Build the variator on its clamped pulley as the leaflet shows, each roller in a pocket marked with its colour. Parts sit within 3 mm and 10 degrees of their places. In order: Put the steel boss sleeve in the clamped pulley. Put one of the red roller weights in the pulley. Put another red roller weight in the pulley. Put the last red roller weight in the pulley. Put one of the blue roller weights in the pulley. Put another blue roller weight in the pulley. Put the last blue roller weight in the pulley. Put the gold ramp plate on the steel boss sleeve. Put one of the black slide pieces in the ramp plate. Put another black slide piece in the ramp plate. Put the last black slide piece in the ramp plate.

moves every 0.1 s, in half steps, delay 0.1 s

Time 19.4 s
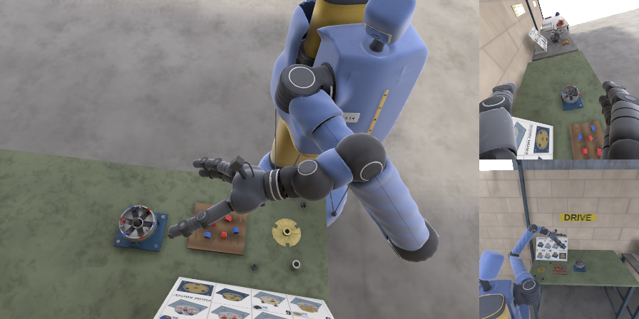C559 R486667322413548507521525594152t500408677i515590678m485590678e629709317

R502496504
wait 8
Rt500501500i500499500m500499500
Rt500509500i500491500m500491500
R501494503t500512500i500488500m500488500
Rt500511500i500489500m500489500
Rt500509499i500490499m500490499
R503496502t500507500i500489500m500489500
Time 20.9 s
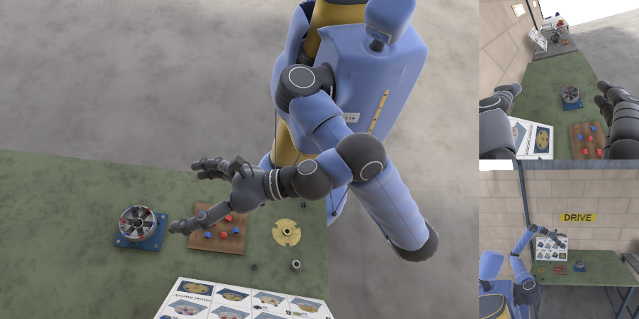C559 R486666322413548507521525594137t500419677i515579679m485579679e629709317

Rt500506500i500489500m500489500
Rt500506500i500489500m500489500
Rt500507500i500489500m500489500
R502496504t500507500i500489500m500489500
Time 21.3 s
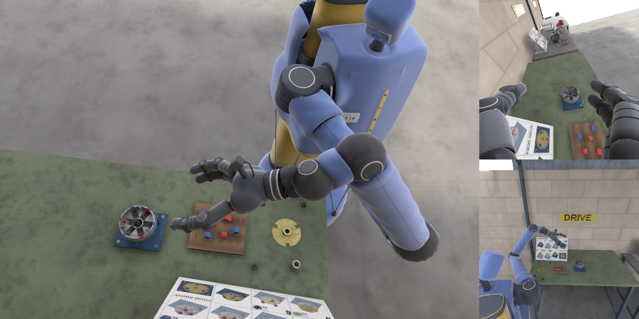C559 R486666322413548507521525594116t500428677i515566678m485566678e629709317

R503494507t500508500i500489500m500489500
Rt500508500i500489500m500489500
Rt500509499i500488497m500488497
Rt500509500i500488492m500488492
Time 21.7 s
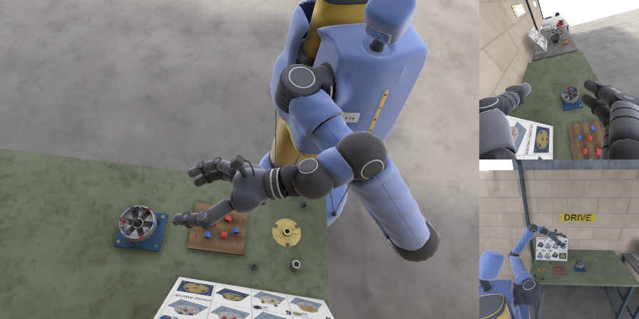C559 R486666323413548507521526594094t500437677i515553678m485553678e629708317

Rt500509500i500488487m500488487
Rt500509500i500488485m500488485
Rt500511494i500489489m500489489
Rt500512490i500490494m500490494
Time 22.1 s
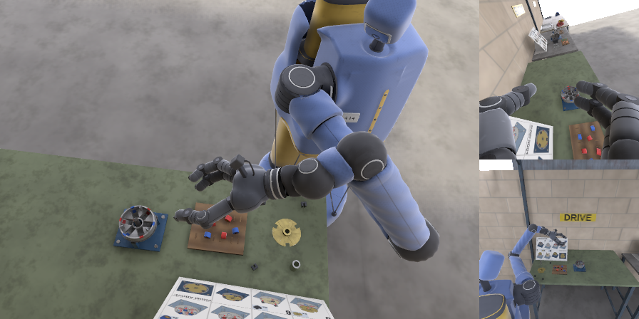C559 R486666323413548507521525594070t500446677i515539669m485539669e629709317

Rt500512485i500496498m500496498
Rt500512486i500495499m500495499
R502492504t500510491i500497500m500497500
R502486504t500508496e500492500
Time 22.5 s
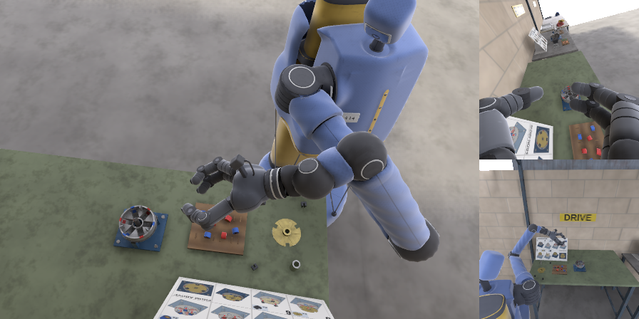C559 R486666323413548507521525594043t500463662i515529660m485529660e629709317

R502480504t500506499
R502474504t500496503i500497499m500497499e499480502
R502468501t500500501i500500499m500500499e500474500
R502460501t500502500i500501500m500501500e499468502
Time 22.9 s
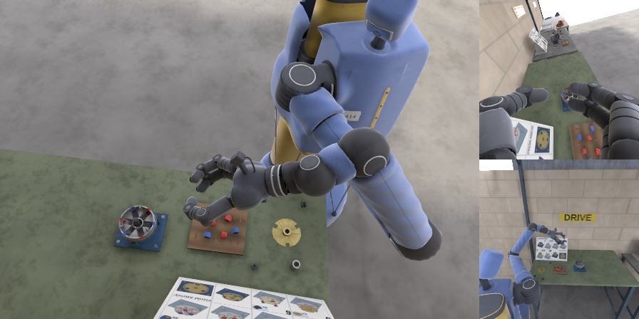C559 R486663323413548507521525594033t500471658i515526660m485526660e629705317

R502458504i500501501m500501501e498466499
R502450504e498458499
R502448504e498456499
R502450504e498458499
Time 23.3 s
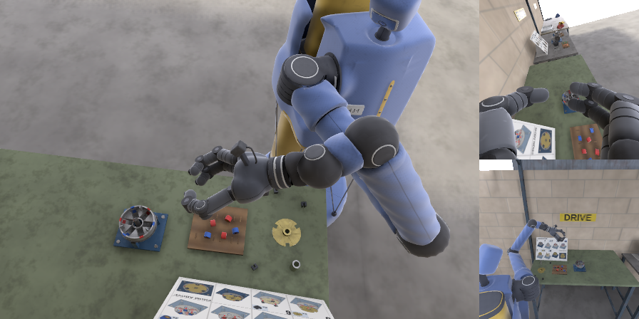C559 R486653323413548507521525594032t500472659i515526660m485526660e629696317

R501458503e497466501
R502456501e497464501
R503456502e498464499
R502454504e499462502
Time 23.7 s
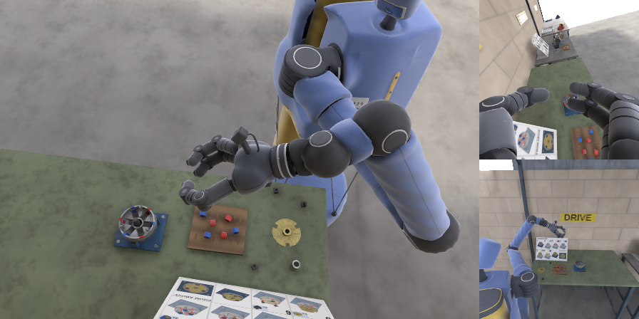C559 R486644323413548507521525594031t500472659i515526660m485526660e629686317

R502454504e500460500
R502454504e500460500
R502454504e498462499
R501460503e499466502
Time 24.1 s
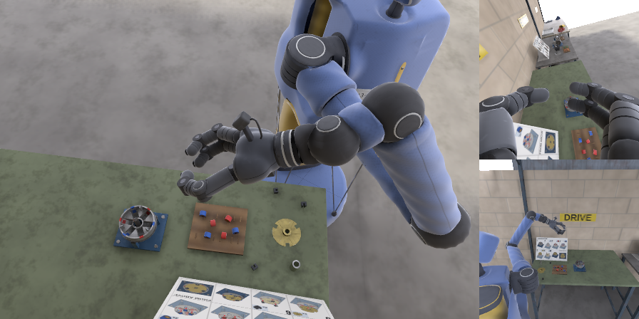C559 R486634323413548507521525594031t500472659i515526660m485526660e629676317

R501458503e499466502
R502454504e498462499
R502456504e497464498
R502458504e499464502
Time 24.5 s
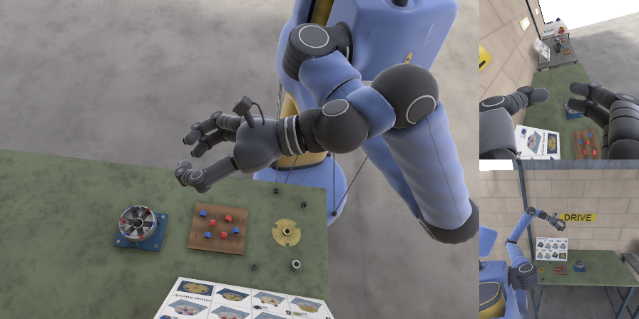C559 R486625323413548507521525594031t500472659i515526660m485526660e629667317

R502454504e499462502
R503452502e498460499
R503450502e498458499
R502454504e500460500
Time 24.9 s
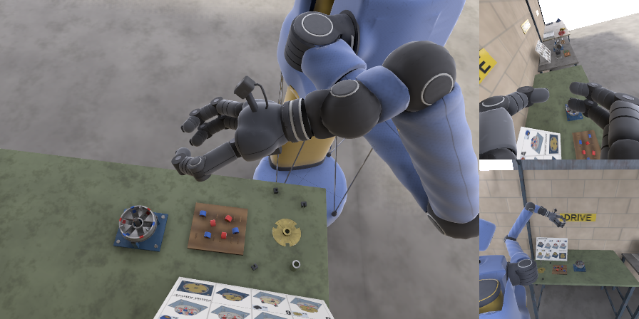C559 R486615322413548507521525594031t500472659i515526660m485526660e629658317

R502458504e499464502
R502456504e498464499
R502456504e498464499
R502462504e499468502
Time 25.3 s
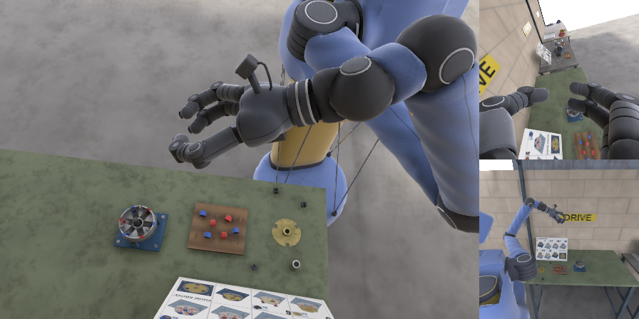C559 R486606322413548507521525594031t500472659i515526660m485526660e629648317

R502460504e498468499
R502462504e498470499
R502466504e500472500
R502464504e499472502
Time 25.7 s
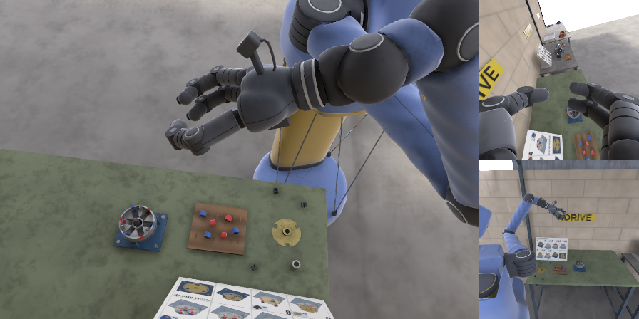C559 R486598323413548507521525594031t500472659i515526660m485526660e629640317

R502456504e497464501
R502452504e498460499
R502460504e497468501
R502462504e497468501
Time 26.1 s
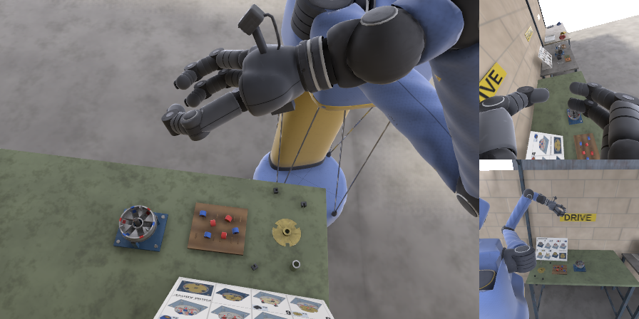C559 R486589323413548507521525594031t500472659i515526660m485526660e629632317

R502454504e498462499
R502460504e498466499
R502458504e500464500
R502454504e498462499
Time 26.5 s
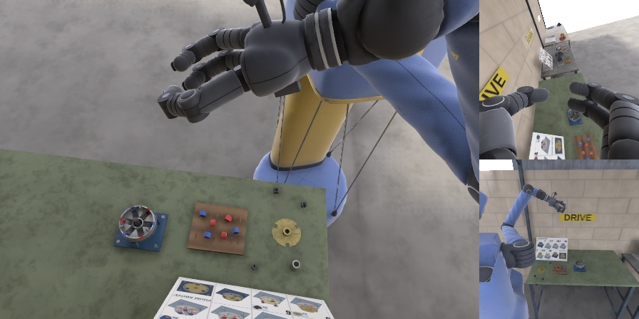C559 R486582323413548507521525594031t500472659i515526660m485526660e629624317

R502458504e497466498
R502462504e500468500
R502462504e500468500
R504466505e501474503
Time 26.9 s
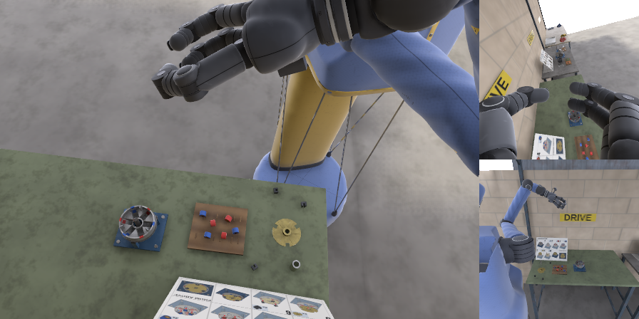C559 R486572322413548507521525594031t500472659i515526660m485526660e629615317

R502472504
R502480504e498486499
R502486504
hold
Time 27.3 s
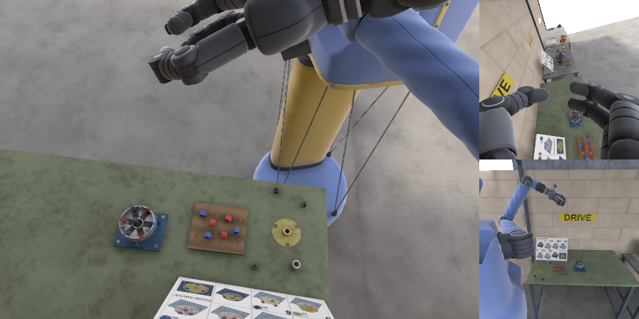C559 R486567323413548507521525594031t500472659i515526660m485526660e629609317

hold
hold
hold
R502496504 B499501501
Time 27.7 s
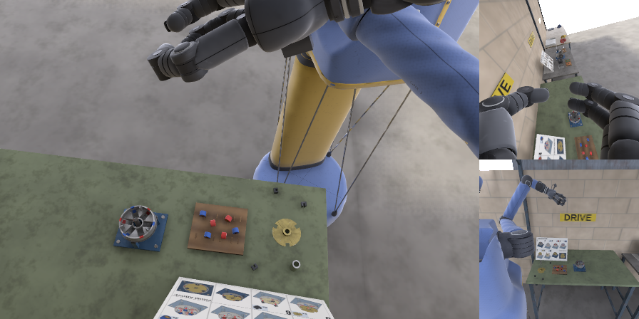C559 R486566322413548507521525594031t500472659i515526660m485526660e629609317

B494505506
B485514516
B475523528
B466530537
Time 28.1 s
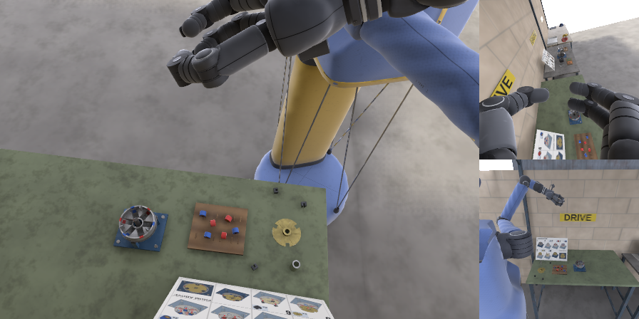C559 R493567322413548504518525595031t500472659i515526660m485526660e636608321

B460535543
B457537545
B458536545
B462534541
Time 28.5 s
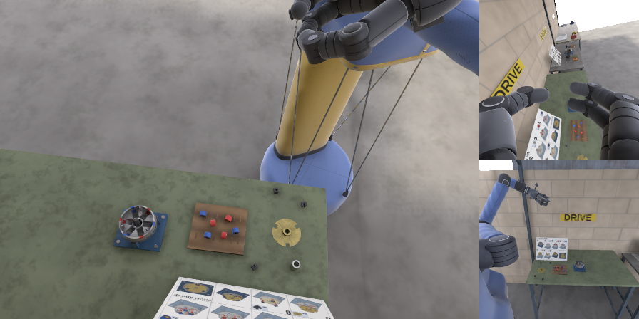C559 R527565331412548492505526596031t500472659i515526660m485526660e665608344

B468528534
B477520525
B488511513
hold
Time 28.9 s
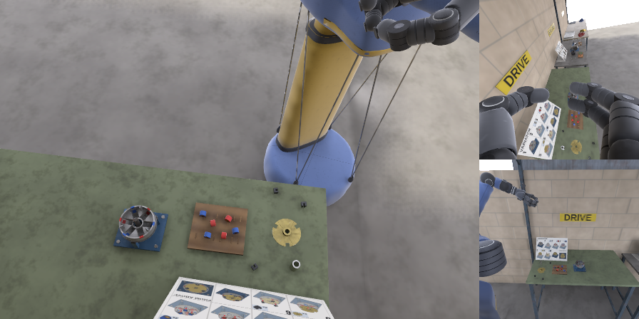C559 R547565336413548485497526597031t500472659i515526660m485526660e686609366

hold
hold
hold
hold
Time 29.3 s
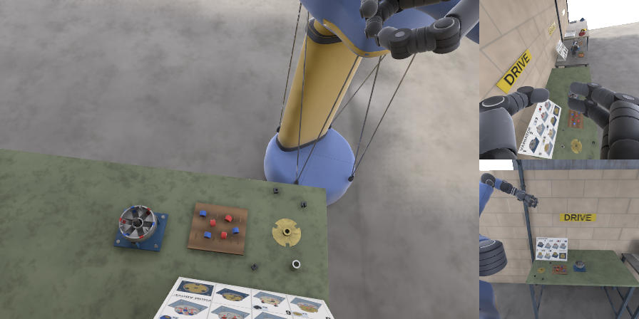C559 R547567335414548484496525597031t500472659i515526660m485526660e688609367

hold
hold
hold
hold
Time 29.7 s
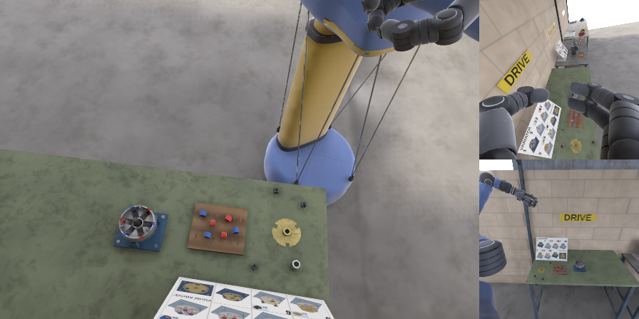C559 R548566336414548484496526597031t500472659i515526660m485526660e688609368

hold
R501496506
R500500504
R492506502501500498500
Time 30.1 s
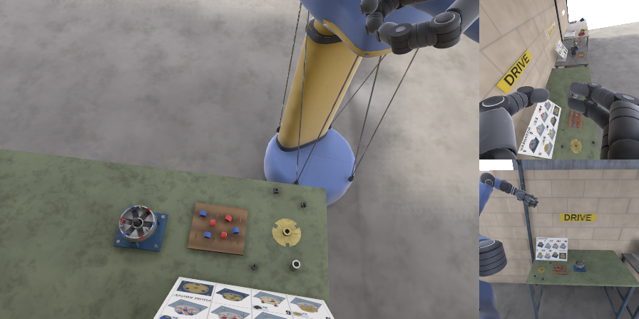C559 R548566336414548484496525597031t500472659i515526660m485526660e688609368

R483512496502502497500e494492491
R477520492503502495500e492490490
R470528491504502493500e488490485
R465534487504502493500e486490484
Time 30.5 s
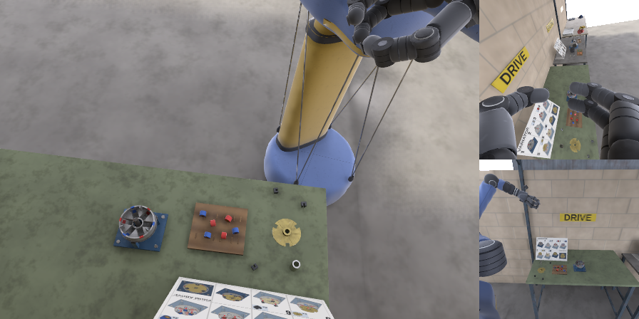C559 R543571334415551486498523597031t500472659i515526660m485526660e686607366

R460540484505502492500e481488481
R458550485506502490500e481486481
R454558482505500489500e482482484
R451566483506500487500e478482479
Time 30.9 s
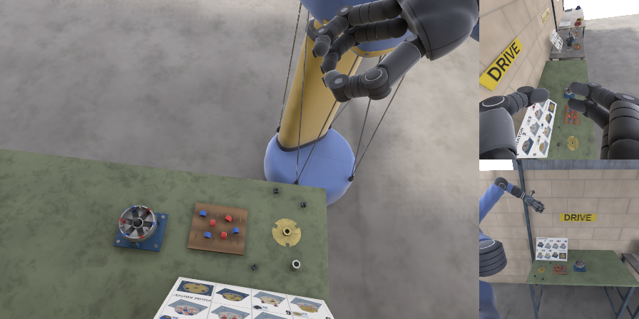C559 R534582330419558491502518598031t500472659i515526660m485526660e682604362

R451574483507502485500e474478478
R453582481506502483500e472474477
R457592482506500483500e469476478
R460598481506500483500e466474478
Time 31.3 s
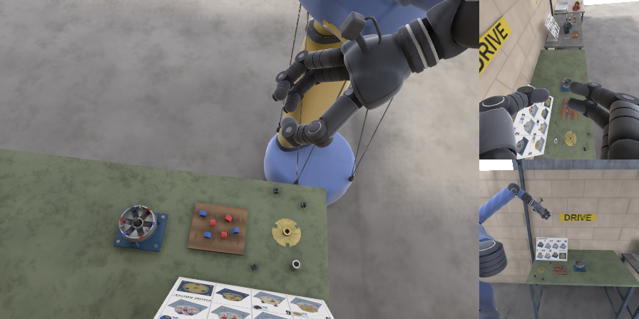C559 R523600325426567496505512599031t500472659i515526660m485526660e676598358

R464606482506500480500e467474477
R472614484507498478500e463474476
R479616484505498477500e462466478
R488622485503498476500e464468479
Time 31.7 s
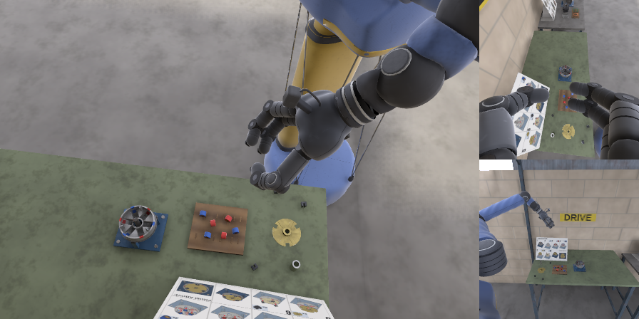C559 R515626320437578500507505600031t500472659i515526660m485526660e669592353

R500624486503498476500e462470481
R510624485503496476500e464472482
R519622486503496476500e460472481
R530618486502496475500e461472482
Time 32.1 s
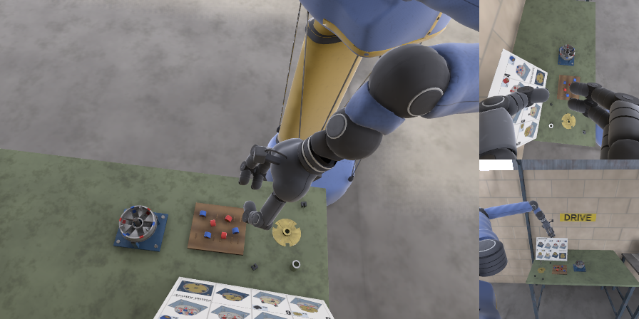C559 R515651317450587502506501600031t500472659i515526660m485526660e662586349

R539612487499496476500e462470485
R546606487499496476500e462472485
R554600487499498476500e462474485
R561592487500498478500e461476487
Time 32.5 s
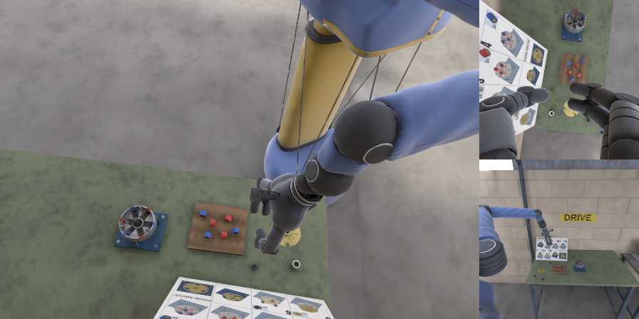C559 R525681312469595503504498600031t500472659i515526660m485526660e654579347

R562584488500496478500e467478488
R564574489497496479500e467482488
R564564489496496481500e470482491
R563554491497498482500e470482491
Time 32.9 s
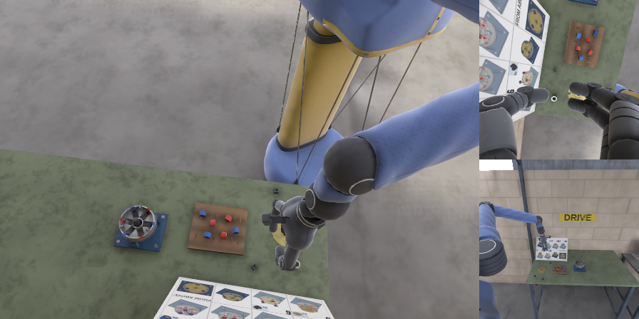C559 R540700309484599502501498600031t500472659i515526660m485526660e649574345

R560546491499498483500e470486491
R553536491497498486500e472488492
R547528494498498489500e478492493
R537520498499498490500e481496493
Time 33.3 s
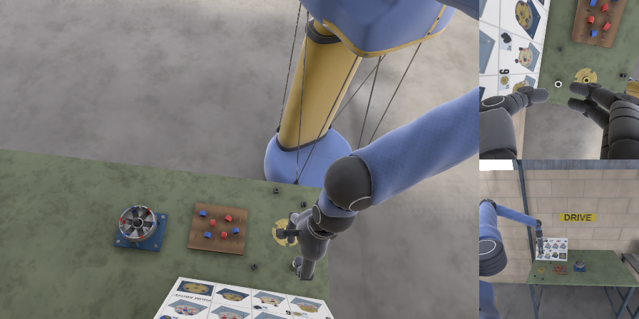C559 R552710306495600501499499600031t500472659i515526660m485526660e645570344

R530516498498500492500e479500491
R520508499499500494500e485500493
R509502501e487502494
Re492506495
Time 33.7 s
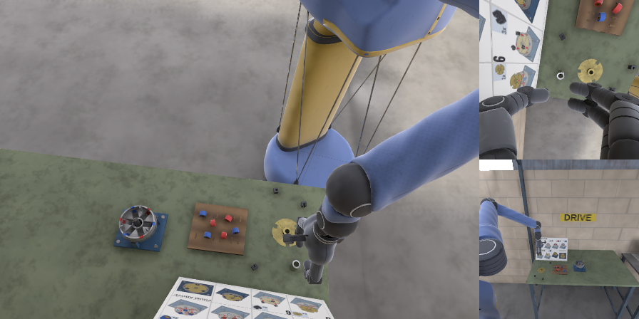C559 R558714305500600500499500600031t500472659i515526660m485526660e643568344

hold
hold
R502496504
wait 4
R508516503497500501500
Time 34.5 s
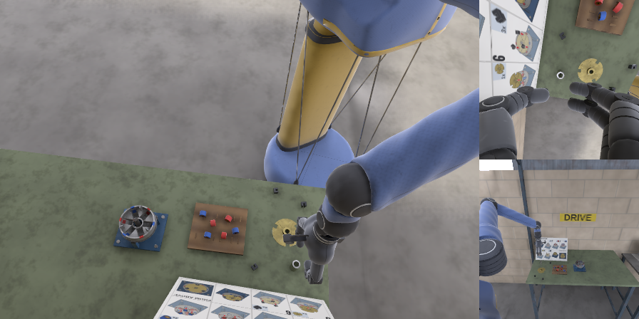C559 R558714305500600500499500600031t500472659i515526660m485526660e642568344

R515540503
R514560504
R508568503500500500500
R502558504
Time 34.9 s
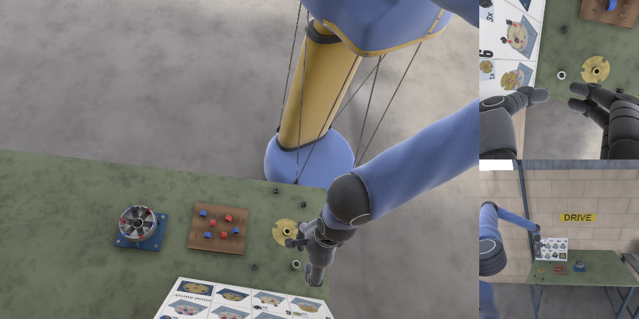C559 R561724305500600500499500600031t500472659i515526660m485526660e644574343

R502540504500500500500
R502518504
hold
hold
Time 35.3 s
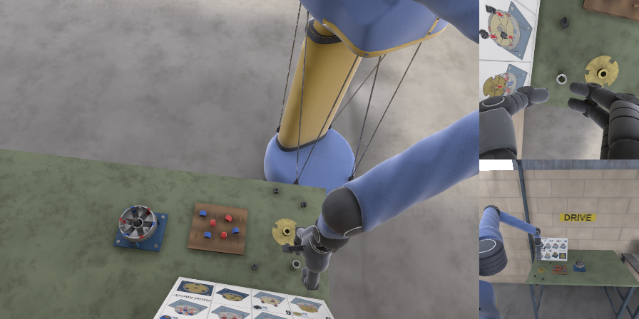C559 R561733305500600500499500600031t500472659i515526660m485526660e643582341

hold
hold
hold
hold
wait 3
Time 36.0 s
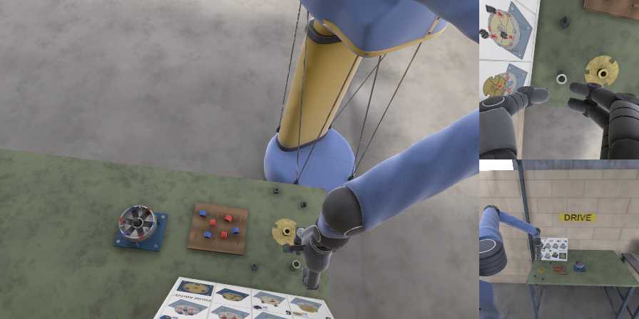C559 R561732305500600500499500600031t500472659i515526660m485526660e643582341

hold
R492516505e480516490
R486534507
R486536507
R491530503
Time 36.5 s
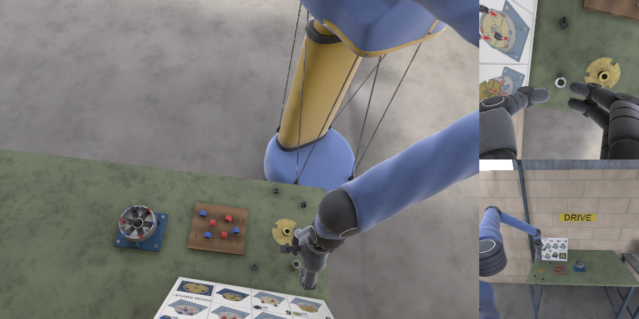C559 R559737306500600500499500600031t500472659i515526660m485526660e641585339

R496524502
R500520504
hold
R501500503
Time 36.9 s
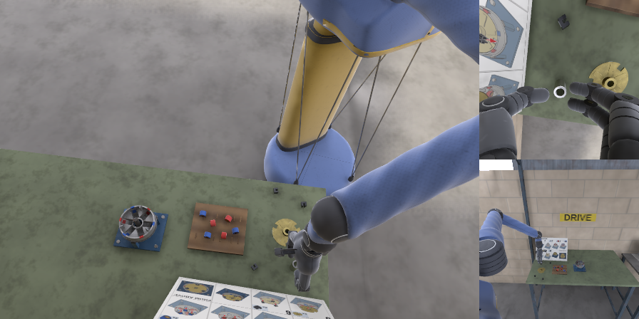C559 R558743306500600500499500600031t500472659i515526660m485526660e639590338

hold
Rt500505500i500494500m500494500
hold
hold
Rt500503500i500494500m500494500
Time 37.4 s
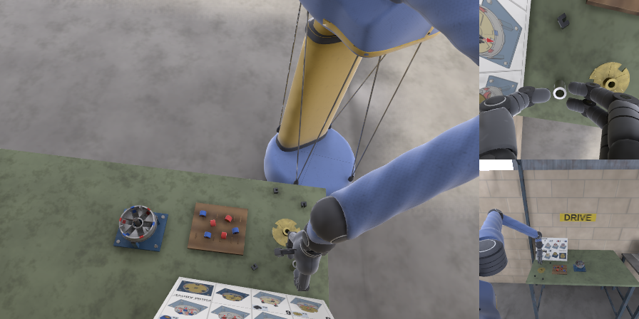C559 R558744306500600500499500600024t500475659i515522661m485522661e639590338

Rt500503500i500494500m500494500
Rt500503500
Rt500504500i500494500m500494500
Rt500504500i500494500m500494500
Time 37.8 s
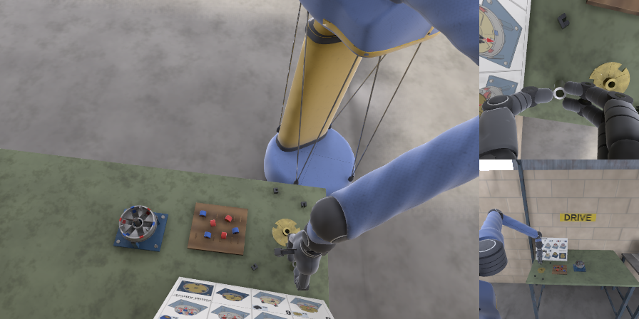C559 R558744306500600500499500600016t500478659i515517661m485517661e639590338

Rt500504500i500494500m500494500
Rt500501498i500499498m500498498
Rt500504497i500498497m500497497
Rt500506495i500497496m500496496
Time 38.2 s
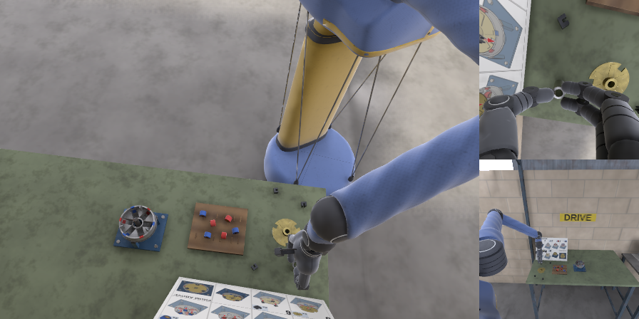C559 R558743306500600500499500600011t500480660i515513662m485514662e639590338

Ri500497498m500496497
Rt500505497
hold
hold
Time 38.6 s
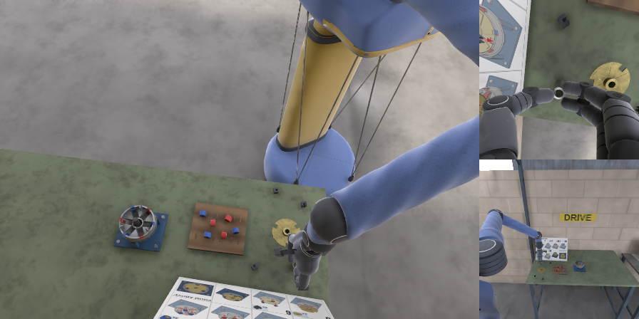C559 R558744306500600500499500600012t500480659i515514660m485514661e639590338

R501484503
R500468504
R491444506494500501500
R476424511486500503500e500452507
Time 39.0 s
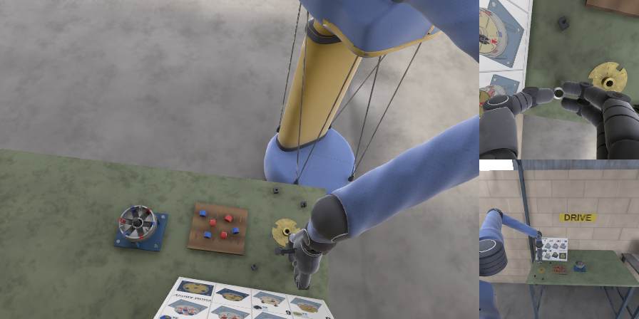C559 R558742306500600500499500600012t500480659i515514660m485514661e639588338

R449418520475502505500e494450506
R423426527467502510500e481464500
R405440529466502512500e465478492
R396452528470504514500e450492485
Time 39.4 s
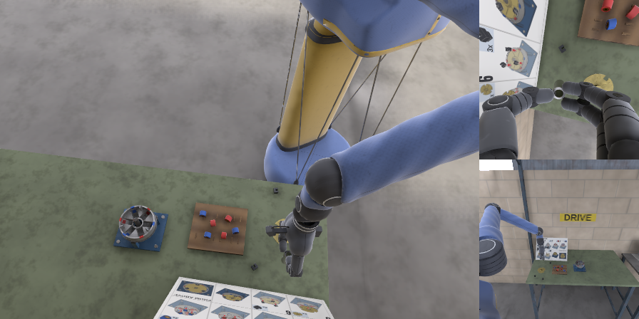C559 R547725309495598482499518598012t500480659i515514660m485514661e639577340

R391462530477506514500
R388466530484506514500
R387474532490506512500
R384476533496506509500e414512478
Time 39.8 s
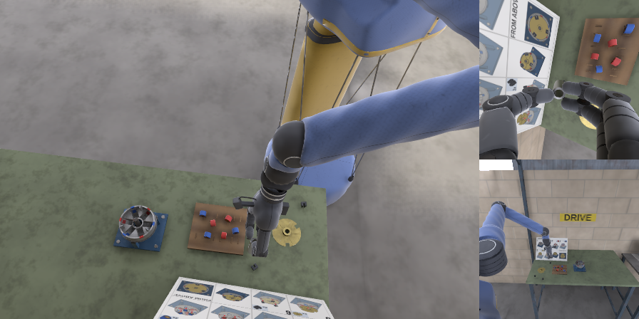C559 R522716315485593465500535594012t500480659i515514660m485514661e626575336

R384482533500504507500e404514479
R382486531503504507500e405518482
R381488530508506503500e398522485
R383492530513506499500e391520489
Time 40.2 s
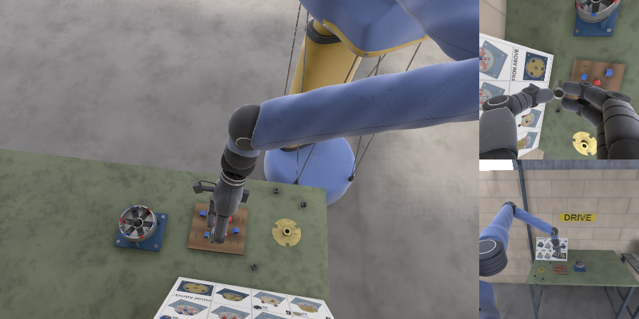C559 R496713321479591466501535593012t500480659i515514660m485514661e606577332

R385496528515504495500
R386498529518504490500
R387502527521504485500
R390506527524504482500
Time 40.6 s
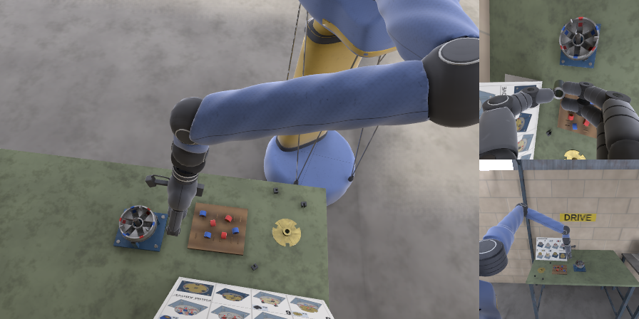C559 R470713327482596478506524597012t500480659i515514660m485514661e581580331

R401510524520502480500
R413512520516502482500
R434512517510500488500
R458510513504500493500
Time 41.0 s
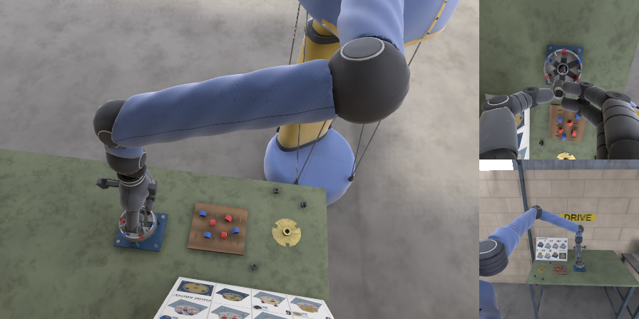C559 R447716332496600494510506599012t500480659i515514660m485514661e551585336

R480502509
hold
hold
hold
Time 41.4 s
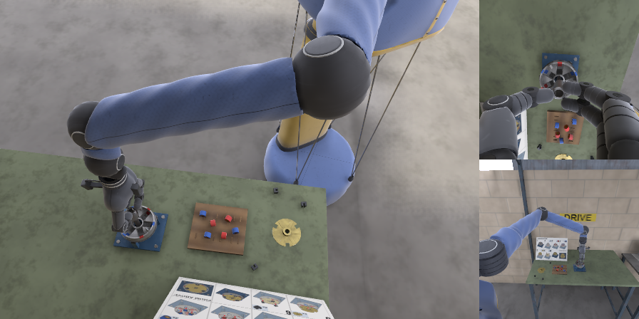C559 R441718334500600496511504599012t500480659i515514660m485514661e542587338

R499498502500500500500
hold
hold
hold
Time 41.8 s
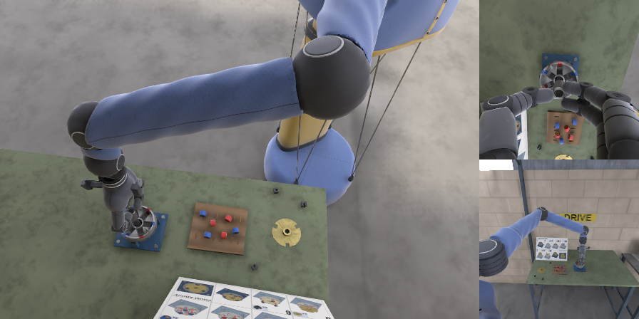C559 R441718333499600497511503599012t500480659i515514660m485514661e542587338

hold
hold
hold
hold
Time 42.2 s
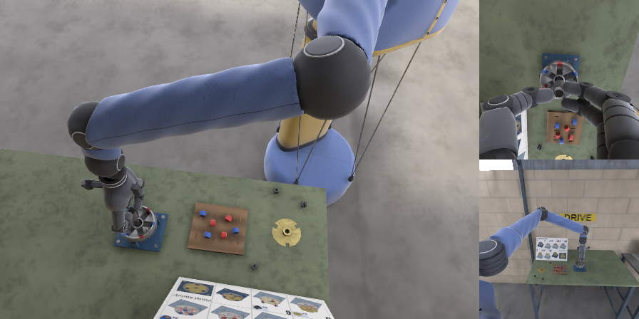C559 R441718333499600497511504599012t500480659i515514660m485514661e542587338

hold
R504502500501500498500
R507510497503500499500
R506528499
R503542502
R500544504
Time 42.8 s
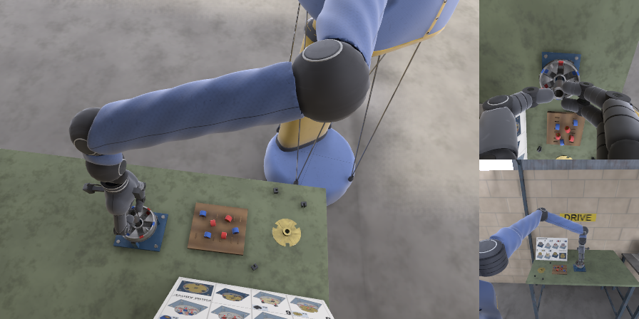C559 R442722333500600498511502599012t500480659i515514660m485514661e542590338

R501538503
R501532503
R503530502
R503522502
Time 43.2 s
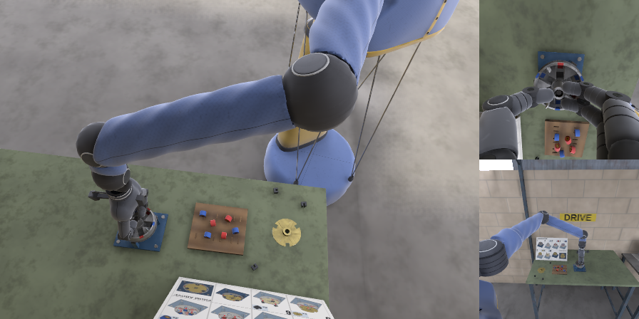C559 R442732333500600498511502599012t500480659i515514660m485514661e540595338

R502514504e481512507
R501506503e481506507
Re488508504
hold
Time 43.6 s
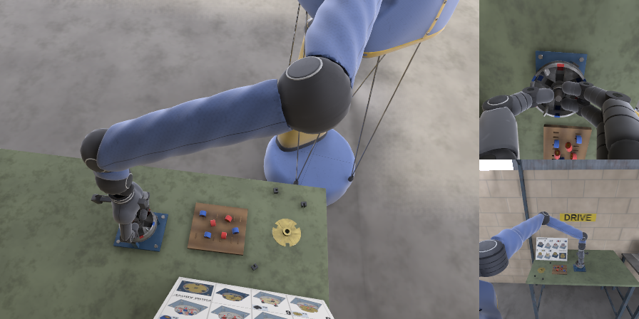C559 R442736333500600498511502599012t500480659i515514660m485514661e539597339

R502496504
Rt500504498i500497499m500496498
Rt500501499i500499499m500499499
Rt500499500i500501500m500501500
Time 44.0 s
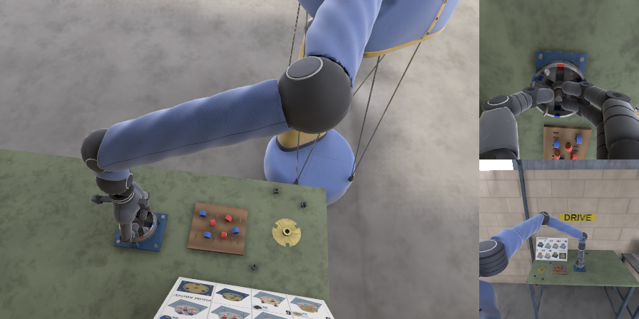C559 R442736333500600498511502599012t500480659i515514660m485514661e539597339

Rt500498500i500502500m500502500
Rt500496500i500504500m500504500
Rt500495500i500505500m500505500
Ri500508500m500508500
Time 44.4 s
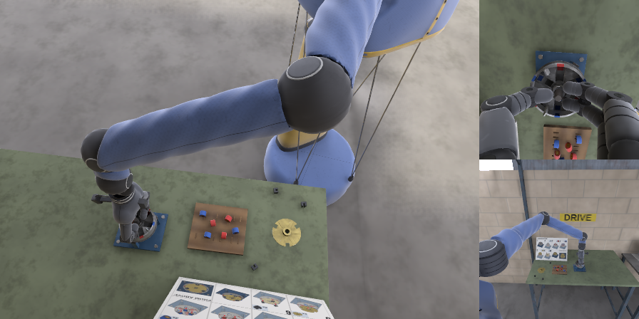C559 R442736333500600498511502599017t500477659i515516660m485517660e539597339

hold
hold
hold
Rt500501500
Rt500501500
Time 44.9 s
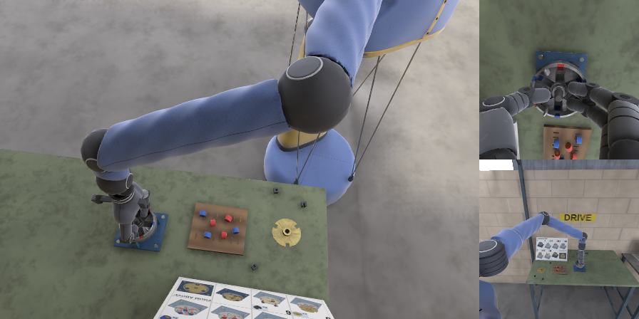C559 R442736333500600498511502599026t500475659i515523660m485524660e539597339

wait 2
R501474503
R505454503497502501500i500499500m500499500
R518450505490514505500t500502499i500498499m500498499
R536456507481526511500t500502500i500498500m500497500
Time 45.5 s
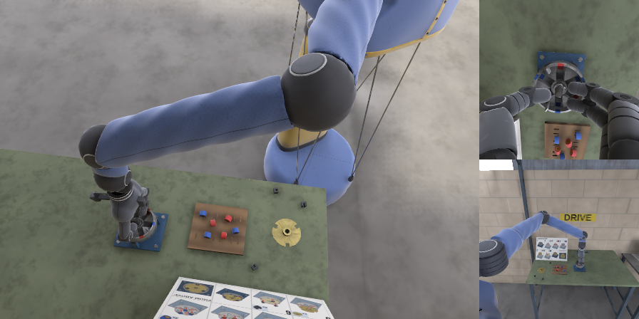C559 R442731333499600497511503599026t500475659i515523660m485524660e540594338

R553466510472540513500t500502499i500498499m500498499
R566478512469550511500t500503499i500497499m500497499
R571488512472554506500t500499500i500499500m500499500
R575494510475558498500t500501500i500498500m500498500
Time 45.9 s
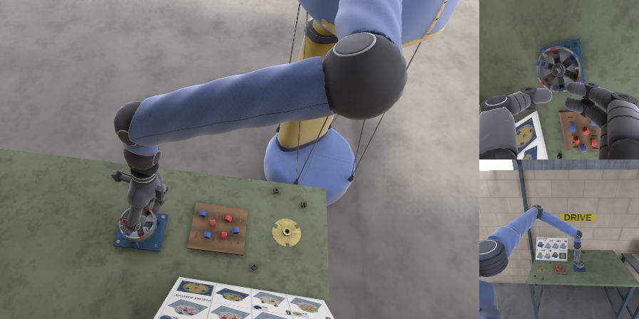C559 R453724334487597480538524589021t500477658i515521660m485521660e554582335

R580500509479558489500t500500501i500501501m500501501
R579504510484556480500
R576508511488554471500
R575512510490550463500
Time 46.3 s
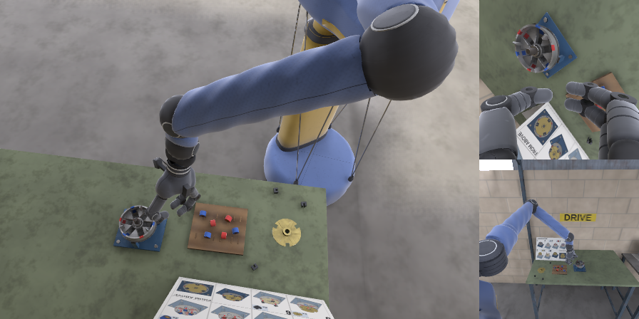C559 R469725335483594471574532559020t500478658i515520660m485521660e562571336

R572520510493546455500
R569528511494540451500
R561536508493532452500
R554542508494526458500e390518534
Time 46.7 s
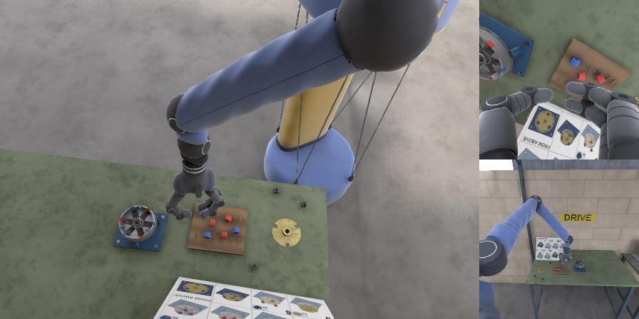C559 R486729337502595468596507526021t500478659i515521660m485521660e550564341

R541540507497516472500
R530532505498506484500
R517518504498502492500
hold
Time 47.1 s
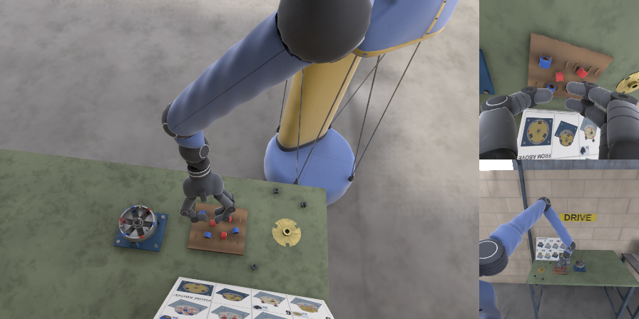C559 R496739337518591464598486512021t500478659i515521660m485521660e535567346

hold
hold
hold
hold
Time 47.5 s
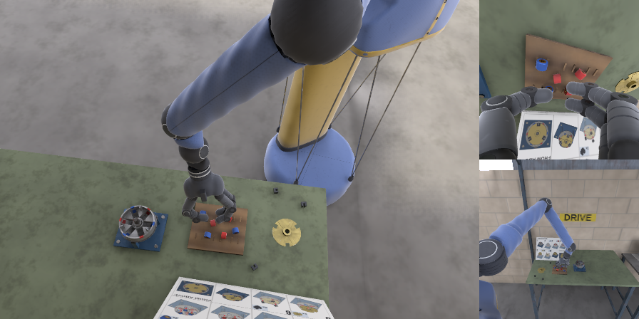C559 R496739337519591463598485512021t500478659i515521660m485521660e533568346

hold
hold
R502496504
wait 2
R502512501500498500500
R501526498
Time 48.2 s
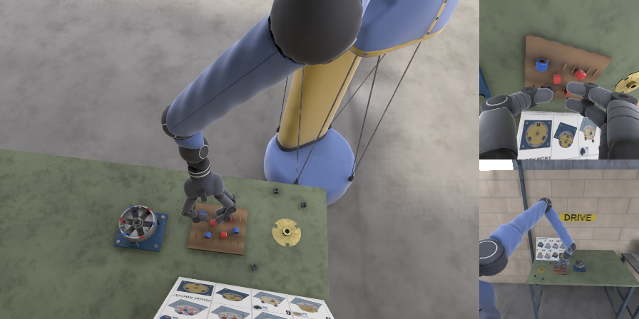C559 R496739337519591463598485512021t500478659i515521660m485521660e533568346

R500528500
R501520503
R502508504
hold
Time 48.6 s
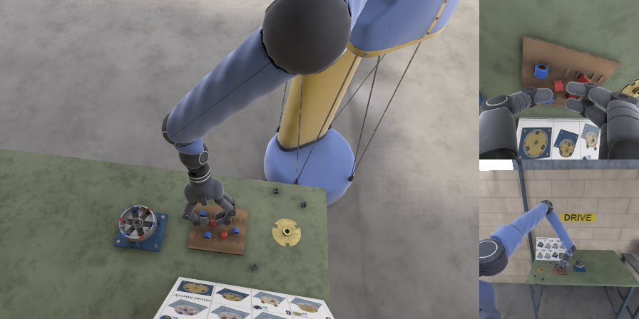C559 R496746337519591464598484513021t500478659i515521660m485521660e531573346

R503496502
Rt500505500i500495500m500495500
hold
Ri500495500m500495500
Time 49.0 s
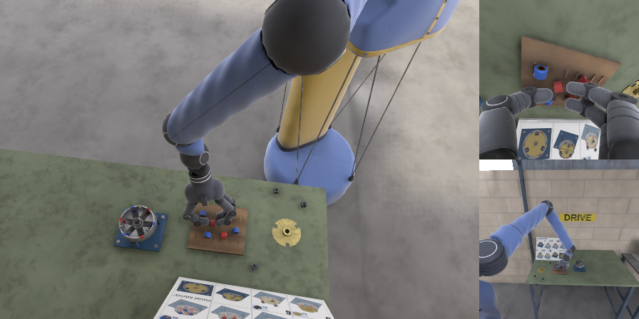C559 R497746337519591463598485513019t500479659i515520660m485521660e531573346

Rt500503500i500495500m500495500
Rt500503500i500495500m500495500
R501496503t500503500i500495500m500495500
Rt500501500i500498500m500495500
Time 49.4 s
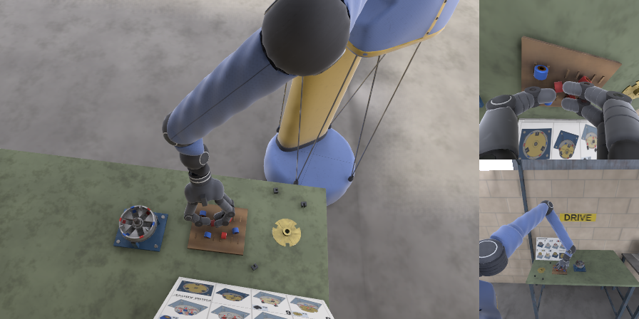C559 R497746337519591464598484513009t500483659i515515660m485515660e531573346

Rt500499499i500499499m500495499
Rt500501499i500498499m500499500
Ri500497498m500500499
Rt500503499
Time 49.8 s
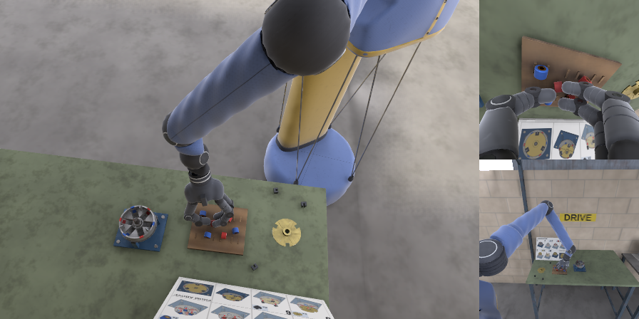C559 R497746337519591464598484513005t500483659i515513661m485509660e531573346

Ri500497499
hold
hold
R501486503
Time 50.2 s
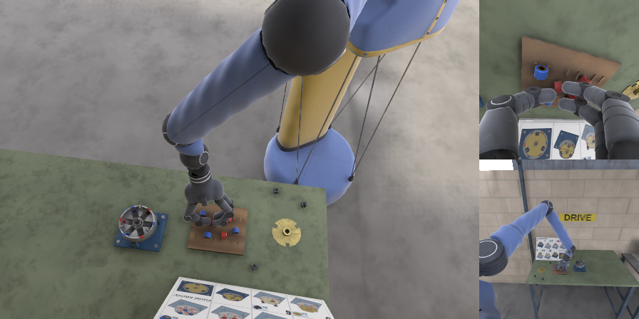C559 R496746337519591464598484513005t500484659i515514661m485510659e531573346

R501470503
R496444502502506504500
R489424502505516508500
R477416499507532514500
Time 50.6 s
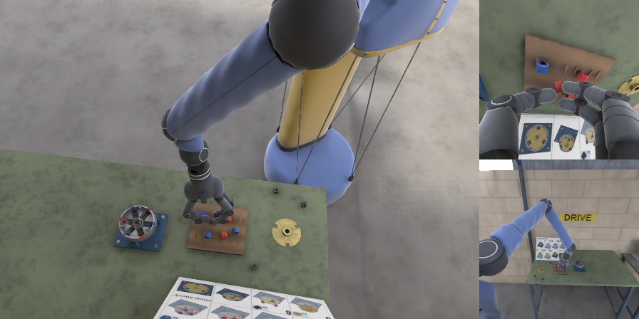C559 R496740337518592464598485511005t500484659i515514661m485510659e535568346

R461422498510548518500
R450436496506556516500
R443450497503560514500
R437464498497564508500e529478499
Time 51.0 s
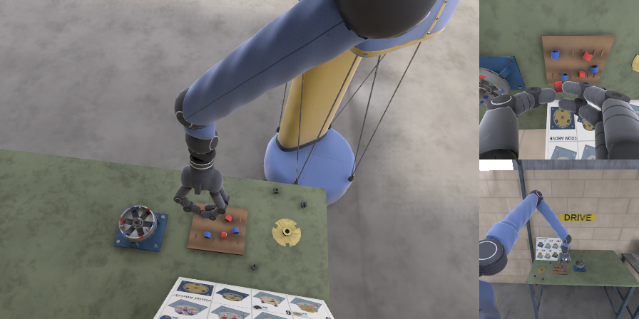C559 R489725336499594466598495483005t500484659i515514661m485510659e552553344

R436472499492566505500e503482507
R433478500489564498500e481488511
R432482499488564492500
R432486499490562486500
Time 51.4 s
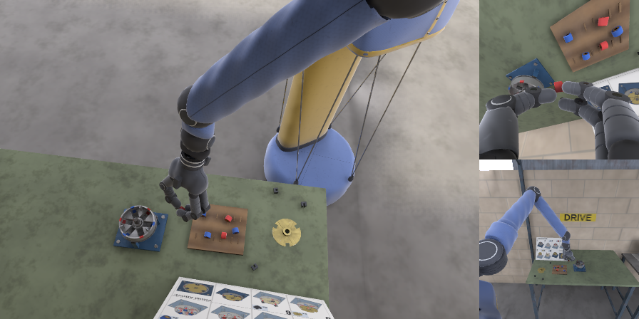C559 R473717336479593469576496435005t500484659i515514661m485510659e553547346

R432492499489560484500
R430498498492560483500
R430504498496560481500
R428510497500560481500
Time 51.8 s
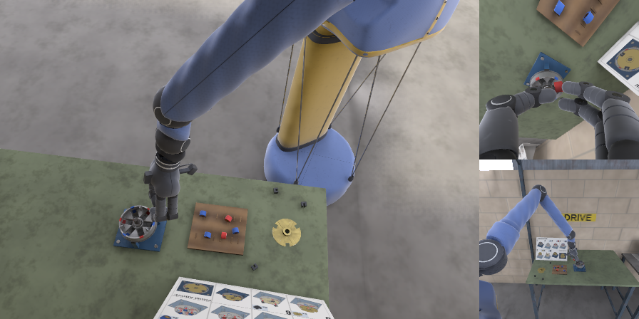C559 R457716335477594474536483408005t500484659i515514661m485510659e541545352

R428518497506558483500
R433524497509552487500
R440530497510542492500
R453532499508528495500
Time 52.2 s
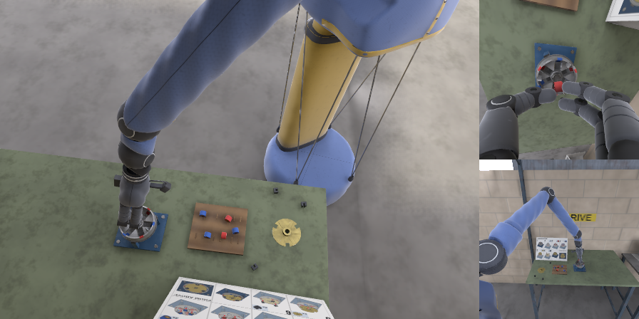C559 R441721334481597487491485402005t500484659i515514661m485510659e526550357

R468528501504514498500
R487514501
hold
R503494502499500502500
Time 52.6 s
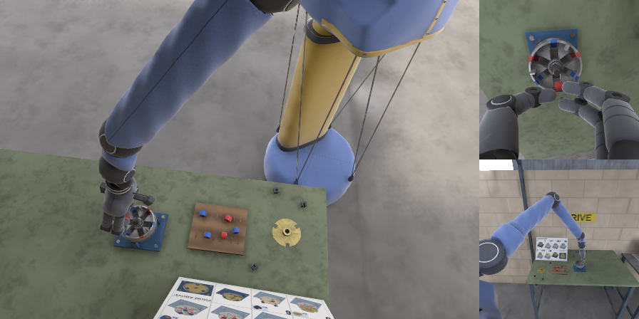C559 R433728333483598494477489403005t500484659i515514661m485510659e519557358

hold
hold
hold
hold
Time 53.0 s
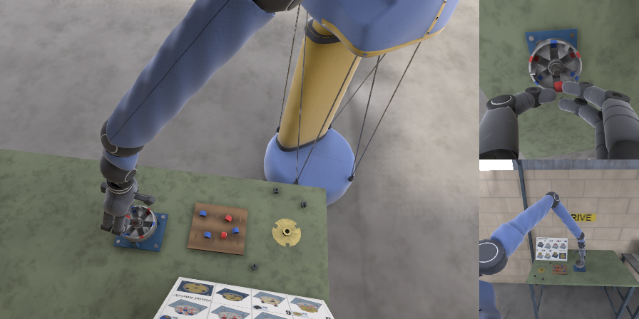C559 R433727333482598493477489403005t500484659i515514661m485510659e519557358

hold
hold
hold
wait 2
R500508504
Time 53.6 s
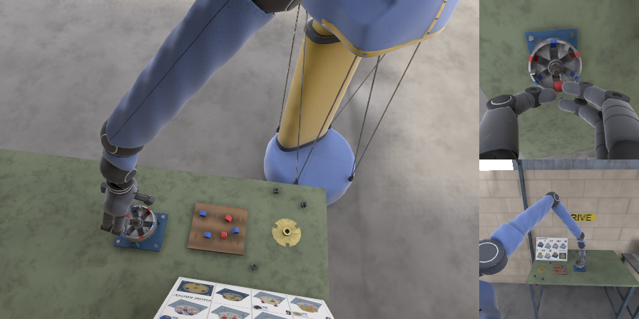C559 R433728333482598493477489403005t500484659i515514661m485510659e519557358

R501520506497500501500
R501522506
R502516504
R501512503
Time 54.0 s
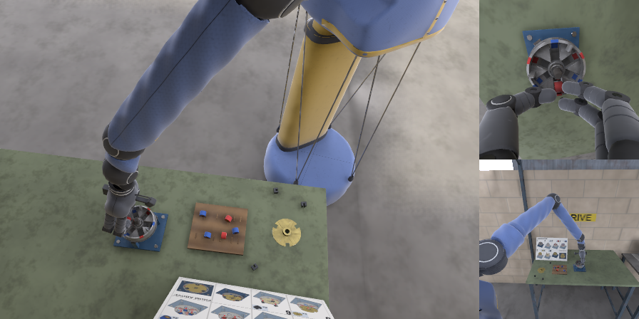C559 R433732333482598492477488403005t500484659i515514661m485510659e517559358

R502510504
hold
hold
hold
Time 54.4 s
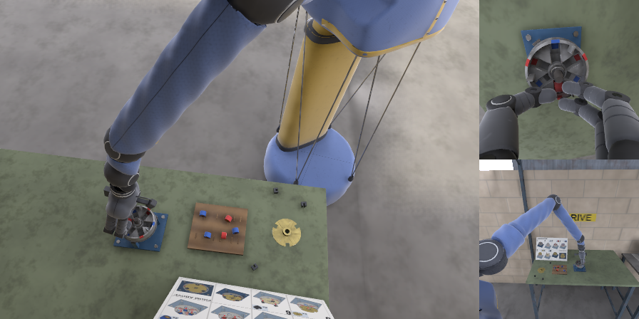C559 R433734333482598492477488403005t500484659i515514661m485510659e516561358

R501498503t500501500i500498499
Rt500500499i500499500
Rt500498500i500502500m500502500
Rt500497500i500503500m500503500
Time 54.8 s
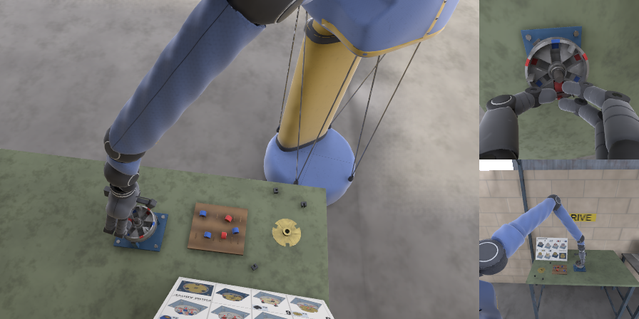C559 R433735334482598492477488403005t500484659i515514661m485510659e516561358

Rt500496500i500505500m500507500
Rt500498500i500504499
hold
Ri500500499
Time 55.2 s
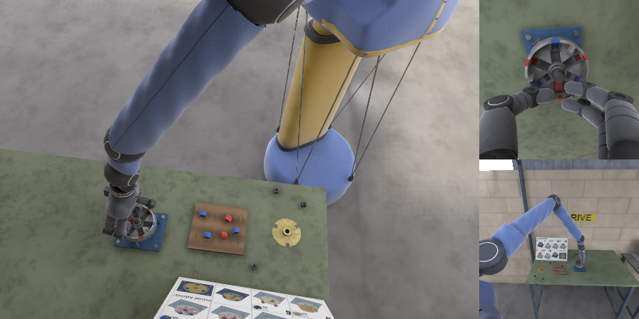C559 R433735334482598492477488403014t500481659i515518661m485516659e516561358

Rm500501501
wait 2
R502474501
R506454502499498502500t500497500i500503500m500504500
R525456502494486506500
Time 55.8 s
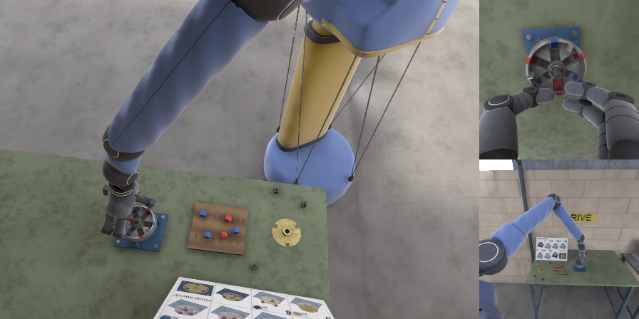C559 R433731333482598492477488403015t500481659i515518660m485517660e517560358

R542468501491470511500m500503500
R559478500489458517500
R571486496490452520500
R579494496494448520500
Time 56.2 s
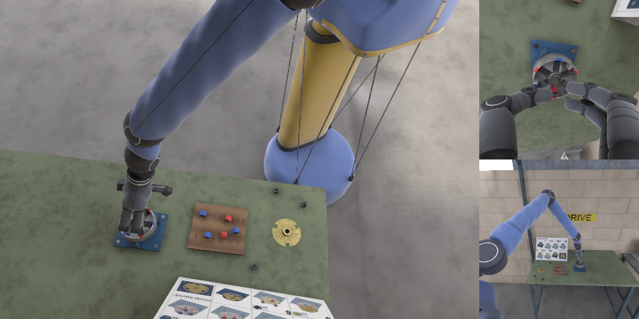C559 R444725332475595480503480402020t500478659i515521660m485521660e527553355

R581496495499448521500
R583498496504448519500
R584502495509448515500
R584504495512448510500
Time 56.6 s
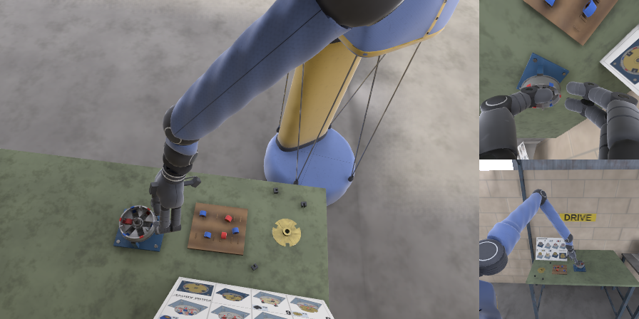C559 R460725331472591470540483410021t500478659i515521660m485521660e543553348

R585508493515448507500e554518475
R584510492517448504500e543516480
R584512495518448497500e534518484
R584518495517448492500
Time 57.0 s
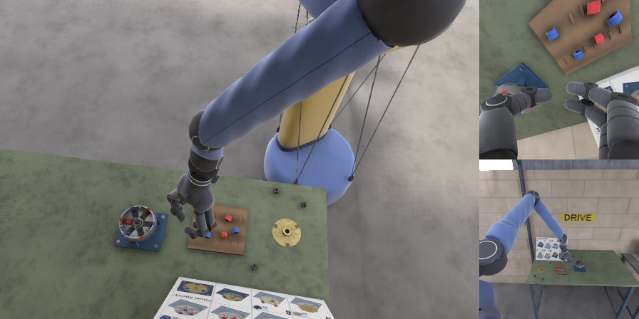C559 R481728329480593471577497436021t500478659i515521660m485521660e557555342

R581524492516452486500
R573530490512458484500
R564534493510466485500
R547532497505480489500
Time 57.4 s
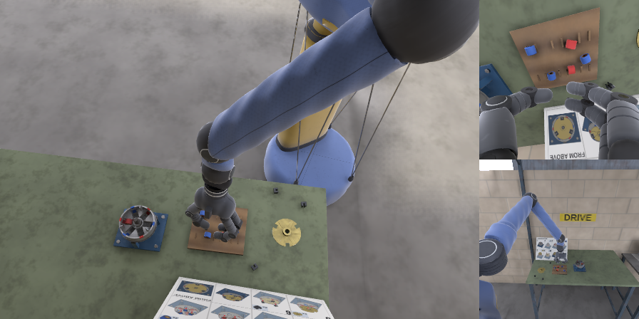C559 R499735327497597477594495466021t500478659i515521660m485521660e563559339

R532526499502492494500
R518514502500496496500
hold
hold
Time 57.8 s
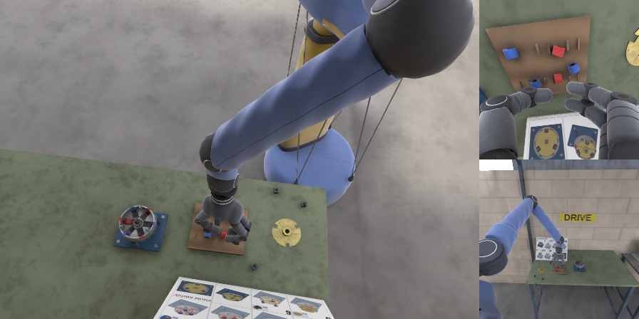C559 R505740326503598479596491473021t500478659i515521660m485521660e563563338

hold
hold
hold
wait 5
R501512506
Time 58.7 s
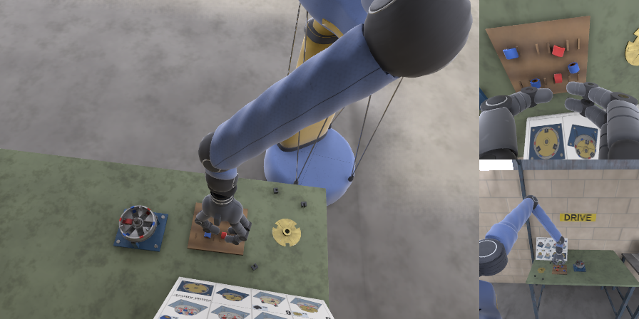C559 R505740326503598479596491473021t500478659i515521660m485521660e562563338

R502526508
R503528507
R502520504
R502508504
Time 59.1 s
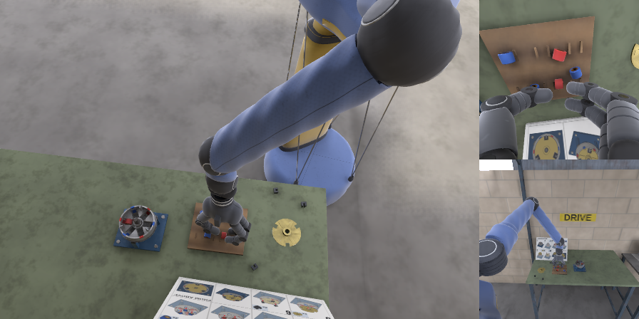C559 R505745327503598479596491473021t500478659i515521660m485521660e561568337

R502500504
hold
Rt500505500i500495500m500495500
Rt500506500
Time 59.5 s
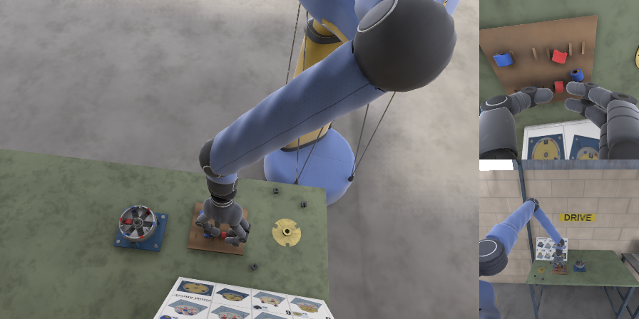C559 R505746327503598479596491473021t500478659i515521660m485521660e560569337

Rt500506500i500495500m500495500
Rt500504500i500495500m500495500
Rt500503500i500495500m500495500
Rt500503500i500495500m500495500
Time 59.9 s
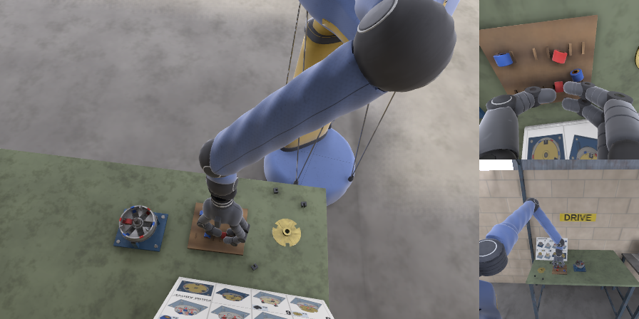C559 R505746327503598479596491473009t500484659i515516660m485516660e560569337

Rt500499500i500499500m500495500
Ri500500499m500495500
Rt500501498i500497498m500499499
Rt500503498i500497498
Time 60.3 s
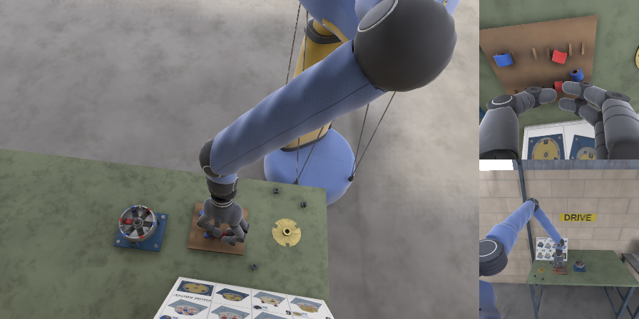C559 R505746327503598479596491473005t500484659i515514661m485510660e560569337

Rt500503499
hold
hold
R501484503
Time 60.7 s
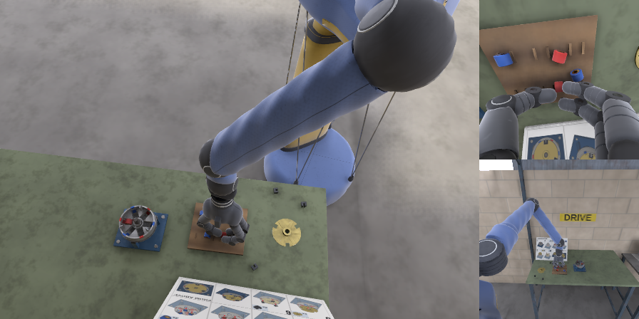C559 R505746327503598479596491473005t500484659i515514661m485510659e560569337

R501470503
R493446503497498505500
R477424502495494511500
R453418503493488522500e529464507
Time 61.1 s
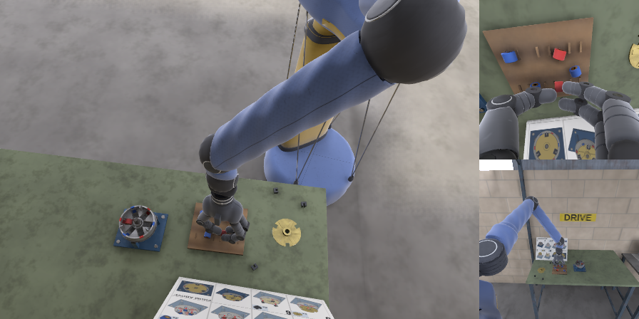C559 R504740327502597478596492473005t500484659i515514661m485510659e563564337

R428426501489480531500e529480502
R407444500493474533500e515506495
R395460497498472529500
R388474497504470519500
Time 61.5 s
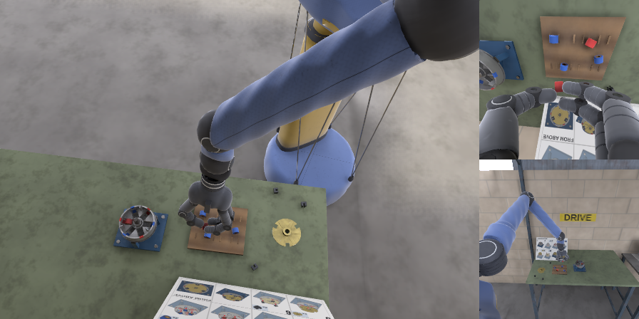C559 R489725327486595471599511487005t500484659i515514661m485510659e569558339

R386486500510470506500
R390496498514470493500
R398504499516472482500
R412510500515476476500
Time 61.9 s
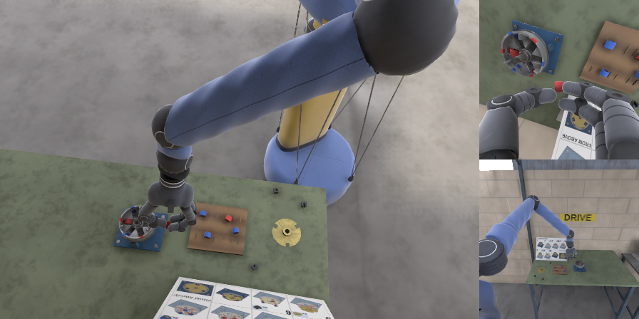C559 R464722325488596475598515512005t500484659i515514661m485510659e555565339

R426514500513482475500
R444516502509488482500
R465516503505492489500
R484508502
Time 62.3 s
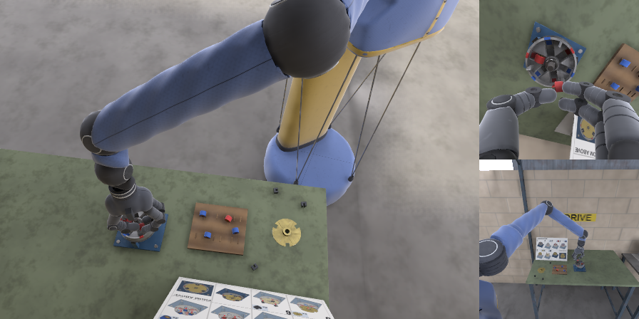C559 R448725325506599485597498526005t500484659i515514661m485510659e529574346

R496498502498500499500
hold
hold
hold
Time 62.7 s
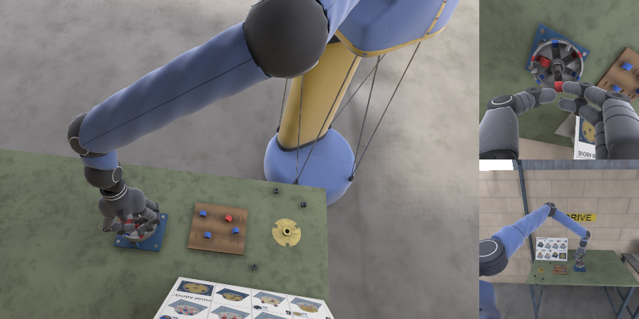C559 R445727325510598486596494528005t500484659i515514661m485510659e525576348

R501498503
hold
hold
hold
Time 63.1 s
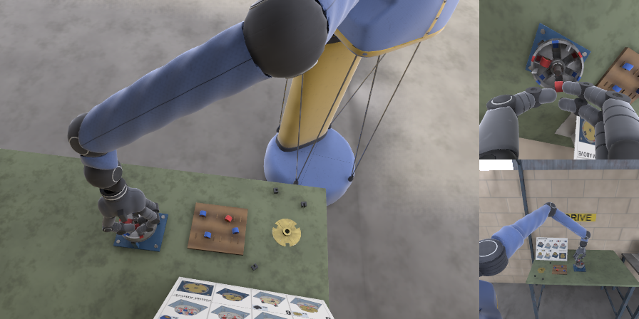C559 R445727325510598486596494528005t500484659i515514661m485510659e525576348

hold
hold
R502498501
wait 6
R502508504499500502500
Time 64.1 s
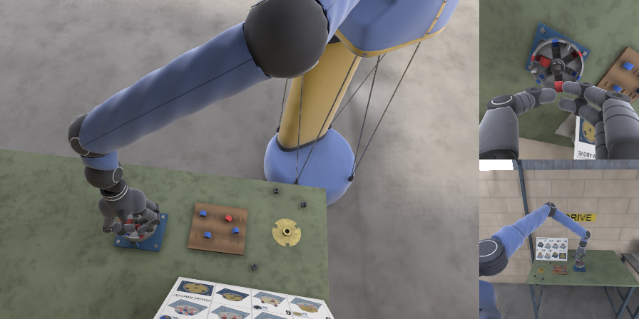C559 R445728325510598486596494528005t500484659i515514661m485510659e525576348

R502520504498500503500
R501522503
R501518503
R502514504
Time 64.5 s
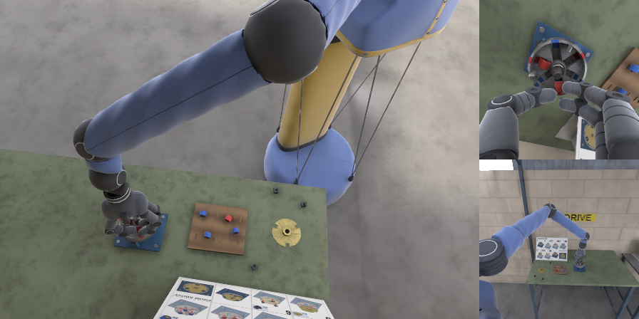C559 R445732325509598485596496528005t500484659i515514661m485510659e525579348

R502510504
R501504503
hold
hold
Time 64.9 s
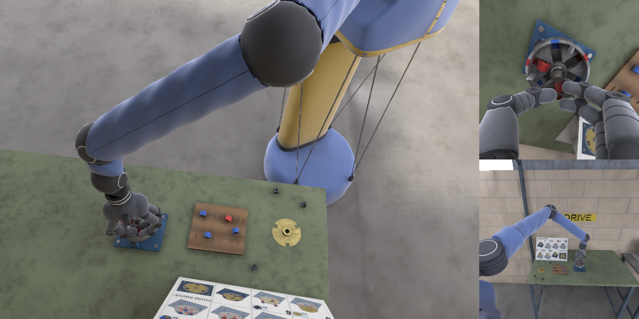C559 R445735325509598485596496528005t500484659i515514661m485510659e524581348

R502496504
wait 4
Rt500501499i500498499
Rt500500499i500499500
Rt500498500i500502500m500502500
Rt500497500i500503500m500503500
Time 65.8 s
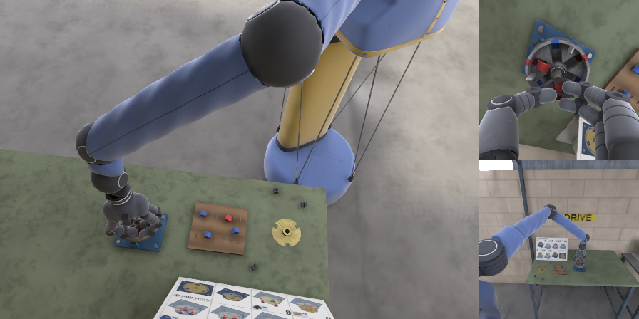C559 R445735325509598485596496528005t500484659i515514661m485510659e524581348

Rt500496500i500505500m500506500
Ri500503500m500506500
Rt500499500
hold
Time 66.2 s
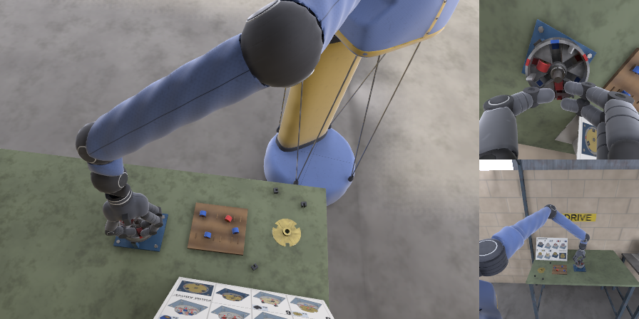C559 R445735325509598485596496528013t500481659i515518661m485515659e524581348

Rm500501501
hold
Ri500499499
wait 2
R501474506
R504454505499500502500t500497500i500504500m500504500
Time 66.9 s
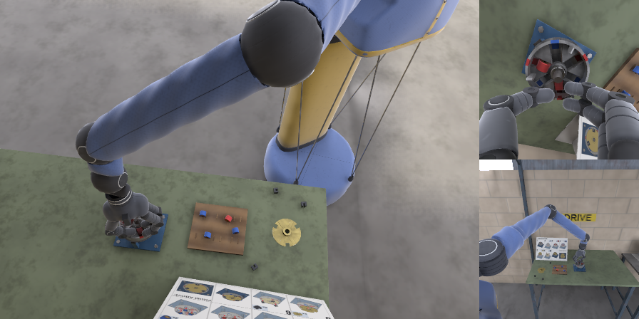C559 R445734325509598485596496528014t500481659i515517660m485517660e524581348

R523456508494496513500
R545468512489490524500i500503500e577476469
R566478516487482532500e598472466
R578486524486478536500e617484461
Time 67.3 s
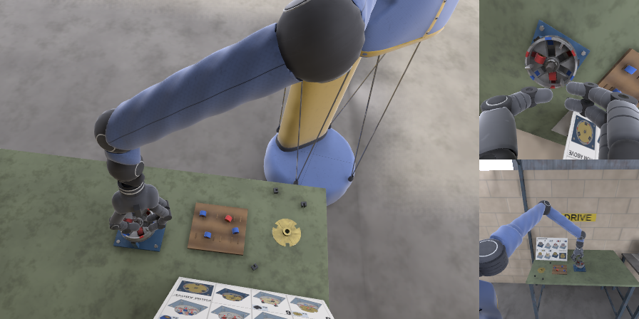C559 R451726326498598479594509533021t500478659i515521660m485521660e536573343

R589492528489476536500e625502461
R595498530495474530500e616512467
R600504529501470517500e590510479
R602508530506468502500
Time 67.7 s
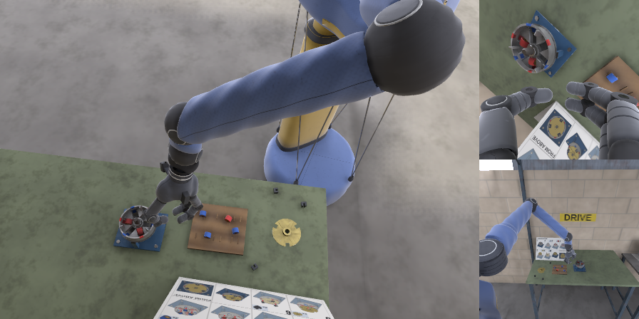C559 R471725332479593470580534549021t500478659i515521660m485521660e563570336

R598514529510466485500
R590516527514466471500
R580522523514470459500
R572526520511472453500
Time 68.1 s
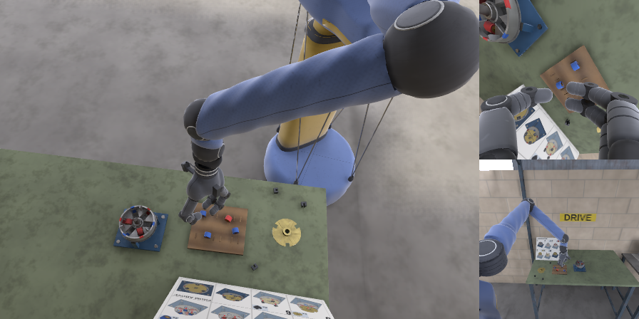C559 R492729337499597474569519570021t500478659i515521660m485521660e569570335

R562530518509476453500
R551532516507482459500
R541528514506488473500
R530524509504494483500
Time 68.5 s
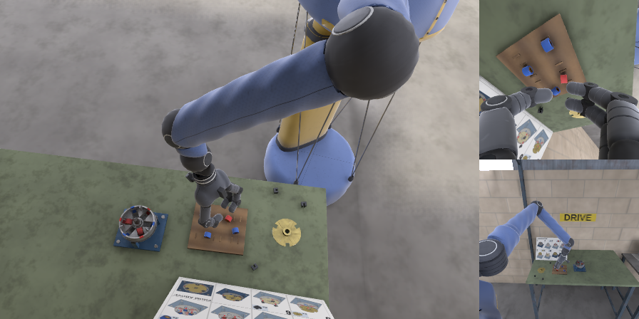C559 R506737341531594483559495581021t500478659i515521660m485521660e552574337

R516512505501498491500
hold
R501496503
hold
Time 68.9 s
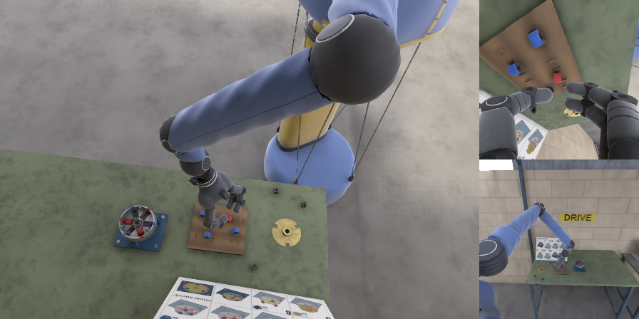C559 R509739342536592484557492582021t500478659i515521660m485521660e548578338

hold
hold
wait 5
R502512501
R500528500
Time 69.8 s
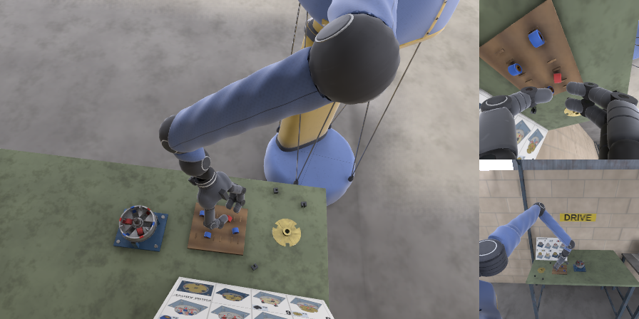C559 R509739342536592484557492582021t500478659i515521660m485521660e548578338

R500530500498498499500
R502522501
hold
R502498504
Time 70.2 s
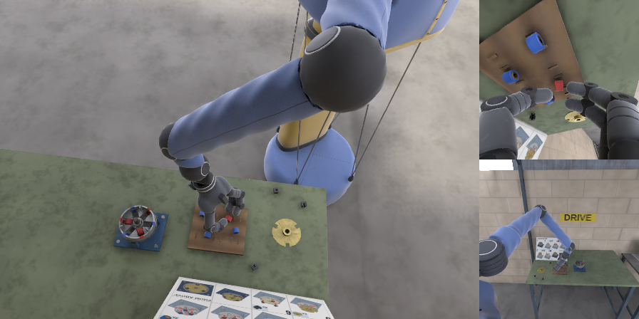C559 R509746341537592484556492582021t500478659i515521660m485521660e545583338

hold
Rt500506500i500496500m500495500
Rt500507500i500495500
Rm500495500
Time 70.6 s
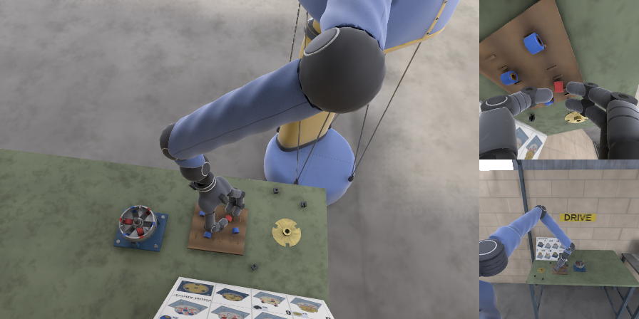C559 R509746341537592484556492582020t500478659i515520660m485521660e545583338

Rt500504499i500495500m500494499
Rt500503500i500495500m500495500
Rt500503500i500495500m500495500
Rt500498500i500500499m500495500
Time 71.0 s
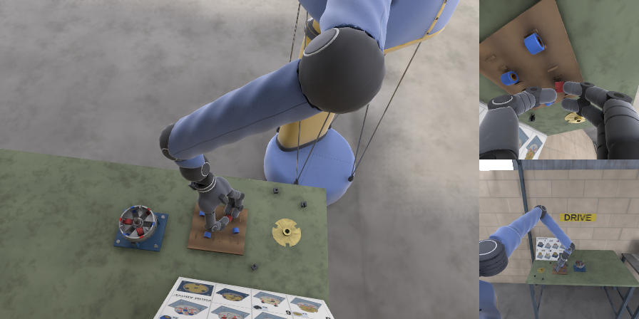C559 R509746341537592484556492582007t500485659i515515660m485514660e545583338

Ri500500499m500495500
Rt500501499i500498499m500500499
Rt500503498i500497499m500500499
Rt500503499
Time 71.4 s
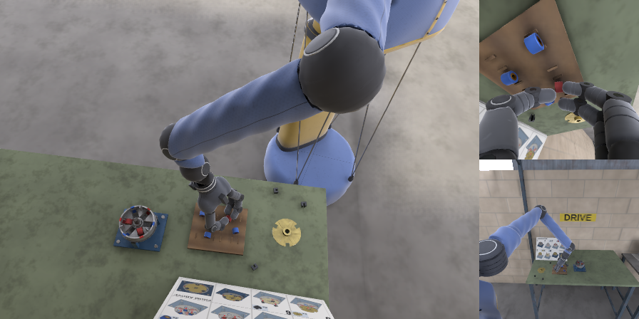C559 R509746341537592484556492582006t500483659i515514660m485509660e545583338

Rt500501499i500499499
Rt500502499m500499500
Ri500498499
hold
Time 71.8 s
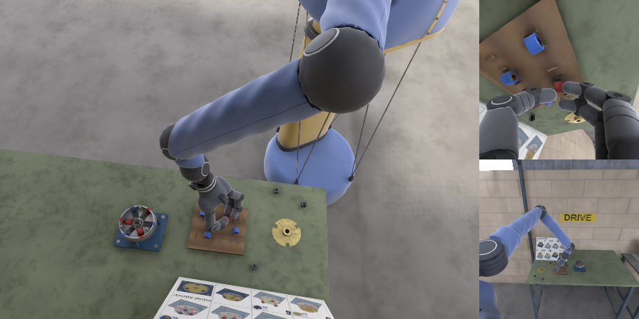C559 R509746341537592484556492582005t500484659i515515660m485510659e545583338

hold
R501486503
R499470502501500503500e503482502
R494446501497494512500
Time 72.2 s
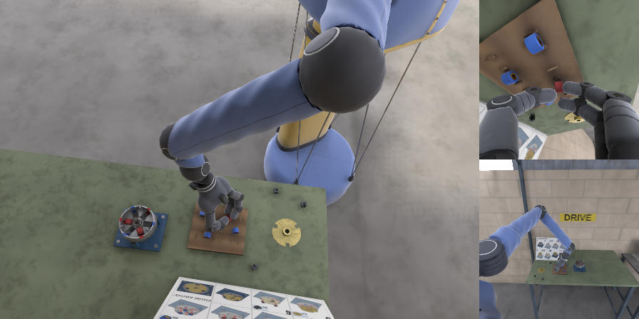C559 R509745341537592484556492582005t500485659i515515660m485509659e545582338

R486428503491488525500
R475430503488480540500
R460440503486470551500
R450452501487462553500
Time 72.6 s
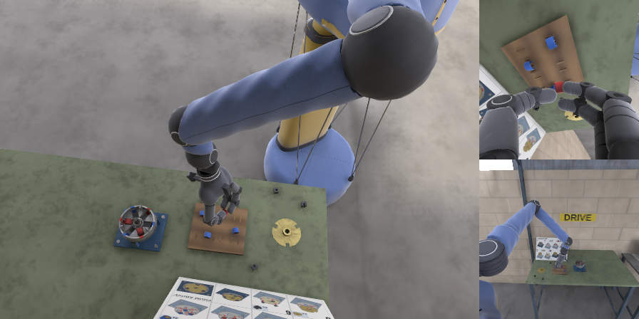C559 R506734341525595482551503586005t500485659i515515660m485509659e561572336

R440464502490458553500
R431472501495454549500
R425476499498450544500
R416482501504444534500e497548491
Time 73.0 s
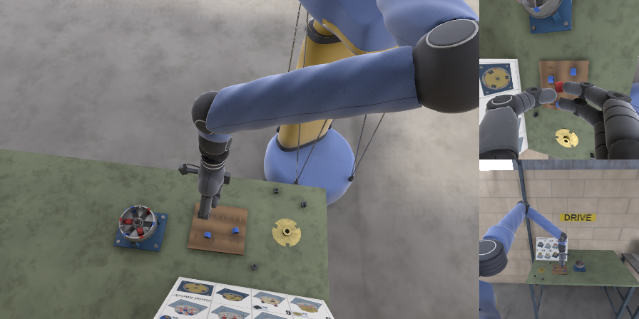C559 R491724341491596475513526596005t500485659i515515660m485509659e581575332

R413488502515442521500e464550493
R412492500522444510500e443550497
R416496498529446499500e428548501
R419502496534450491500e409548508
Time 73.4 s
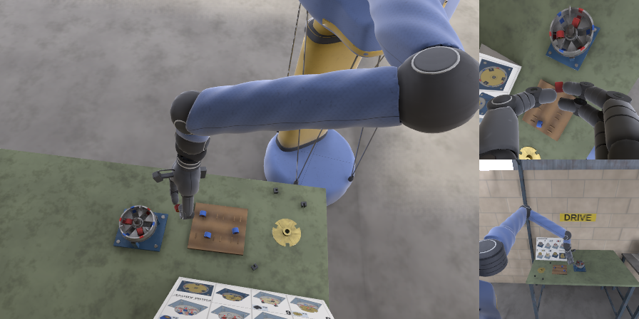C559 R474722340484596477472518594005t500485659i515515660m485509659e576585331

R422506495536454485500e396552514
R430510498535460479500
R439514499532468480500
R450516501524480485500e399528528
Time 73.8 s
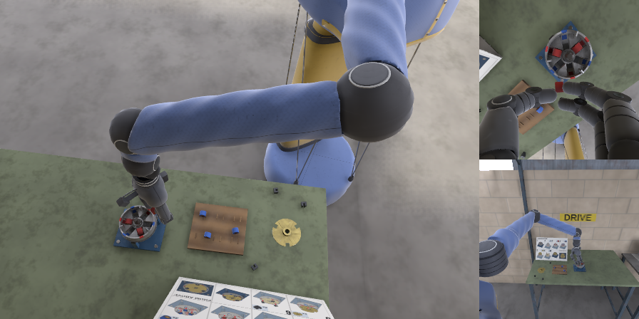C559 R455724339500600503436498577005t500485659i515515660m485509659e556595333

R464514501514488490500e412500529
R482506503e444498521
Re475506510
R503496502
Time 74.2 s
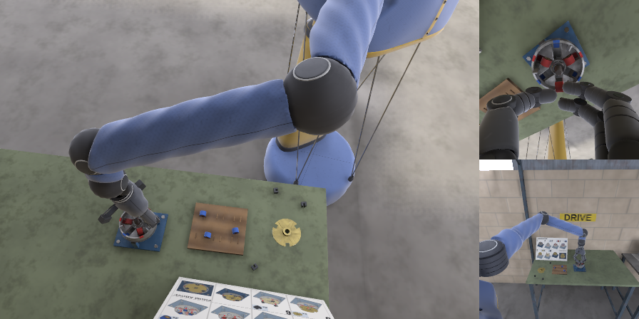C559 R447728339508598516427495569005t500485659i515515660m485509659e541596338

hold
R501498503500500500500
hold
hold
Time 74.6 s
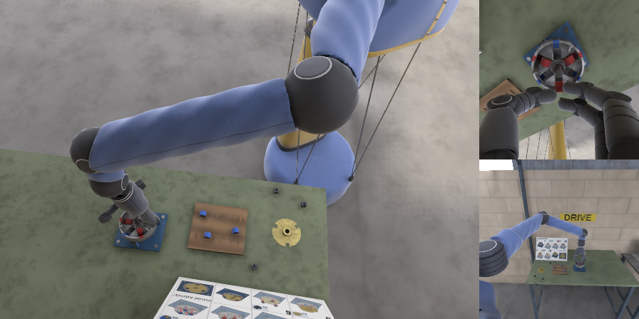C559 R447727339507599516428494569005t500485659i515515660m485509659e540596338

hold
hold
hold
hold
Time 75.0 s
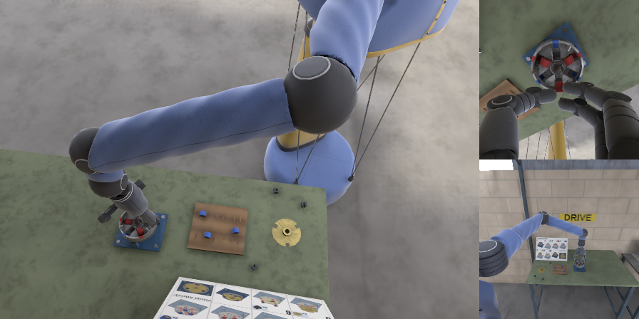C559 R447727339507599516428494569005t500485659i515515660m485509659e540596338

hold
hold
R502510504500498500500
R504524505
R502524504
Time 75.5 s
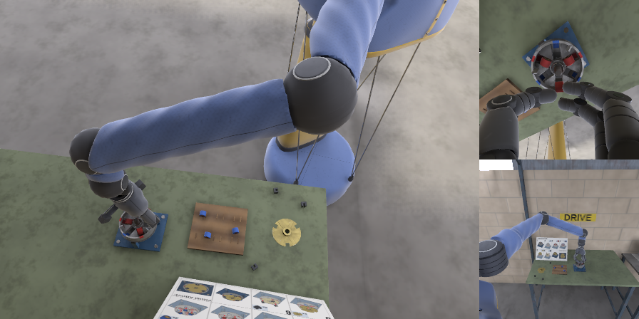C559 R447729339507598516427494568005t500485659i515515660m485509659e540597338

R501518503500500500500
R502514504
R503512502
hold
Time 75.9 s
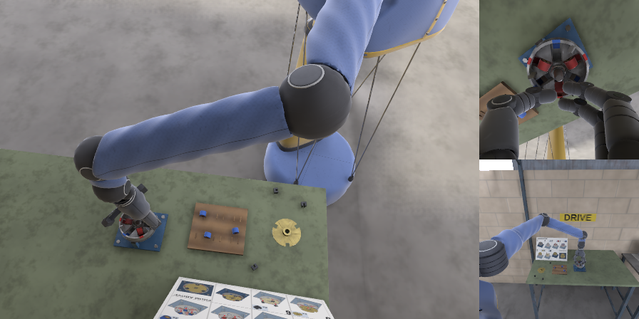C559 R447734339507598516427494568005t500485659i515515660m485509659e540601338

hold
hold
Rt500501500i500498499
Rt500500499i500499500
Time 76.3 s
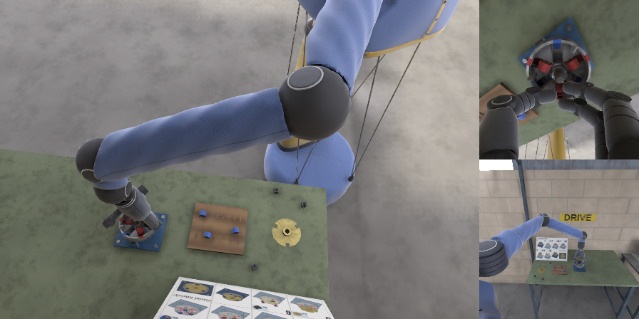C559 R447735339507598516427494568005t500485659i515515660m485509659e539601338

Rt500498500i500502500m500502500
Rt500497500i500503500m500503500
Rt500496500i500504500m500506500
Ri500502500m500507501
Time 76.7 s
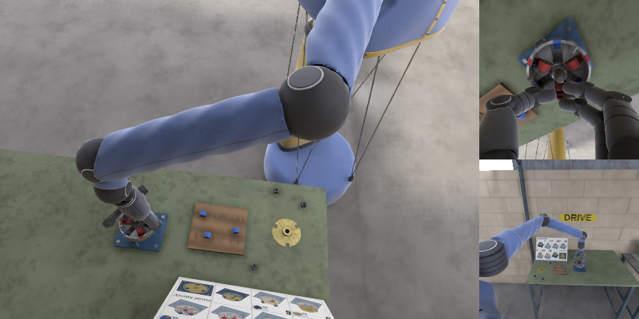C559 R447735339507598516427494568007t500483659i515516660m485510659e540601338

Rt500499500
hold
hold
hold
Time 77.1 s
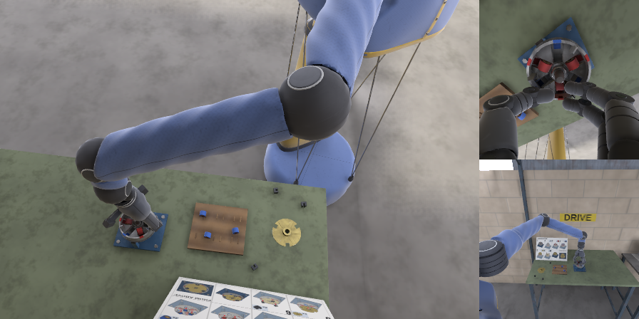C559 R447735339507598516427494568014t500481659i515518661m485517660e540601338

R502476504
R504456505499500502500t500497500i500503500m500504500
R516456505491506511500
R528468508482512521500t500497500e574472477
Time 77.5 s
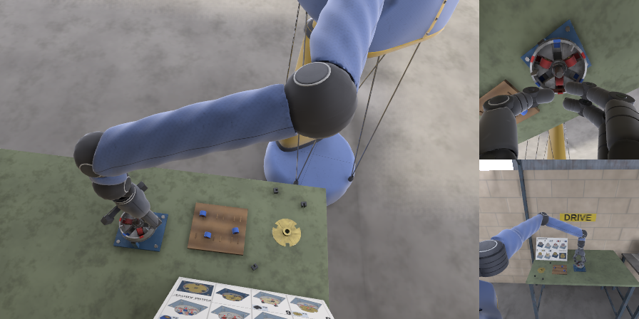C559 R447731339507599516427494568015t500481659i515518661m485517660e541599338

R544478509473520530500
R555484514470526533500
R567492517468532527500
R576498515470538521500
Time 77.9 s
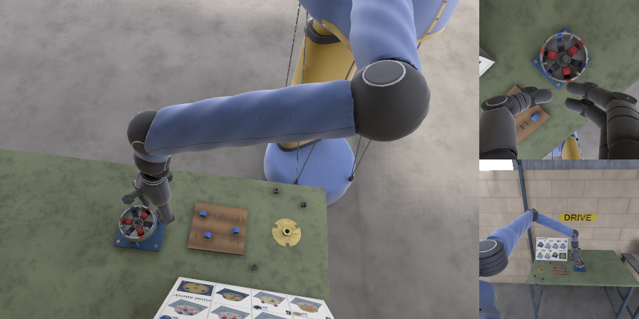C559 R457726341485599495442496581020t500478659i515521661m485521660e564591332

R585506516480544513500
R592512516490546508500
R592520512500546507500e616506496
R589528510510544511500e623522501
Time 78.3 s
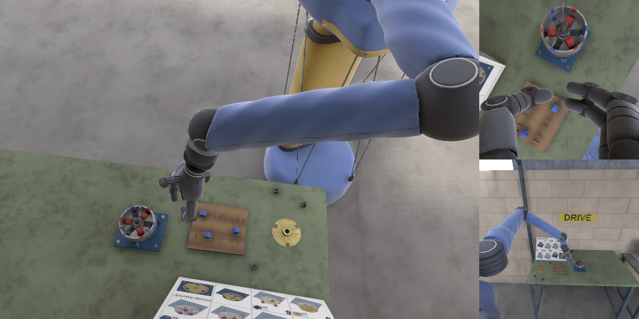C559 R476728344473596489472503596020t500478659i515521661m485521660e586587330

R577534509515536514500e621542504
R562538507514526516500e607556507
R542538505510514514500e569550507
R526532505507506507500e536540504
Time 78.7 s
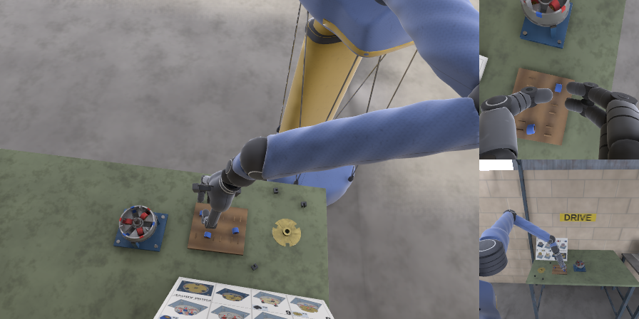C559 R491736345462592505496493600020t500478659i515521661m485521660e612593331

R512516503e513528501
R502504504500502500500e503514499
Re494504498
hold
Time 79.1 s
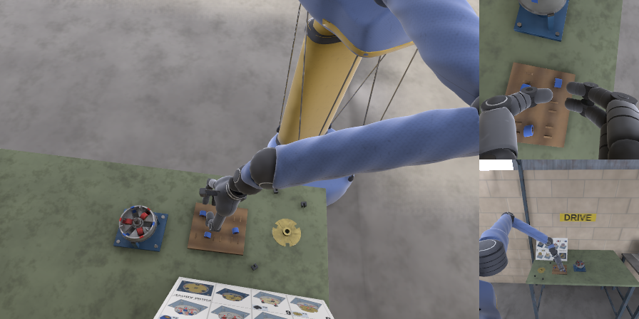C559 R493740346460592507499491600020t500478659i515521661m485521660e618598331

hold
hold
R501496503
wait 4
R499496502
hold
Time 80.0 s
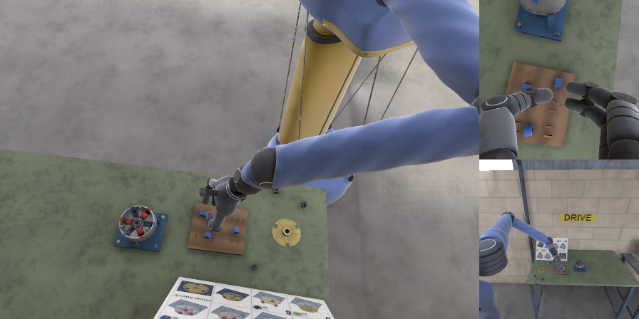C559 R493740346461592507499491600020t500478659i515521661m485521660e617598331

hold
hold
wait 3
R486506503
R473516504499500502500
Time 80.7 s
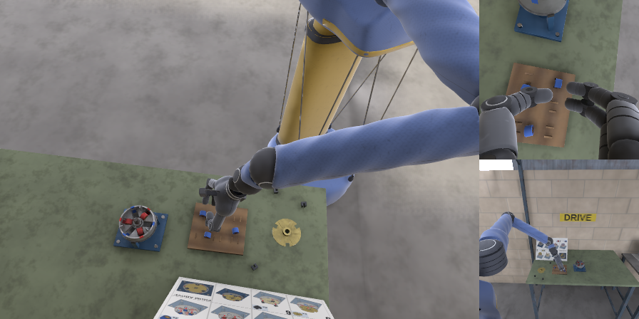C559 R493740346461592507499491600020t500478659i515521661m485521660e617598331

R475520503
R483518501
R492516502
R499514502
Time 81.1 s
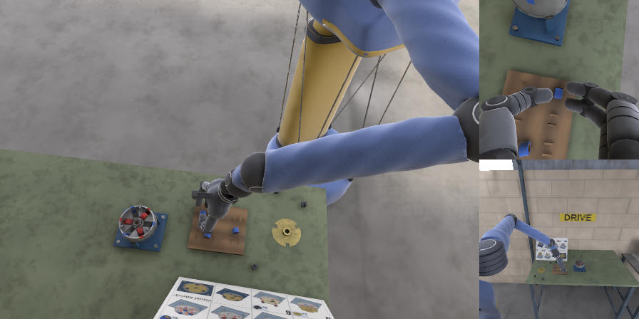C559 R487745346460591507499491600020t500478659i515521661m485521660e613603330

R502506504
hold
hold
Rt500506500i500495500m500496500
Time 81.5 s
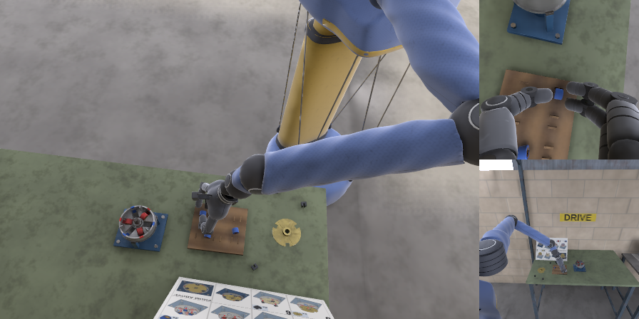C559 R488746346460591507499492600020t500478659i515521661m485521660e612605330

Ri500494500m500495500
Rt500506500m500495500
Rt500504500i500494500m500495500
Rt500503500i500494500m500495500
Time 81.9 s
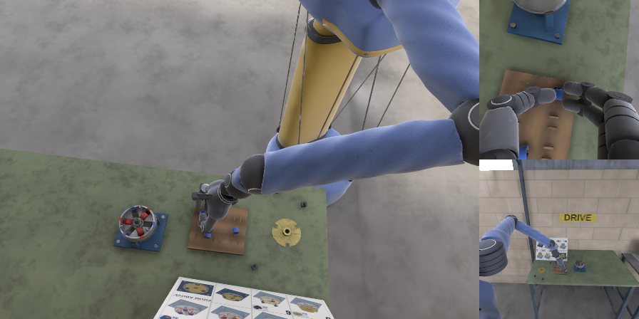C559 R488746346460591507499492600010t500484659i515516661m485516660e612605330

Rt500503500i500494500m500495500
Rt500498499i500494499m500500499
Rt500501499i500499499m500498499
Rt500501498m500498498
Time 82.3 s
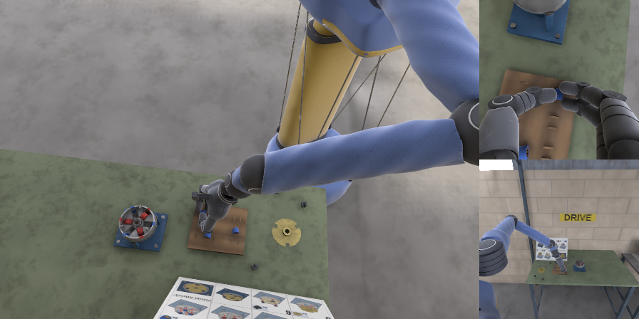C559 R488746346460591507499492600005t500484659i515509660m485514661e612605330

Rt500502499i500501499m500497499
Rt500502499
hold
hold
R501486503
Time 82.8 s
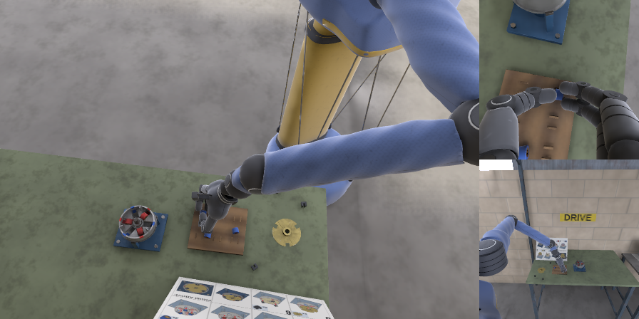C559 R488746346460591507499492600005t500484659i515509659m485514661e612605330

R499470502500502500500
R494450501495504497500e482458498
R487432501487508494500e459432497
R469426504476518489500e421416497
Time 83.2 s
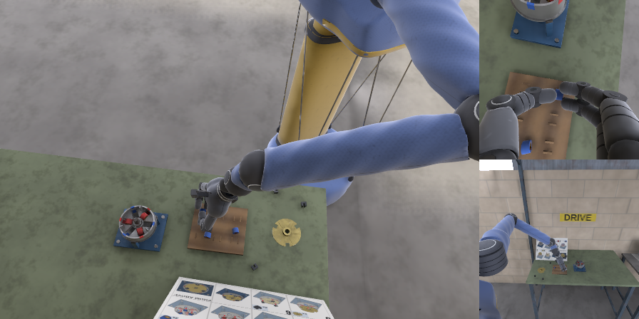C559 R487741345461592506500493600005t500484659i515509659m485514661e611600330

R452432500466526486500e386410500
R438446501465534485500e367416507
R432456499465540485500e368432513
R428466497470544488500e380452516
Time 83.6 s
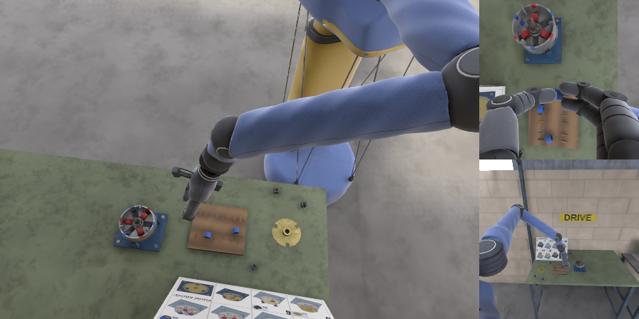C559 R477727345469595492520514597005t500484659i515509659m485514661e590580331

R422474495479548489500e394466517
R422482492491552487500e400480519
R422490492503550485500
R425500490512546481500
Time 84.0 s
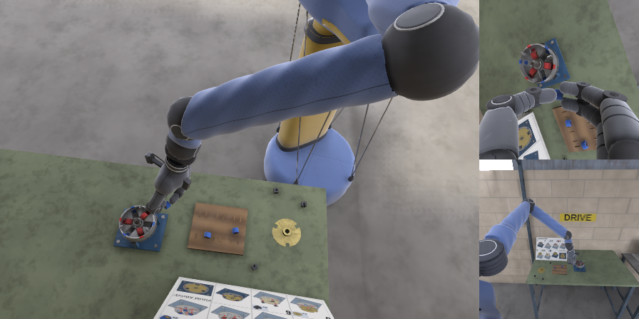C559 R460722343474596488555525580005t500484659i515509659m485514661e566570335

R429508492520542480500
R438510493524536482500
R449512494521528485500
R463514495514516490500
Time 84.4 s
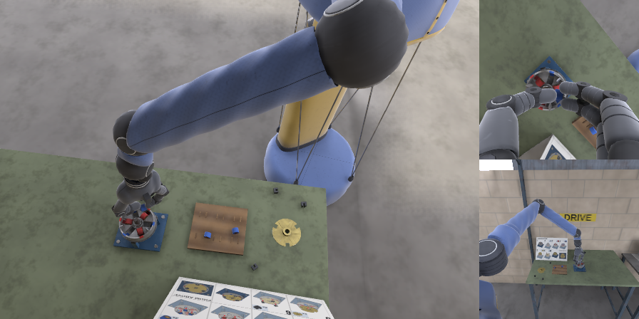C559 R445724341488599508580505559005t500484659i515509659m485514661e545572340

R474514500509508494500
R487508501
hold
hold
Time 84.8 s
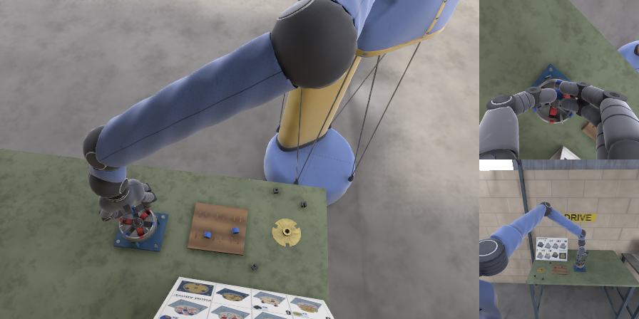C559 R438727340495598517585496552005t500484659i515509659m485514661e534576344

hold
hold
hold
R501498503500502500500
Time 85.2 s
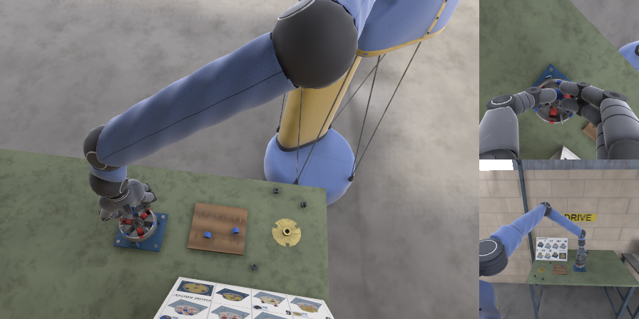C559 R438727340494598517585496552005t500484659i515509659m485514661e534576344

hold
hold
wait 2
R502496504
R503496502
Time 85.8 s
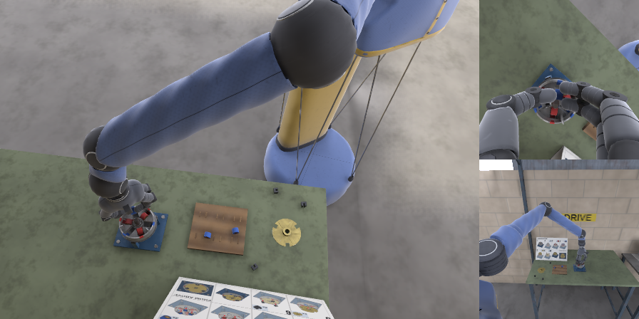C559 R438727340494598517586496551005t500484659i515509659m485514661e534576344

hold
hold
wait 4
R500510504500500496500
R498522506
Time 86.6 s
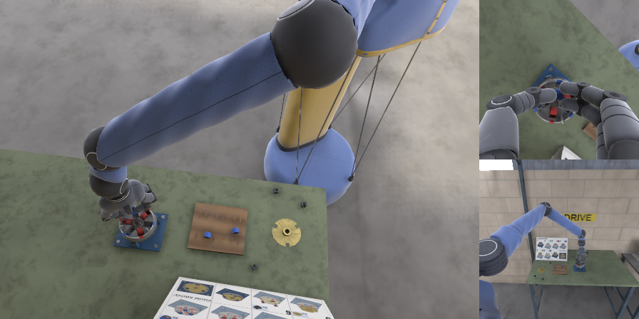C559 R439727340494598517586496551005t500484659i515509659m485514661e534576343

R497524508499500497500
R501520503
R501514503
R502510504
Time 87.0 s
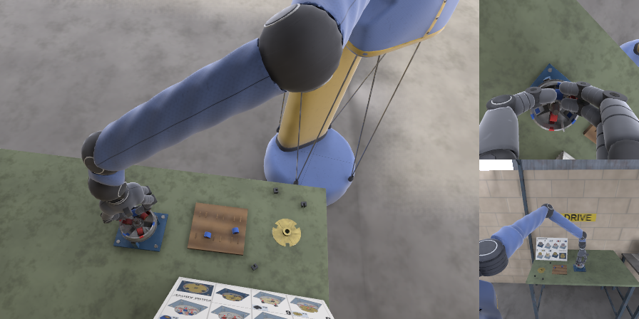C559 R438733340497598517586494551005t500484659i515509659m485514661e530580344

R502504504
hold
hold
hold
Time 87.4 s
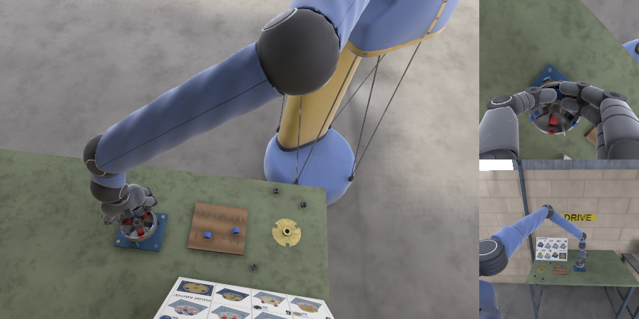C559 R438735340497598517586494551005t500484659i515509659m485514661e530581345

hold
Rt500501500m500499500
Rt500499500i500501500m500501500
Rt500497500i500503500m500502500
Rt500496500i500504500m500504500
Ri500507501
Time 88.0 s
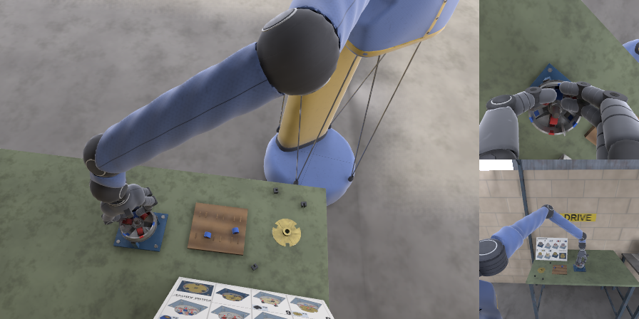C559 R438735340497598517586494551006t500484659i515510659m485515661e530581345

hold
hold
Rm500500499
Ri500501500
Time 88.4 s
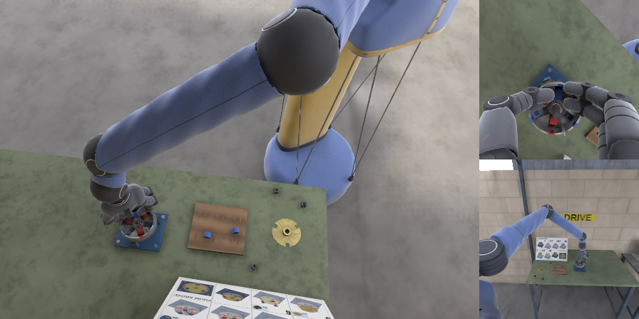C559 R438735340497598517586494551014t500481659i515517660m485518661e530581345

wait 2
Rt500501500
R503494502
R502474504
R503458502499498502500t500497500i500504500m500503500
R519464500489492510500
R534478498478482516500i500503500
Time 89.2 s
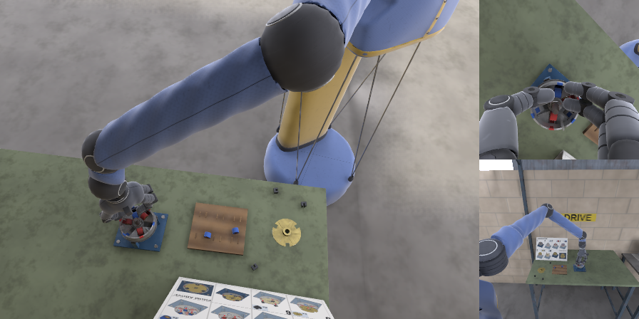C559 R438730340496599517585494552015t500481659i515518660m485518660e532578344

R553486496472472522500e579488473
R565492494469464526500e586488474
R575496494472460525500e586502474
R584498492479456522500
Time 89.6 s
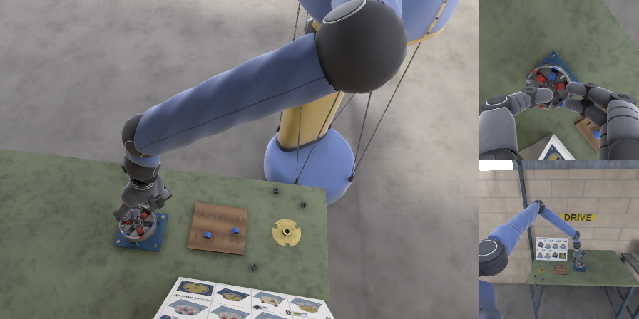C559 R449727338480598494572519567020t500478659i515521660m485521660e551572338

R590502486492454516500
R596506483505454510500
R596510481518456509500
R593510481530460509500e620538484
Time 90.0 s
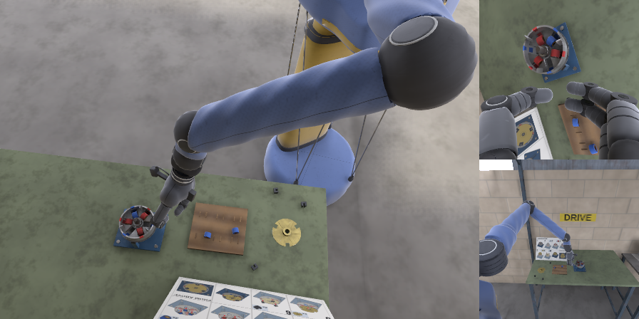C559 R468728335473594479542531585020t500478659i515521660m485521660e572575333

R590514482537466512500e632544490
R580518483541472514500e636560495
R570522483538480515500e623568501
R561528487533486512500
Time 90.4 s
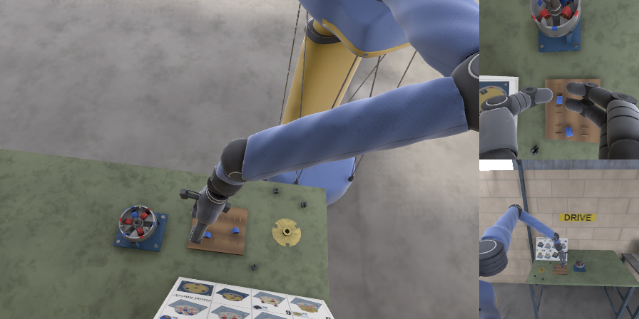C559 R487732331468595495514510598020t500478659i515521660m485521660e603584331

R544528490522492510500
R529524495513496506500
R514512500
R506500502502500501500
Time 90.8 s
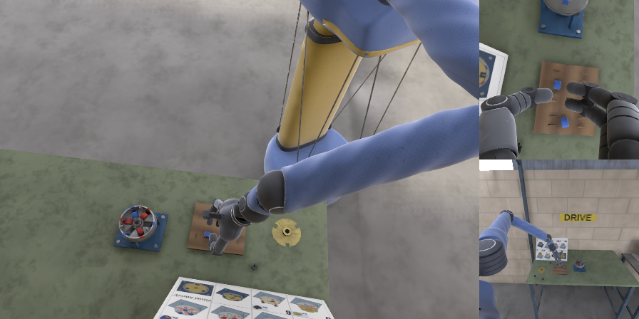C559 R497739328461591510507492599020t500478659i515521660m485521660e619595332

hold
hold
hold
hold
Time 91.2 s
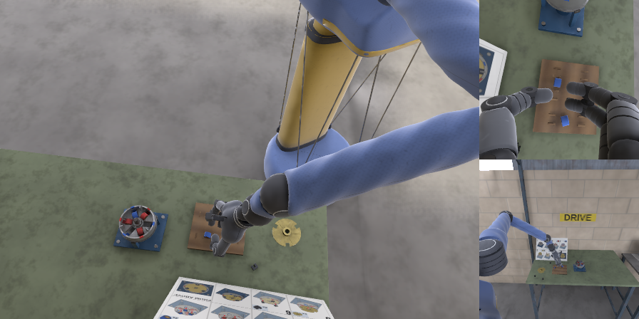C559 R498739328460591511507491599020t500478659i515521660m485521660e621595332

hold
hold
hold
R499496502
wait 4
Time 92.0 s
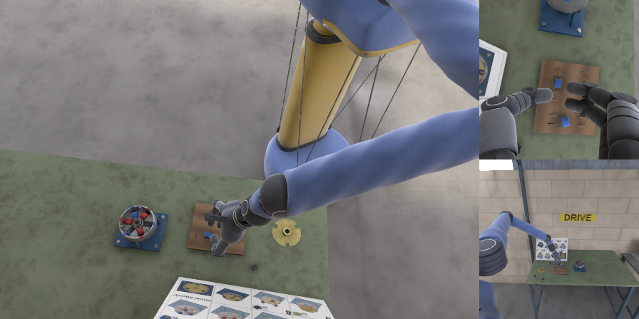C559 R498739328460591511507491599020t500478659i515521660m485521660e620595332

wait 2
R487506506
R473516504
R473522504499500502500
R481520504
R491516503
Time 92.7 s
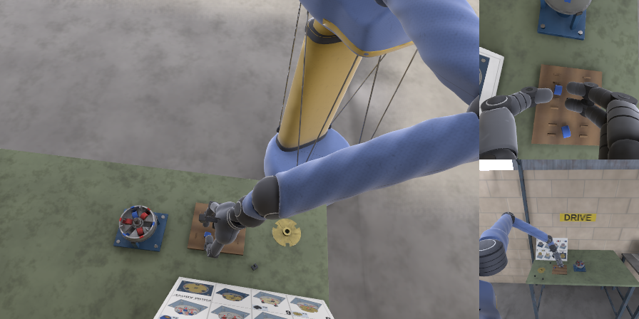C559 R493743328460591511507491599020t500478659i515521660m485521660e617599331

R498514503
R502506504
hold
hold
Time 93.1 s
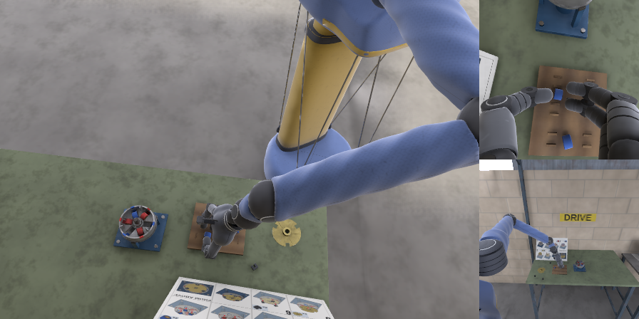C559 R492747329460591511507491599020t500478659i515521660m485521660e615603331

Rt500506500i500496500m500496500
Ri500495500m500495500
Rt500506500i500495500m500495500
Rt500504500i500495500m500495500
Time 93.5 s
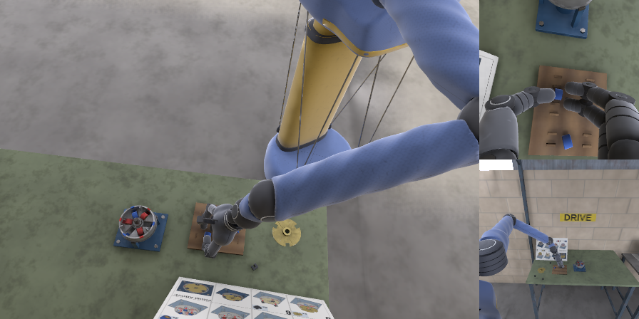C559 R492746329460591510507492599012t500483659i515517660m485517660e615603331

Rt500503500i500495500m500495500
R501498503t500503500i500495500m500495500
Rt500498500i500495500m500500499
Rt500498499i500495500m500500499
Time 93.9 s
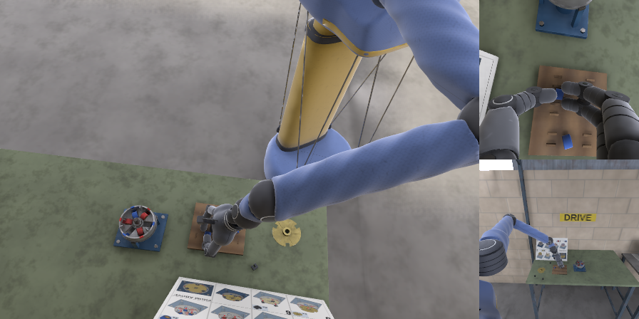C559 R492746329460591510507492599006t500485660i515513660m485515661e615603331

Rt500501499i500500499m500498499
Rt500503498i500500499m500497499
hold
Rt500501499m500499499
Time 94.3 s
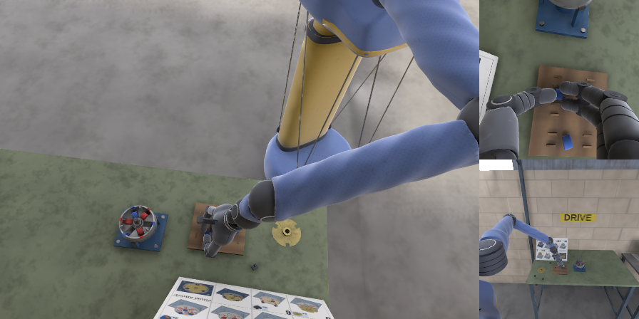C559 R492747329460591510507492599005t500484659i515510660m485514660e615603331

Rt500502499i500499500m500498499
hold
hold
R501484503
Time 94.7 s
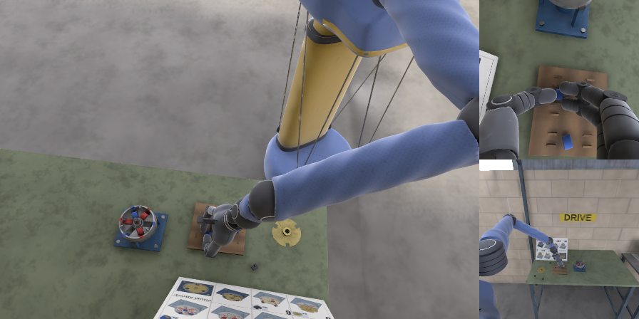C559 R492747329460591510507492599005t500484659i515509659m485514660e615603331

R501470503498502499500e491480499
R496450502492510497500e475452498
R490434505482522495500
R483436508472536492500
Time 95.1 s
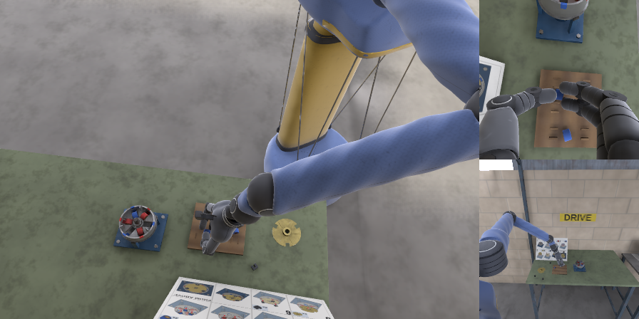C559 R492741329461591509510494599005t500485659i515509659m485515661e614596331

R477450509465548487500
R474460507464552486500
R472466506465554487500e406428509
R475472505469556489500e409436513
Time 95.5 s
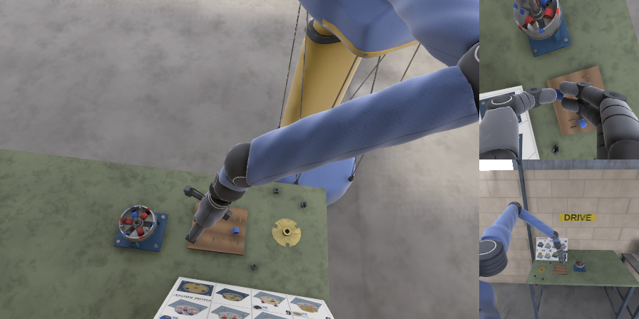C559 R486729329470595496548518586005t500485659i515509659m485515661e598577332

R475476505472558489500e412446515
R476478508473558487500
R474480507474560485500
R472484506478560486500
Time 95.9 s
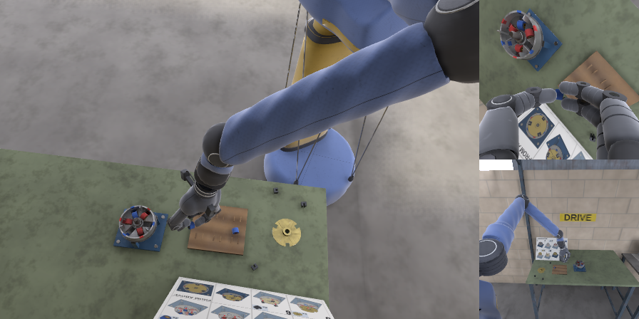C559 R481724330475596487582528551005t500485659i515509659m485515661e580562335

R472486506480560487500
R472488506481562485500
R473490504484562485500e418474528
R473490504486562484500e421476530
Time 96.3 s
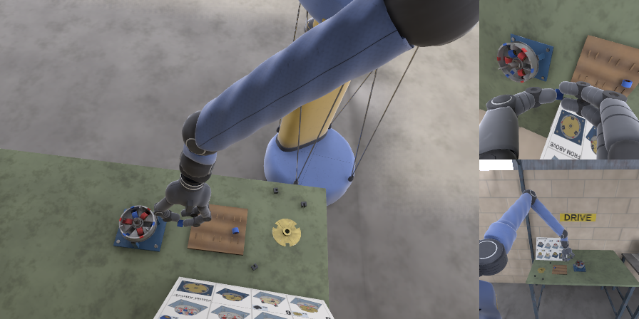C559 R474722330479596484598521502005t500485659i515509659m485515661e564554341

R472490506488562485500e424482530
R471494505489562484500
R471496505492562483500
R471496505496562481500
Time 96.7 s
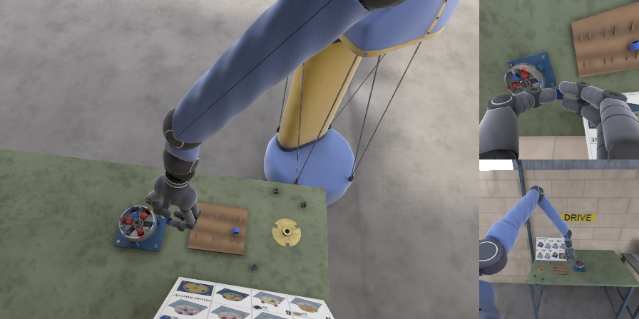C559 R468721331484597484589508455005t500485659i515509659m485515661e547547349

R471496505497562479500
R469500504498562477500
R469502504502562475500
R468504506505560474500
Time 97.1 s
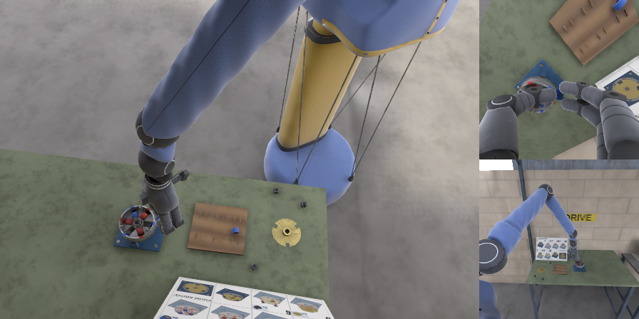C559 R461722331494599489557494418005t500485659i515509659m485515661e531544357

R466506504507558474500
R469510504509552475500
R472514503510544478500
R475516503509532482500
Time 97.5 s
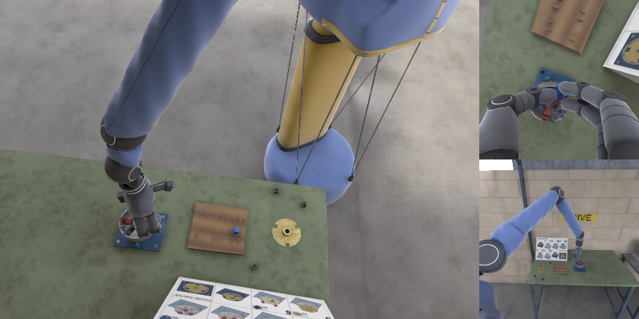C559 R454724331510599495517493402005t500485659i515509659m485515661e511547368

R479514503505520489500
R490508505502510494500
hold
hold
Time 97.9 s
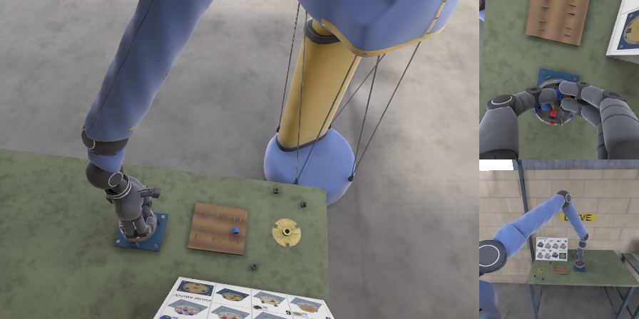C559 R450727332517598497502496400005t500485659i515509659m485515661e500554374

hold
hold
hold
hold
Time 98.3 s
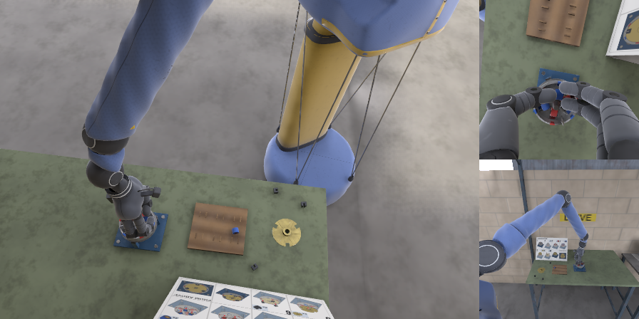C559 R450727332517598496503496400005t500485659i515509659m485515661e500554374

hold
hold
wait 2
R503496502
hold
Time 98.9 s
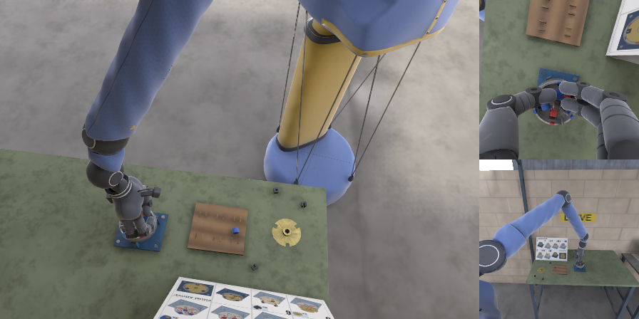C559 R450727332517598496503496400005t500485659i515509659m485515661e500554374

hold
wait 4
R499508502497500501500
R498520503494500501500
R498522503494500501500
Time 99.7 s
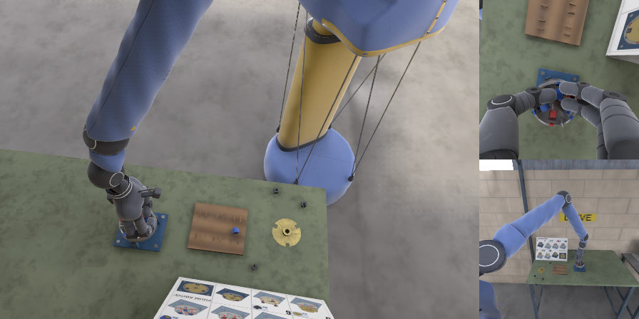C559 R450729332517598495503495400005t500485659i515509659m485515661e500554374

R501518503
R502514504
R502510504
R501504503
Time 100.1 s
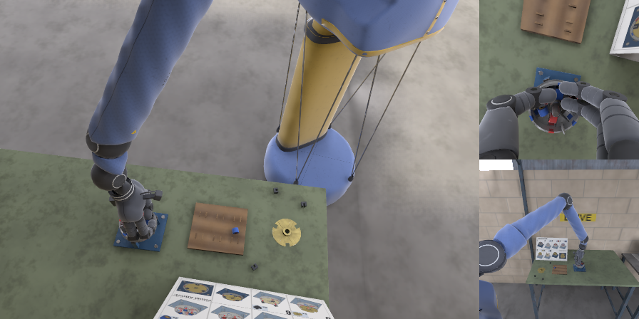C559 R450734332517598494503493400005t500485659i515509659m485515661e498558374

hold
hold
Rt500501500
Rt500501500m500499500
Rt500499500i500501500m500501500
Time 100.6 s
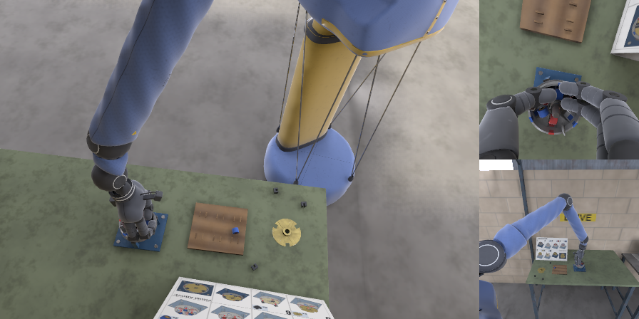C559 R450734332517598493503493400005t500485659i515509659m485515661e497559374

Rt500498500i500503500m500503500
Rt500496500i500504500m500504500
Ri500507501m500503500
hold
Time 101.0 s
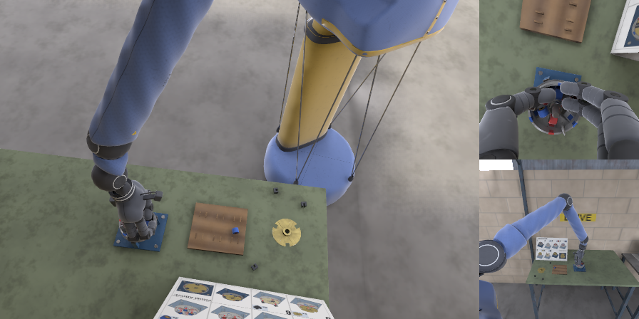C559 R450734332516598493503493400009t500483659i515511659m485517661e497559374

hold
Ri500502500
hold
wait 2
R501474503
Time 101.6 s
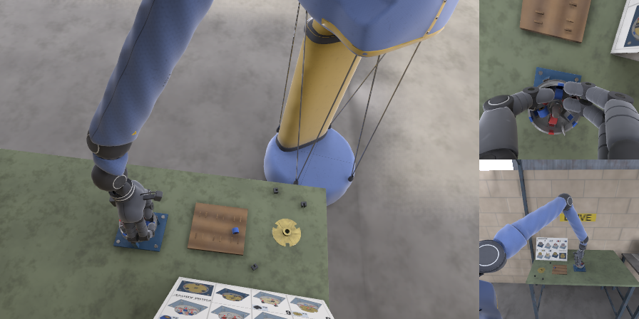C559 R450734332516598493503493400014t500480659i515517660m485518661e497559374

R502454504499498502500t500497500i500504500m500503500
R514456504494484513500
R526472505488468523500
R534482503488456530500
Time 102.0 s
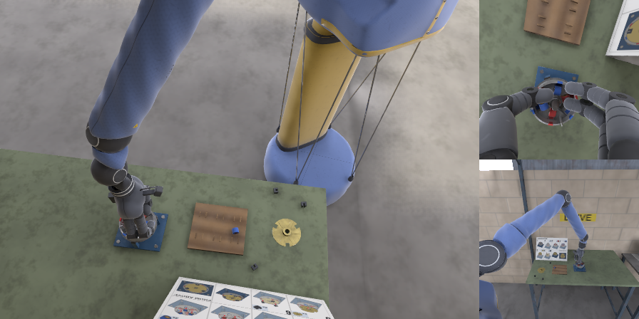C559 R451728332513599492508491401018t500479659i515519660m485520661e503552373

R537488505487448535500
R539490506489444536500
R541492507492442535500e576502452
R542494505496440533500
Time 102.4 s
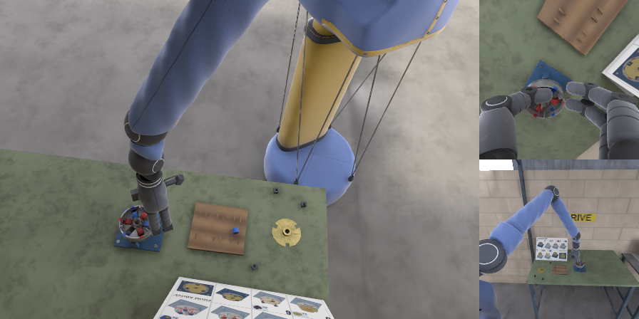C559 R458725332493598483547489413021t500478659i515521660m485521661e522546361

R542494505499440531500
R542494505502438530500
R542496505506438528500
R544498505508438524500
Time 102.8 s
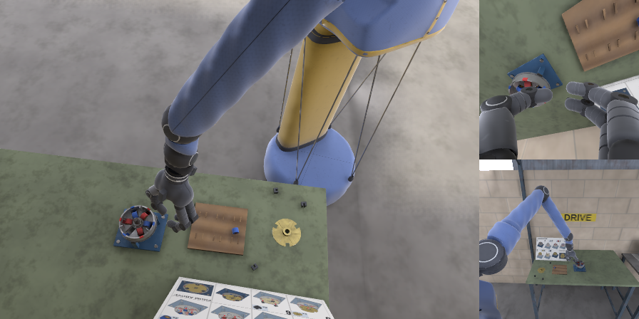C559 R466725332480595476580501440021t500478659i515521660m485521661e540547351

R544498505509436523500e557528467
R542498505511436524500e554530471
R543500504512438522500e556532472
R544500505516438520500e558534473
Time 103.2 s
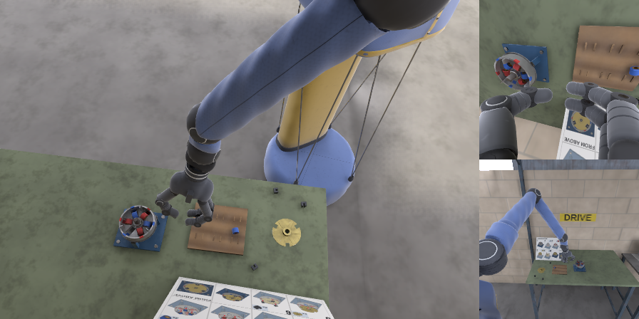C559 R476725332475592470597524492021t500478659i515521660m485521661e556552344

R544500505517436518500e559534474
R546502503519436519500e560536477
R546502503519438519500
R546502503520438517500
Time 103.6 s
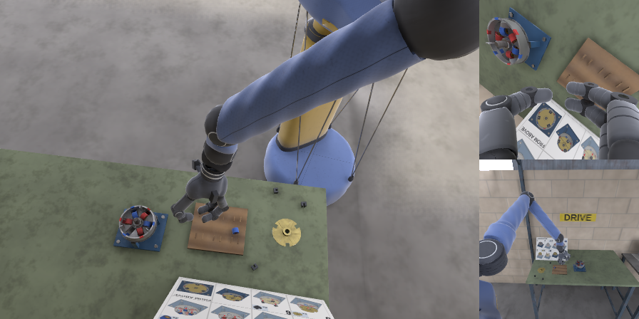C559 R486726333476592470584535542021t500478659i515521660m485521661e571557338

R546506503522438517500
R546506503524440518500e577542483
R547506501526440519500e584542487
R547510501528440520500e595548489
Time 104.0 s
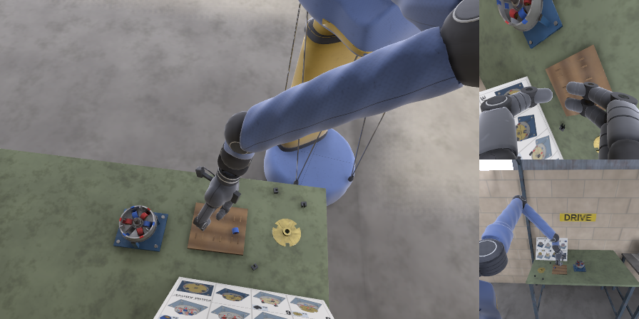C559 R495727333476594474554535576021t500478659i515521660m485521661e589565334

R548512502529442521500
R551514502532444521500
R552518500532448521500
R551522502532454521500e608568513
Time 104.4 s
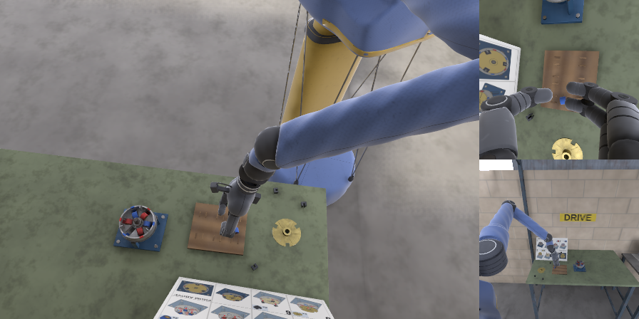C559 R507731333471594484503517598021t500478659i515521660m485521661e613576333

R547526501529460518500
R538528500520472513500
R529528502513484509500
R516516505
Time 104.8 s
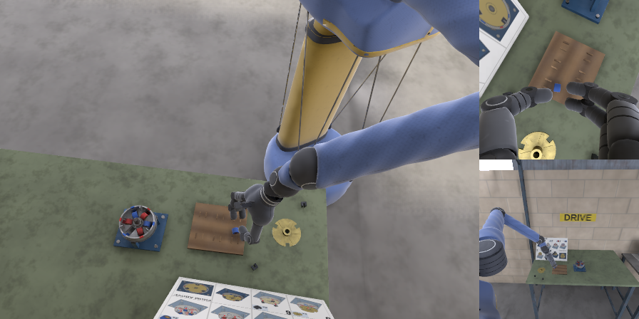C559 R517737334462592494472495596021t500478659i515521660m485521661e635589337

hold
R501496503
hold
hold
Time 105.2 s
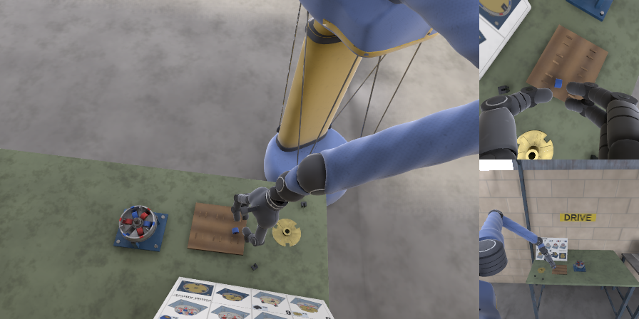C559 R519740334460592495469492595021t500478659i515521660m485521661e639592338

hold
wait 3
R499498502
hold
hold
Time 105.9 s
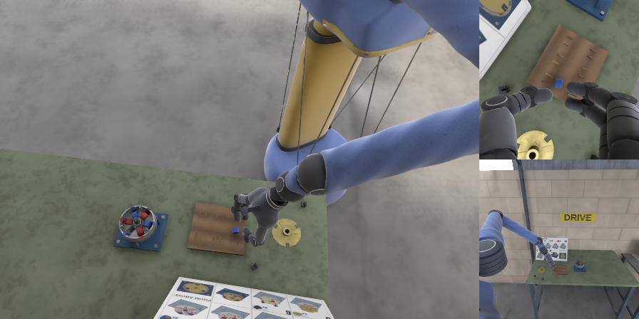C559 R519740334460592495469492595021t500478659i515521660m485521661e639592338

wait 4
R486506500499498502500
R473514497
R476518497
R485516497500500500500
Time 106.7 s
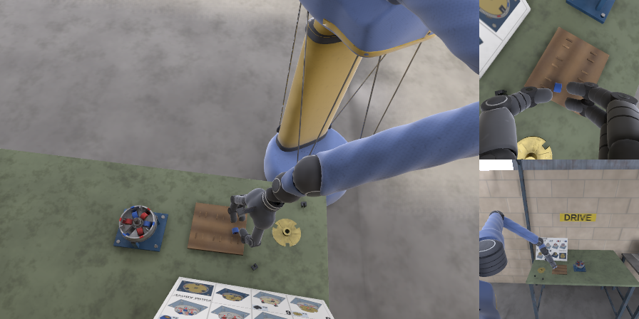C559 R515742333460591495469492595021t500478659i515521660m485521661e636595337

R494516501
R499514502
R501506503
hold
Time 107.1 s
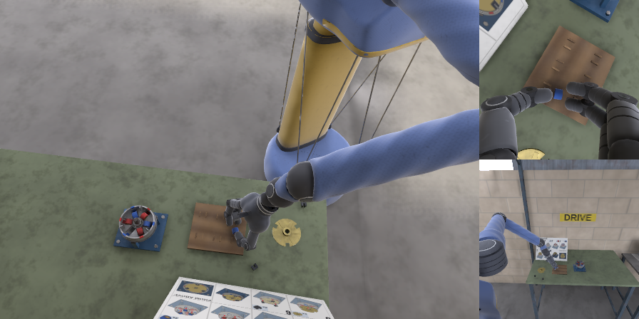C559 R513746332460591495469492595021t500478659i515521660m485521661e634599336

hold
Rt500507500i500495500m500494500
hold
Ri500495500
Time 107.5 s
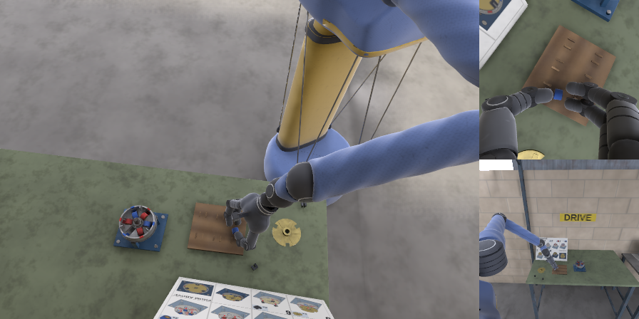C559 R513746332460591495469492595016t500480659i515519660m485519661e634599336

Rt500504499i500495500m500494499
Ri500495500m500494500
Rt500500499i500495500m500498500
Rt500498500i500495500m500499499
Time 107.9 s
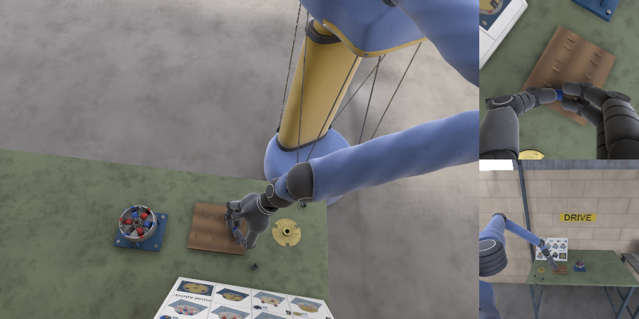C559 R513746332460591495469492595007t500484659i515513660m485514662e634599336

Ri500495500
Rt500501499i500500499m500497498
Rt500503499i500500499m500497499
hold
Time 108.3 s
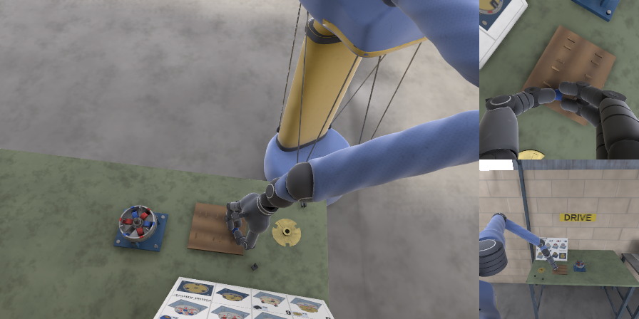C559 R513746332460591495469492595006t500483659i515509660m485513660e634599336

hold
R501486503e494494498
R499470502e489476498
R491444503495496497500
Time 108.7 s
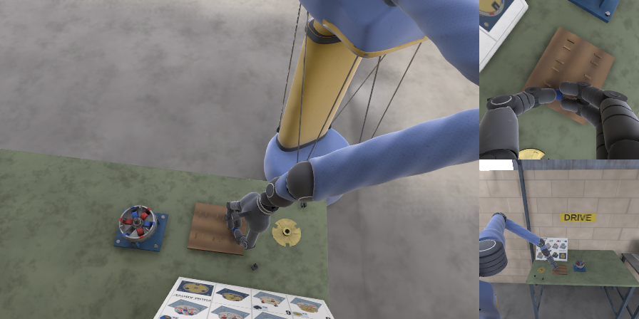C559 R513745332460591495469492595005t500484659i515510659m485514661e634598336

R479424503491490492500
R453418503485482486500
R425424502479472484500e378456476
R403440499480466490500e366492476
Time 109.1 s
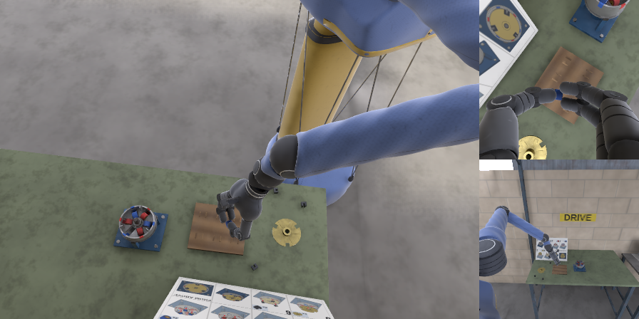C559 R506729332468593483459502591005t500484659i515510659m485514661e624585334

R392452495485466497500e363504481
R386462493494466506500e375512487
R383472494501466513500e397526491
R383484494510468514500e404540493
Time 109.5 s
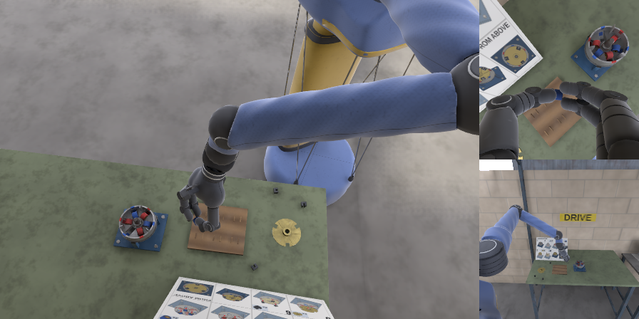C559 R482720329474591469436508577005t500484659i515510659m485514661e598584330

R384492492519470512500e412546496
R383500489523472505500
R387510491525474497500
R397518493525476490500
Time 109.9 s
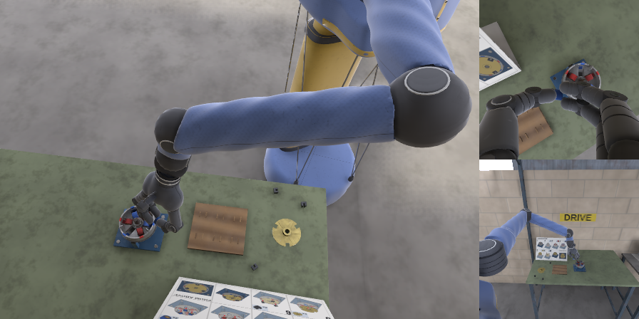C559 R455720327475594477421494560005t500484659i515510659m485514661e577592330

R413522494520482487500
R437524498511488490500
R461520498504494493500
R483508501
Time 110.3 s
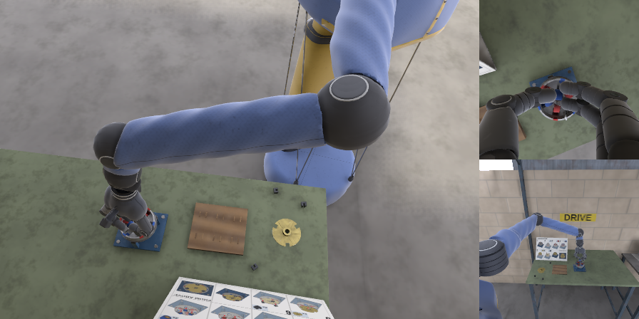C559 R438726326486598488413493549005t500484659i515510659m485514661e554600333

hold
hold
hold
hold
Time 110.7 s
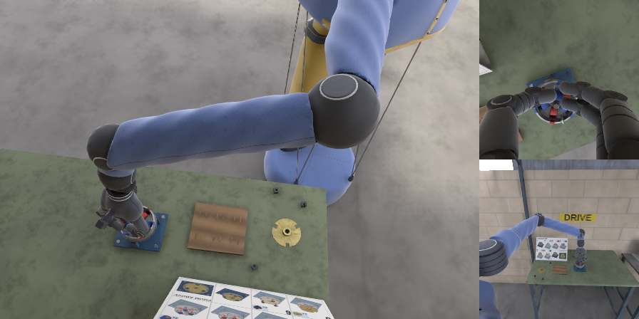C559 R437727326486598488413494549005t500484659i515510659m485514661e550601334

hold
Rt500501499m500496498
hold
hold
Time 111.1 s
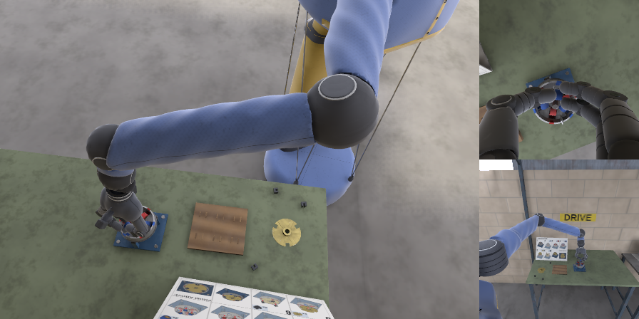C559 R437727326486598488413494549005t500484659i515510659m485514661e550601335

hold
hold
R503498502
Re485502505
hold
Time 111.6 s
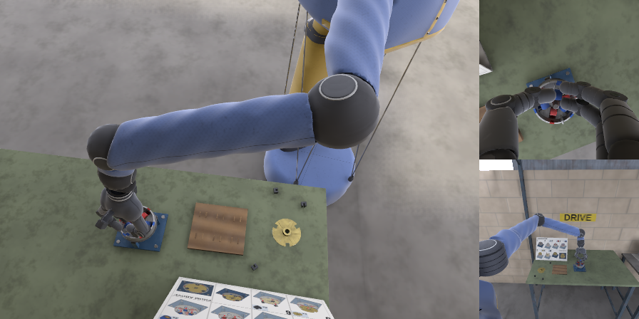C559 R437727326486598488413494549006t500483659i515510659m485513661e550602334

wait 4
R501496503
hold
hold
R500510504
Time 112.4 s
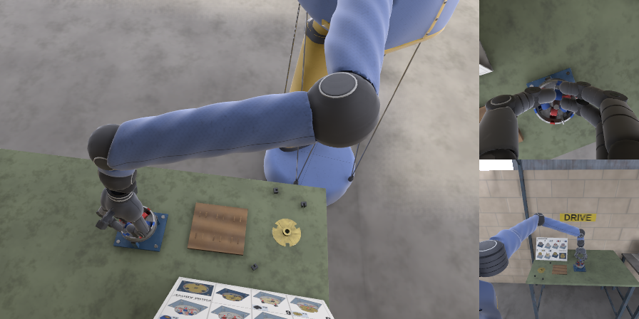C559 R437727325486598488413494549006t500483659i515510659m485513661e550601335

R498522506
R498524503
R501518503
R502514504
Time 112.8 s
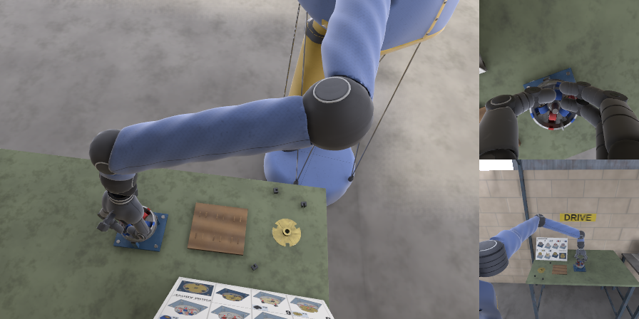C559 R436732326486598488413494549006t500483659i515510659m485513661e549603335

R503510502
R502504501
hold
hold
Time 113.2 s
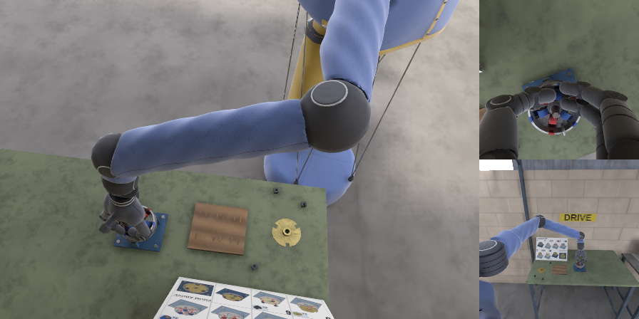C559 R436735326486598488413494549006t500483659i515510659m485513661e548605335

hold
Rt500501500m500498499
Rt500499500m500499500
Rt500498500i500502500m500502500
Rt500497500i500503500m500503500
Rt500497500i500507500m500505500
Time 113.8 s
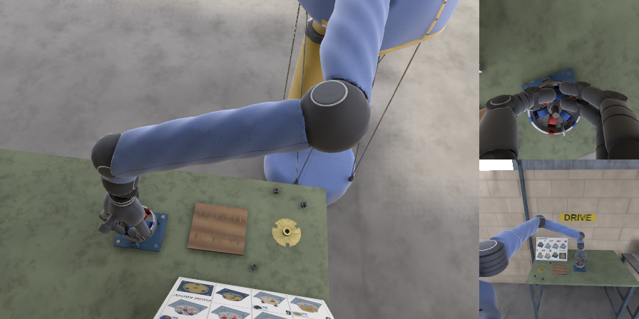C559 R436735326486598488413494549006t500482659i515510659m485513661e548605335

Rt500499500
Rt500500499
Rm500501499
hold
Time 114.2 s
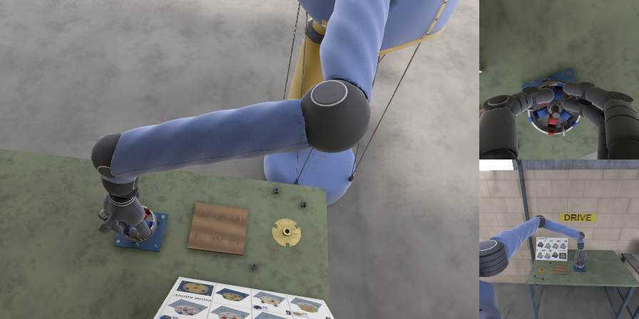C559 R436735326486598488413494549014t500480659i515516659m485517661e548605335

Ri500501501
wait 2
R502476504
R507454504t500496500i500505500m500504500
R532450506494500506500t500492500i500509500m500508500
R558458509488500511500m500508500
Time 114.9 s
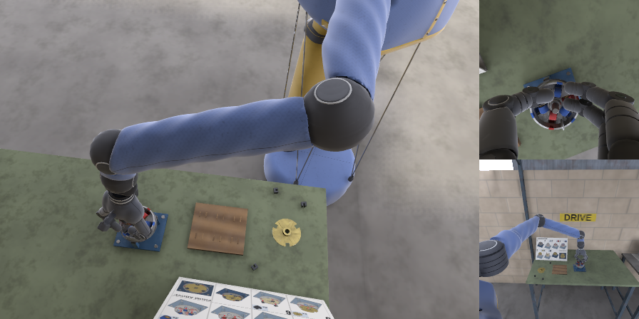C559 R437732326486598488413494549015t500480658i515517660m485518660e550603335

R586470510484500514500e594482479
R603480514481500514500e606480483
R612490515484500511500
R615496514486498507500
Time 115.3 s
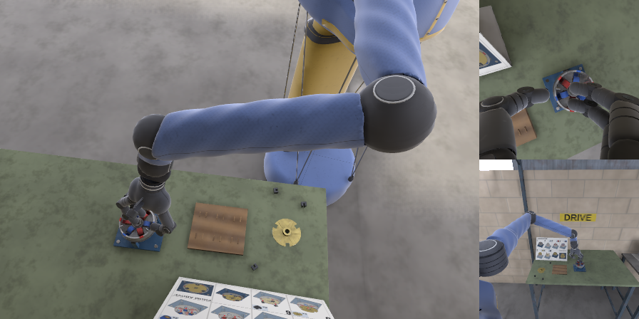C559 R451724327478595478414492550030t500473658i515526660m485526660e572596330

R613496513489498502500
R615500514491500499500e583484501
R616504512495500497500
R616504512497498493500
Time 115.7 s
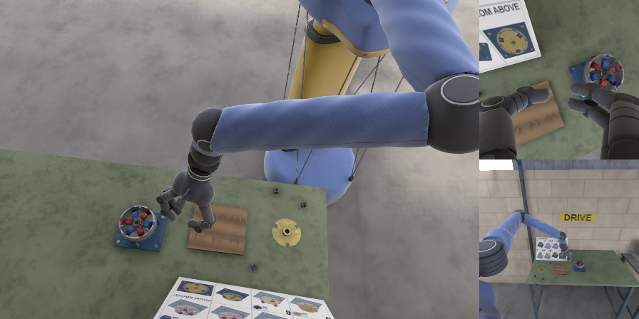C559 R480723330474591467414493550031t500472658i515526660m485526660e594593329

R616506512501498491500
R616510512505500489500e573486511
R615514510508500488500e570484514
R612516510511500486500
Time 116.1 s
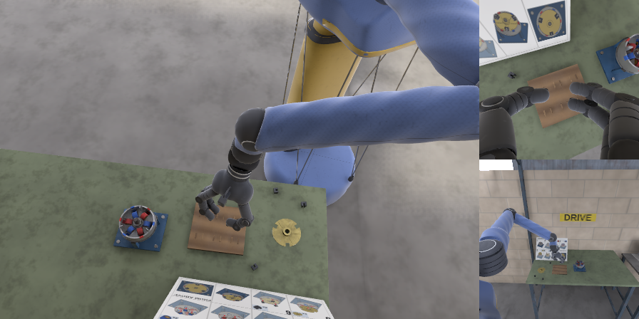C559 R506725332479592467413498549031t500472658i515526660m485526660e614589331

R611520509518500483500
R611526509526500481500
R607532507530500483500e550500515
R603536507529500485500e544506514
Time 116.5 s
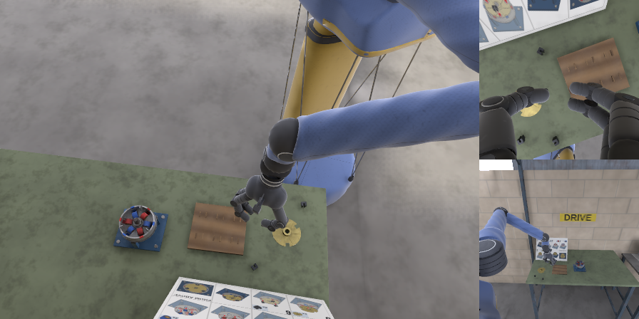C559 R531731334490597480413501549031t500472658i515526660m485526660e630587335

R591540506525500487500
R577544506520500491500
R554538504510500495500
R536528504505498496500
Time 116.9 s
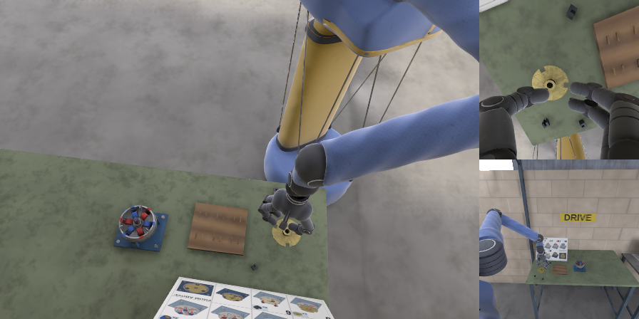C559 R551740336498600498413499550031t500472658i515526660m485526660e641590339

R516514505
R505504503
hold
hold
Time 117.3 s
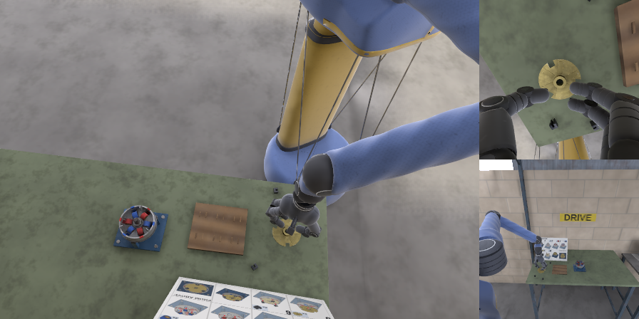C559 R556745336500600500413500549031t500472658i515526660m485526660e643593339

hold
hold
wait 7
R496512495500502500500
R493526488
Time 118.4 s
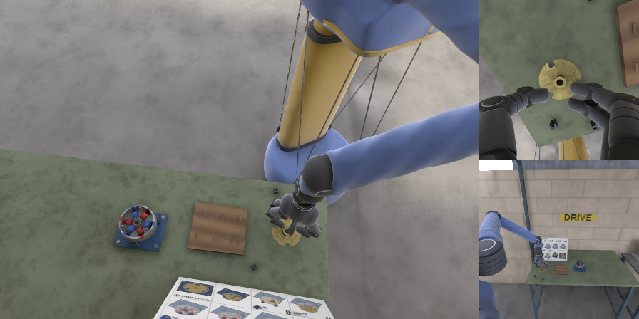C559 R556745336500600500413500549031t500472658i515526660m485526660e643593339

R494528491
R497522498499500502500
hold
R502498504
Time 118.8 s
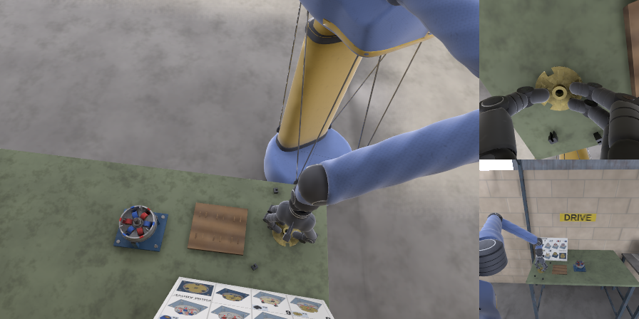C559 R555751334500600501413500550031t500472658i515526660m485526660e642598338

hold
Rt500505500i500495500m500496500
Rt500506500m500495500
Ri500495500
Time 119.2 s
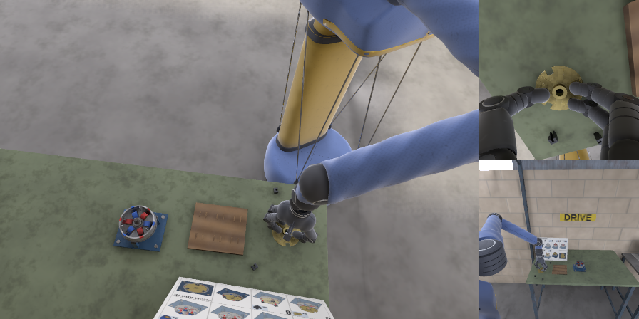C559 R555751334499600500413499550028t500474658i515525660m485525660e642599338

Rt500503500i500495500m500495500
Rt500502500i500495500m500495500
Rt500502500i500495500m500495500
Rt500503500i500495500m500495500
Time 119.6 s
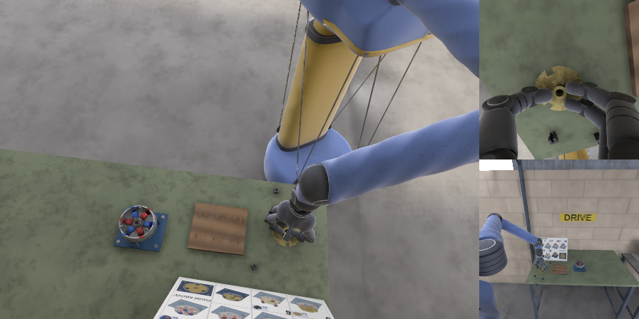C559 R555751334499600500413499550017t500479659i515519660m485519660e642599338

Rt500503500i500495500m500495500
Rt500499500i500500499m500495500
R502498501t500501499i500498498m500499499
Rt500505497i500495497m500497498
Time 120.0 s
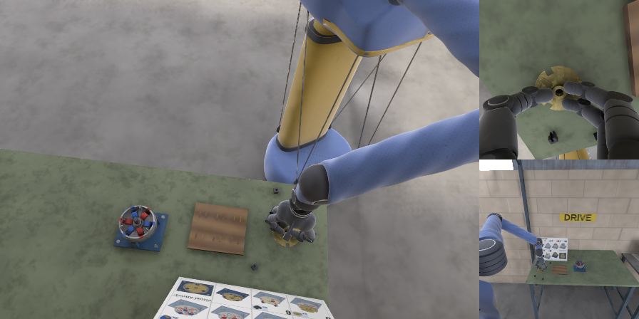C559 R555751334499600500413499550014t500479659i515517661m485515661e642599338

Rt500507496m500497497
hold
Ri500494498m500496498
Rt500507497
Rm500495498
Ri500493497
R501496503t500508496m500495497
R501486503e492488497
R498470503498500499500
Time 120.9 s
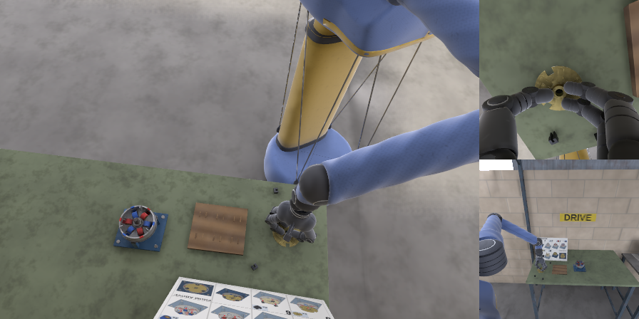C559 R555751334499600500413499550014t500479659i515517661m485515660e642599338

R488448504494496501500i500492497m500494497
R472430506488492504500t500507496i500494497m500495497
R446428506479484510500i500493497
R419436508474478514500t500508495m500494496e464484489
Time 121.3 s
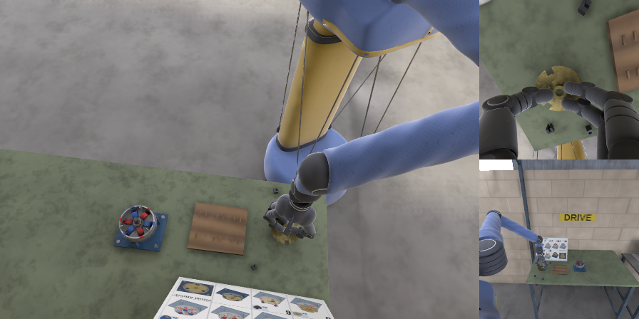C559 R552741334498600495412501547014t500479659i515517661m485515660e642591339

R404448505472474518500t500509495i500492496m500493496e450496482
R397460505474472522500e446512480
R394468506479472525500e440526478
R392472505487472525500e437532479
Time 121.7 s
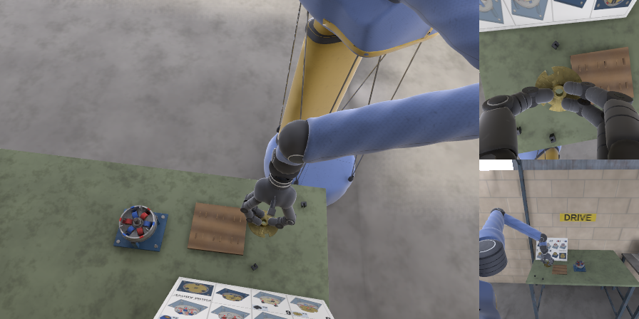C559 R531730334488596474404496529014t500479659i515517661m485515660e632589336

R391476504495474523500e432532480
R391480504501474520500e426534481
R388482504507474519500e421532483
R386484503511474516500e417532485
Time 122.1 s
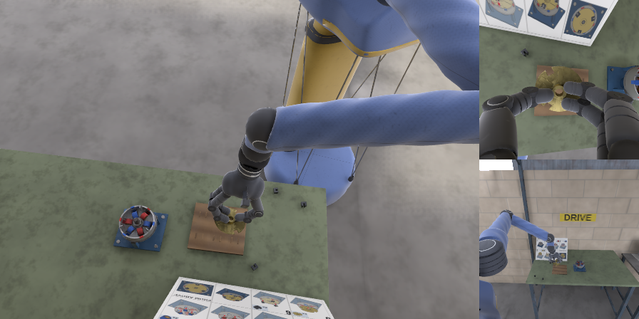C559 R510726334480592466402483512014t500479659i515517661m485515660e616595331

R387486501515476510500e406528487
R387486501518476505500
R390488501522476500500
R390492501524476496500
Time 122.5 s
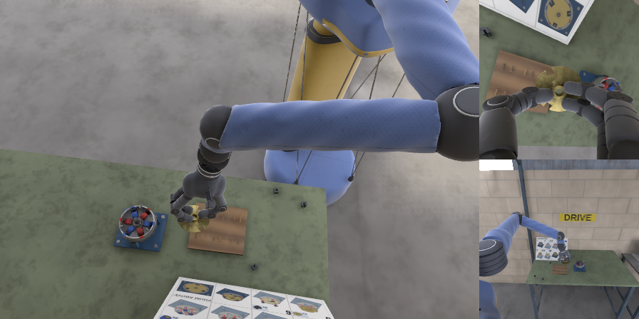C559 R481723333478594473404474487014t500479659i515517661m485515660e596600329

R393494500525478490500
R397496501524480485500e357516515
R406496502521482482500e354498523
R420496503517486485500e361470532
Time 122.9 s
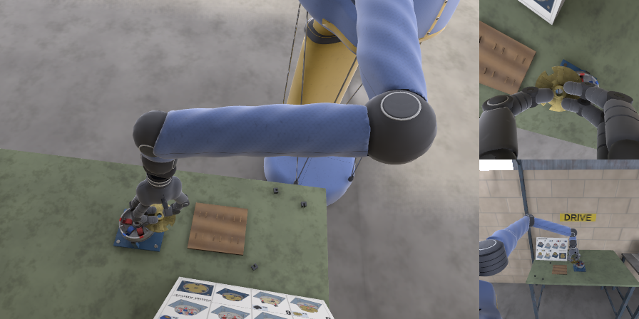C559 R457723333489599489407486466014t500479659i515517661m485515660e568604330

R438498503511492490500e384460533
R458496502506496494500e416468527
R480496501e448484519
Re476504508
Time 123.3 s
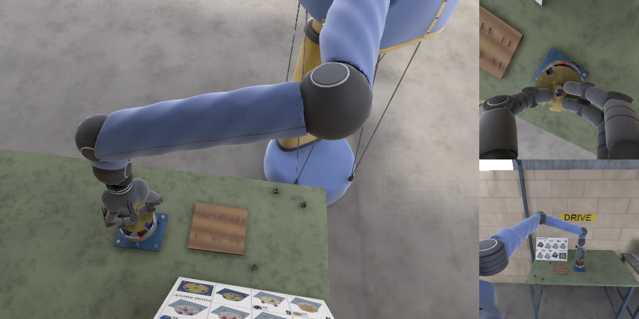C559 R442724333499600499409499458014t500479659i515517661m485515660e545596336

hold
hold
hold
R500496504
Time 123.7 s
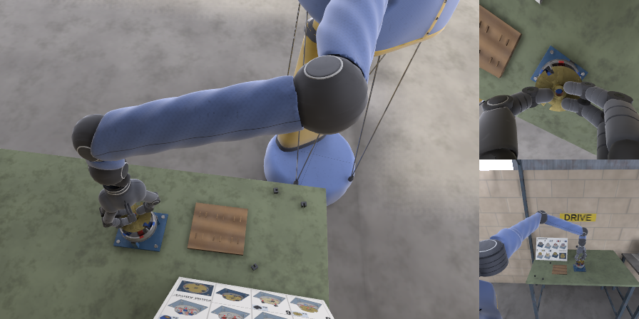C559 R442724333499600499409499458014t500479659i515517661m485515660e543595337

hold
hold
hold
hold
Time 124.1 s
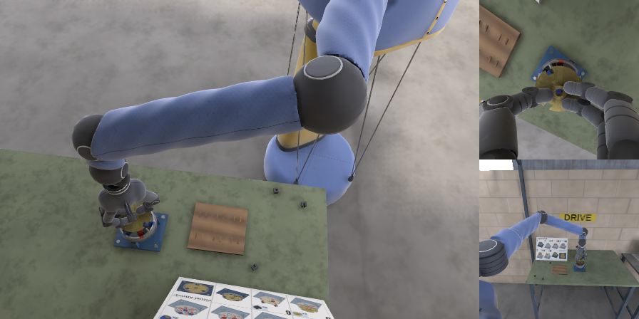C559 R442724333499600499409499458014t500479659i515517661m485515660e544595337

hold
R502504501496498495500
R502514501493498493500
R499520502493498496500
R501522503
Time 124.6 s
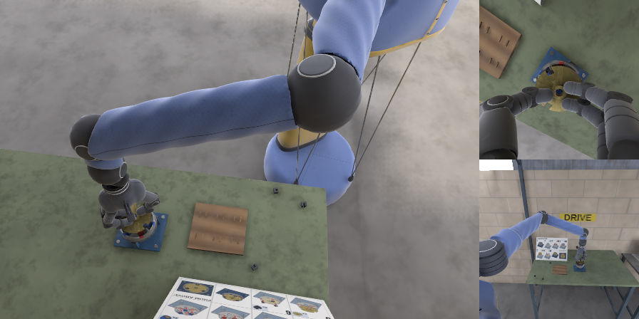C559 R442725333501600497409500458014t500479659i515517661m485515660e540595338

R503520502498500499500
R503516502
R503512502
R502508504
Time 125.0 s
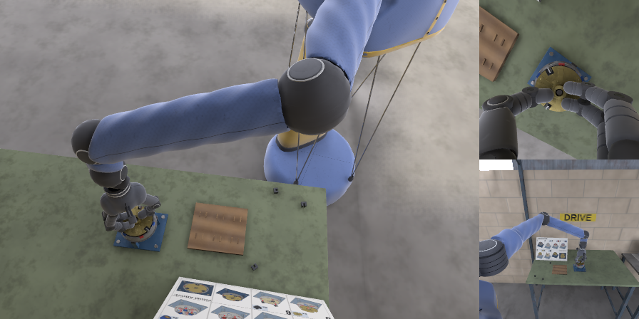C559 R442731333503600495410500457014t500480659i515517661m485515660e539598339

hold
R501498503
hold
hold
R502496504t500507496i500494497m500495498
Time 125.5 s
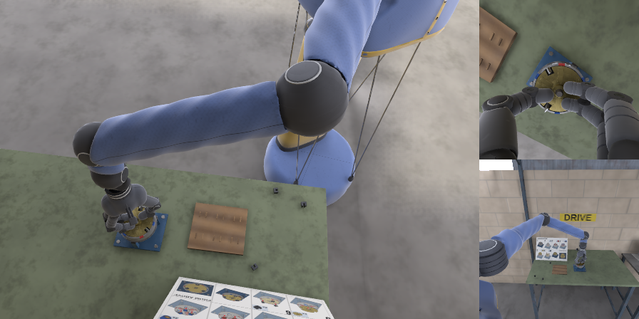C559 R442733333503600495410500457014t500480659i515517661m485515660e538599339

Rt500502499i500498499m500498499
Rt500499500i500501500m500501500
Rt500498500i500502500m500502500
Rt500496500i500504500m500504500
Rt500495500i500505500m500505500
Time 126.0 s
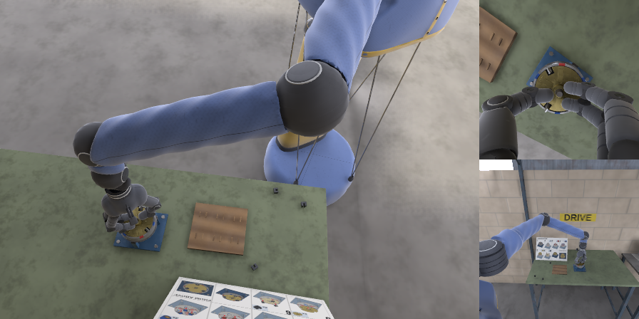C559 R442733333503600495410500457014t500479659i515517661m485516660e538599339

Rt500495500i500507500m500507500
Rt500498499i500505499m500506500
Ri500503499
hold
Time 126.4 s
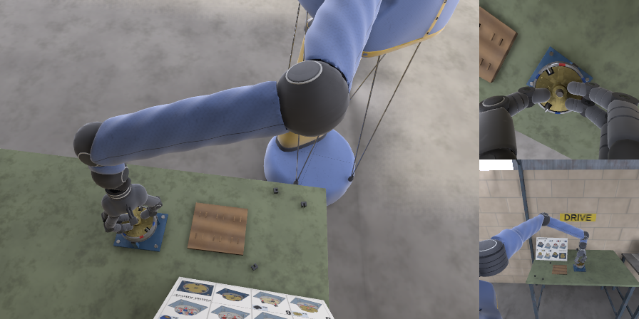C559 R442733333503600495410500457027t500474659i515524661m485522660e538599339

hold
hold
R502474501
R506456502499500502500t500502500
R532462509491500511500t500504499i500498499m500498499
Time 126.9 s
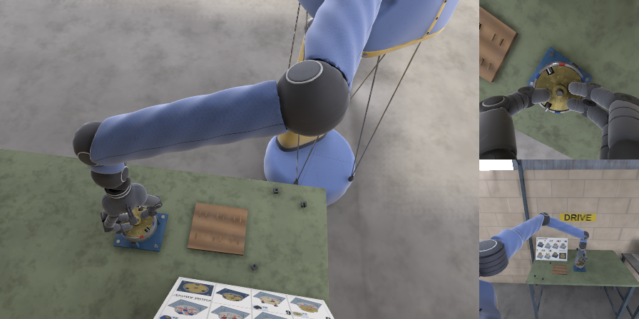C559 R442731333503600495410500457028t500474658i515524660m485524660e539598339

R562480514483500522500t500501500i500499500m500499500
R587488520479502529500t500502499i500498499m500498499e627494465
R601492524477502528500t500503499i500497499m500497499e634494472
R609498527480502523500t500505498i500496498m500496498e624502480
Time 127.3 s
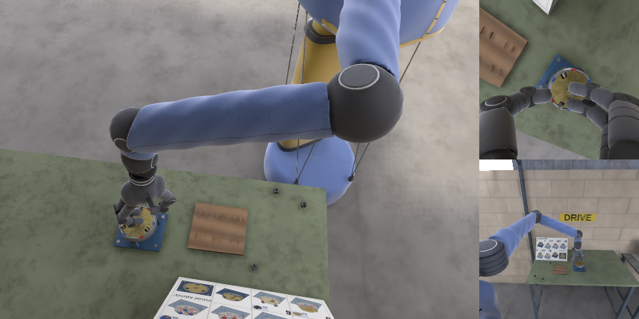C559 R453726335488598484411483459024t500476658i515523660m485523660e560594332

R612500529485502516500t500504499e617502487
R618502528487500509500t500497502i500501501m500501501e601496494
R620504527491500503500e594498498
R623504527494500498500e589492502
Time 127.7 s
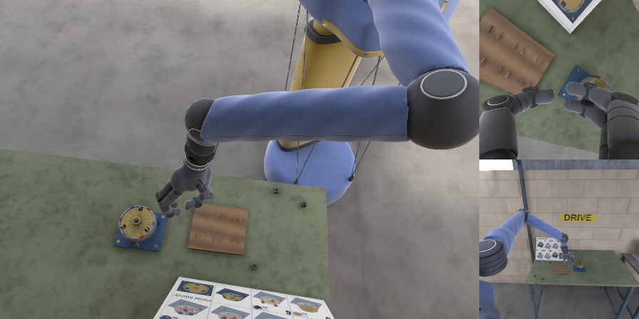C559 R478726340476592471414465463017t500480657i515520658m485520658e587592329

R624504525497498493500e579486506
R622506524509498487500e568482508
R618508523520500480500
R619510522528500475500
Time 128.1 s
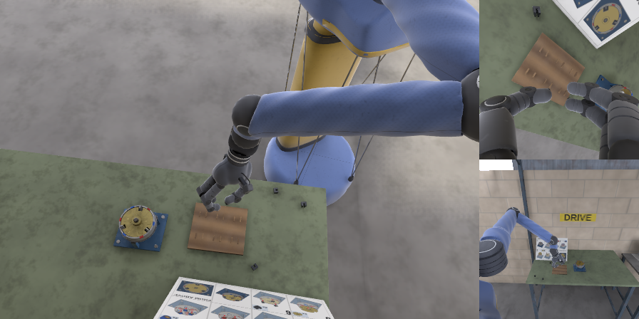C559 R505727345479593470413468463023t500476659i515522660m485522660e606588330

R619512522530500476500e562482514
R620512520529500481500e572486518
R622516521526500486500e586498522
R622522524520500491500e590508527
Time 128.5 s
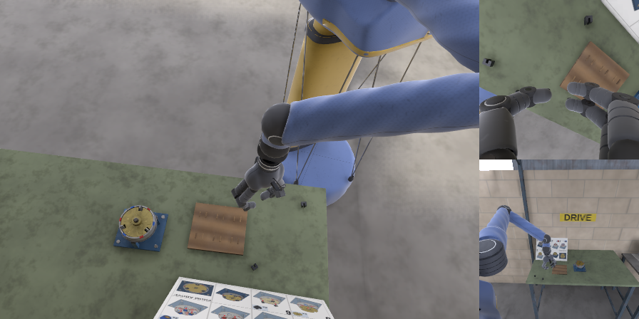C559 R532731351494599489409490459023t500476659i515522660m485522660e623583334

R620528525513500494500
R607532521508502498500
R594534520
R571532515500500500500e564526527
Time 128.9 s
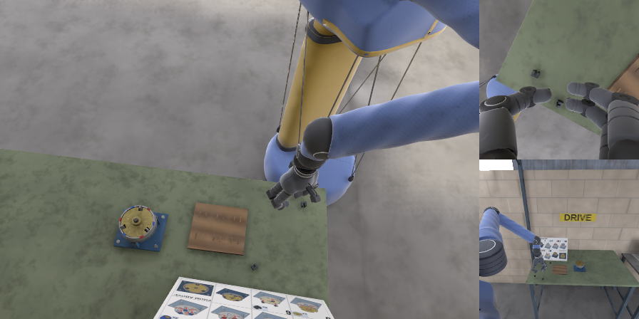C559 R558737356498600500409498459023t500476659i515522660m485522660e646586341

R547528511e537524517
R525516506e519512507
R508504503
hold
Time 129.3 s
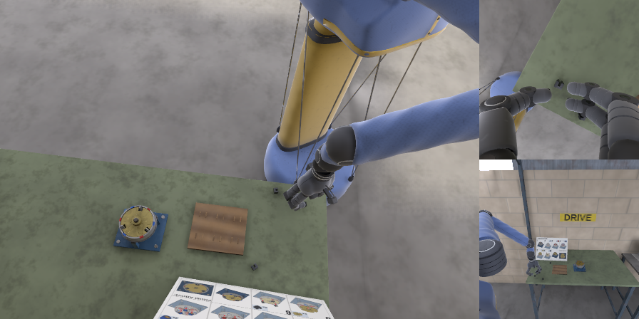C559 R570744358497600500409497459023t500476659i515522660m485522660e657591346

hold
hold
hold
hold
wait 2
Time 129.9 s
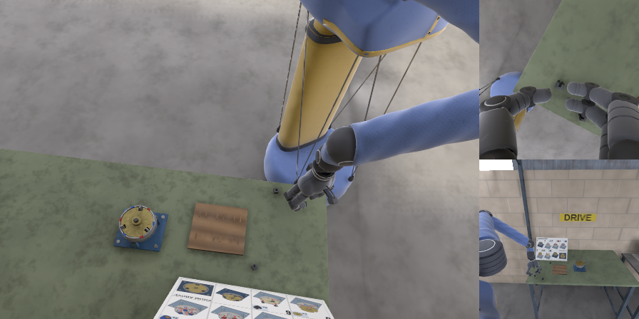C559 R570744358498600500409498459023t500476659i515522660m485522660e657590346

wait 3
R499496502
hold
R501498503
hold
hold
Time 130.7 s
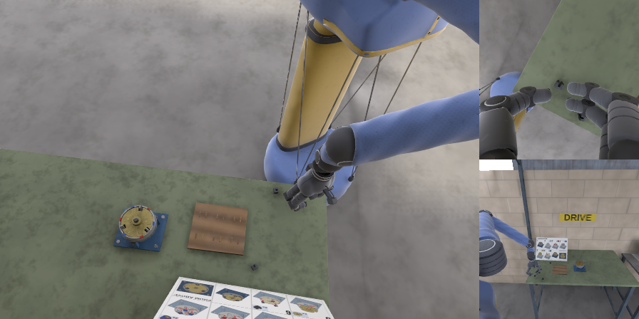C559 R569744358498600500409498459023t500476659i515522660m485522660e657590346

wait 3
R504514493
R507530485499498502500
R506530490
R504524498
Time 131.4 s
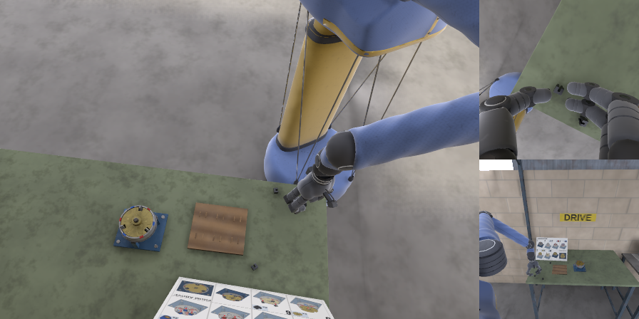C559 R570747356497600500409497459023t500476659i515522660m485522660e658594346

R501512503
hold
R501496503
Rt500505500i500496500m500496500
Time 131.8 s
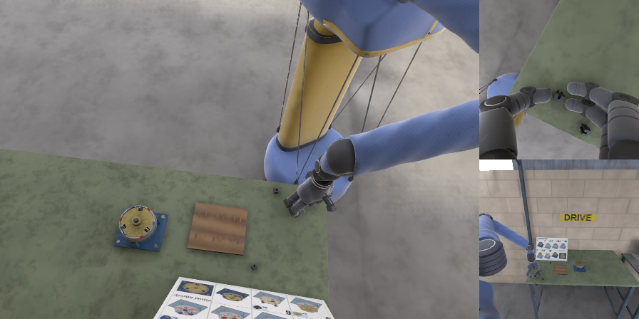C559 R570751355497600500409497458023t500476659i515522660m485522660e658597346

Rt500506500i500495500
Rm500495500
Rt500504500i500495500m500495500
Rt500503500i500495500m500495500
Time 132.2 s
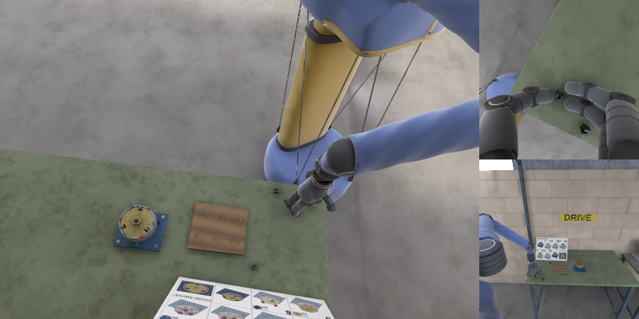C559 R571751355497600500409497458015t500481659i515518660m485518660e658597346

Rm500495500
Rt500498500i500495500m500501500
Ri500495500
Rm500501499
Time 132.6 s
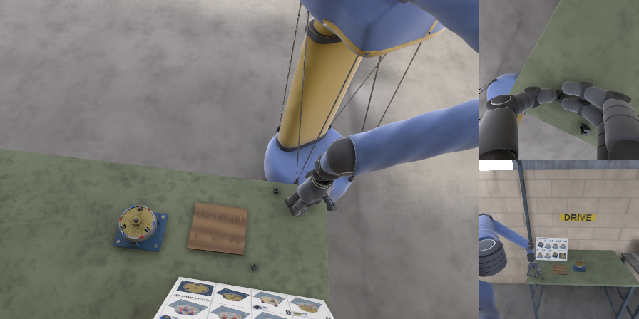C559 R570751355497600500409497458009t500482659i515513660m485515661e658597346

Ri500495500
Rt500502499i500500499m500499500
Rt500504499i500500499m500498500
Rt500506500i500498501m500496501
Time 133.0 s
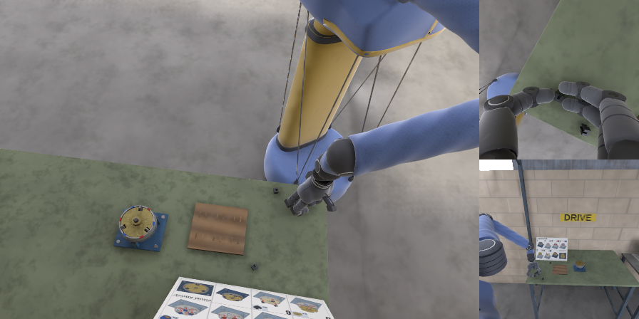C559 R570751355497600500409497458009t500481659i515509660m485516660e658597346

Rt500505500m500495500
Rt500501499i500500501m500498499
Rt500501498i500501499
hold
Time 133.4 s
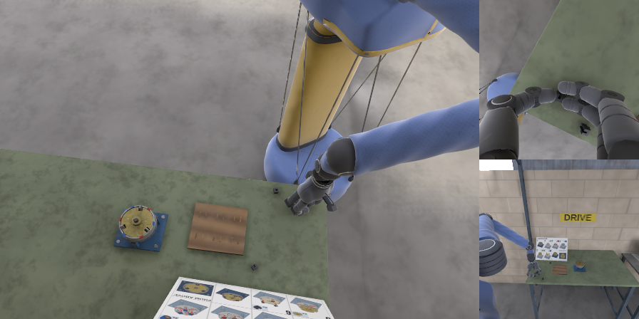C559 R570751355497600500409497458005t500484660i515507661m485516661e658597346

Rt500503498i500499499m500496498
Rt500503499
hold
hold
R501486503
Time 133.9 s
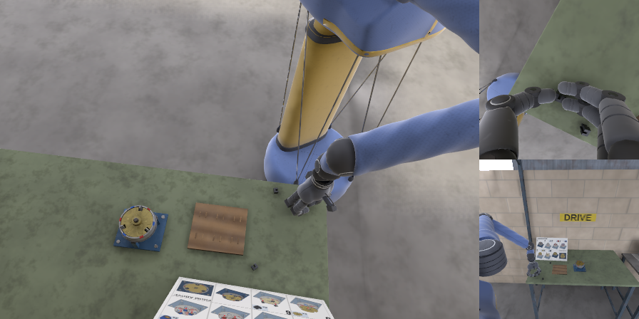C559 R570751355497600500409497458006t500483659i515507659m485516660e658597346

R499470502
R490444501500504500500e489452498
R477424499500508500500e469432492
R448416493501514498500
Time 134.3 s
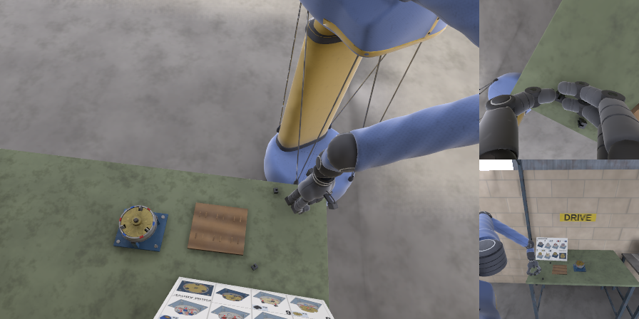C559 R570745355497600500409497460006t500483659i515507659m485516660e658591346

R422420488501522498500
R404432483499528497500
R396444481497530498500e393458467
R390456482490530501500e394468470
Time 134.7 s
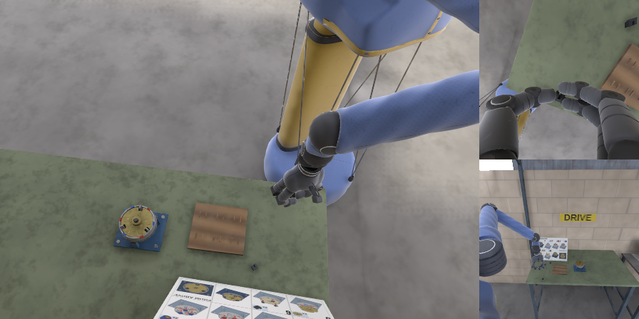C559 R554728352498600499403498474006t500483659i515507659m485516660e642577341

R389462484482530505500e406480476
R389468484477530509500e413490480
R389474484474532512500e416500482
R389482484470530514500e425510483
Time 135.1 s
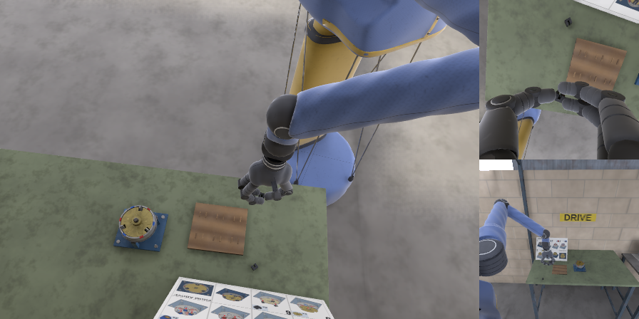C559 R529720347494599489400494498006t500483659i515507659m485516660e619570336

R390486482469530516500e431520485
R390488482472530513500e430524486
R388490483477530509500e429524488
R385494479486530503500e423522491
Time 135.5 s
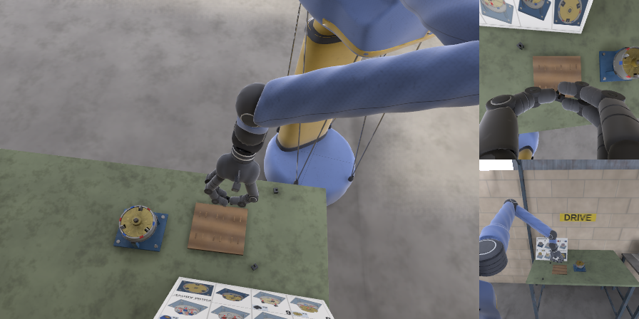C559 R503717342481594472404487524005t500484659i515507659m485516660e602572333

R384496478497528498500e418516495
R384500478503528492500
R386502477506528490500
R388506478511526486500e391520506
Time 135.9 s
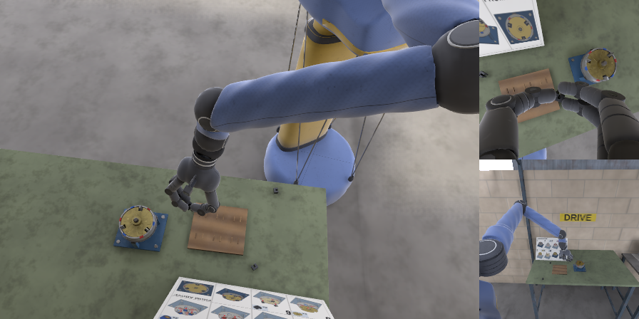C559 R477717337477593473411491545005t500484659i515507659m485516660e583574332

R391508478514524483500e377518514
R393512479517524480500e366528521
R397516479521522478500e360534529
R405520482520516480500e358542537
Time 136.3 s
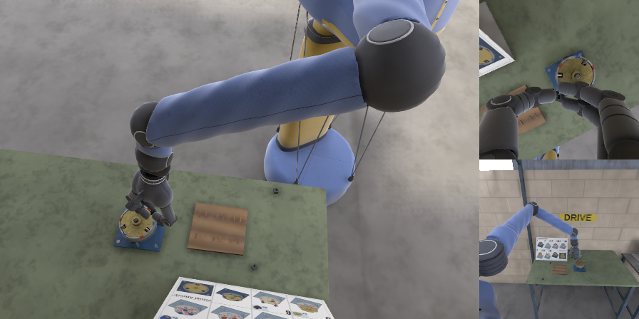C559 R452720331486598488421496561005t500484659i515507659m485516660e558578335

R419524486518512483500e366546542
R440520490511508490500e394536539
R459516493503504495500e423532531
R482506498
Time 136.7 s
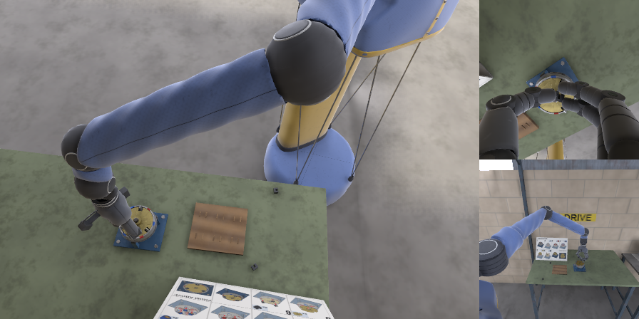C559 R434726328499600503427497568005t500484659i515507659m485516660e531584343

hold
hold
hold
Rm500497499
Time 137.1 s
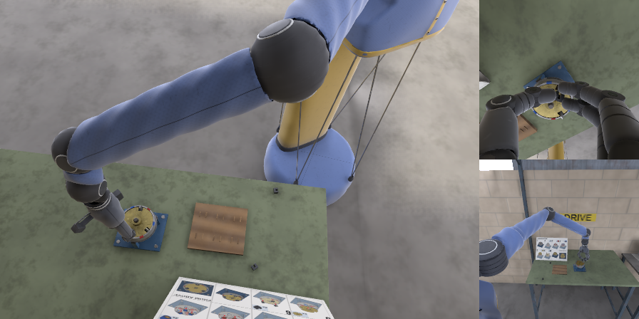C559 R432727327500600503427497569005t500484659i515507659m485516660e528586345

hold
R501498503
hold
hold
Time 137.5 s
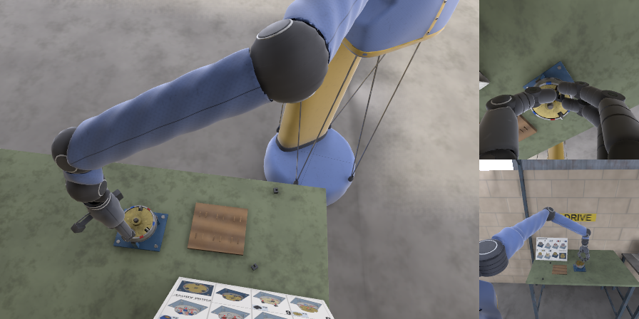C559 R431727327500600503427498569005t500484659i515507659m485516660e527586345

hold
hold
hold
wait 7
R502500504497510498500
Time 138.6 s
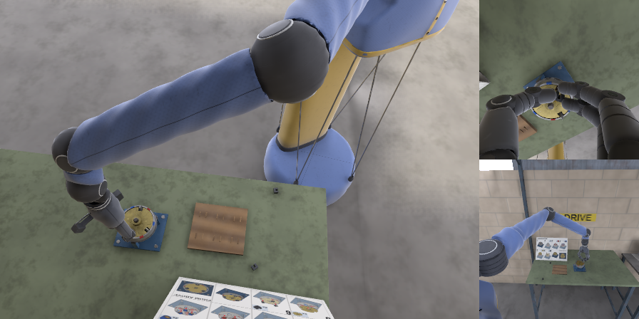C559 R431727327500600503427498569005t500484659i515507659m485515660e528586345

R501502506492518495500
R500506504492516495500
R500508504495510497500
R501510503
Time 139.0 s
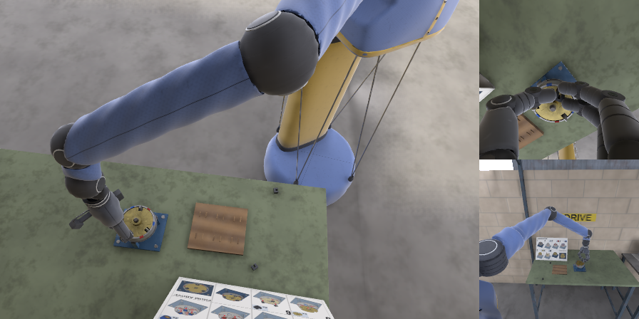C559 R431729327503600499435503576005t500484659i515507659m485516660e524585347

R503514502
R503514502
R502512504
R501506506
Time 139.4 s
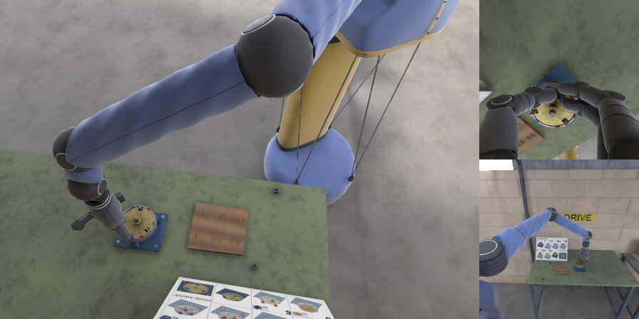C559 R431733327503600498435503576005t500484659i515507659m485516661e522587348

hold
hold
R501496503
Rt500502499
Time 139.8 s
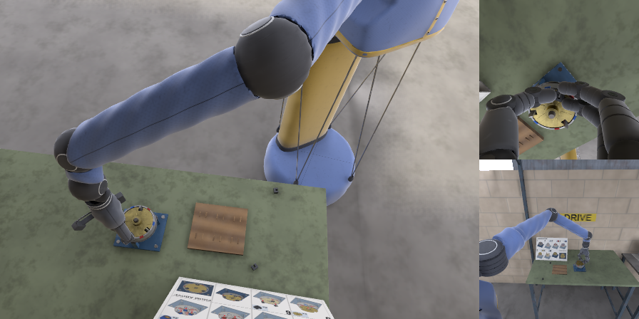C559 R431733327503600498436503576005t500484659i515507659m485516661e522587348

Rt500501500m500499500
Rt500499500i500501500m500501500
Rt500498500i500503500m500502500
Rt500496500i500504500m500504500
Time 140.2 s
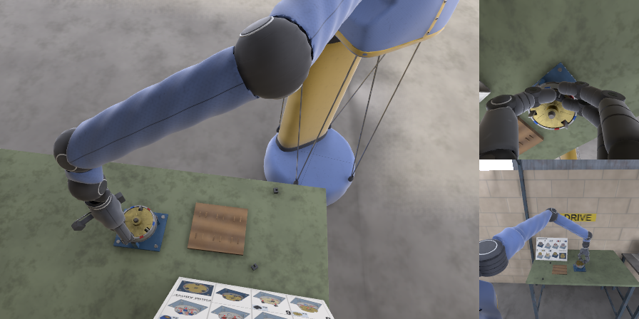C559 R431733327503600498436503576006t500483659i515507659m485516661e522587348

Rt500493500i500511501m500507500
Rt500495500i500511501m500504500
Rm500502499
Rt500500499i500505500
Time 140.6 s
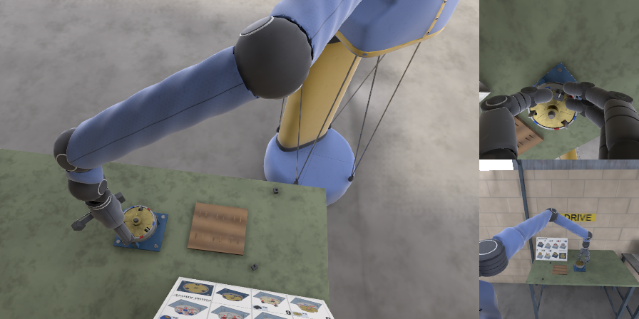C559 R431733327503600498436503576020t500477659i515517660m485522661e522587348

hold
hold
hold
R503474502
R506456502497500501500t500498500i500502500m500501500
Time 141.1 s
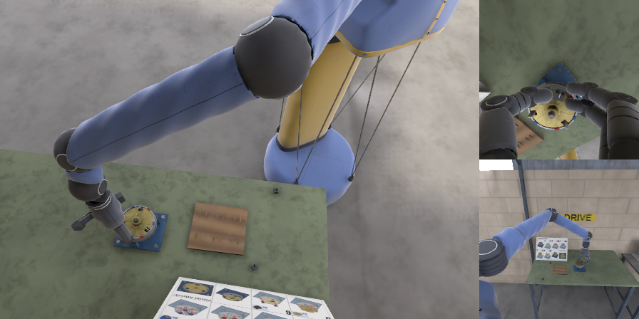C559 R431733327503600498436503576021t500478658i515521660m485521660e522587348

R526462500491492511500
R550480496485484524500e585486460
R572490492481478530500m500501500e609480456
R585492490479472532500e620488458
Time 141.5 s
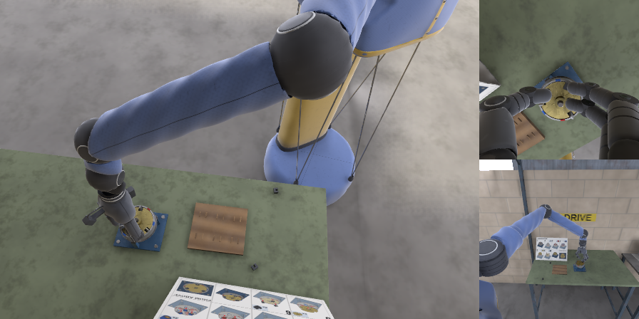C559 R438727326492599489429502571024t500476658i515522660m485522660e535581342

R594496491481468533500e626508460
R597500489485466531500e624518466
R603502488489466524500
R607504485496466517500
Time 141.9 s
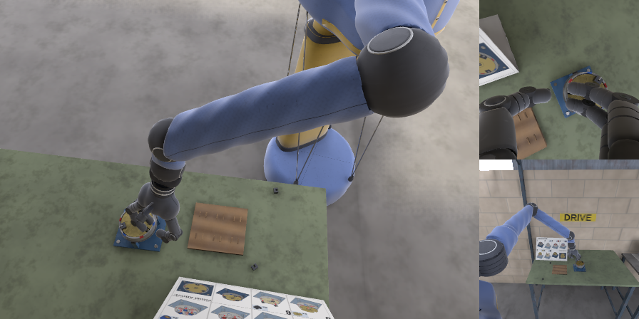C559 R459726322475593472414492551024t500476658i515523660m485523660e563579334

R607506485501464513500e594518487
R608508484507464507500e584514492
R607510481513466501500e574514495
R606512480517466496500
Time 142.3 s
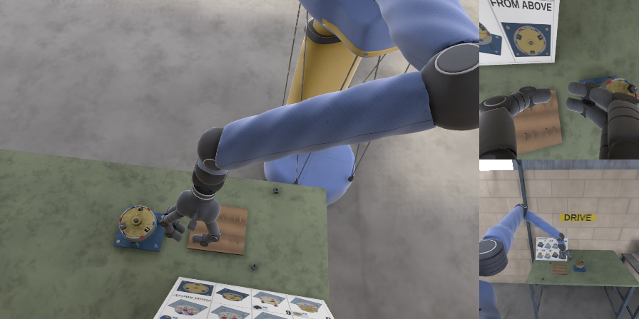C559 R480728319475591467406484529024t500476658i515523660m485523660e587581331

R605516482522466492500
R603518483527468491500e554516501
R603524480529470488500e547518501
R598528480530472486500e538524500
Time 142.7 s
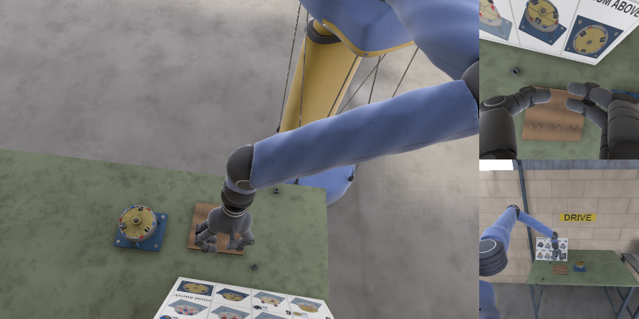C559 R507733314487597479401487498024t500476658i515523660m485523660e603583331

R586532481528478490500e529532499
R571534486523484491500e520532499
R553532491516490494500e513528499
R534526496
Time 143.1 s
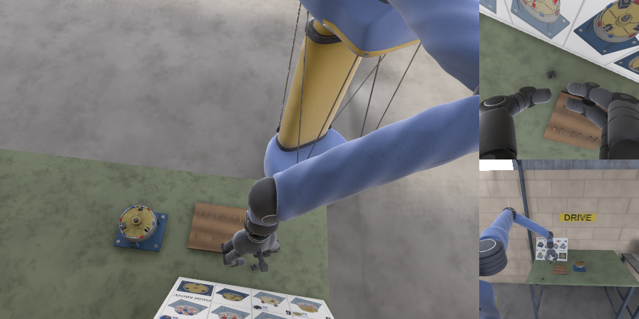C559 R524741311496600497402496481024t500476658i515523660m485523660e613588331

R517512499501498498500
R506500502
hold
hold
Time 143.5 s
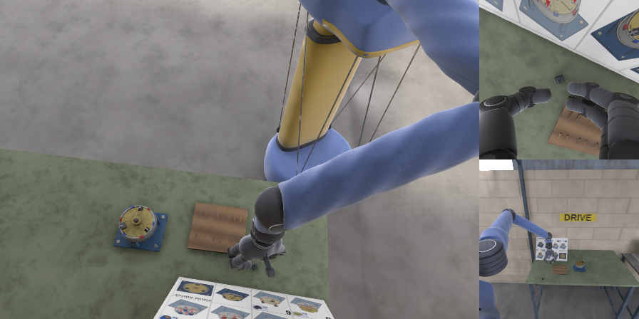C559 R528745310497600498402497479024t500476658i515523660m485523660e614591331

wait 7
R501496503
hold
hold
R501496503
hold
hold
R502510494
R501526487
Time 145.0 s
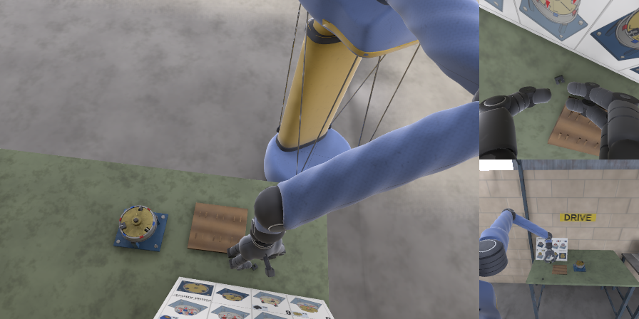C559 R528745310497600498402497479024t500476658i515523660m485523660e614591331

R501528491
R501522498
R502510501
hold
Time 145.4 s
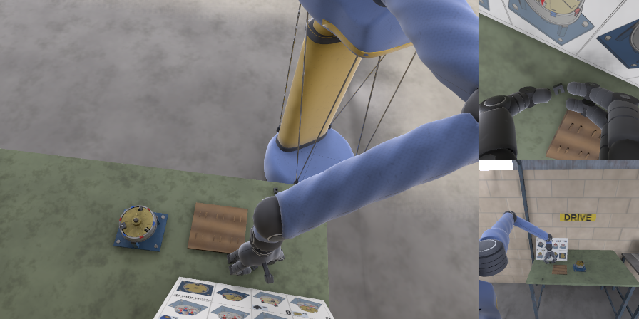C559 R528751307497600499402497479024t500476658i515523660m485523660e613596331

hold
Rt500504500i500496500m500496500
Rt500505500i500495500m500495500
Rm500495500
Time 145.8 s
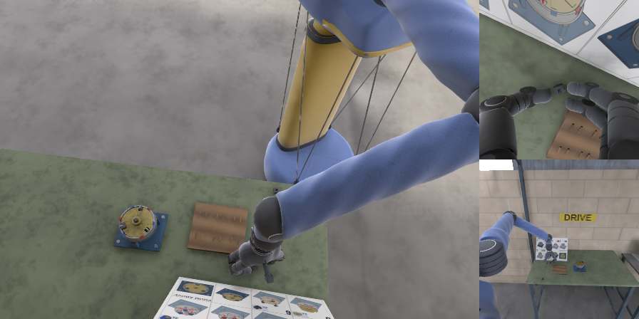C559 R528751308497600498402497479021t500477658i515521660m485521660e613596331

Rt500503500i500495500m500495500
Rt500503500i500495500m500495500
Ri500495500m500495500
Rt500503500i500495500m500495500
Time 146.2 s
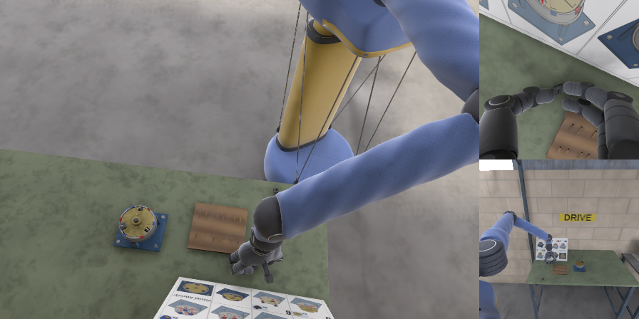C559 R528751308497600498402497479011t500482658i515515660m485515660e613596331

Rt500499500i500499500m500495500
Rm500495500
R501498503i500500499m500495500
Rt500502499i500498499m500500499
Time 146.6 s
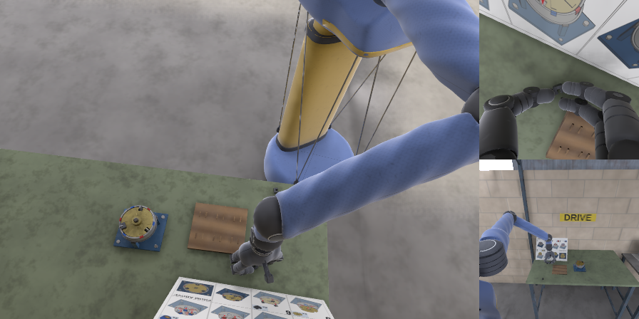C559 R528751308497600498402497479008t500481659i515514660m485510660e613596331

Rt500503499i500497499m500501499
Rt500504499m500501499
hold
hold
R501486503
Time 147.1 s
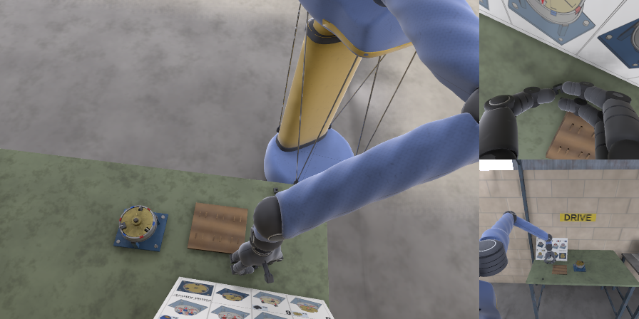C559 R528751308497600498402497479007t500482659i515515661m485509659e613596331

R498470503
R491444506494502501500e496464502
R480424513488506504500e497444505
R456418529476512508500
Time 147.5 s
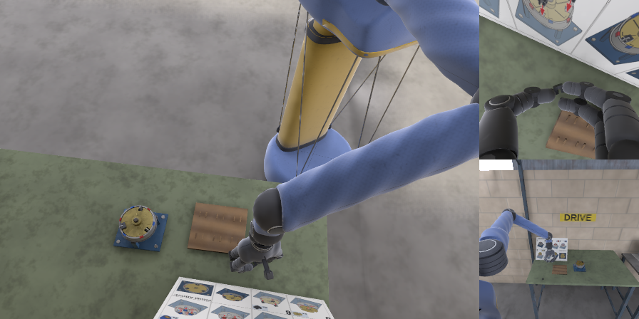C559 R527745308497600497402496480007t500482659i515515661m485509659e614591331

R433424538466518512500
R414436545465524513500
R405452548468526513500e448484495
R397466550475526510500e429494492
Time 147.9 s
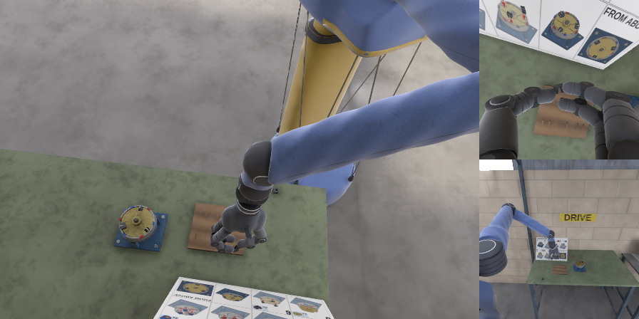C559 R513728314487596476401486495007t500483659i515515661m485509659e611580332

R394472551482526505500e417502492
R391478551492528502500e411502495
R391482551499528497500e404504498
R391488551508528491500e395508501
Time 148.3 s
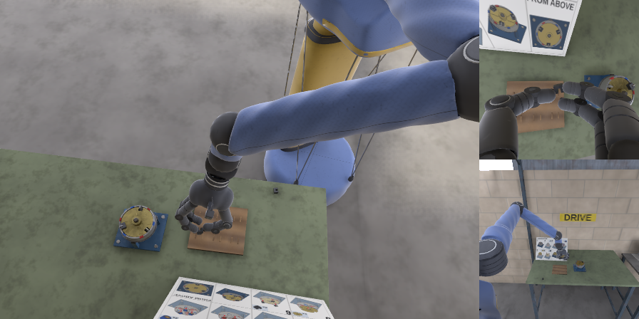C559 R486722326477592468404483520007t500483659i515515661m485509659e593577331

R389494550515526488500e387508506
R392500547520524484500
R395506545523524479500
R405510541524520477500
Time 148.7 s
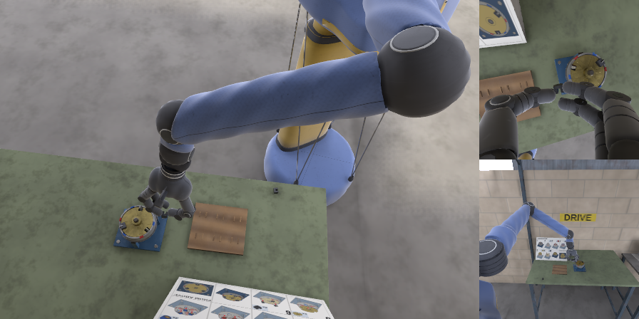C559 R461722337482597484408490538007t500483659i515515661m485509659e569578333

R417514537520514480500
R437514528513510487500t500502499i500495498
R458514521507506493500
R484506511
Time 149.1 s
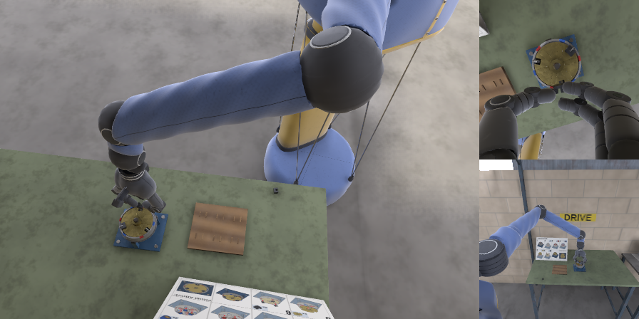C559 R445727343495600498411496546007t500483659i515515661m485509659e545583338

R497498505
hold
hold
hold
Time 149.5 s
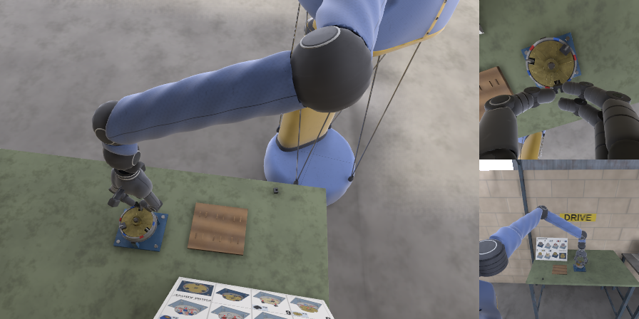C559 R443727344495600499412496546007t500482659i515514661m485509659e541584339

hold
hold
hold
hold
hold
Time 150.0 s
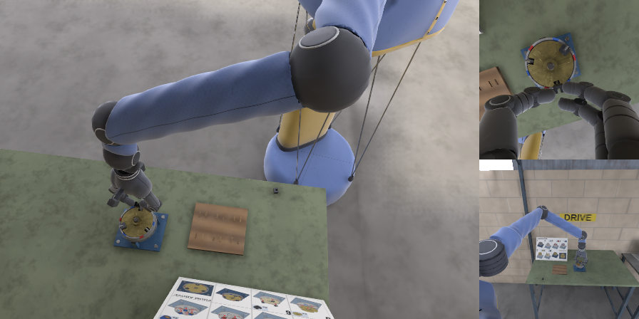C559 R443727344495600499412496546007t500482659i515514661m485509659e541584339

hold
R502500504501492498500
R502504504501484498500
R503508502499488497500
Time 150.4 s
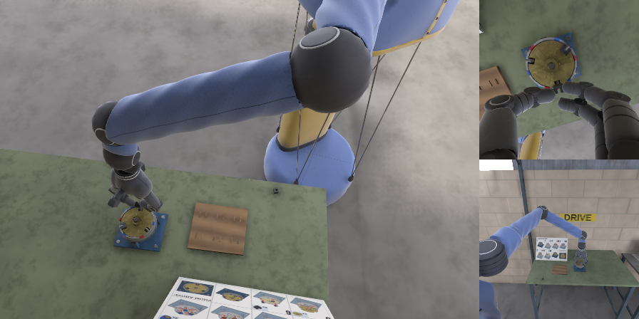C559 R443728344496600499410497544007t500482659i515514661m485509659e541585339

R503510502499494497500e480512506
R501512503e480512506
R501512503
R502512504
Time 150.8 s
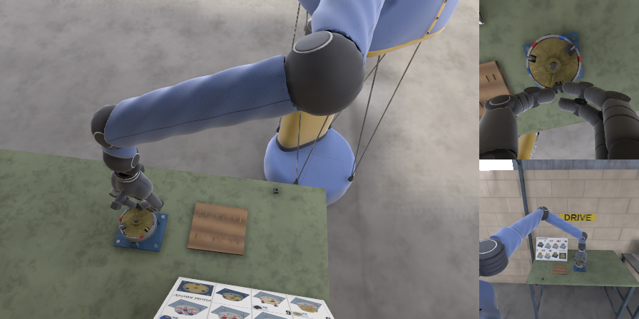C559 R443731344497600499408498539007t500482659i515514661m485509659e539586339

R502512504
hold
hold
hold
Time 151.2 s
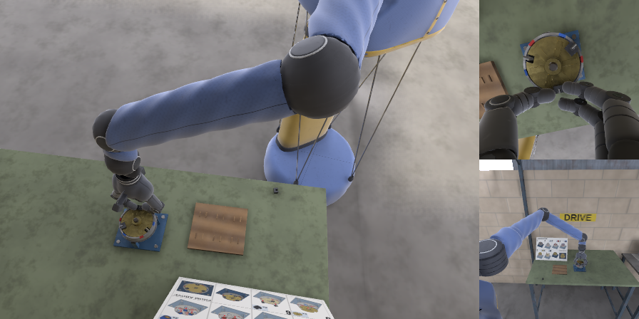C559 R443734344497600499408498539007t500482659i515514661m485509659e539588339

Rt500501500i500498499
Rt500499500i500499500
Rt500498500i500502500m500502500
Rt500497500i500503500m500503500
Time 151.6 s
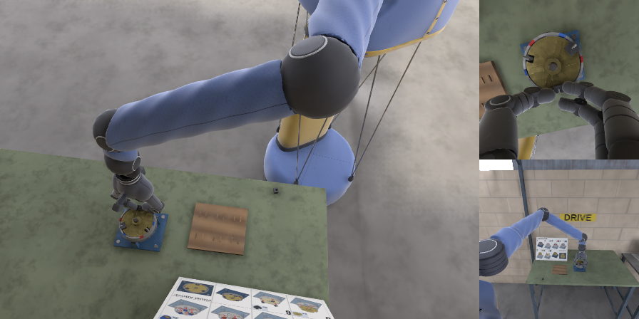C559 R443733344497600499408498539007t500482659i515514661m485509659e539588339

R502498501t500496500i500505500m500505500
Rt500496500i500506500m500510501
Ri500504499
Rt500499499
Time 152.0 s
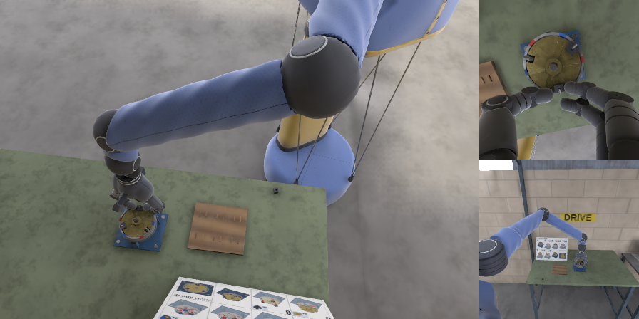C559 R443734344497600499408498539016t500478659i515519661m485514659e539588339

hold
hold
hold
hold
R501474503
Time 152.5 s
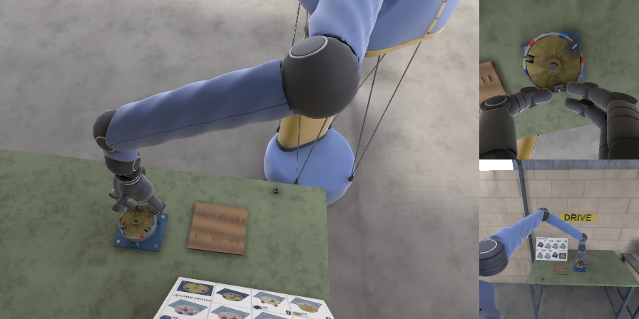C559 R443734344497600499408498539021t500477658i515521660m485520660e539588339

R505454503499500502500t500499500i500502500m500502500
R528462508492510509500
R554480516482522517500
R572490520475530520500e569466485
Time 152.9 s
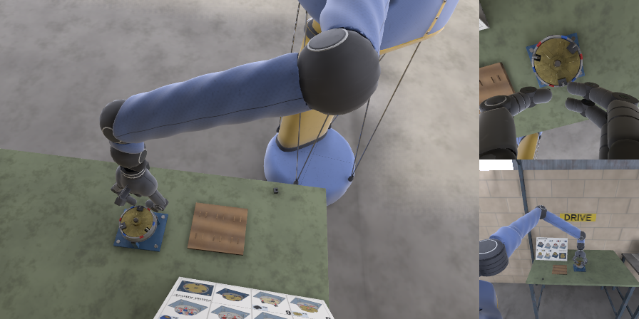C559 R447727345492600494410496544023t500477658i515522660m485522660e544584338

R585494523472536518500e570466488
R595496526471540512500e569472489
R599500528472540506500e559474493
R600502526476540501500e547474497
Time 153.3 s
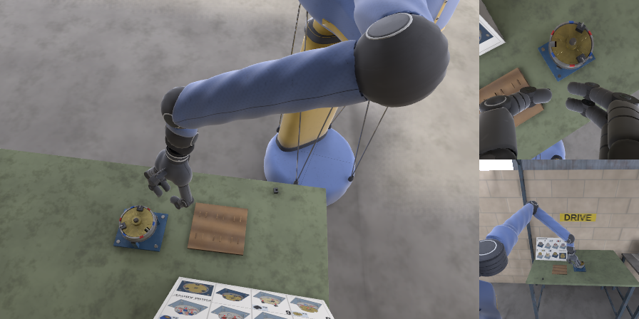C559 R466726349477595478427498568023t500477658i515523660m485522660e561575335

R603504525478540493500e542476498
R605504525484540488500e534476503
R604506524491542480500
R600506522503540473500
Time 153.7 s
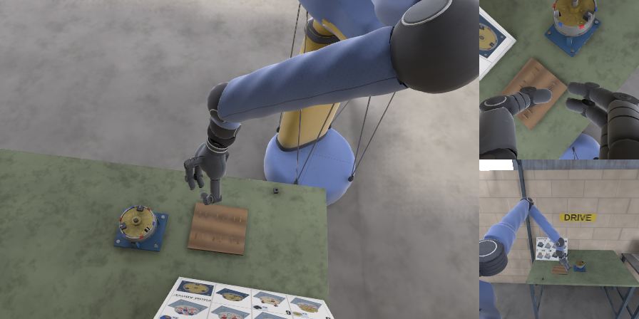C559 R489728354475592472452513587023t500477658i515523660m485522660e572567335

R597506519513538468500
R596508521521540468500e526472507
R597512519524540470500e525476506
R599514520522540476500
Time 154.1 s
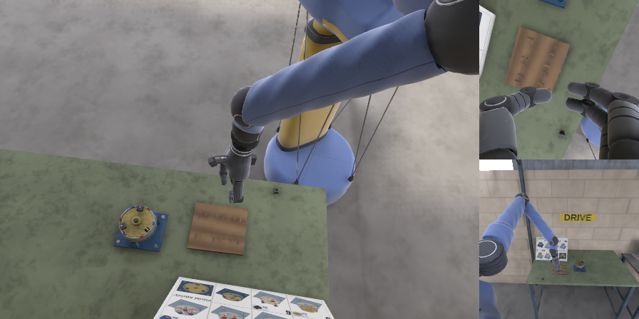C559 R511730359489599487485511598023t500477658i515523660m485522660e580560336

R603518521519538481500
R607524521515538488500
R605528522510536495500e553514496
R595532523507530497500e555526492
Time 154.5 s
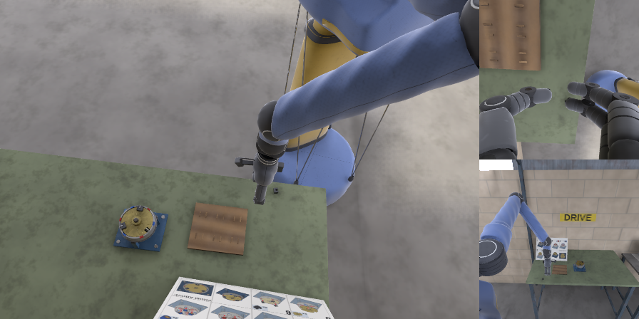C559 R535735364498600501515499599023t500477658i515523660m485522660e591559336

R581534519503522499500e589560488
R558532513500512500500e603580488
R541526510501506498500e581576492
R520514506
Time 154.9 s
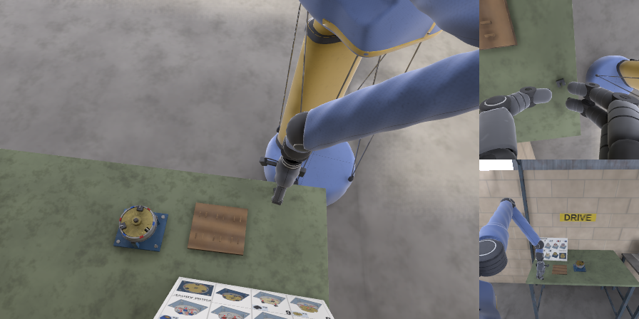C559 R549742367498600503529498596023t500477658i515523660m485522660e610569335

hold
R497498505
hold
hold
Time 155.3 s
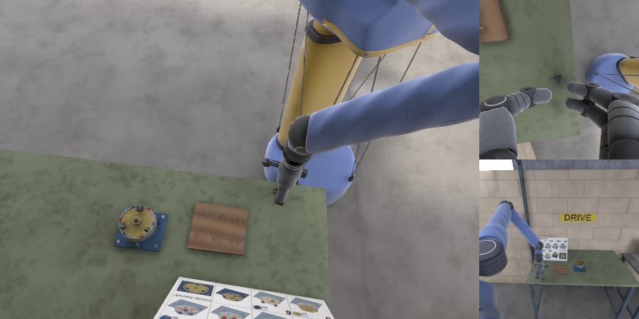C559 R552745368499600504530497595023t500477658i515523660m485522660e615574334

hold
hold
hold
hold
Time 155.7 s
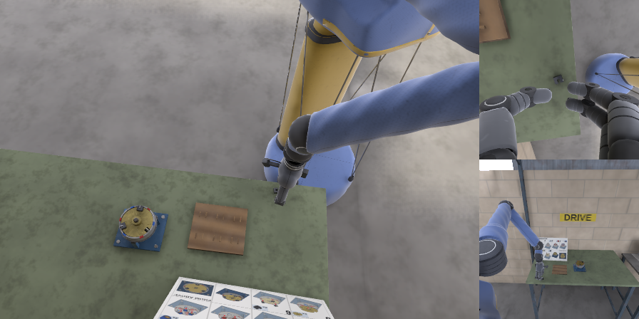C559 R552745368500600504530497595023t500477658i515523660m485522660e615574334

hold
hold
hold
hold
R492510505e513540494
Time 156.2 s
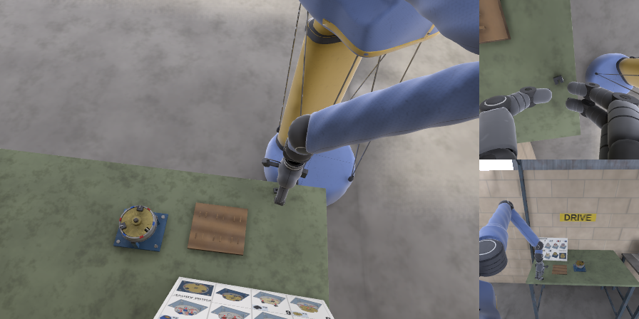C559 R552745368500600504530497595023t500477658i515523660m485522660e615574334

R482524505497500501500e521570490
R489528502e524570492
R496522502e515554495
R500510504e507528497
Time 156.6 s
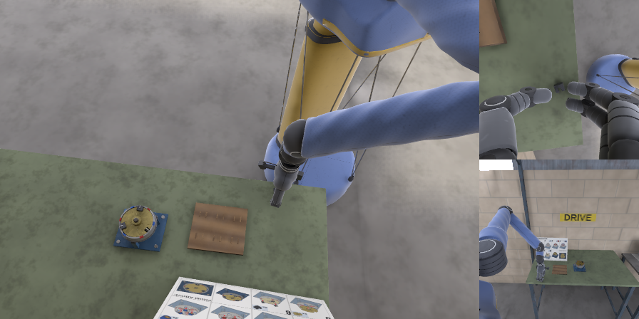C559 R549750368499600503530498595023t500477658i515523660m485522660e619584333

Re501510498
hold
Rt500505501i500496500m500495500
R502498501i500495500
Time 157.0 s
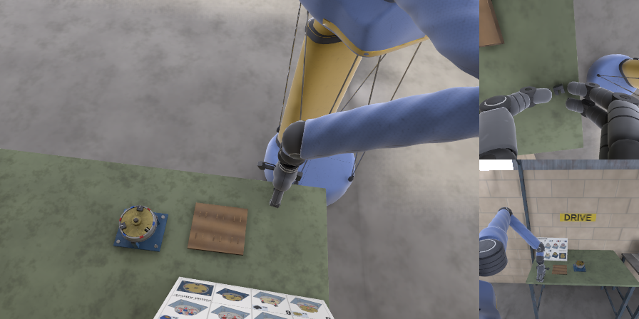C559 R549751368499600503530498595023t500477658i515523660m485522660e620588333

Rt500505500i500495500m500495500
Rt500504500i500495500m500495500
Ri500495500m500495500
Rt500503500i500495500m500495500
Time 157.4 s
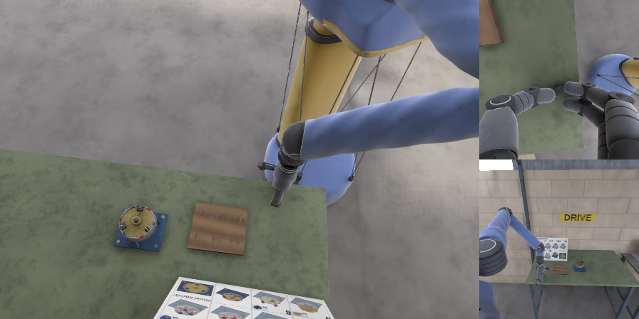C559 R549751368499600503530498595012t500482659i515517660m485516660e620588333

Rt500498500i500499500m500495500
Ri500500499m500495499
Rm500495500
Rt500502499i500498499m500500499
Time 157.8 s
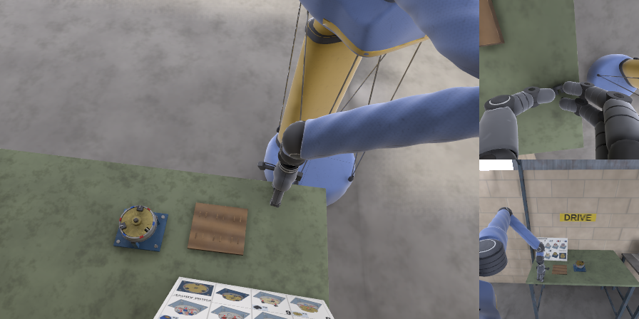C559 R549751368499600503530498595009t500481659i515515660m485510660e620588333

Rt500504498i500497499m500500499
hold
Rt500503499
hold
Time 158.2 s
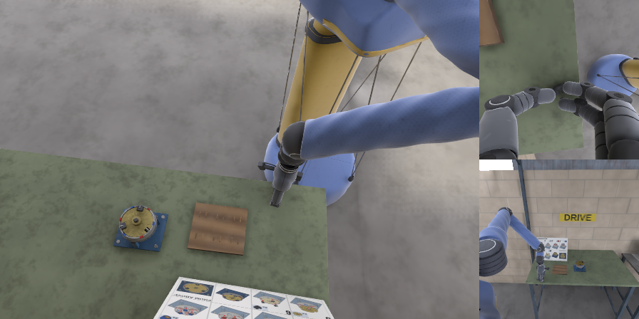C559 R549751368499600503530498595008t500482659i515515660m485510659e620588333

hold
R501486503
R499470502
R493446500500502500500
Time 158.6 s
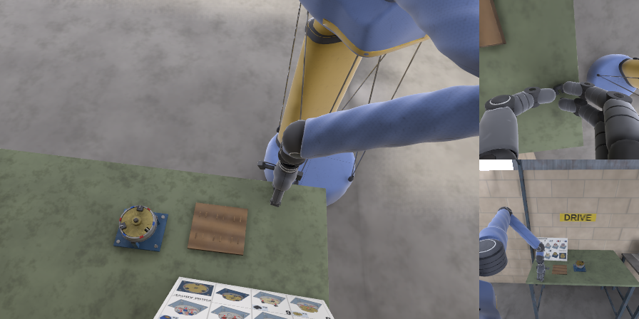C559 R549749368499600502530498595007t500483659i515515660m485510659e620587333

R482428495500506500500
R458418485498510499500
R432420476498516499500e440430504
R416432468497520501500e429442504
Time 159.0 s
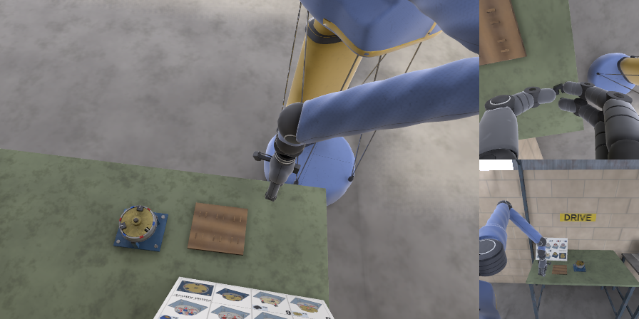C559 R542733365500600502536499593007t500483659i515515660m485510659e617574335

R407446464494524501500e428458501
R403458462486524507500e433476500
R403466462474524514500e442486498
R405472463466522519500e447498497
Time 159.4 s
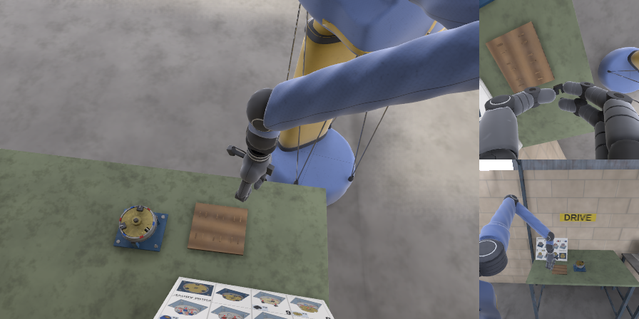C559 R521723356496600494552507585007t500483659i515515660m485510659e602563336

R407478464465522521500e451510495
R403486462469524518500e452518493
R400490460474524514500e450524492
R397494460488522504500e445524493
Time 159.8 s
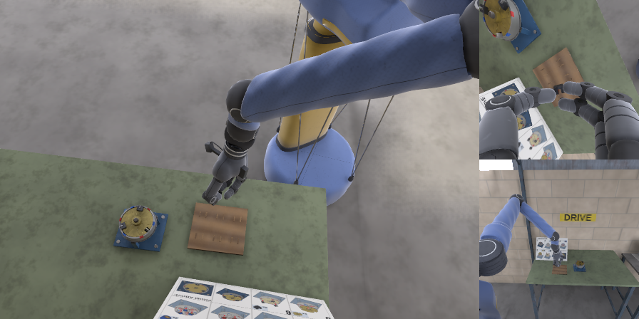C559 R499719346481595474564532570007t500483659i515515660m485510659e590562335

R399496457503520495500e432518499
R401500458512520489500e422514502
R403504459517520485500
R407508459522520481500
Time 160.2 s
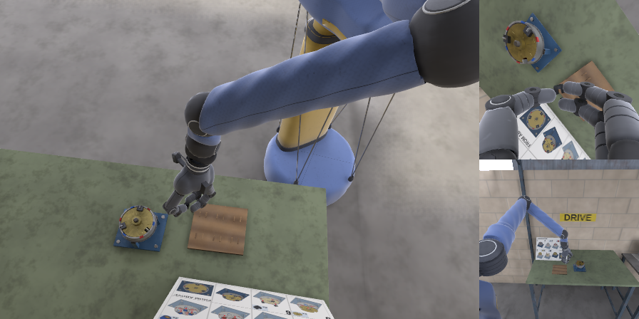C559 R479719338481596479574528561007t500483659i515515660m485510659e575565335

R412512460523518479500i500496498
R418516464521514482500
R430518472517510485500
R449518479511506490500
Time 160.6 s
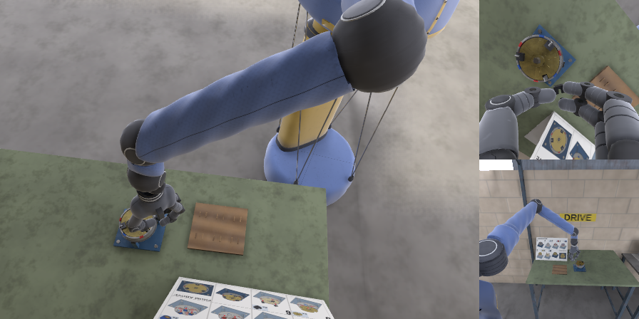C559 R457724328496600500585503553007t500483659i515515660m485510659e553571338

R464516489505502496500
R484506495501502498500
hold
hold
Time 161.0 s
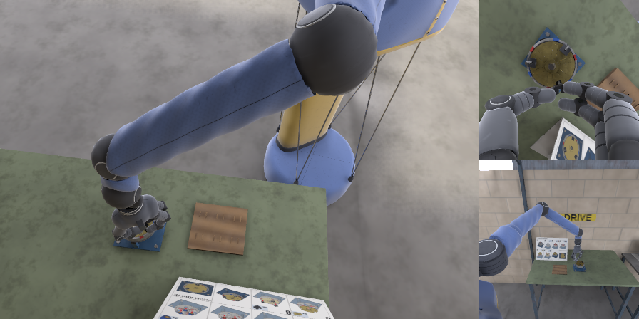C559 R451727325500600504586497551007t500483659i515515660m485510659e541576341

hold
hold
hold
hold
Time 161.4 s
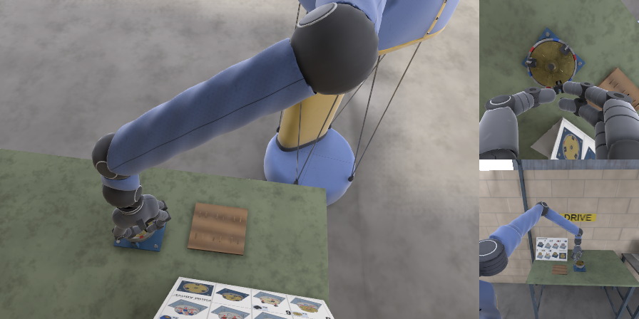C559 R451727325500600504586498550007t500483659i515515660m485510659e541576341

hold
hold
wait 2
R503502502502490501500
R503508502503484502500
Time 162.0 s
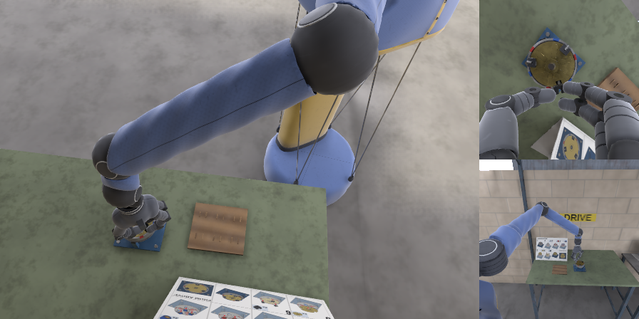C559 R451727325500600504586498551007t500483659i515515660m485510659e541576341

R503510502503486502500
R503512502502492501500
R502512501499496502500
R501512503
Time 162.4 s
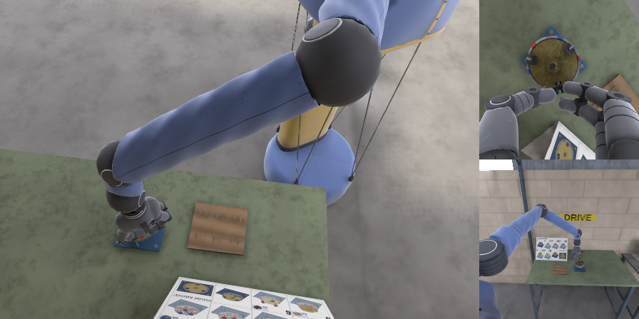C559 R451730325498600506581498559007t500483659i515515660m485510659e543580339

R502514504
R502512504
R501506503
hold
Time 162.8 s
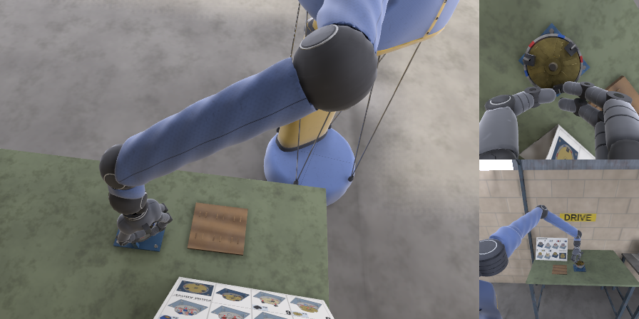C559 R451734325498600506581498559007t500483659i515515660m485510659e543583339

hold
hold
R503496502t500501500i500498499
Rt500500499i500500501
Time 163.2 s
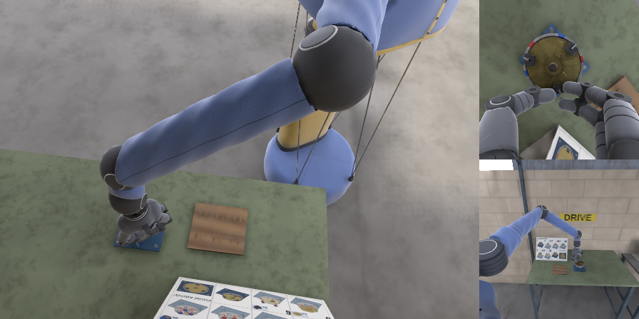C559 R451734325498600505581499559007t500483659i515515660m485510659e543583339

Rt500498500i500502500m500502500
Rt500497500i500503500m500503500
Rt500495500i500505499m500507500
Rm500509501
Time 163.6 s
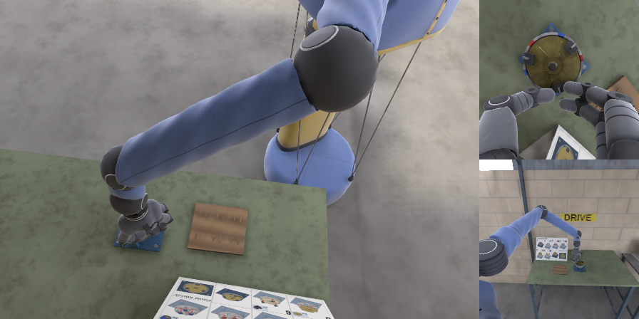C559 R451734325498600505581499559010t500481659i515516660m485511659e543583339

Ri500503500m500508501
hold
hold
hold
hold
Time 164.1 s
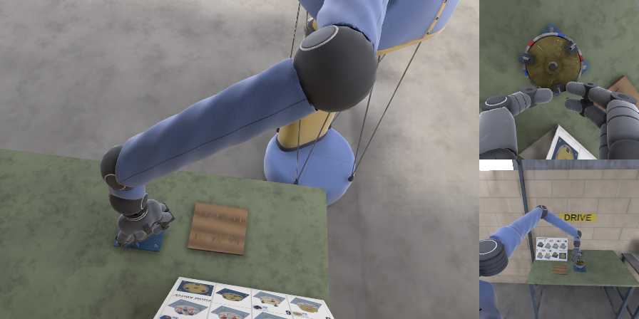C559 R451734325498600505581499559020t500478659i515520660m485520660e543583339

hold
R501474503
R502450504t500497500i500504500m500504500
R507438507495500504500t500489500i500512500m500512500
R511434512488500507500t500486502i500515502m500515502e526458500
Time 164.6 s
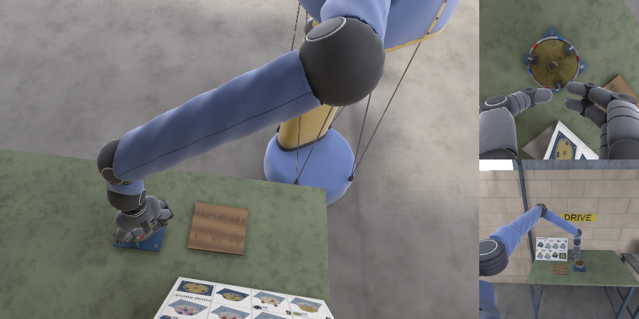C559 R451727325497600505581499559023t500476658i515522660m485522660e544580339

R521434523479500515500e547450497
R532438535472498522500i500506501m500506501e571450493
R542446549470498524500t500498500
R550460556474500522500
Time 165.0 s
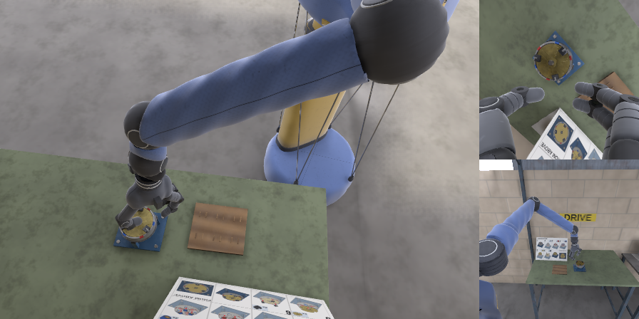C559 R457714330484598487579520558049t500463660i515535662m485535662e558567338

R550480556479500518500
R544494550485500512500
R533504540490500508500
R525508528492500505500
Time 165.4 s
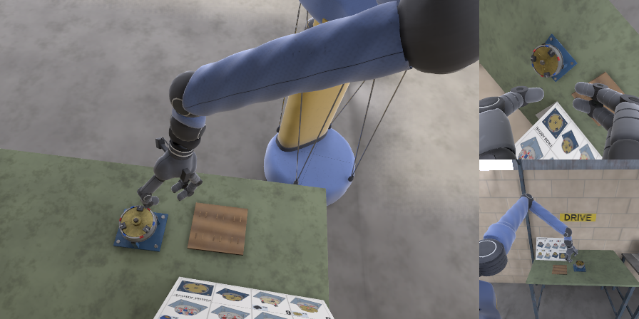C559 R466710341473592473575538554049t500463660i515535661m485535662e570561337

R514504516496500502500
hold
hold
hold
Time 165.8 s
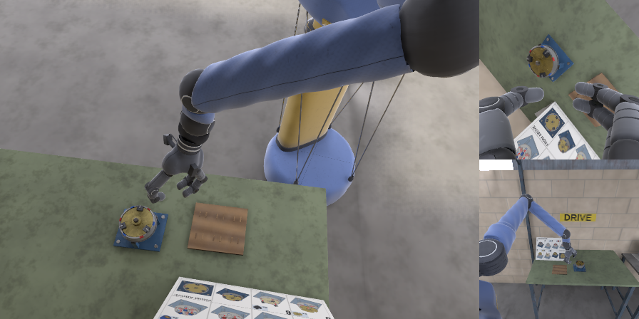C559 R469711344471591470575541553049t500463660i515535661m485535662e571562337

hold
hold
hold
hold
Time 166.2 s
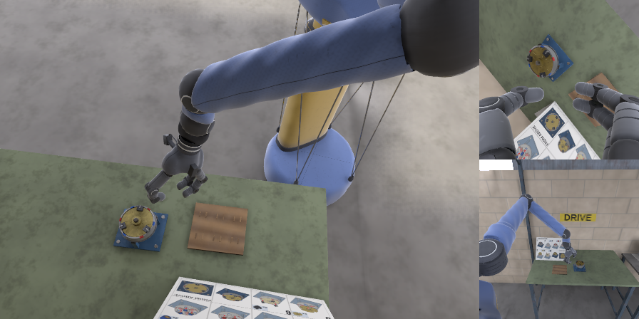C559 R469711344471591471575541553049t500463660i515535661m485535662e571562337

hold
hold
hold
hold
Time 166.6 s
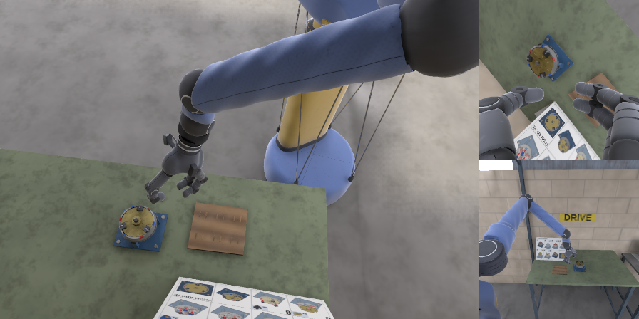C559 R469711344471591471575541553049t500463660i515535661m485535662e571562337

done
